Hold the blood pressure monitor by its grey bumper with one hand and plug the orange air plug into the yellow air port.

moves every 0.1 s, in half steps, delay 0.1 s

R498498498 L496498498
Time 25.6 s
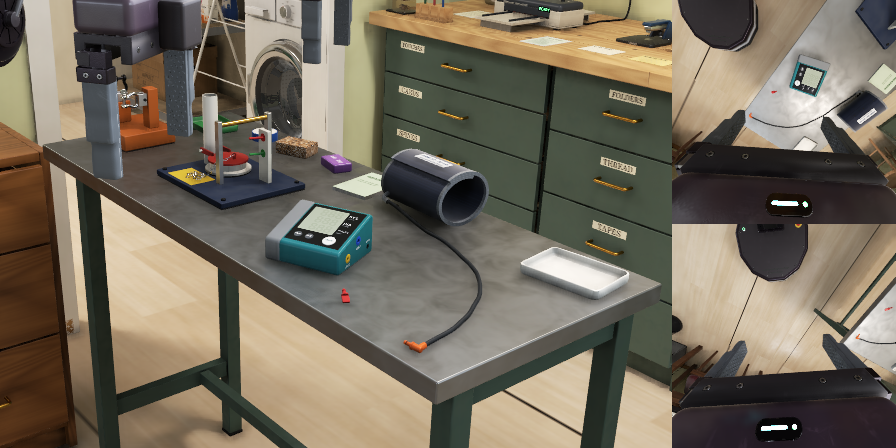C522 R464558429500600500530500595110e399472380 L499559538500600499530501595110e423485539

R498504504502502500500 L498498498500514500500
R499514512508504499500 L498498498500536500500
R502528526514510499500 L498498498500562500500
R505542540522514498500 L496498498500588500500
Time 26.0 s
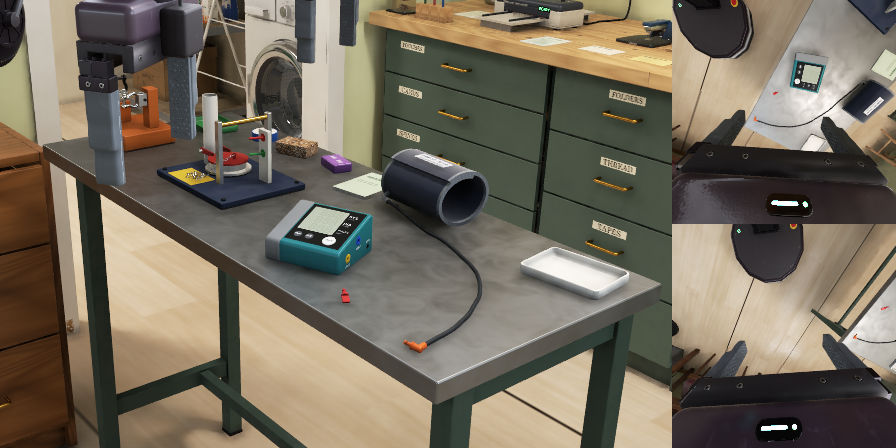C522 R465561433500600505534495594110e402474377 L499559538499600499554501584110e423484537

R508550550526518498500 L498498498500602498500e499492488
R510554553528520498500 L498498498500604498500e502496494
R511552555530520498500 L496498498500604500500e504500498
R510550553530520498500 L496498500500606500500e506500500
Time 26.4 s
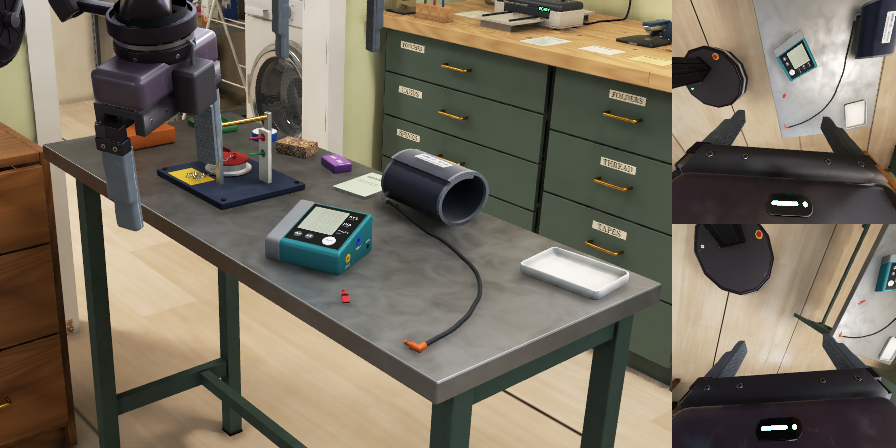C522 R468573444504597525546476585110e414483369 L499559538500600499598500522110e422482535

R512550547530522498500 L496498498500606500500e506500498
R512548545530522498500 L496498498500606500500e506502500
R512546543530522500500 L498498498500604500500
R515542541530524500500 L498498498500604498500e504500498
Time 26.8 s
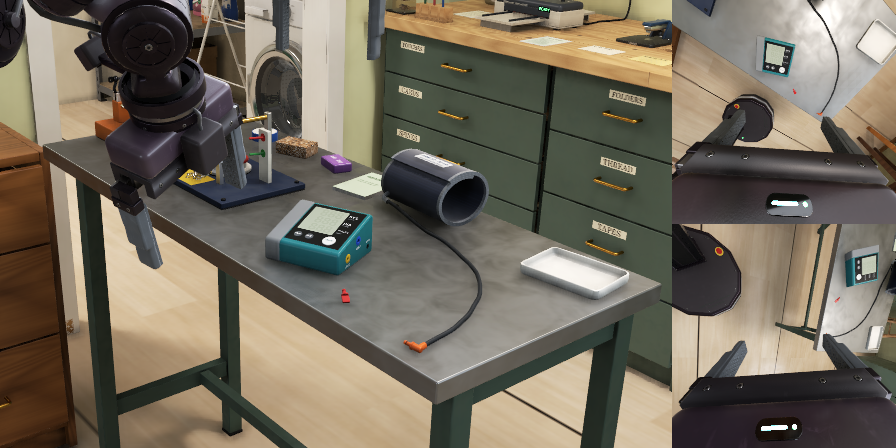C522 R471584455510589544559459569110e424493363 L499559538499600499583500445110e422482535

R515540537528524500500 L485508507506582498500
R515540535528524500500 L470522525511546493500e469520539
R513538533528522500500 L455532538517524489500e446530555
R515538533528522502500 L443538543521522484500
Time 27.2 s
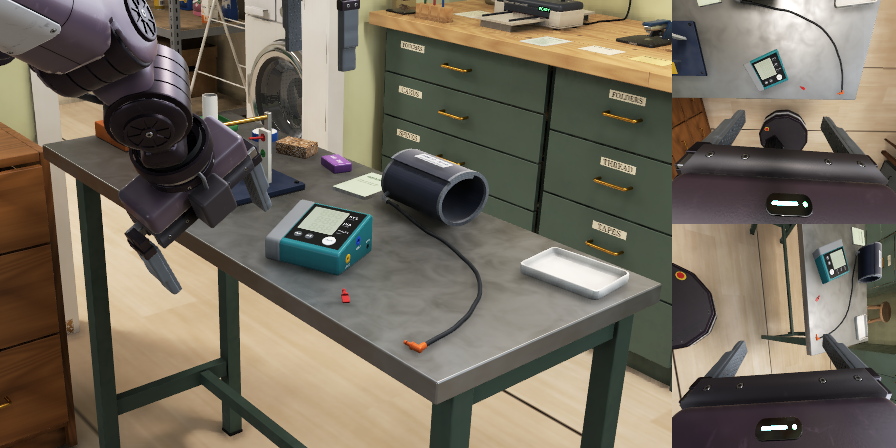C522 R475594464520577561571446545110e432505359 L493565544507599508551504414110e414485542

R516536529528524502500 L439536541521522482500
R518534525528524502500 L441532537518524480500e411542539
R518532523528522502500 L443530533516526481500e407554538
R518530523528522502500 L442530531514526481500e404564530
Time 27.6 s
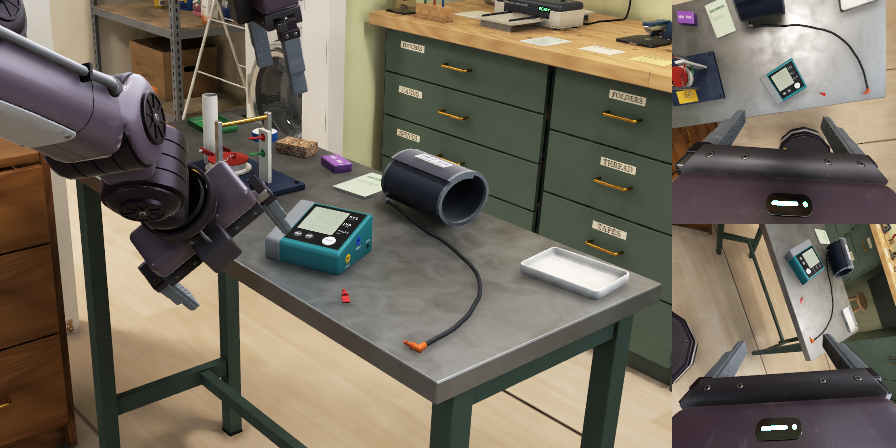C522 R479601469529565571577441523110e437520357 L482572551522596518537509407110e393494550

R518528521528524502500 L444526529513526483500e401572522
R518526519528524502500 L448524524511528483500e403580514
R519526516528522502500 L453526520509530485500e408582504
R519526514528522502500 L459526517509532487500e418592499
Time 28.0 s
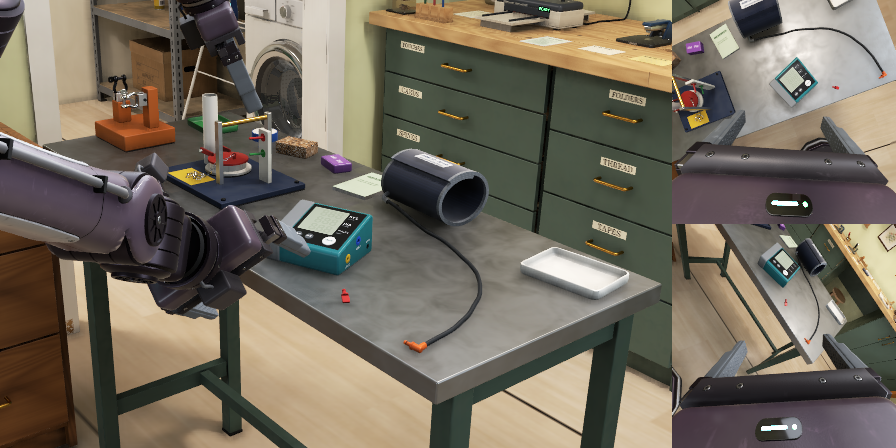C522 R483607474541550577580440496110e440535356 L471578557538590519517513402110e370512553

R519524512528522502500 L471532514507532491500e444600505
R519522512528522502500 L483538511504534496500e468590507
R521522510528522504500 L499546510502534504500e501554514
R519520508528522502500 L513552507501532512500e534516525
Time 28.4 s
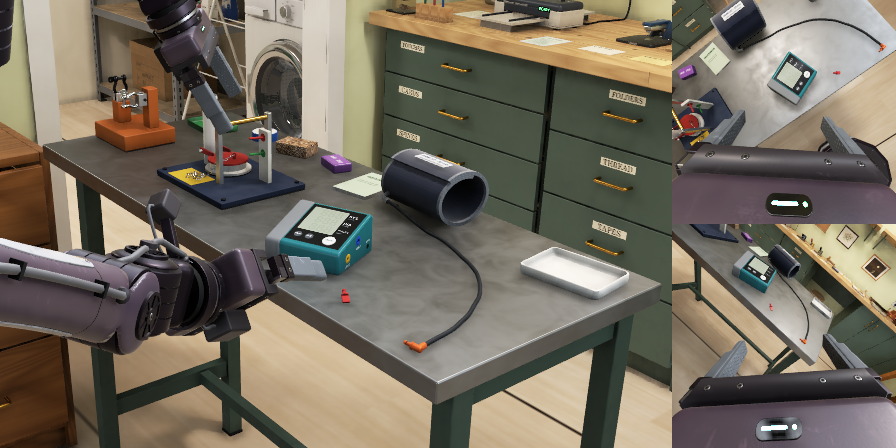C522 R488613477553534578579446470110e440551357 L467587560545588511492516402110e362530554

R518518505530522502500 L525556506502530520500
R518518505530522502500 L533558507502526524500e590472541
R520516502530520500500 L539558507500522526500e606470539
R518516505530520498500 L543556505500520528500e621482536
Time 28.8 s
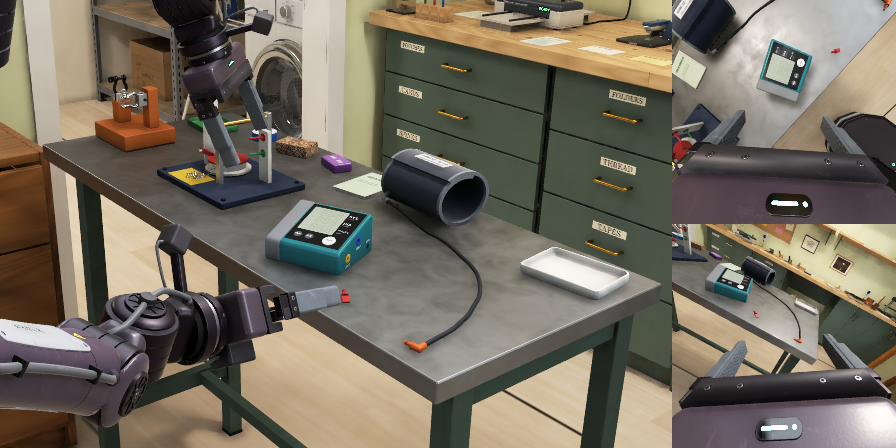C522 R493617478565518574572456447110e438567361 L475600562531595503470513406110e380525562

R514514505528520498500 L545554504500518530500e633484527
R511512509528518498500 L547554506501516532500e638490517
R507510509522514498500 L545552504500514530500e631508507
R501506510514510497500 L538544503498512526500e616522498
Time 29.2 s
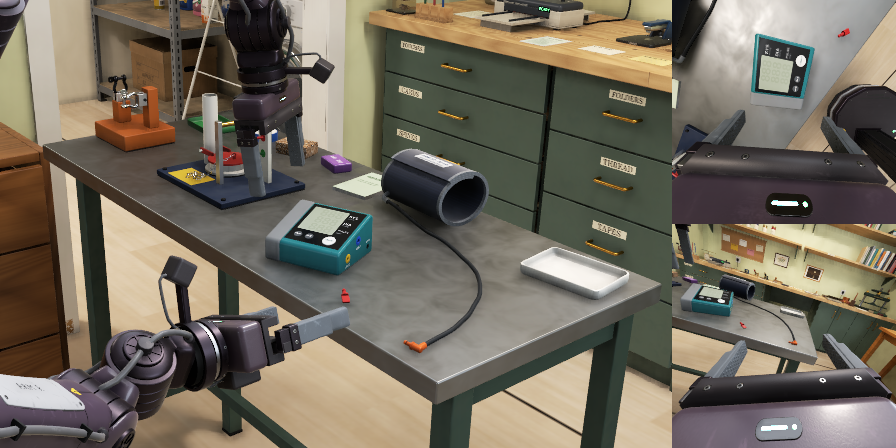C522 R496620481575502566563468430110e434580369 L487614564505600500455502411110e408524566

R498500506508506497500 L524528502499508516500e578522496
L506510500500502506500
hold
hold
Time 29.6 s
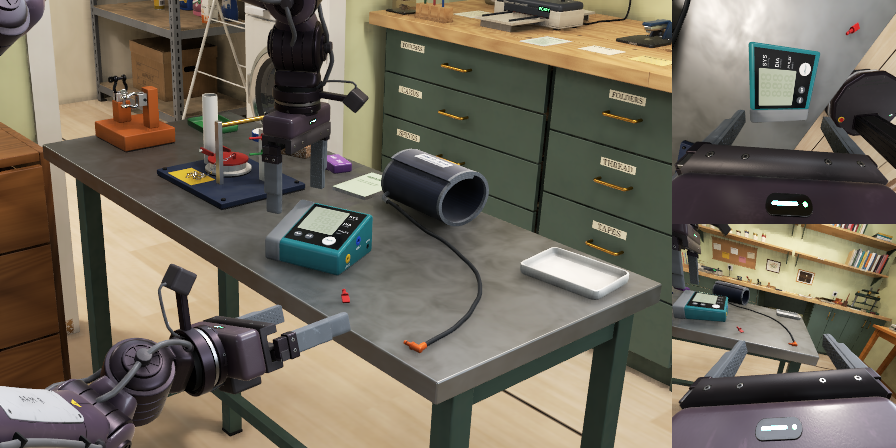C522 R496621481576500565562469428110e433583371 L489617564500600500453500412110e418526566

L498498498
hold
hold
hold
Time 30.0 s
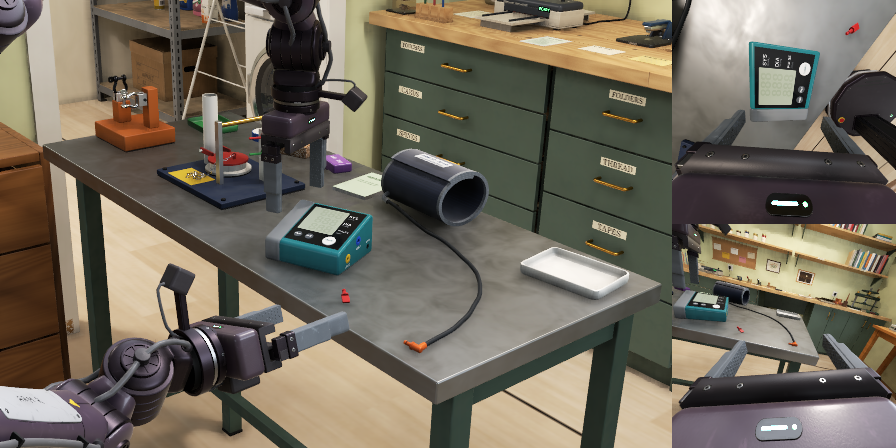C522 R496621481576500565562469428110e433583371 L489617564500600500453500412110e418527566

hold
R496498498
hold
R496498498 L496496498
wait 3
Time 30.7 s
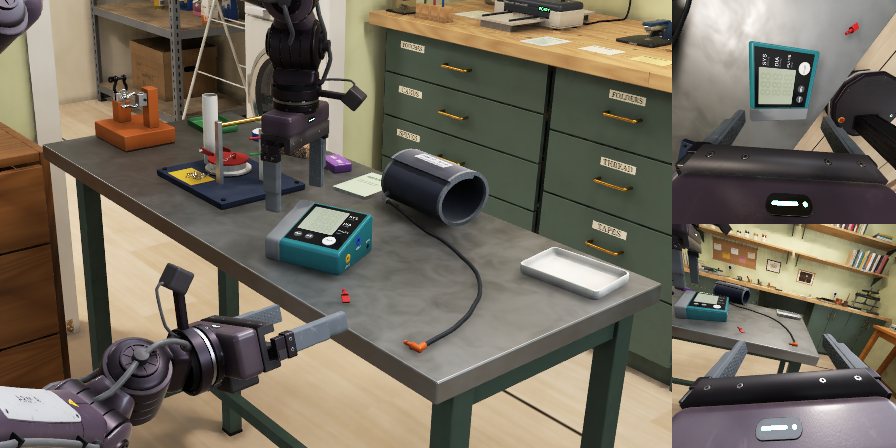C522 R496621481576500565562469428110e433583371 L489616564500600500453500412110e417526566

R498498498 L498502500500502500500
L500508500
L504518500500502500500e518500497
L504526502e520502496
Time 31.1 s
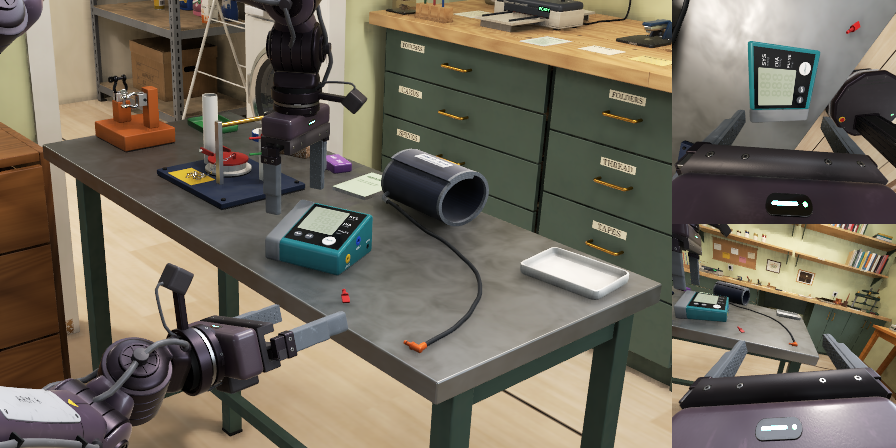C522 R496621481576500565562469428110e433583371 L489619564500600500452500412110e419526565

L502534502e518512499
L500538500e514520501
L498540498
L498538498
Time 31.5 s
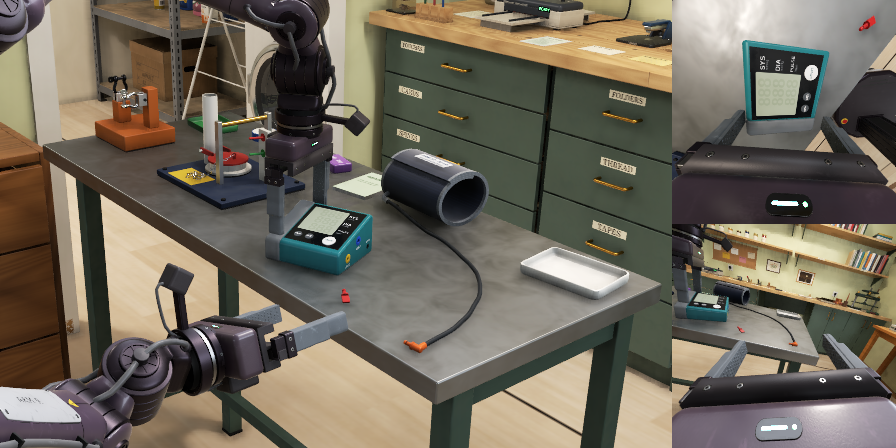C522 R496621481576500565562469428110e433583371 L490627564500600500452500413110e421529565

L498536498
L498532500
L498524498
L498514498
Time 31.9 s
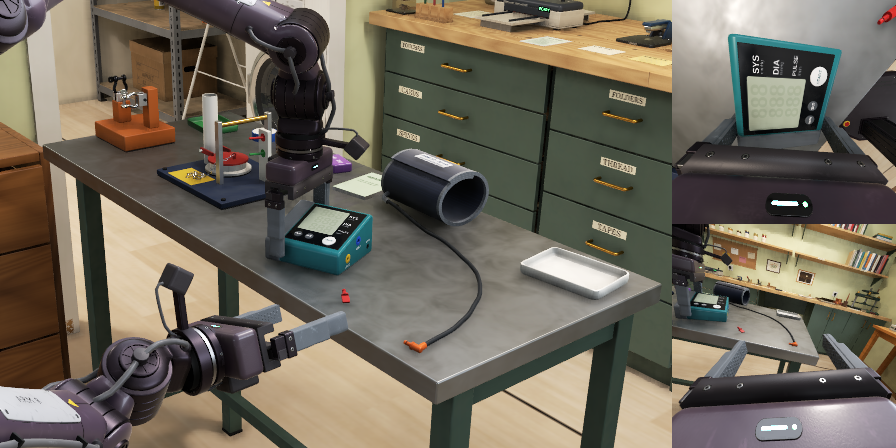C522 R496621481576500565562469428110e433583371 L490635564500600500452500413110e424531565

hold
hold
hold
L498498498500502500482
hold
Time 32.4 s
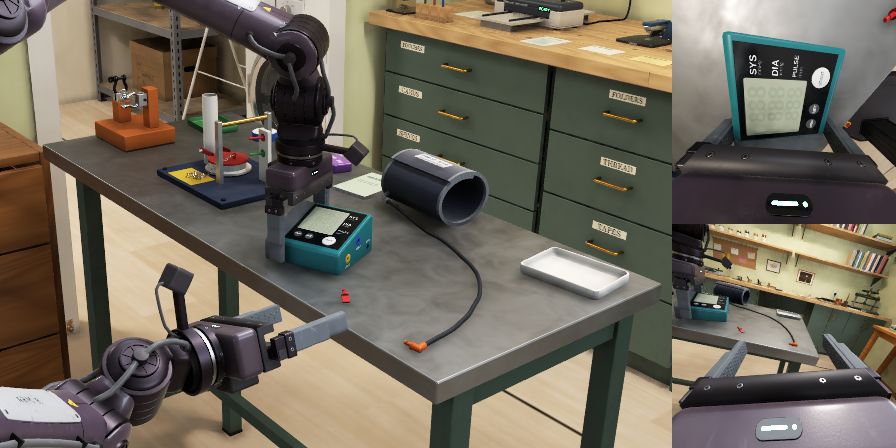C522 R496621481576500565562469428110e433583371 L490636564500600500451500413110e424532565

hold
hold
hold
hold
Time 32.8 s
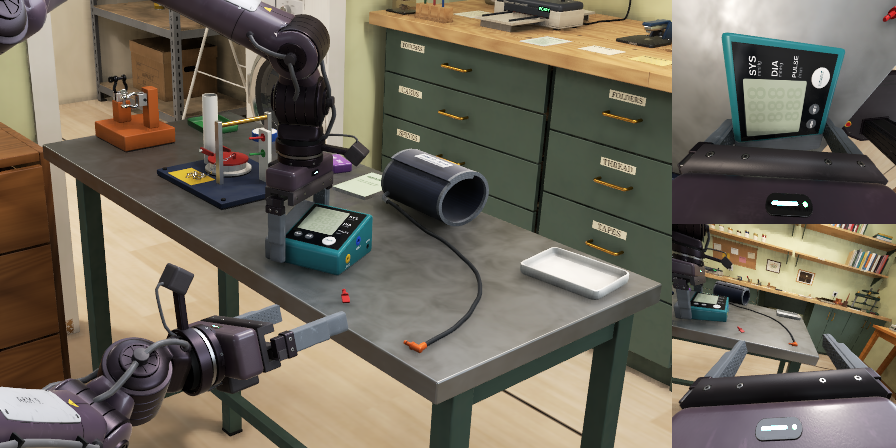C522 R496621481576500565562469428110e433583371 L490636564500600500451500413104e424532565

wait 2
L498490498
L498480498
L498464498500498498500
L498454498500496498500
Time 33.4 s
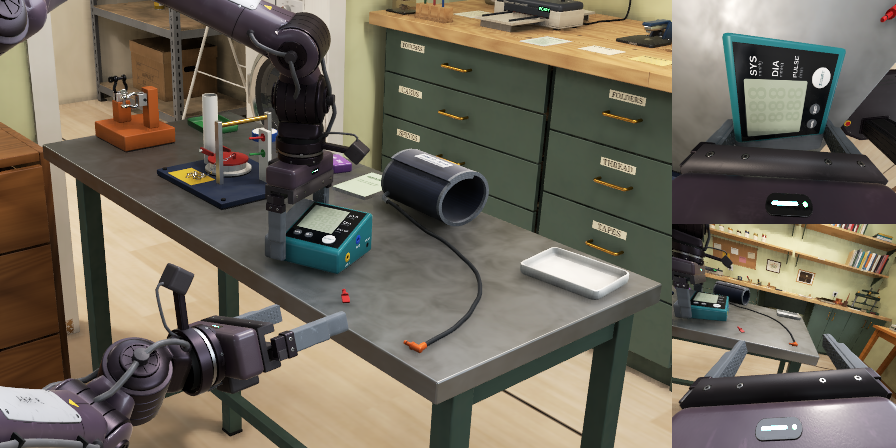C522 R496621481576500565562469428110e433583371 L490634564499600500451499413104e423530565

L499454492498490500500
L499466484496484502500
L502480474494476502500
L505492463492468503500
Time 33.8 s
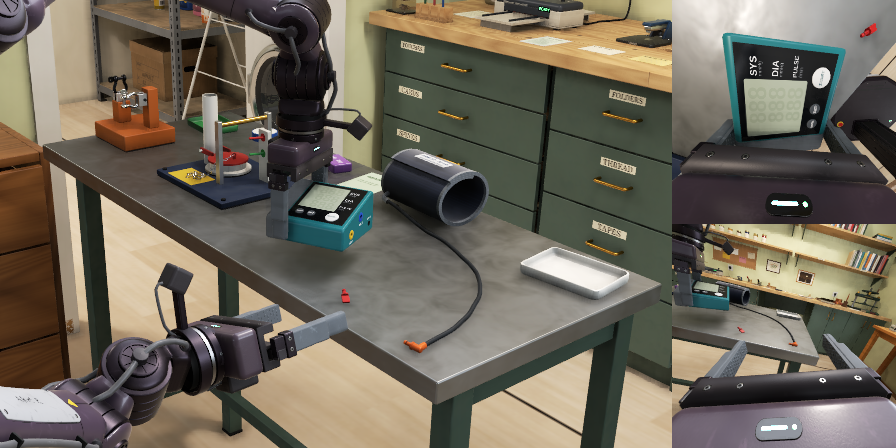C522 R496621481576500565562469428110e433583371 L490626562498600498460497409104e422530565

L506494453492466501500
L508494447492466501500
L511494443492466499500
L513494439490466499500
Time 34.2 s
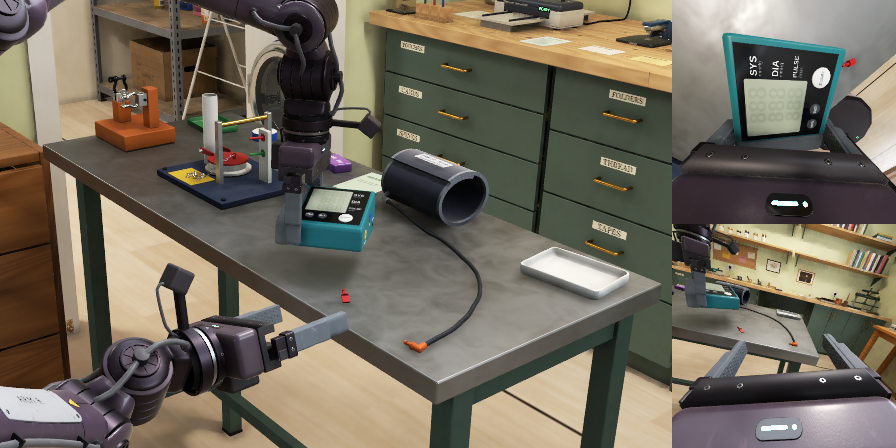C522 R496621481576500565562469428110e433583371 L492625552498600491485491402104e424532565

L517494434490466499500
L518494430490466499500
L518494424492466499500
L520494422492466497500
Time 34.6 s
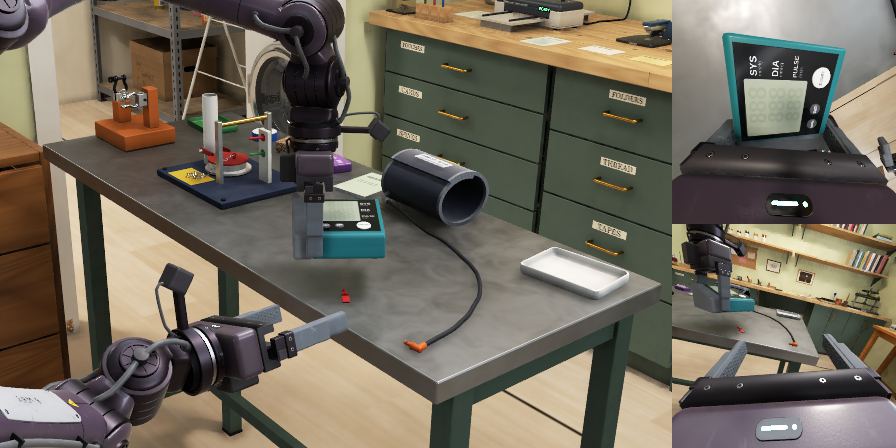C522 R496621481576500565562469428110e433583371 L497625535502599483514483402104e427536565

L521494420492466497500
L525492418492466497500
L527492413492466495500
L527494411492466495500
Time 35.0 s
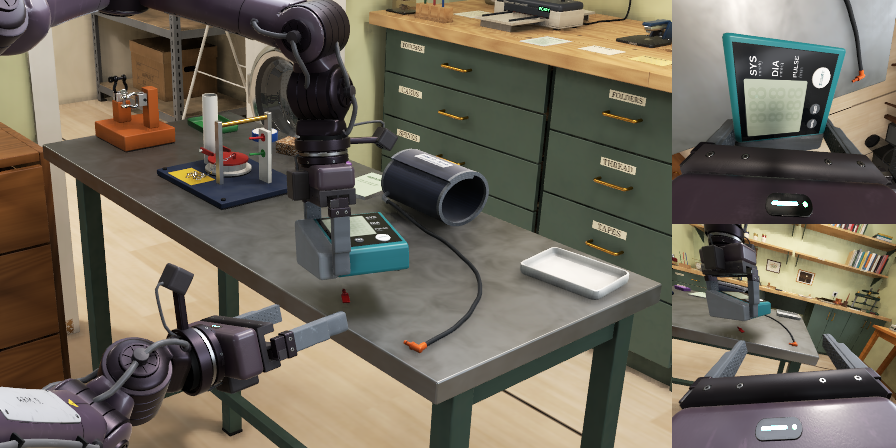C522 R496621481576500565562469428110e433583371 L502624520508598479536478409104e431542564

L529494409492466495500
L527494410492468495500
L519492416494472495500
L506492427496478494500e530528479
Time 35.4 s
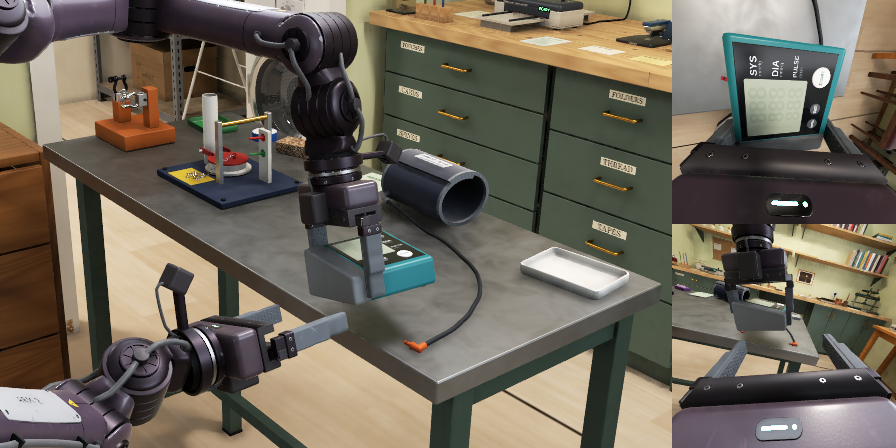C522 R496621481576500565562469428110e433583371 L509624500516596476556471423104e439551560

L490494449498488496500e519514486
L479496466500496498500e509506493
L478496480
L483496487
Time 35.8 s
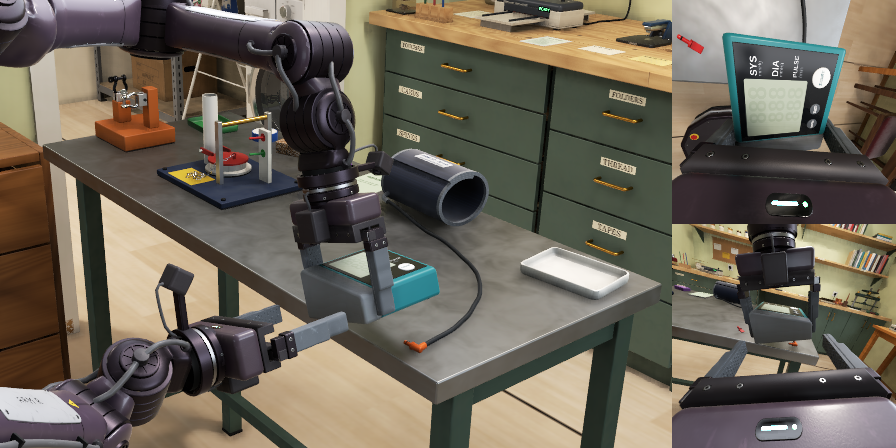C522 R496621481576500565562469428110e433583371 L507623490520595476562469428104e441553558

hold
L496498498
hold
hold
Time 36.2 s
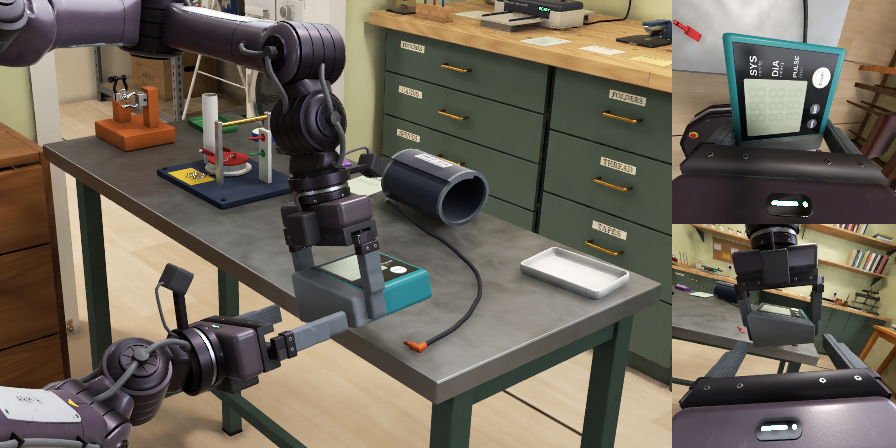C522 R496621481576500565562469428110e433583371 L505624489520595476562469428104e441553558

hold
R502500504
R509500509502500500500
R518500519
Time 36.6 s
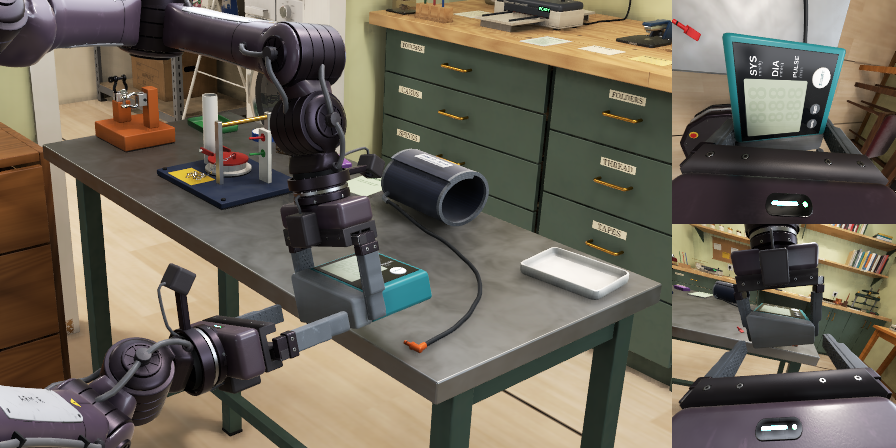C522 R498621483576500565562469428110e433583373 L505624489520595476562469428104e441553558

R524500524
R522498522
R515498515
R506498505
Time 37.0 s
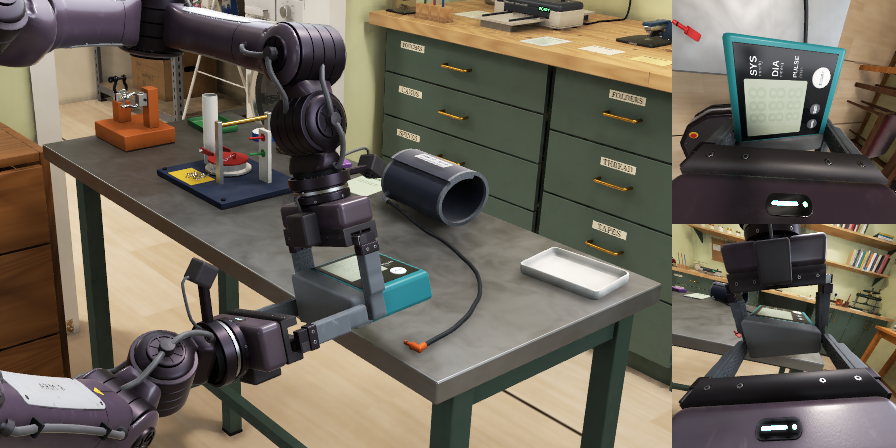C522 R502621487576500565562469428110e433584378 L506624489520595476562469428104e441553558

hold
hold
R498498498500500500482
hold
hold
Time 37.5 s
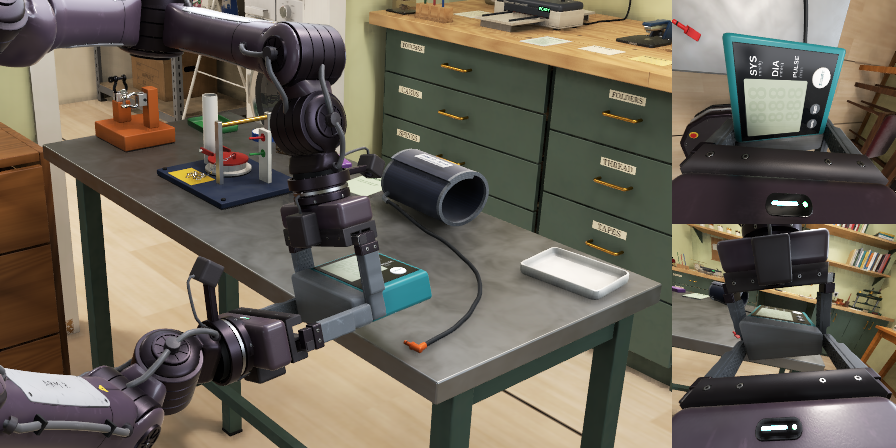C522 R503621487576500565562470428108e433584378 L505624489520595476562469428104e441553558

hold
L498496498502498500500
hold
hold
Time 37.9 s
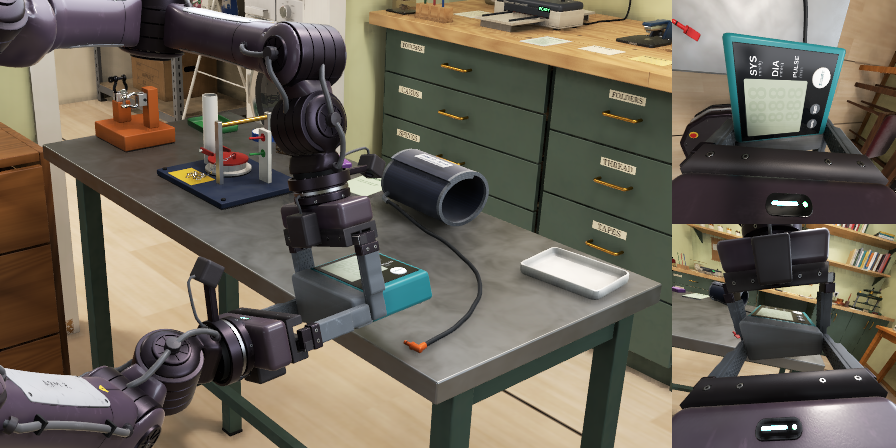C522 R503621487576500565562470428104e433584378 L506624488520595476562469428104e441553558

L496496500
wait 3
L498498498500500500510
hold
hold
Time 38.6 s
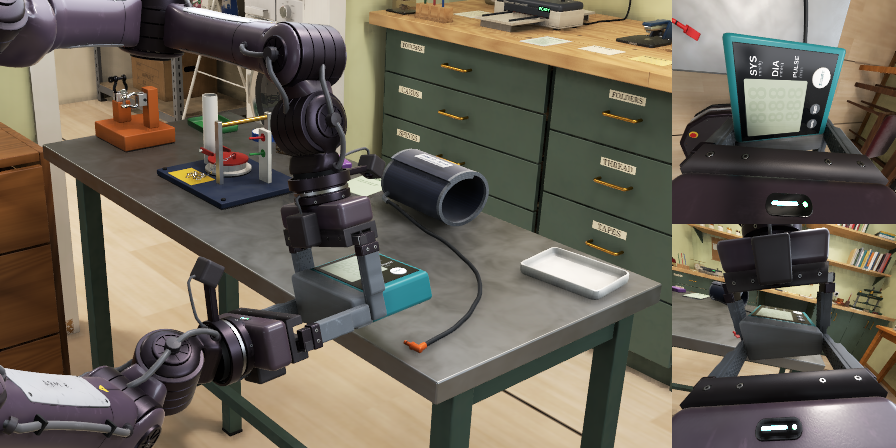C522 R503621487576500565562470428104e433584378 L506624488520595476562469428104e441553558

hold
hold
hold
L496488504
L495466512
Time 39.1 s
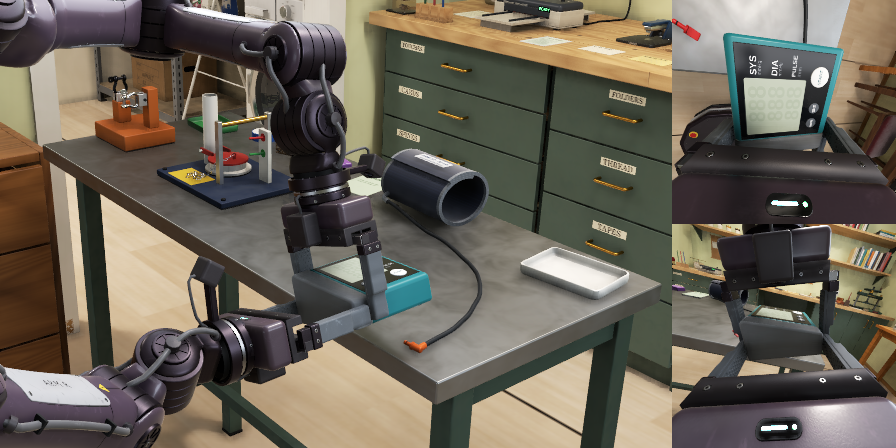C522 R503622487576501565562469428104e433584378 L505623488520595476562469428110e441553558

L494446519
L494434521
L494434523
L496442520
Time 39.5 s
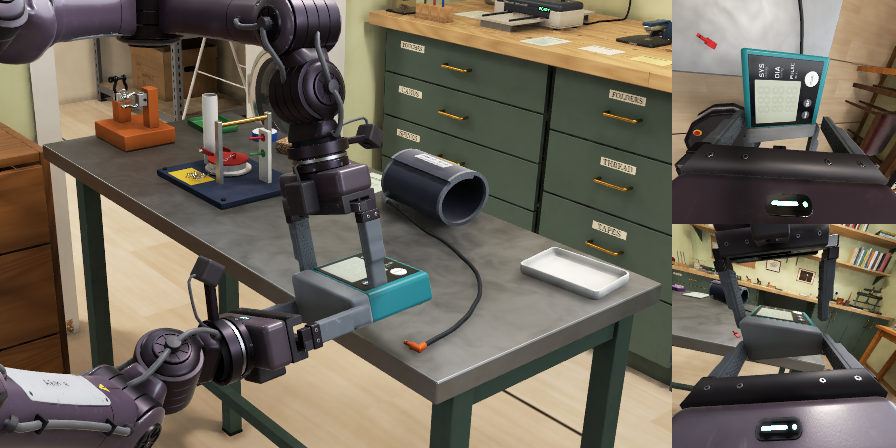C522 R502621487576501565562469428104e433584378 L505610494520595476562469428110e438548560

R494496500 L495460512502510498500
R488496505 L496480504507532491500
R477496512 L496494500513558485500
R465496517 L498498500518582480500
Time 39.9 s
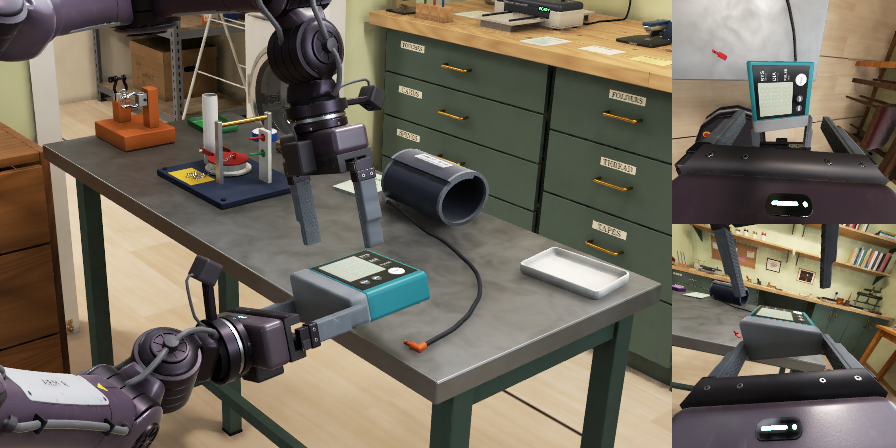C522 R501621488576501565562469428104e433584379 L504605495520595476548469418110e437546561

R456496524 L498500498520594476500
R450496526 L498498498520600476500
R448496526 L496498500522600476500
R448496528 L498498498522600474500
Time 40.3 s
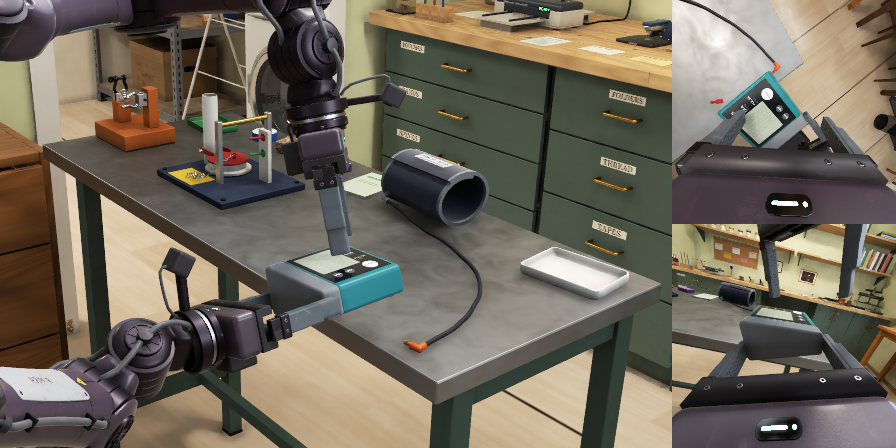C522 R492621494576501565562469428104e431587382 L505605496520595476476481405110e438546561

R452496528 L496498498520600474500
R454496526e496508524 L496498498520600476500
R461496519 L498498498522600476500
R473496512 L498498498522600476500
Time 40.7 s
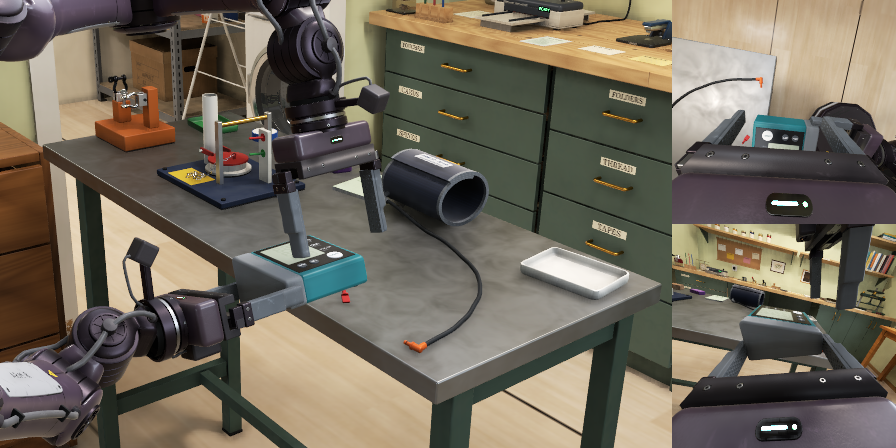C522 R482621500576501565562469428104e430589386 L504605495520595476415504447110e438547561

R484496505 L502500498520582480491
R492496503 L510502497519546486500e517504493
L516506497517522491476e525498488
L520504498519516490500e529490486
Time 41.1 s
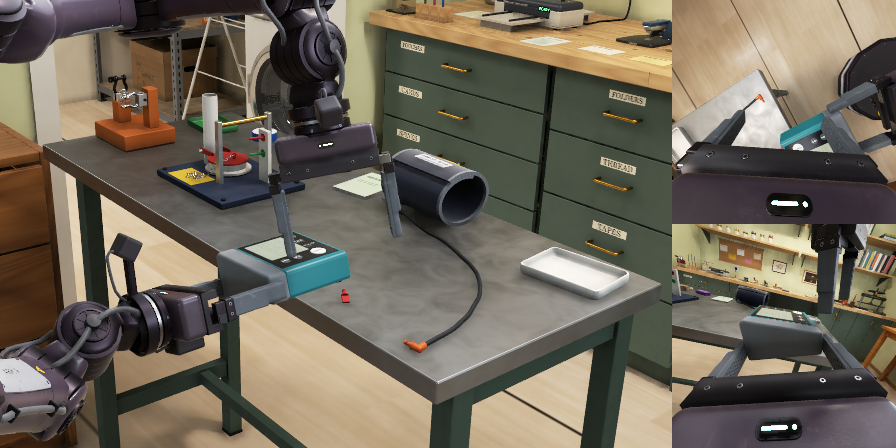C522 R479621501576501565562469428104e430590387 L506606495521596480402521496110e441547559

L518506499519516492461e533484483
Re500502504 L522506496523518492500e536478479
R498496498500500498500e500504502 L526508496527520492471e542476472
R498496498e500500502 L528510498528522494500e544472468
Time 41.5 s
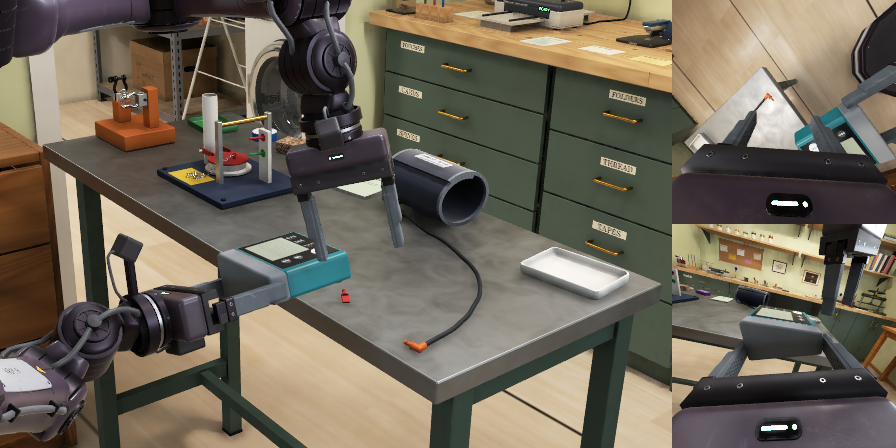C522 R479621501576501565562469428104e430590387 L512608495525597493404526513064e449542554

L526510498530522496493e545470462
L526510500530522498500e547466456
L526510498530522500500e544466454
L524510498530522502500e546470448
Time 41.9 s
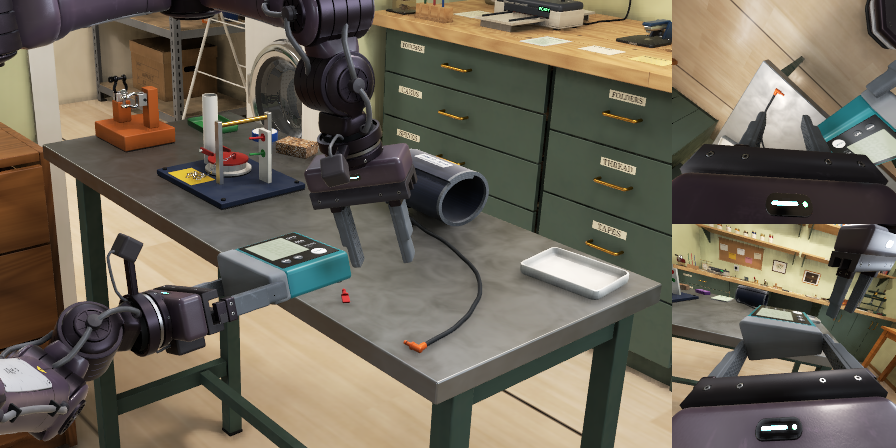C522 R479622501576501565562469428104e430590387 L518610495528596510409523534050e458535545

L524512498530520504500e545468442
L524514498531520506500e545474436
L524512498531520508500e541472432
L522512498529520510500e538468425
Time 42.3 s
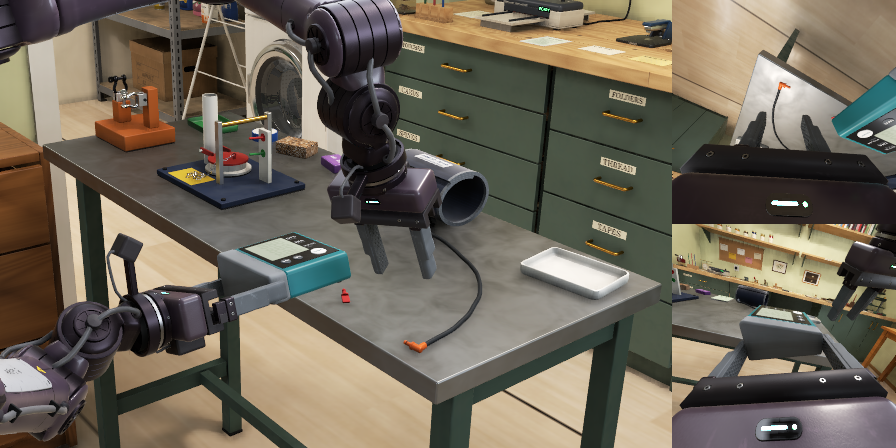C522 R479621501576501565562469428104e430590387 L524614495527592527415509553050e468529532

L522510496529520510500e535468417
L518508497525516510500e528476423
L514506499521514508500e521482434
L508502499512508505500e513494459
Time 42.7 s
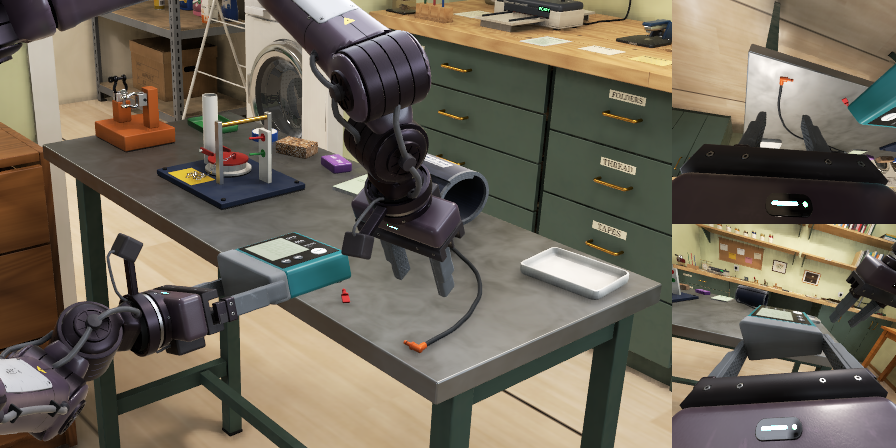C522 R479621501576501565562469428104e430590387 L529616495525587542423491564050e474523516

Le505498484
hold
hold
hold
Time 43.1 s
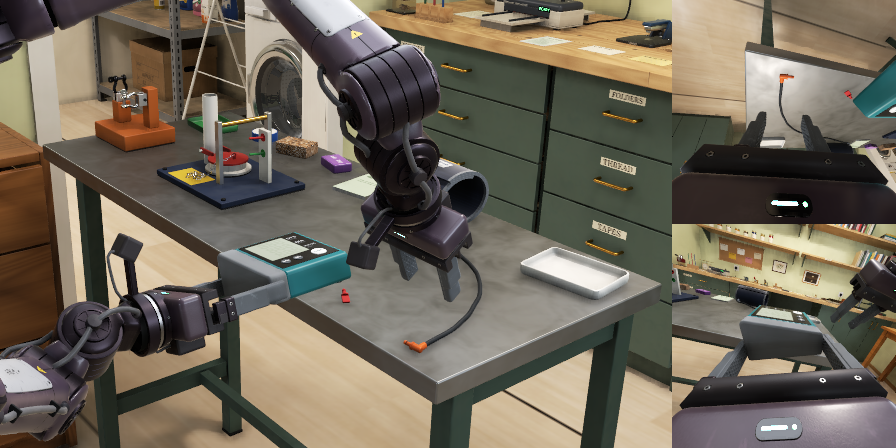C522 R479621501576501565562469428104e430590387 L530617495524586544425488565050e474522515

hold
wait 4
R498494498
hold
hold
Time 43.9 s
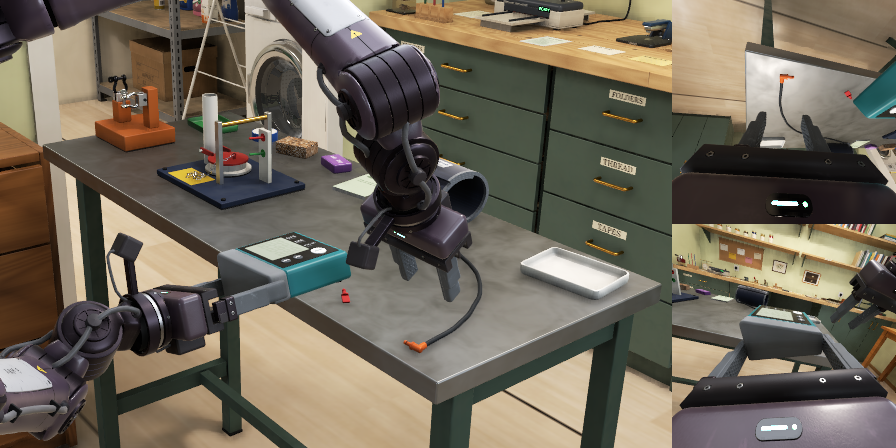C522 R479621501576501565562469428104e430590387 L530617495524586544425488565050e474522515

hold
L498506500500500500497
L498514500500500500487
L496528502500498500500
L496538502500498498479
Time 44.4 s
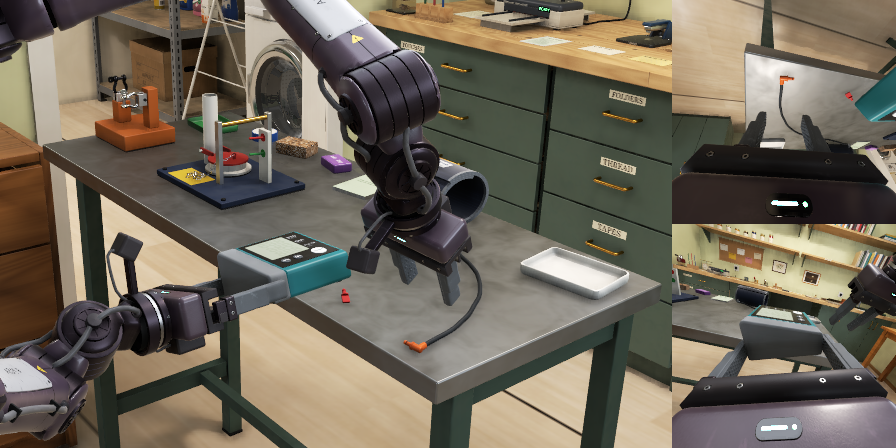C522 R479621501576501565562469428104e430590387 L530620495524586545425488565050e475524514

L496546502502498498500
L498544500500498500487
L498536500500498500500
L498526500
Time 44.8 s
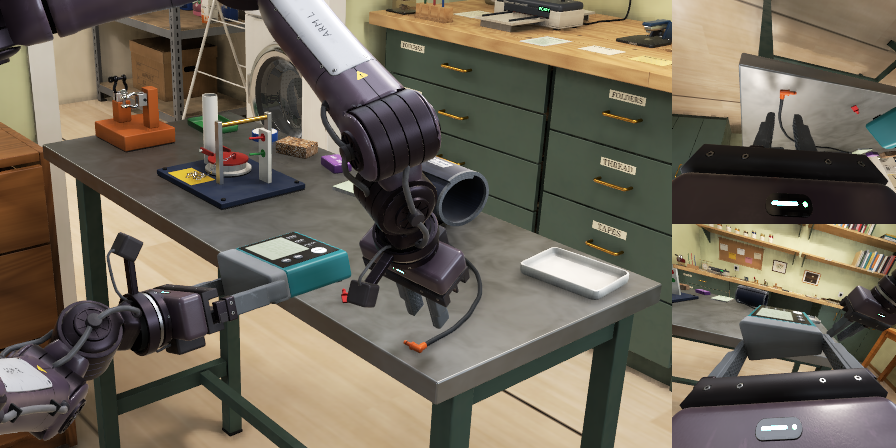C522 R479621501576501565562469428104e430590387 L530629495524586545424488563026e476529512

L496516498
L496508498
hold
hold
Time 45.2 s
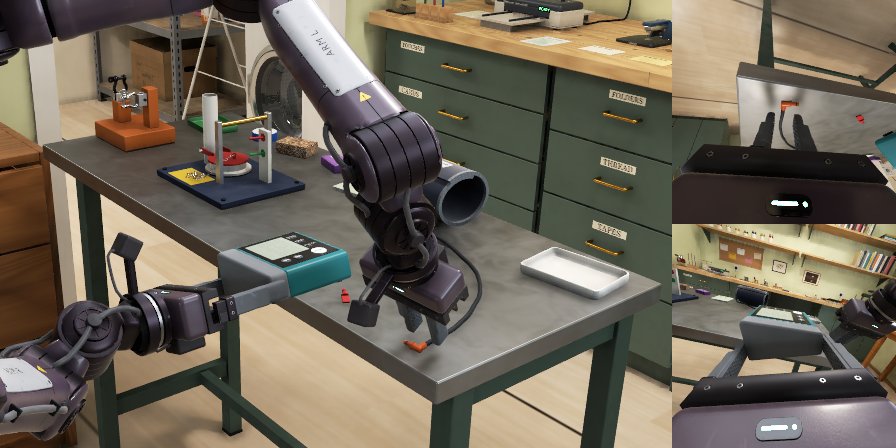C522 R479621501576501565562469428104e430590387 L530633496524586545424488563026e477531511

hold
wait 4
L498500498500498500495
L500504498500498500491
L498508498
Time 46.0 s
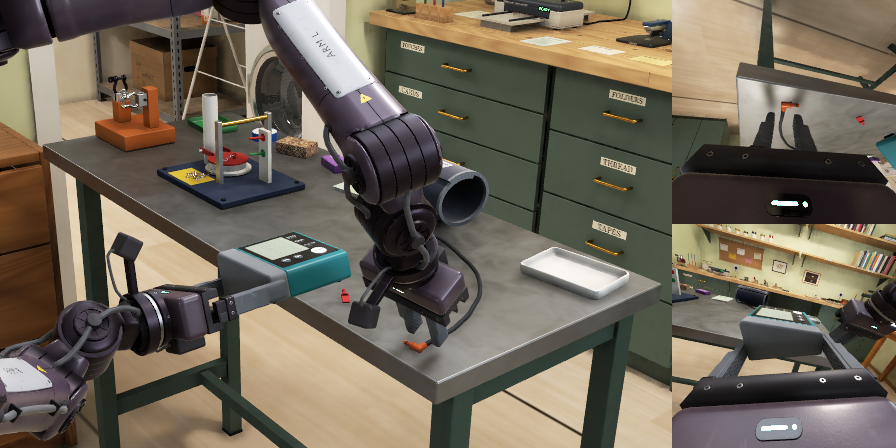C522 R479621501576501565562469428104e430590387 L531634495523586545423488563019e477531511

L498510498500500500497
L498508498
L496504500
L496502500
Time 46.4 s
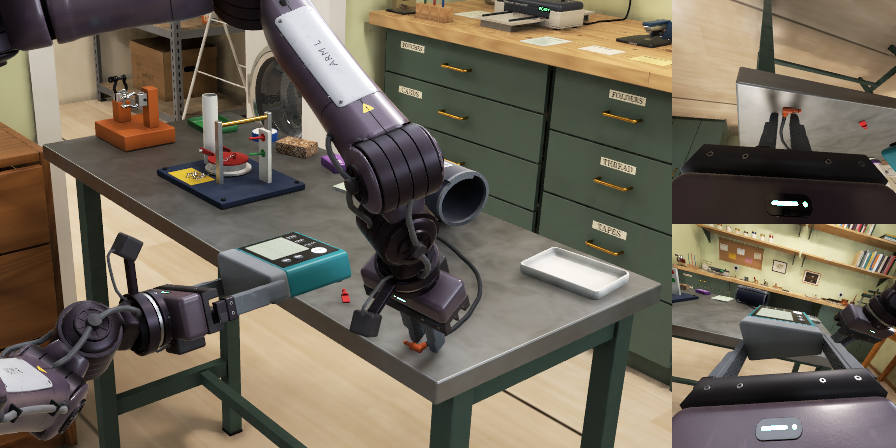C522 R479621501576501565562469428104e430590387 L531636495523586545423488563016e477532510

hold
L498498498500500498484
hold
L498498498500500500500
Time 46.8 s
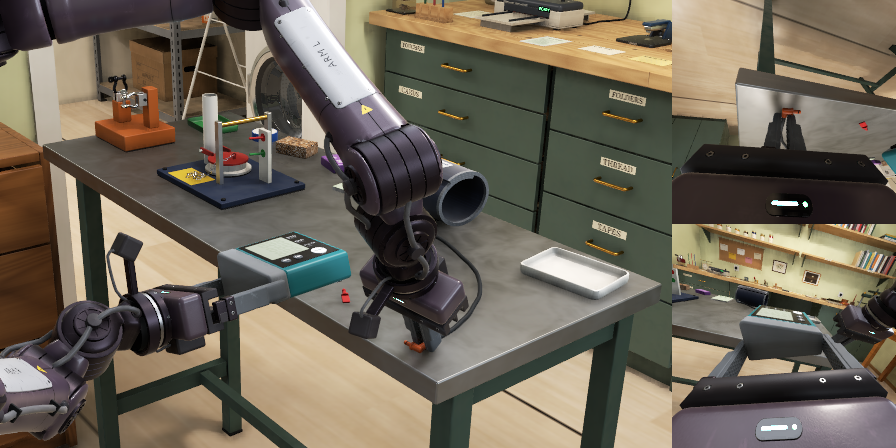C522 R479621501576501565562469428104e430590387 L531636495524586545423488563007e477532510

hold
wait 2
L498492500
L498484500
L498476502498496498500
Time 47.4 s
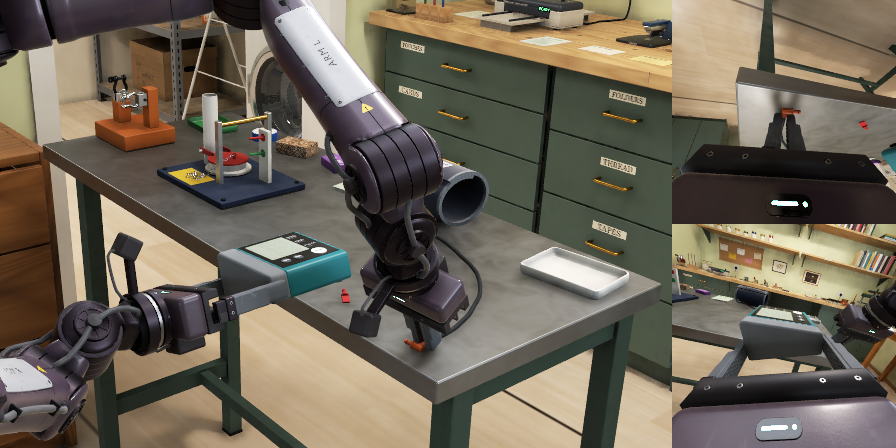C522 R479621501576501565562469428104e430590387 L531634495523586545423488562007e477532511

L498470504494490497500
R500496498 L503472508488484497500
R502494498 L505478514484478495500
R506494496500500496500 L507482517481474494500
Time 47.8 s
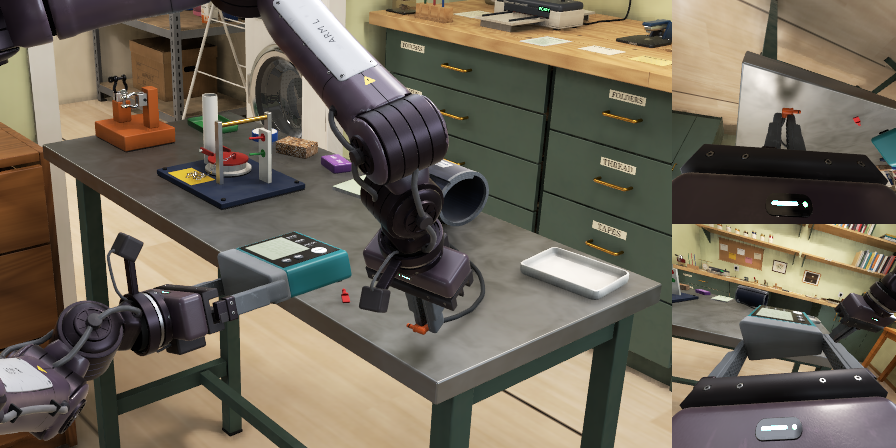C522 R480621501576501565562469428104e430589387 L532629497521589540416495554007e475529516

R508494495500502496500 L507484517479472494500
R513494493498502496500 L507482515480470496500
R515490491498502494500 L507482515482470495500
R519490488498504494500 L507482515482470495500
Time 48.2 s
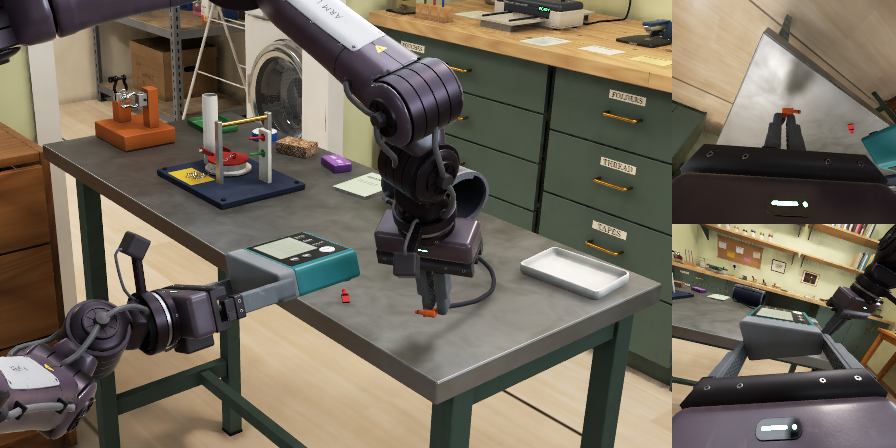C522 R483620500577501564560465428104e431588387 L534626501516594531406505534007e472529524

R523490488498504494500 L507484517482470497500
R527488488495504492500 L507484517482470497500
R529488486495504492500 L505484518482470497500
R529490486495504492500 L505482516482470499500
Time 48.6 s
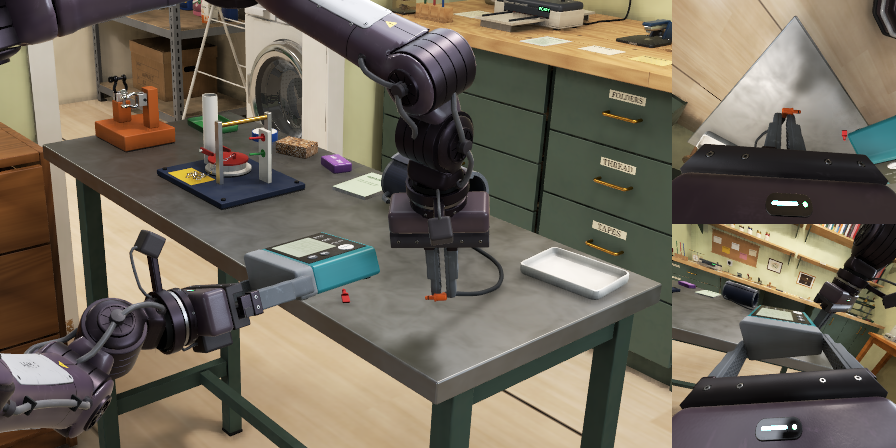C522 R489619497579500562557460428104e432586386 L536623505512597520401510510007e470530529

R529490486493504493500 L505482518482468501500
R527488486493504493500 L507482515482468501500
R527488486495504492500 L507482515484468501500
R527490488496504494500 L507482515484468503500
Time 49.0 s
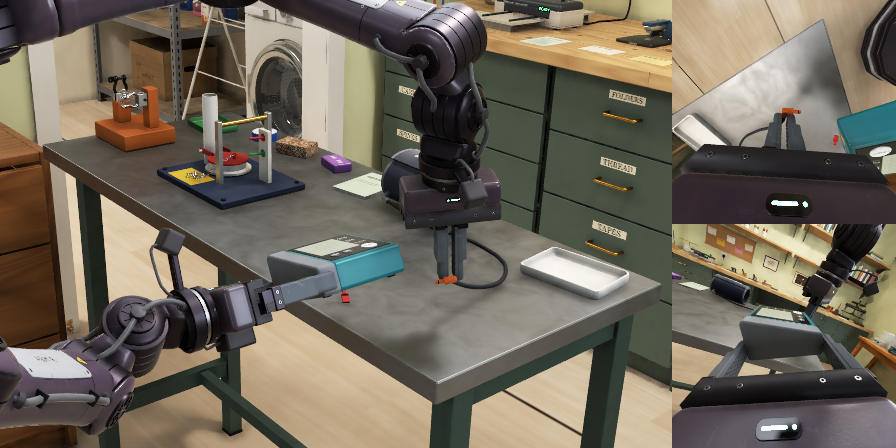C522 R496617495580499559552454428104e434584385 L538620509507599509402509485007e468531532

R525490488496504494500 L505482516484468505500
R521490488496504494500 L505482516484468505500
R517490491498504494500 L507482515486468505500
R513492493 L505482516486470505500
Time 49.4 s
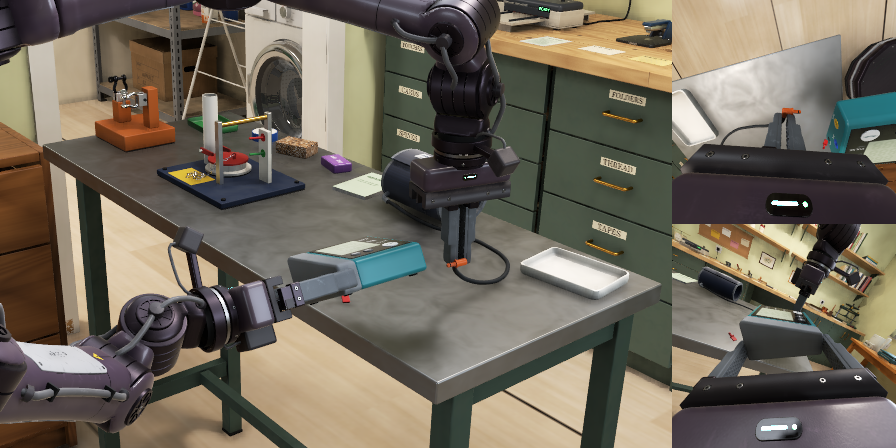C522 R502616492582499557548449429104e435583385 L541616513502600497409500458007e468532532

R509492493500502496500 L503484514488474505500
R505494494498502496500 L503488510490480505500e512498479
L500490506494486504500e512494477
R498496498
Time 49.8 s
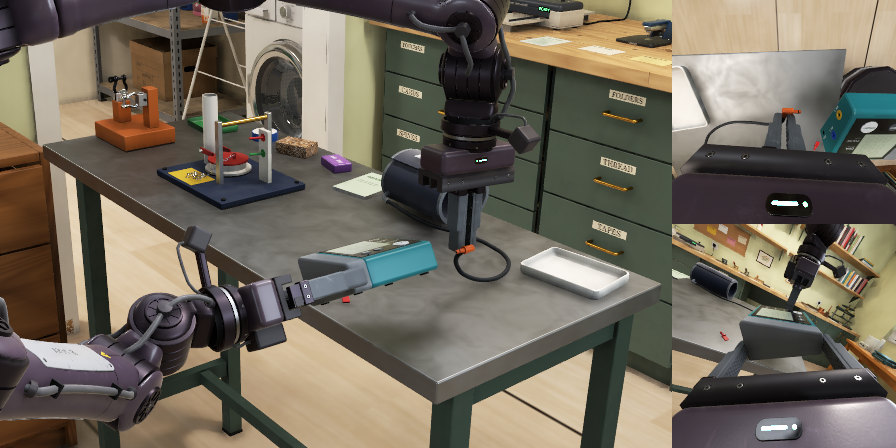C522 R504615492583499556547448429104e435582385 L542614515499600491416494446007e470531530

hold
hold
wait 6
L494498498
hold
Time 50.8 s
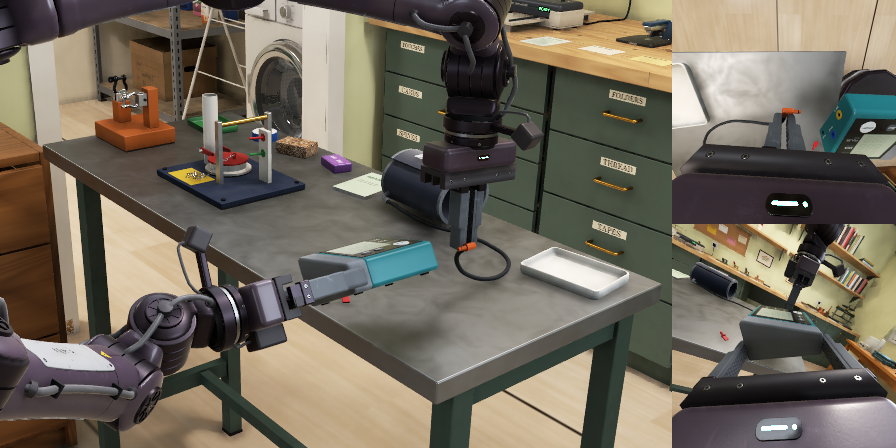C522 R504615492583499556547448429104e435582385 L542614516499600491416494446007e470531530

hold
hold
L490496495500498500500
L481496490
L471494484498498502500
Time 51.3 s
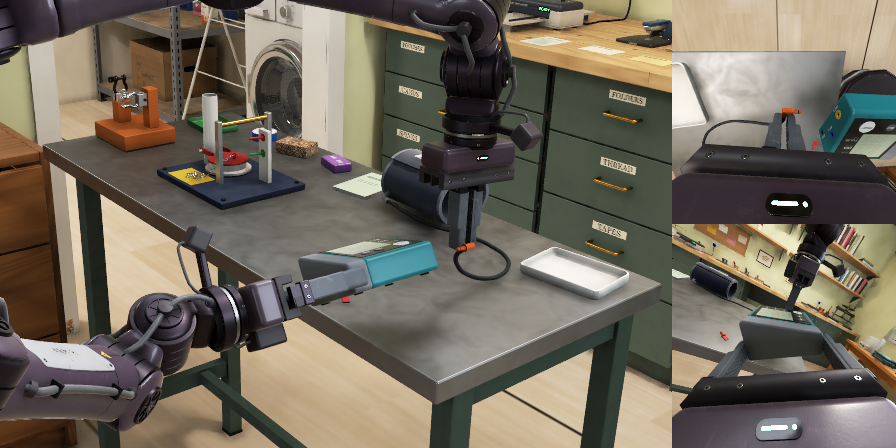C522 R504615492583499556547448429104e435582385 L541614515499600491416494445007e468531532

L466494481496498502500e491492513
L470496482498498502500e493490509
L477496488498498502500e498496502
R498496498 L485498493
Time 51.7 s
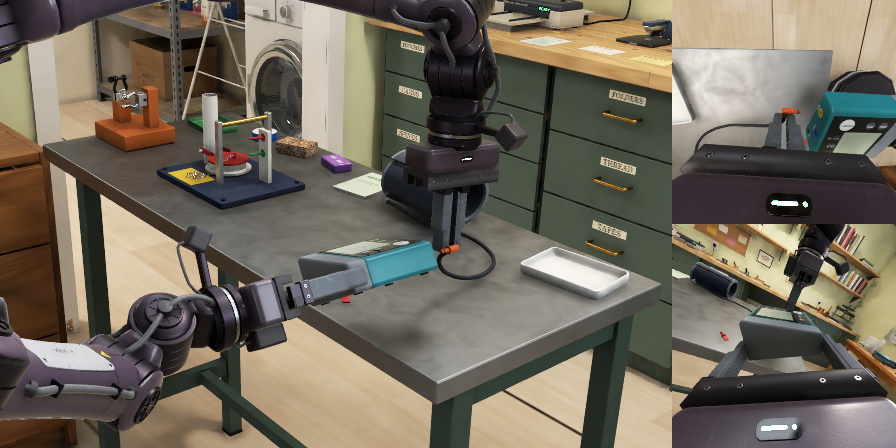C522 R504615492583499556547448429104e435582385 L535613512497599490417492444007e466529536

L494498497
hold
hold
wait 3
L494498497
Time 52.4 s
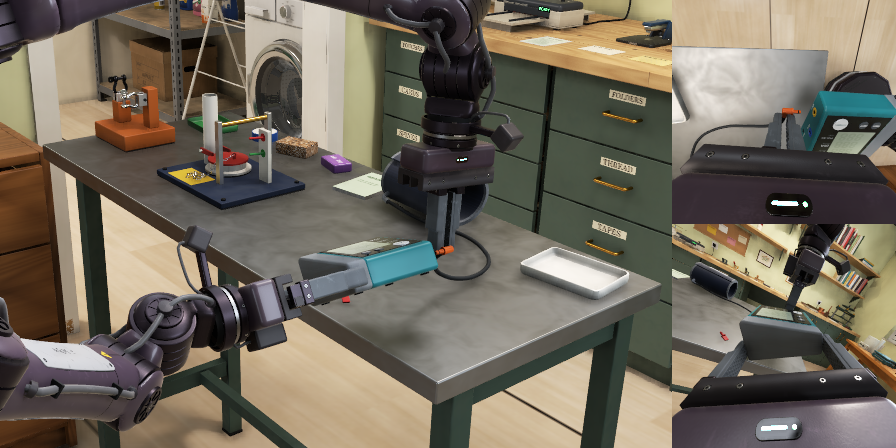C522 R504615492583499556547448429104e435582385 L535613511497599489418491444007e465529536

L489498493
L483496489
L481496488
L483498489
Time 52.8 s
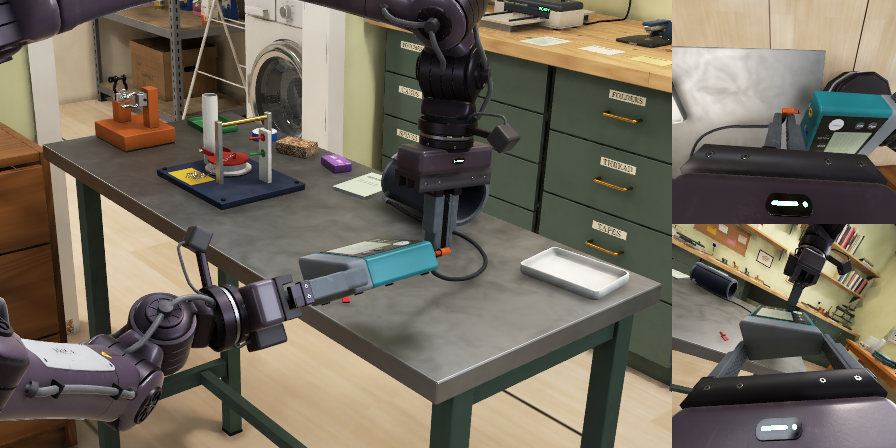C522 R504615492583499556547448429104e435582385 L533613510497599489418491444007e464529538

L487498491
L489498493
L490498495
L490498495
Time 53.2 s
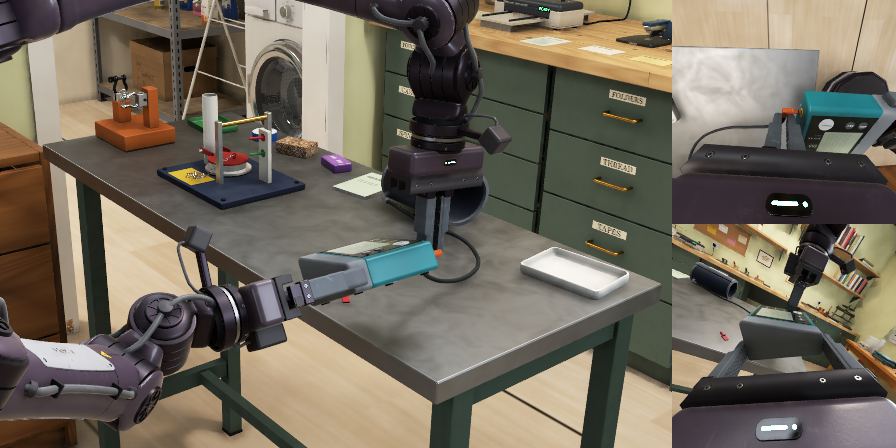C522 R504615492583499556547448429104e435582385 L531613508497599489418491444007e463529539

L487496491
L485496489
L483496487
L483498487
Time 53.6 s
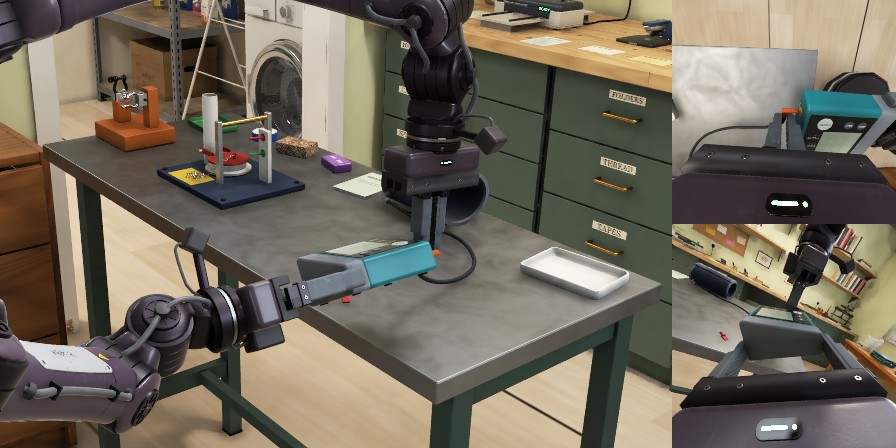C522 R503615491583498555546448429104e435583385 L529613507498599490418493443006e462529540

L483498487
hold
hold
hold
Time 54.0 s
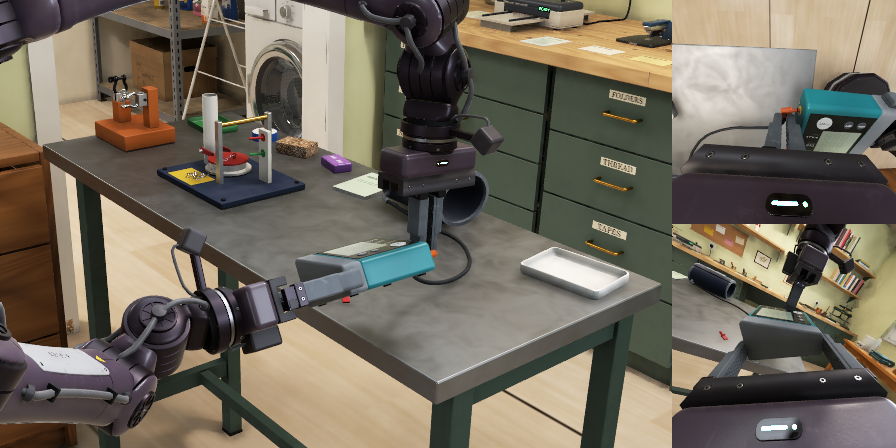C522 R503615491584498555546448428104e435583385 L529613507498600490418493443006e462529540

hold
L491498493
L498498496
L502498500
L506498503
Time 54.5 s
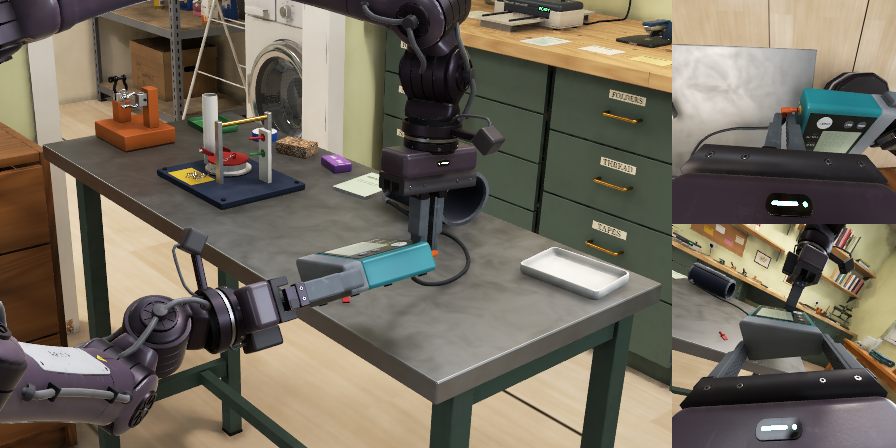C522 R503615491584498555546448428104e435583385 L529613507497599490418492443007e463529539

L508498505
L507498507
hold
L498498500
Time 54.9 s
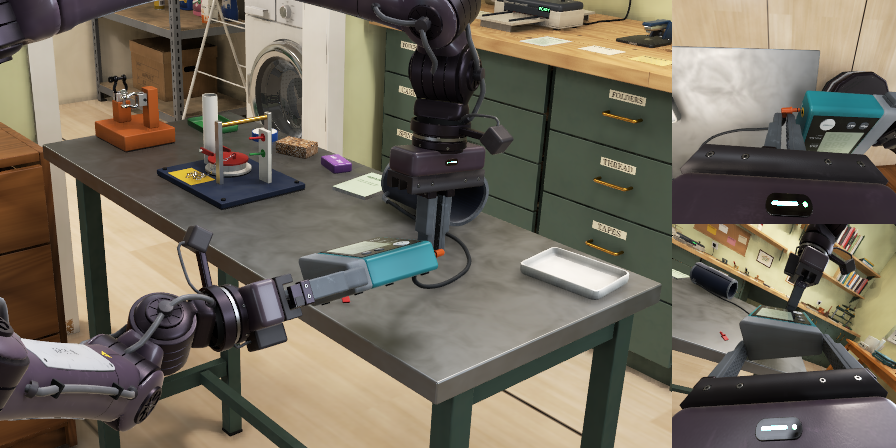C522 R504615492583499556547448429104e435582385 L532613509497599489418491444007e464529538

hold
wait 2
L496498500502508498500
L496498500504518496500
L496498498504518496500
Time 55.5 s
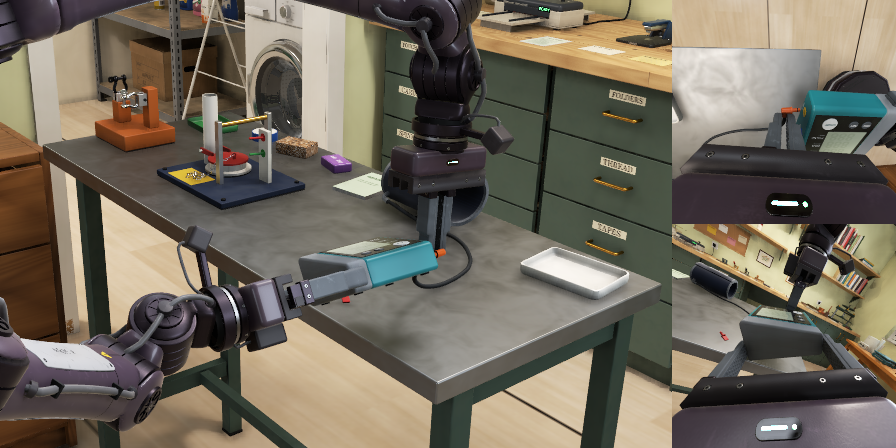C522 R504615492583499556547448429104e435582385 L532613509497599490415492448007e464529538

L494498497502514498500
L492498497500508500500
L492498495
L492498495
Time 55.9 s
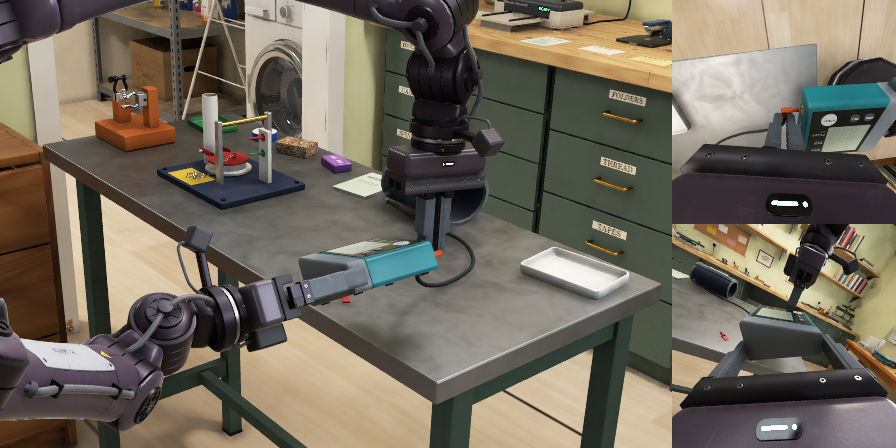C522 R504615492583499556547448429104e435582385 L531614509498600491411494455007e463529538

L492496495
L492496495
hold
L494498497
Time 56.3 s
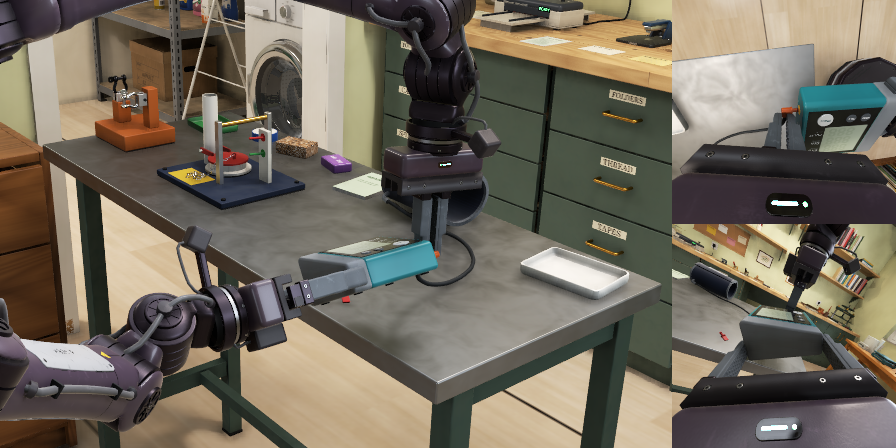C522 R503615491583499556547448429104e435582385 L530614508498600491411494455007e463529539

hold
hold
L492496495
L487496491
L485496487500502500500
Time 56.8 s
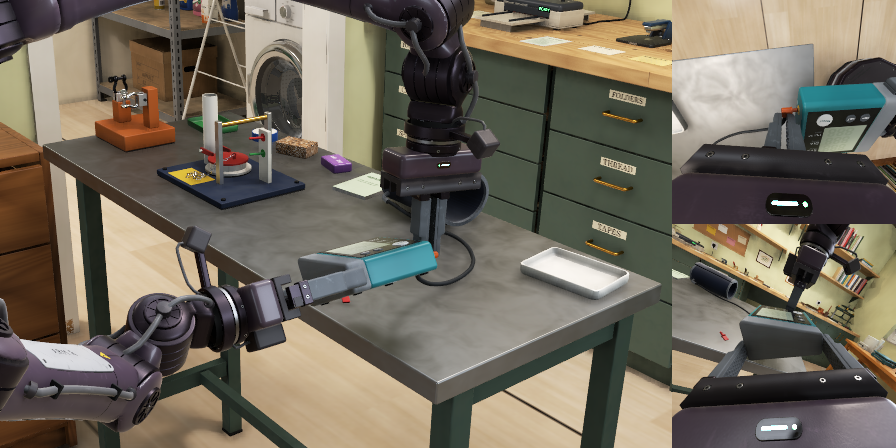C522 R503615491583499556547448429104e435582385 L529614507498600492411494455007e463529540

L485496487
hold
hold
hold
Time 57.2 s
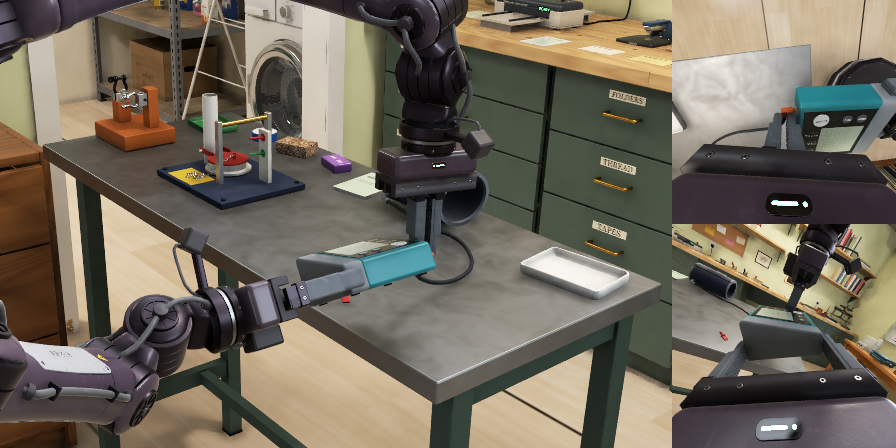C522 R503615491583498555546448428104e435583385 L528613507499600492411495455007e462529540

L496498498
L500498502498502502510
L500498502498502500506
L498498500500500500500
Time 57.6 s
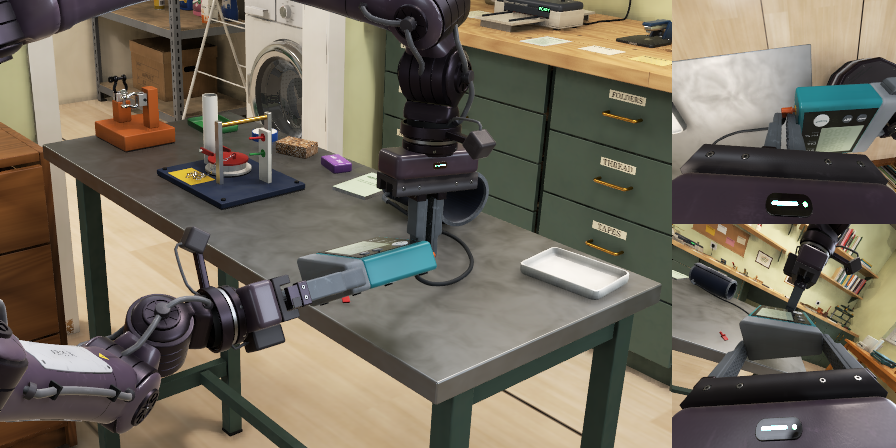C522 R504615491583499556547448429104e435582385 L529613507498600491411495455007e462529540

hold
hold
L494490500
L492484505
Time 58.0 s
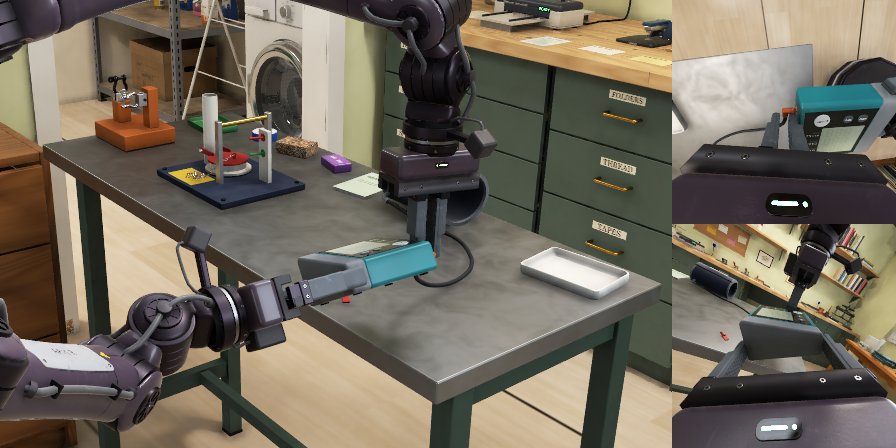C522 R503615492583499556547448429104e435582385 L529613508498600492411495455012e462529540

L491482507
L491482507500500500488
L500486506502496498500
L512490503503492494500
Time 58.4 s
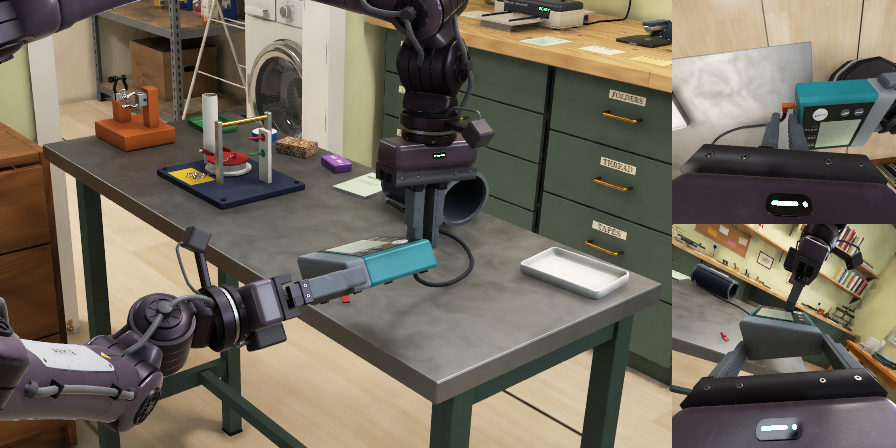C522 R504615492583499556547447429104e435582385 L529610509499600492411496454013e461528541

L524494502505490492500
L530500500505490492500
L524510494
L513514491
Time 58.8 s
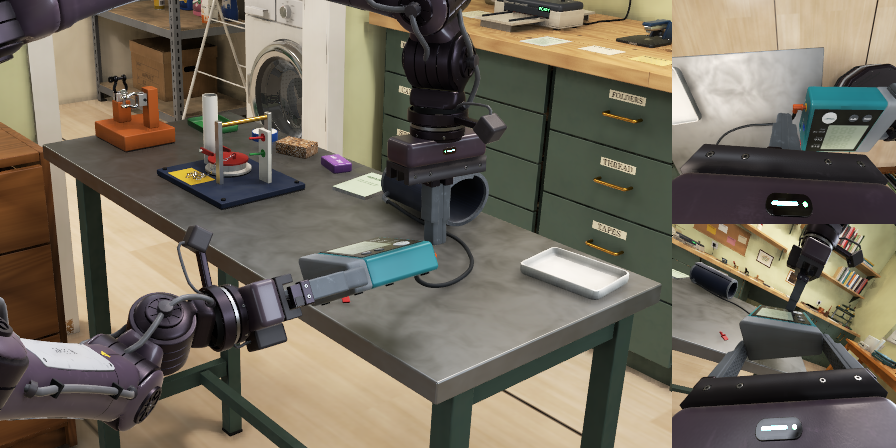C522 R504615492583499556547448429104e435582385 L534610509504600495414501449000e463528538

L503512490500500498500
L497510488
L491504491
L487498491
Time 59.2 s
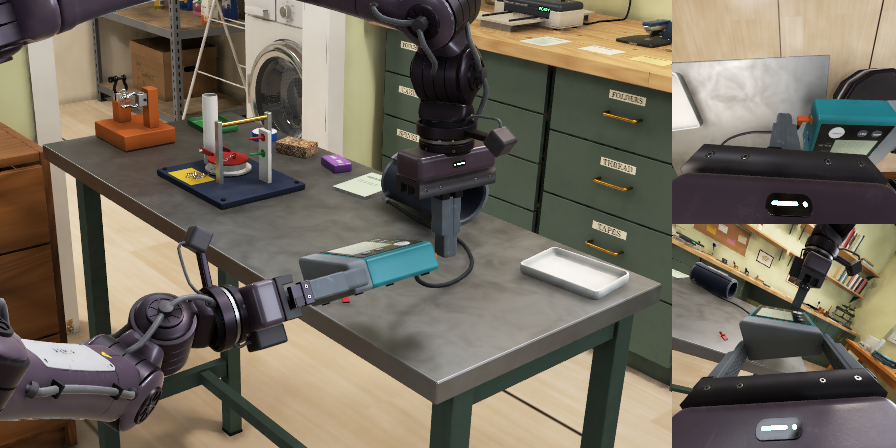C522 R504615492583499556547448429104e435582385 L536614508505600495414502449000e464529538

L485496489
L485496489
L485496489
L483498487
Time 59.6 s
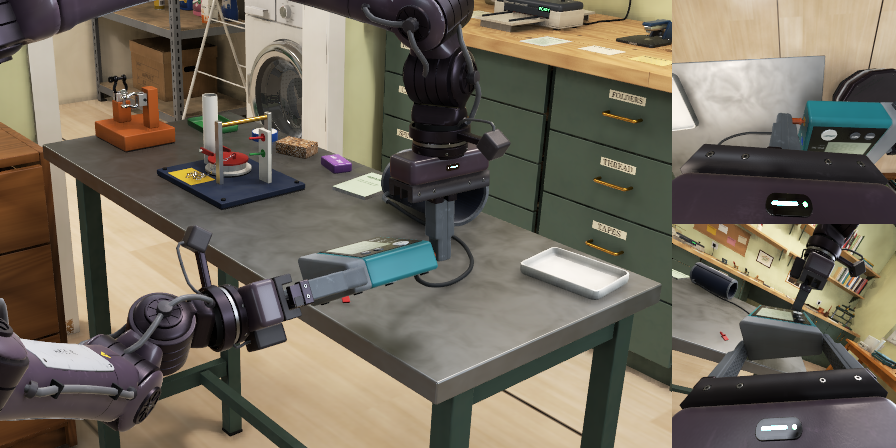C522 R503615491583499556547448429104e435582385 L534613506506600495414502448000e463529539

L481498484
L476498482
L474498480
L476496482e502492496
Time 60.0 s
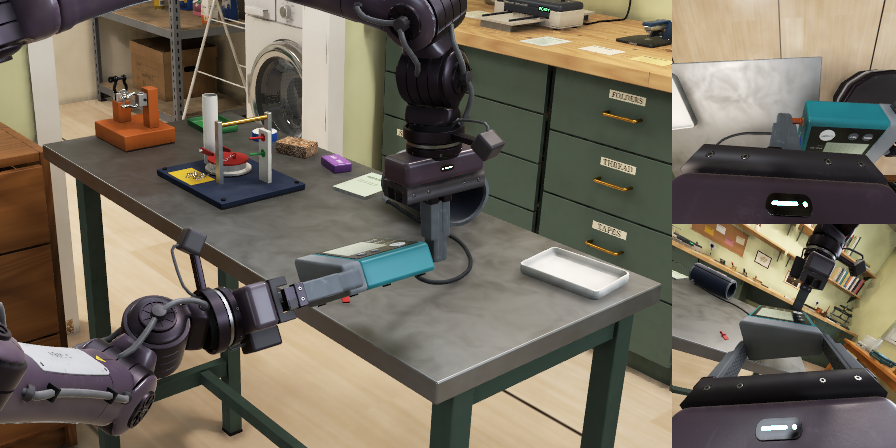C522 R502615491584498555546448428104e434583385 L532613504507600496415504448000e462529540

L474498482
L474498482
L477500484
hold
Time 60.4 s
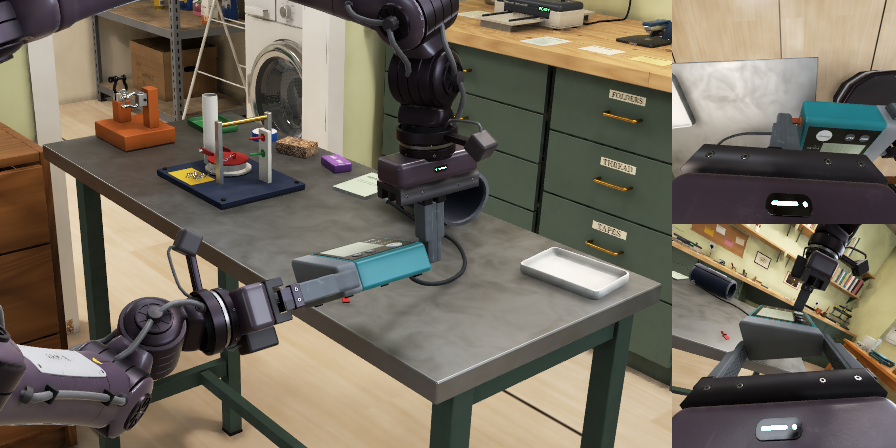C522 R502616490584498555546448428104e434583385 L531613503508600497415505448000e462528541

hold
L491500493
L502498504497502506510
L515490517498502504507
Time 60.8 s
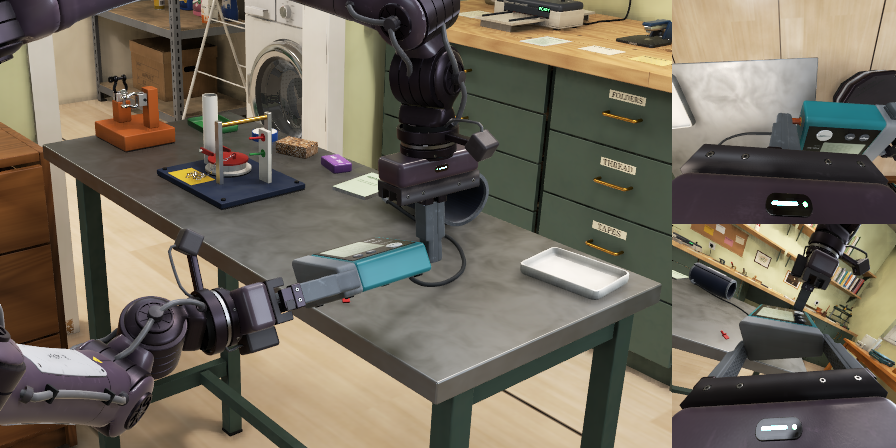C522 R503615491583498555546448428104e435583385 L532613504507600496415504448000e462528540

L520480528498502504521
L507456538500500502500
R498496498502498498500 L487438537500498500540
L476438528498492500540e479480518
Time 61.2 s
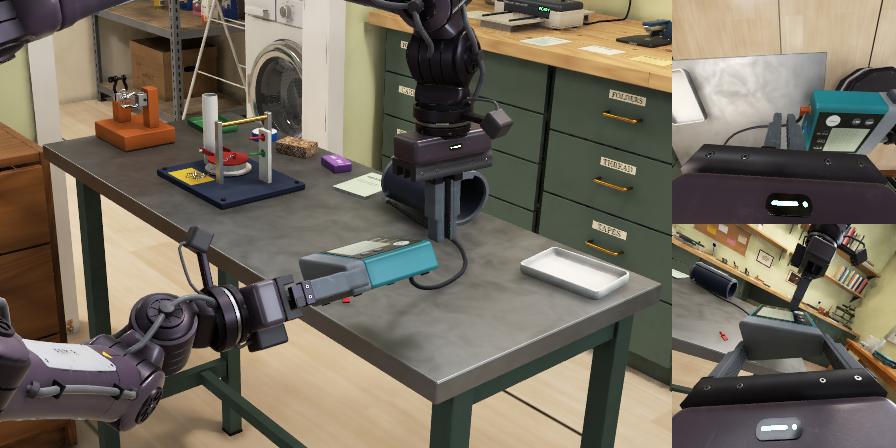C522 R504615492582499557548448429104e435582385 L534604511505600495414502448013e461526541

R498496496502500500500 L473456516496484500540e479480516
R500498496 L474478502494474498539
R502498496502498500500 L475496492492466499528
L477502488492464499500
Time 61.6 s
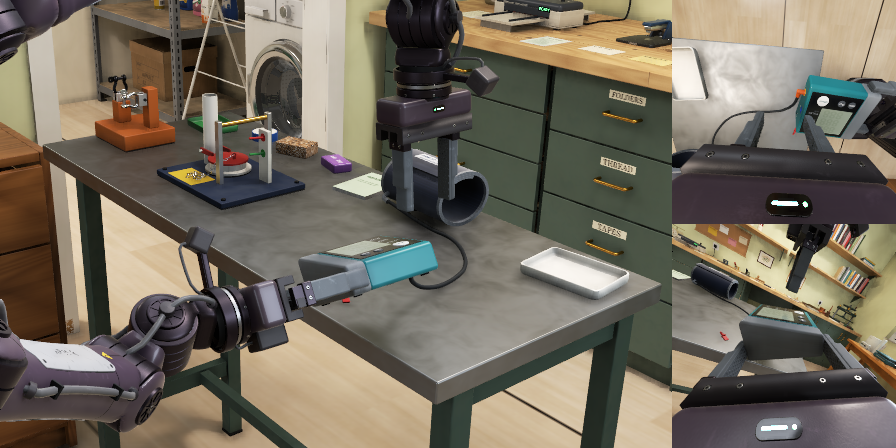C522 R504616491582499557549448430104e435582384 L528599512508599491428499431070e455525546

R500496496504498500500 L477504486490464499504
R500496496 L477502484490464499500
R500498496 L477500486490464501505
R500498498502498500500 L477500486488464501500
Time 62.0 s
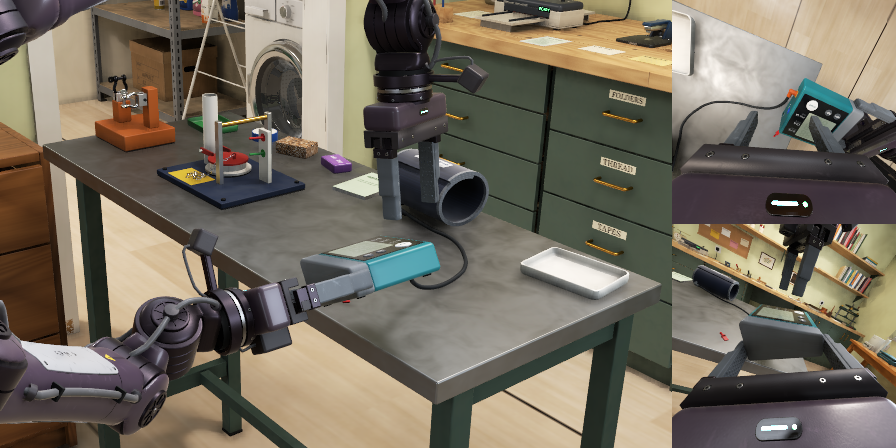C522 R505616491582499558550450429104e435582384 L524600510510599487447494416079e451528551

R500498498 L477502486488464501504
R500496496504498500500 L477502486488464501500
R500496496 L477502484488464501504
L477500484488464501500
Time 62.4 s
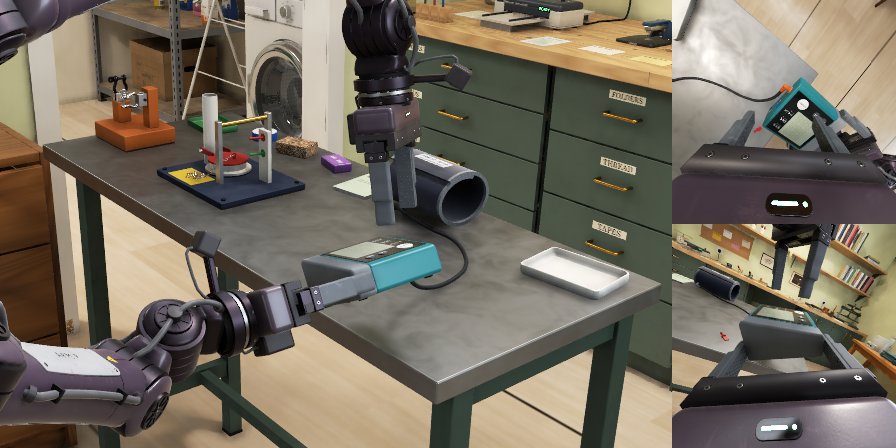C522 R505616491581499559551451429104e435582383 L520601507514597481472486405087e446532556

R500496498502498500500 L477500486488464501504
R500498498504498502500 L477502486486466503500
R502496496 L477502486486466503504
R500498498 L477500486486466503500
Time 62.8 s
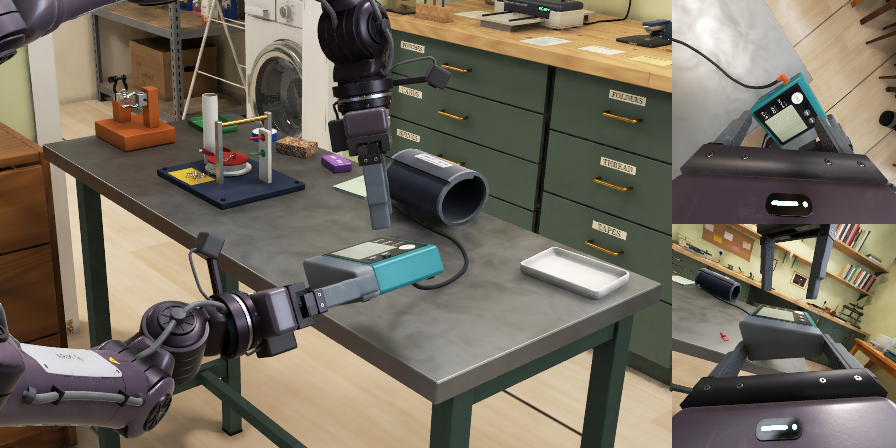C522 R506616490580500560553453429104e435582383 L515602504518595476499476403095e440536559

R500496498502498500500 L479500484486466503504
R498498498 L479500484486466505500
R500496496504498500500 L477500486486466505505
R500498496 L477500486484466505500
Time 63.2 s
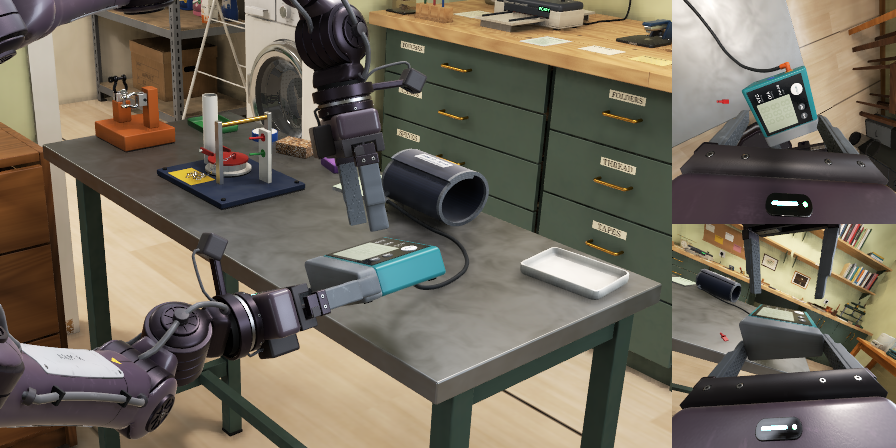C522 R506616490579500561554454430104e435582382 L511602501522593471525466409104e435540562

L475500484484466505504
L475500484484468505500
R498496498 L477500486484470505500
L481500490486474503500
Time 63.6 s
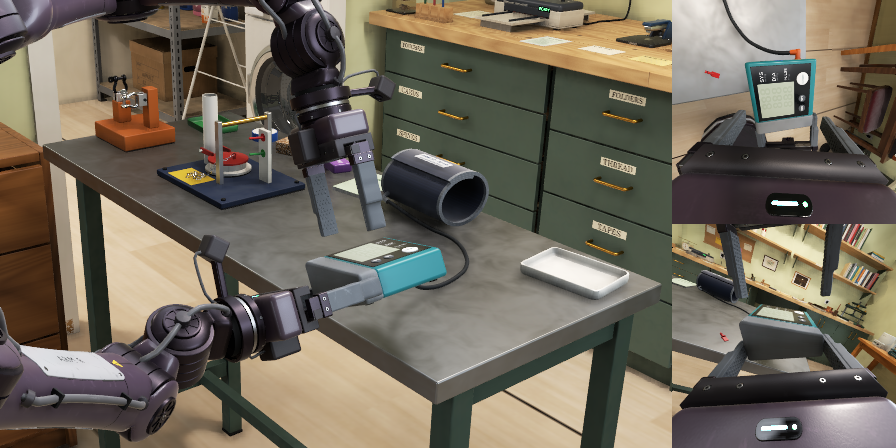C522 R507617490579500561554454429104e435582382 L506603498525591466548458423108e429543565

R500496498502498500500 L487498491490482503500
L492498495494492502500
R498496498502500498500
hold
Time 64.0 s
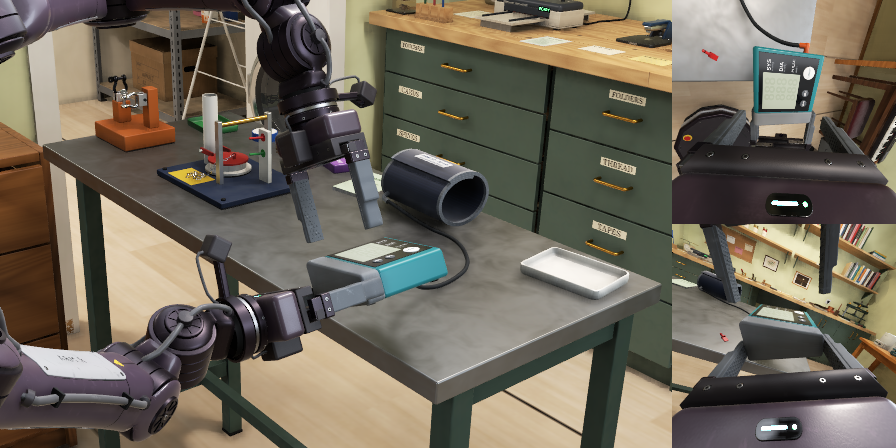C522 R507617490579500562555455430104e435582382 L505603497527589464555455429108e426545565

hold
hold
L498504496502498498500
L499510492502498496500
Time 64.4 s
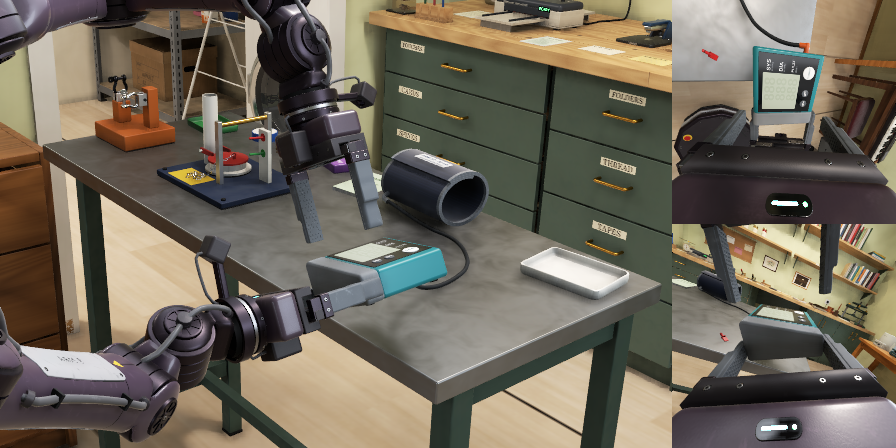C522 R507617490579500561555455430104e435582382 L505603497528589464555455430108e426545565

L503522488502500496500
L509530485502500496500
L511534483
L509536483
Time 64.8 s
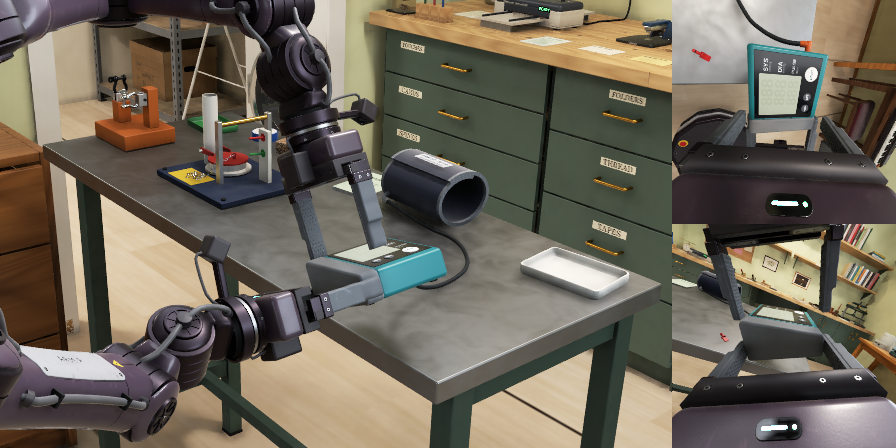C522 R507617490579500561555455430104e435582382 L507611494530589465554454429108e429544565

L509538483
L509534485
L507526487
L505518490
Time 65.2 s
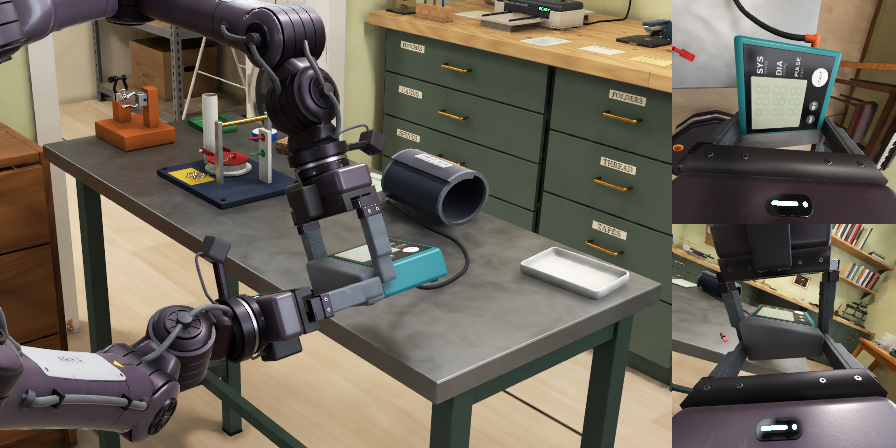C522 R507617490579500561555455430104e435582382 L509617491530589465554454429108e433542563

hold
hold
hold
L496498498500500500484
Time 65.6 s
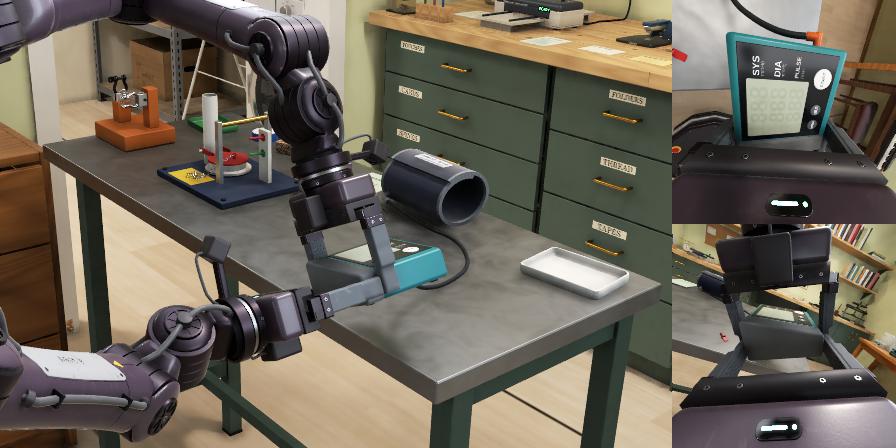C522 R507617490579500562555455430104e435582382 L510619490530589465554454429108e434542563

hold
hold
L498498500
hold
hold
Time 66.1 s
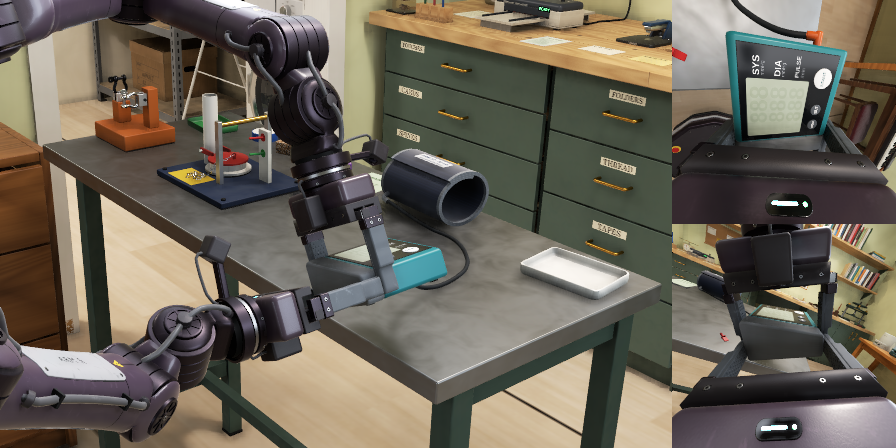C522 R507617490579500562555455430104e435582382 L510619490530589465554454429104e434542563

hold
hold
R498496496500500500510
hold
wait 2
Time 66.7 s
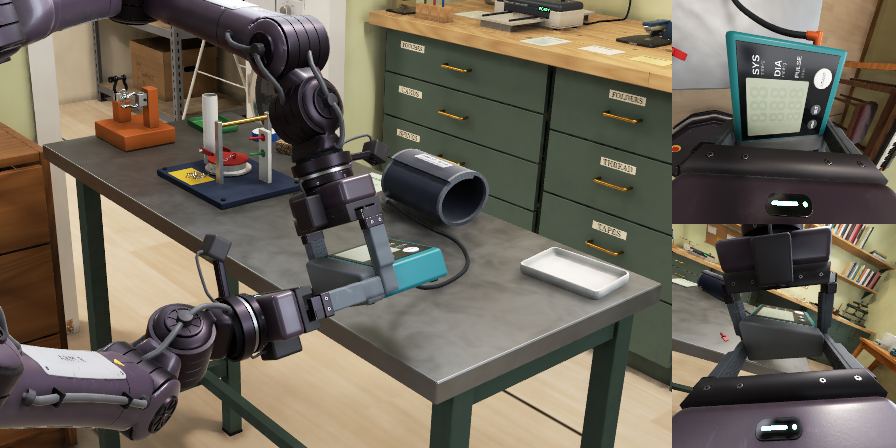C522 R507617490579500562555455430104e435582382 L510619490529589465554454430104e434542563

hold
R496500498
R492500495
R483498489
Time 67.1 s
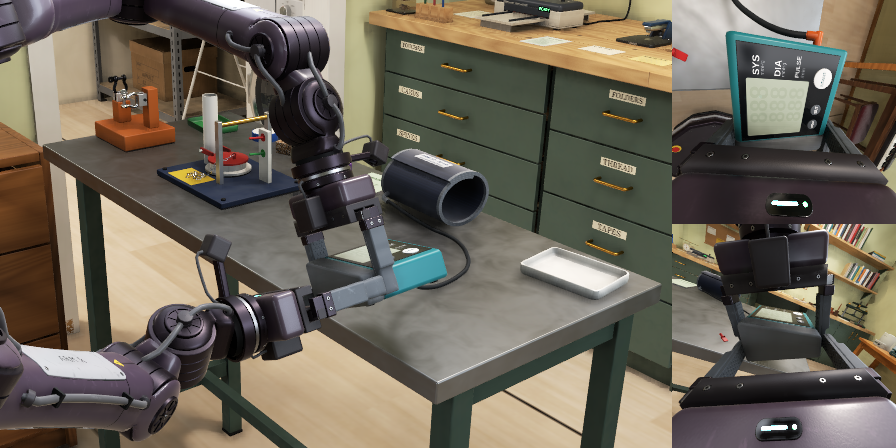C522 R506616490579500562555455430110e435582381 L510619491529589465554454429104e434542563

R472498480 L498494498502502500500
R460498471 L496494500504508502500
R455498464 L494496504506516503500
R453498462e497494468 L493496509508524505500
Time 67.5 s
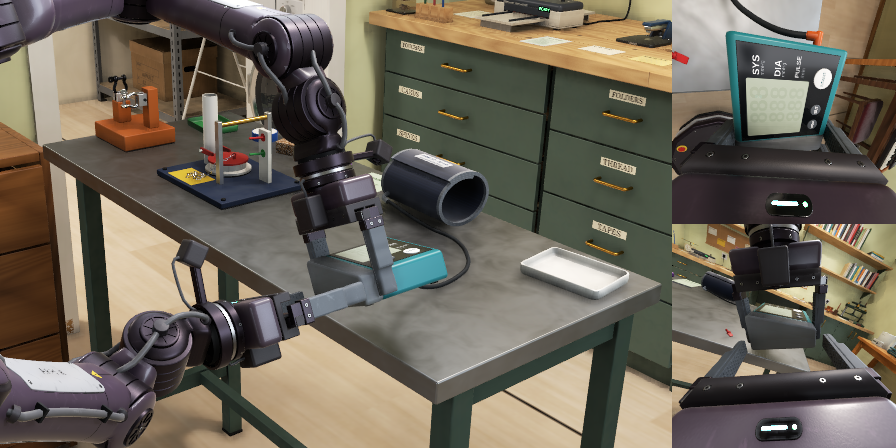C522 R499616484579500562555455430110e434581374 L510619491526590465550457425104e435542562

R451498464e498494470 L491496517510528505500
R451498466 L490498525512532505500
R457500469 L489500533514534505500e517486489
R470498474 L487500541514534505500e515484489
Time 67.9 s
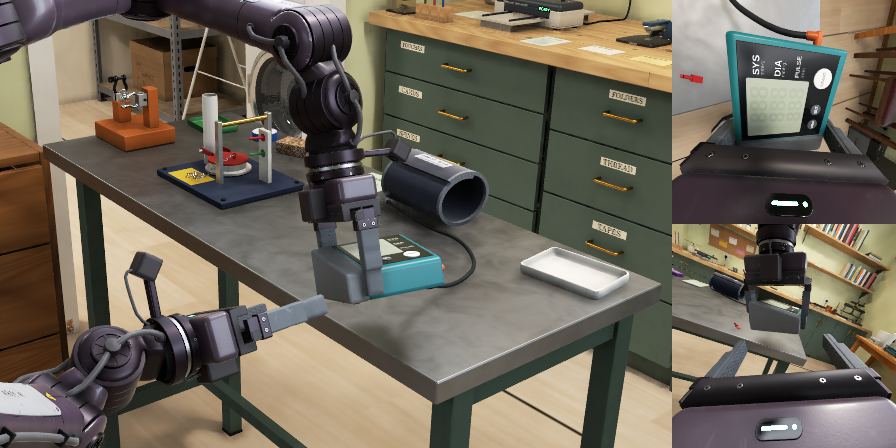C522 R489616476579500561555455430110e433580367 L508620496513594469532466412104e439540560

R481498486 L484502551514532505500
R491498493 L481504560516532503500
L480504572516534503500
L477506580516534501500
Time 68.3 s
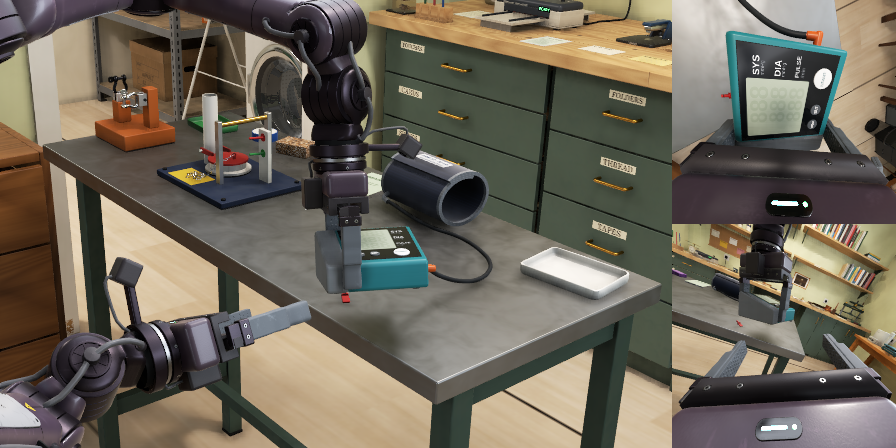C522 R487616474579500562555455430110e433580366 L504621510503597478509477403104e438539560

L475508588516532501500
L472508597514532499500
L470510603514532499500
L471512605514530499500
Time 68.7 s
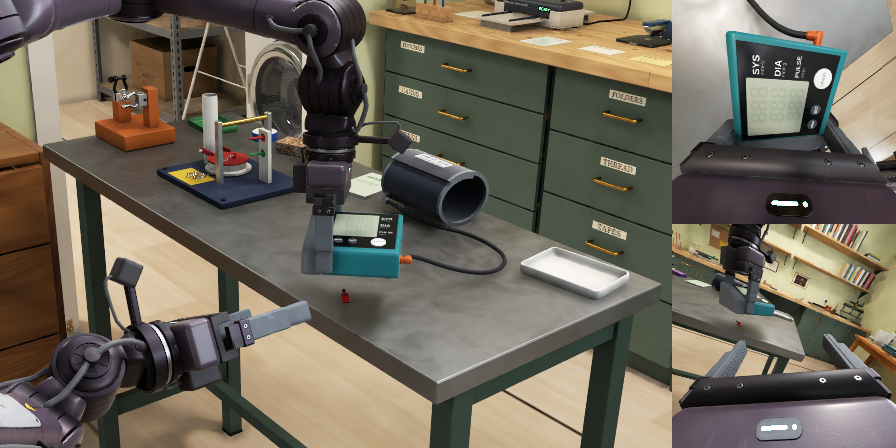C522 R487617474579500562555455430110e433580366 L499624531499599488485488402104e431543564

L472510605514526497500
L472510603512524497500e463506513
L472512595510522497500e467498511
L475514586510520497500
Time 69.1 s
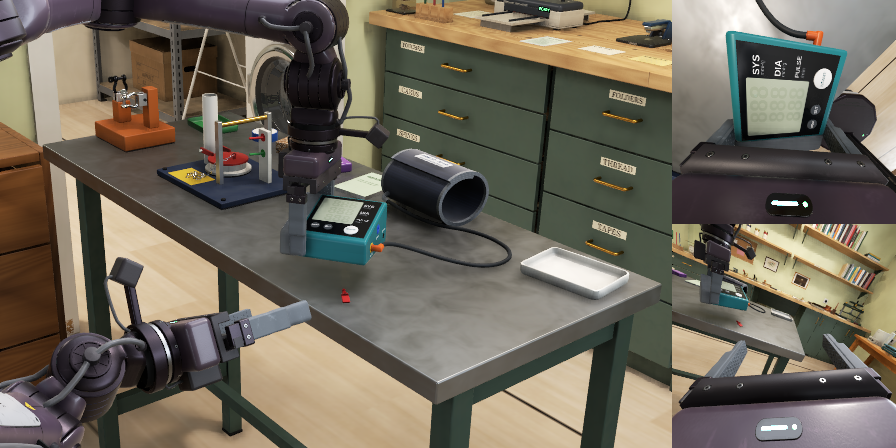C522 R487616474579500561555455430110e433580366 L493627553499600496466496406104e423545566

L482520568508514497500
L491524539504508498500
L493526517502504498500
L496522504
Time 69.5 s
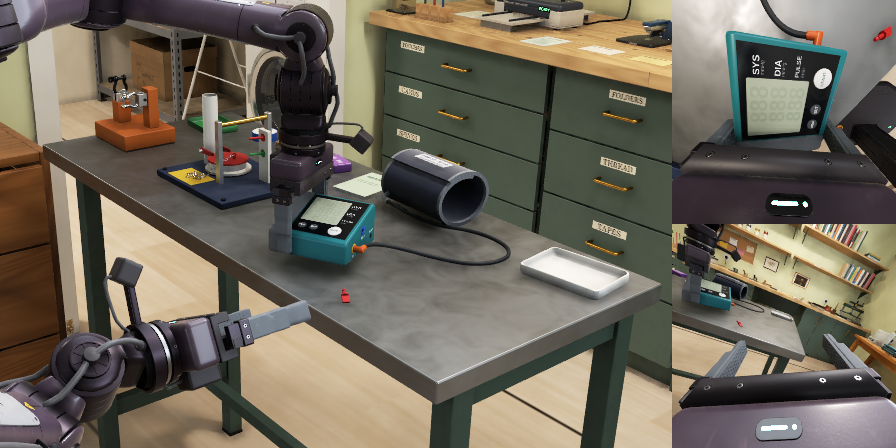C522 R487617474579500562555455430110e433580366 L491633564500600499459499409104e420545567

L496514500
L498506498
L500500496
hold
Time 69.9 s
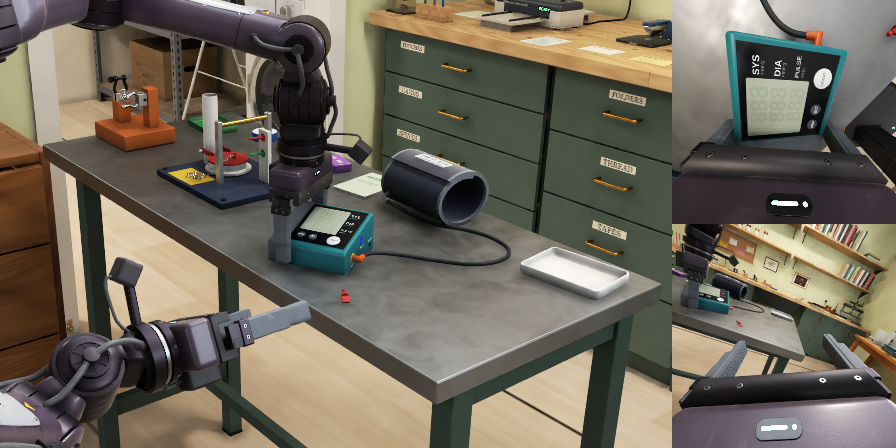C522 R487616474579500562555455430110e433580366 L491636564500600499459499409104e420545567

hold
L498500498
hold
R498500500
hold
hold
R498498498
hold
L498500498502500498510
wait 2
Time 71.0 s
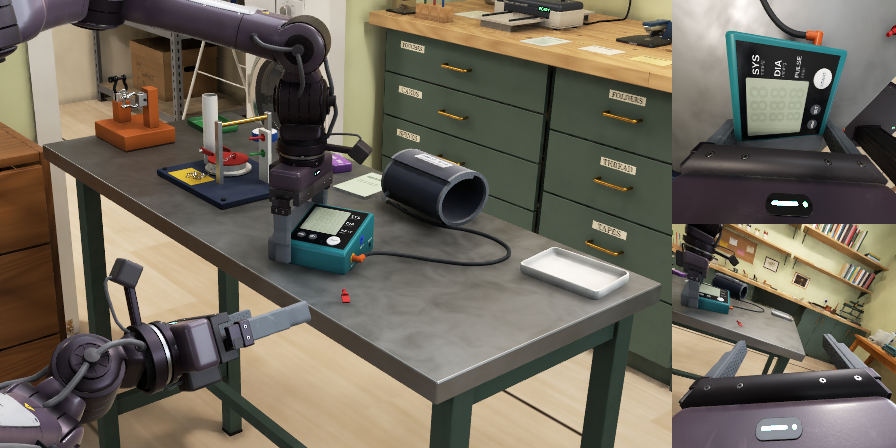C522 R487617474579500562555455430110e433580366 L491636564500600499459499409104e420545567

hold
hold
hold
L498494498
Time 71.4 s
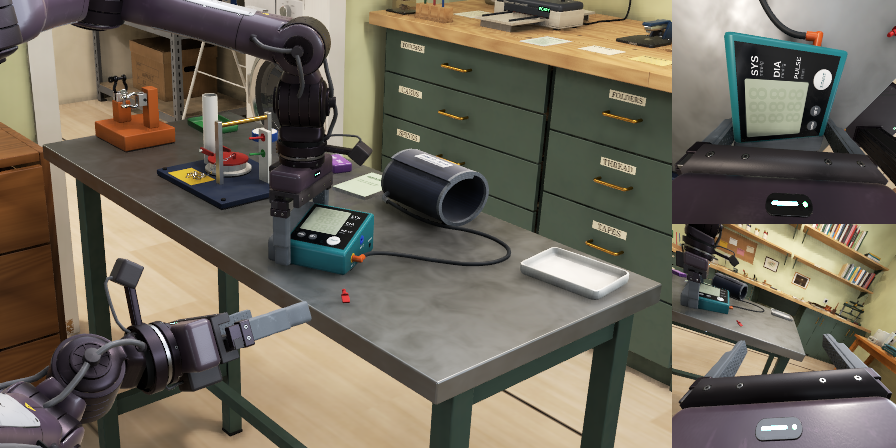C522 R487617474579500562555455430110e433580366 L491636564501600500459500409110e420545567

L498480498
L498466498
L498460498
L498460498
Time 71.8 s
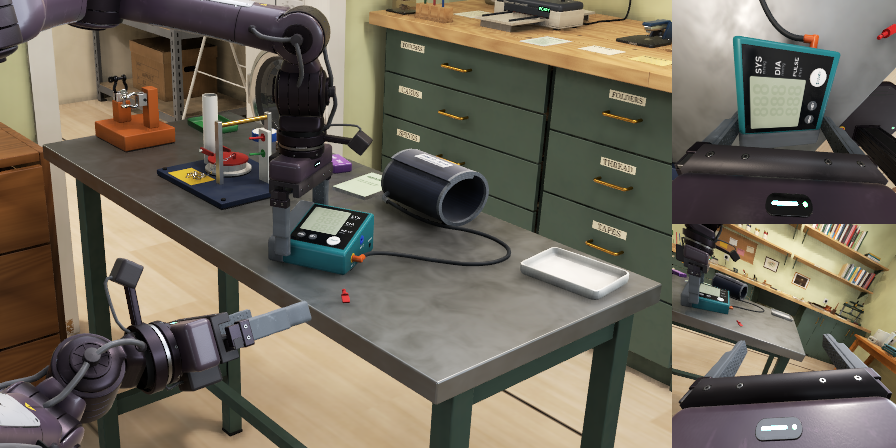C522 R487617475579500562555455430110e433580366 L491630564501600500459500409110e419545567

Re502500502 L498462498e506488500
Re504500502 L496462500e506476500
Re504498502 L496462500500500502500e506468500
Re502498502 L498460498e508464497
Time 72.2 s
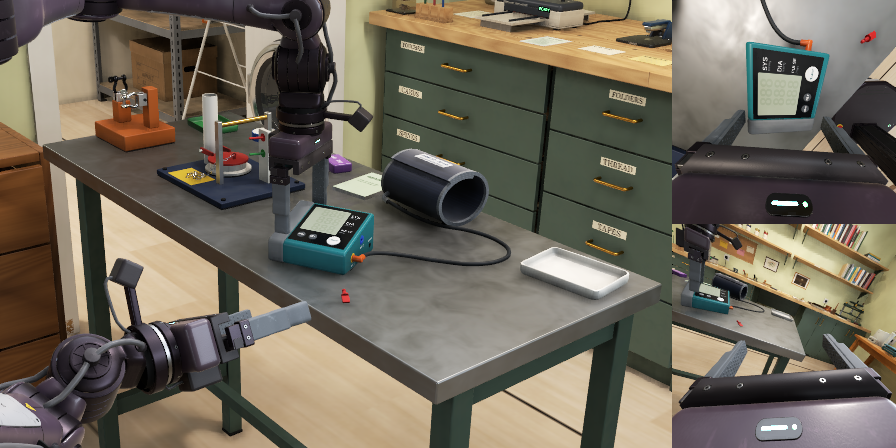C522 R487617475579500562555455430110e433580366 L491622564500600500459500409110e418541567

L498460496e506462496
L498460498e506464496
L498460500e504468496
L498458500e504472496
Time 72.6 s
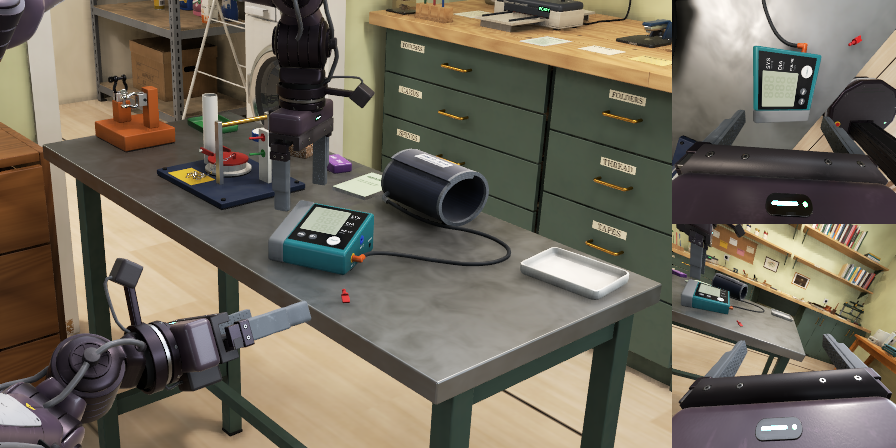C522 R487617475579500562555455430110e433580366 L491614564500600500459500409110e418532567

L498460498e502472496
L498474498e504480496
L498490498
hold
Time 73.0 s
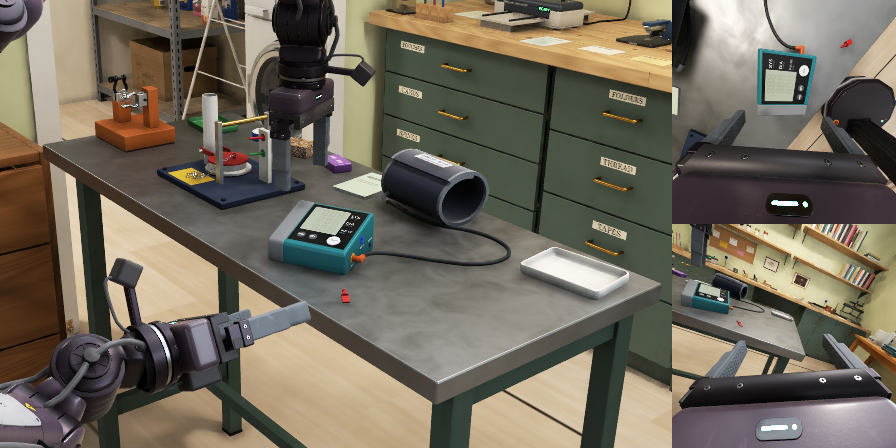C522 R487617474579500562555455430110e433580366 L491608564500600500459500409110e418528566

hold
hold
hold
hold
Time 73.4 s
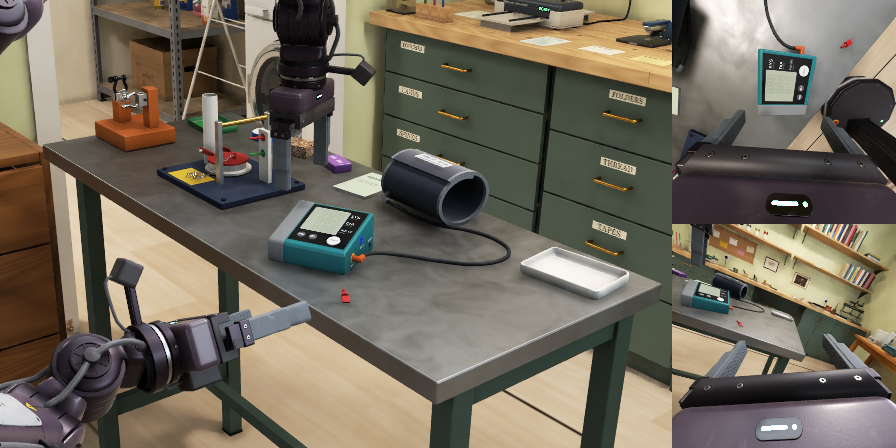C522 R487617475579500562555455430110e433580366 L491608564500600500459500409110e418528566

hold
hold
hold
hold
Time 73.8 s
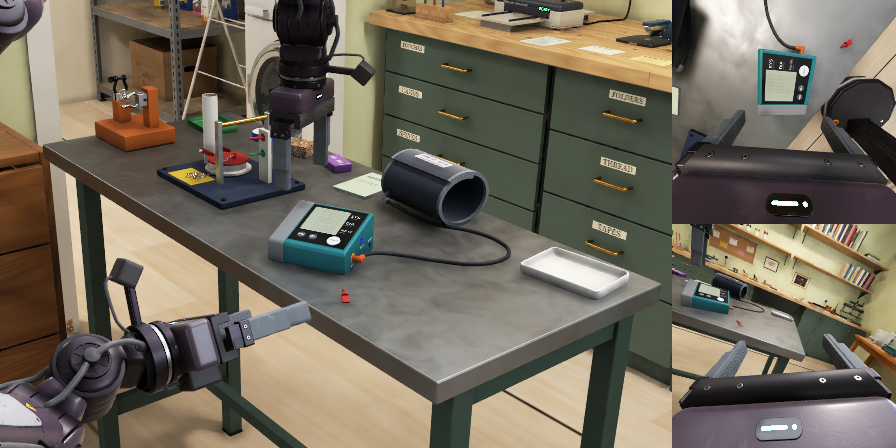C522 R487617474579500562555455430110e433580366 L491608564500600500459500409110e418528566

done
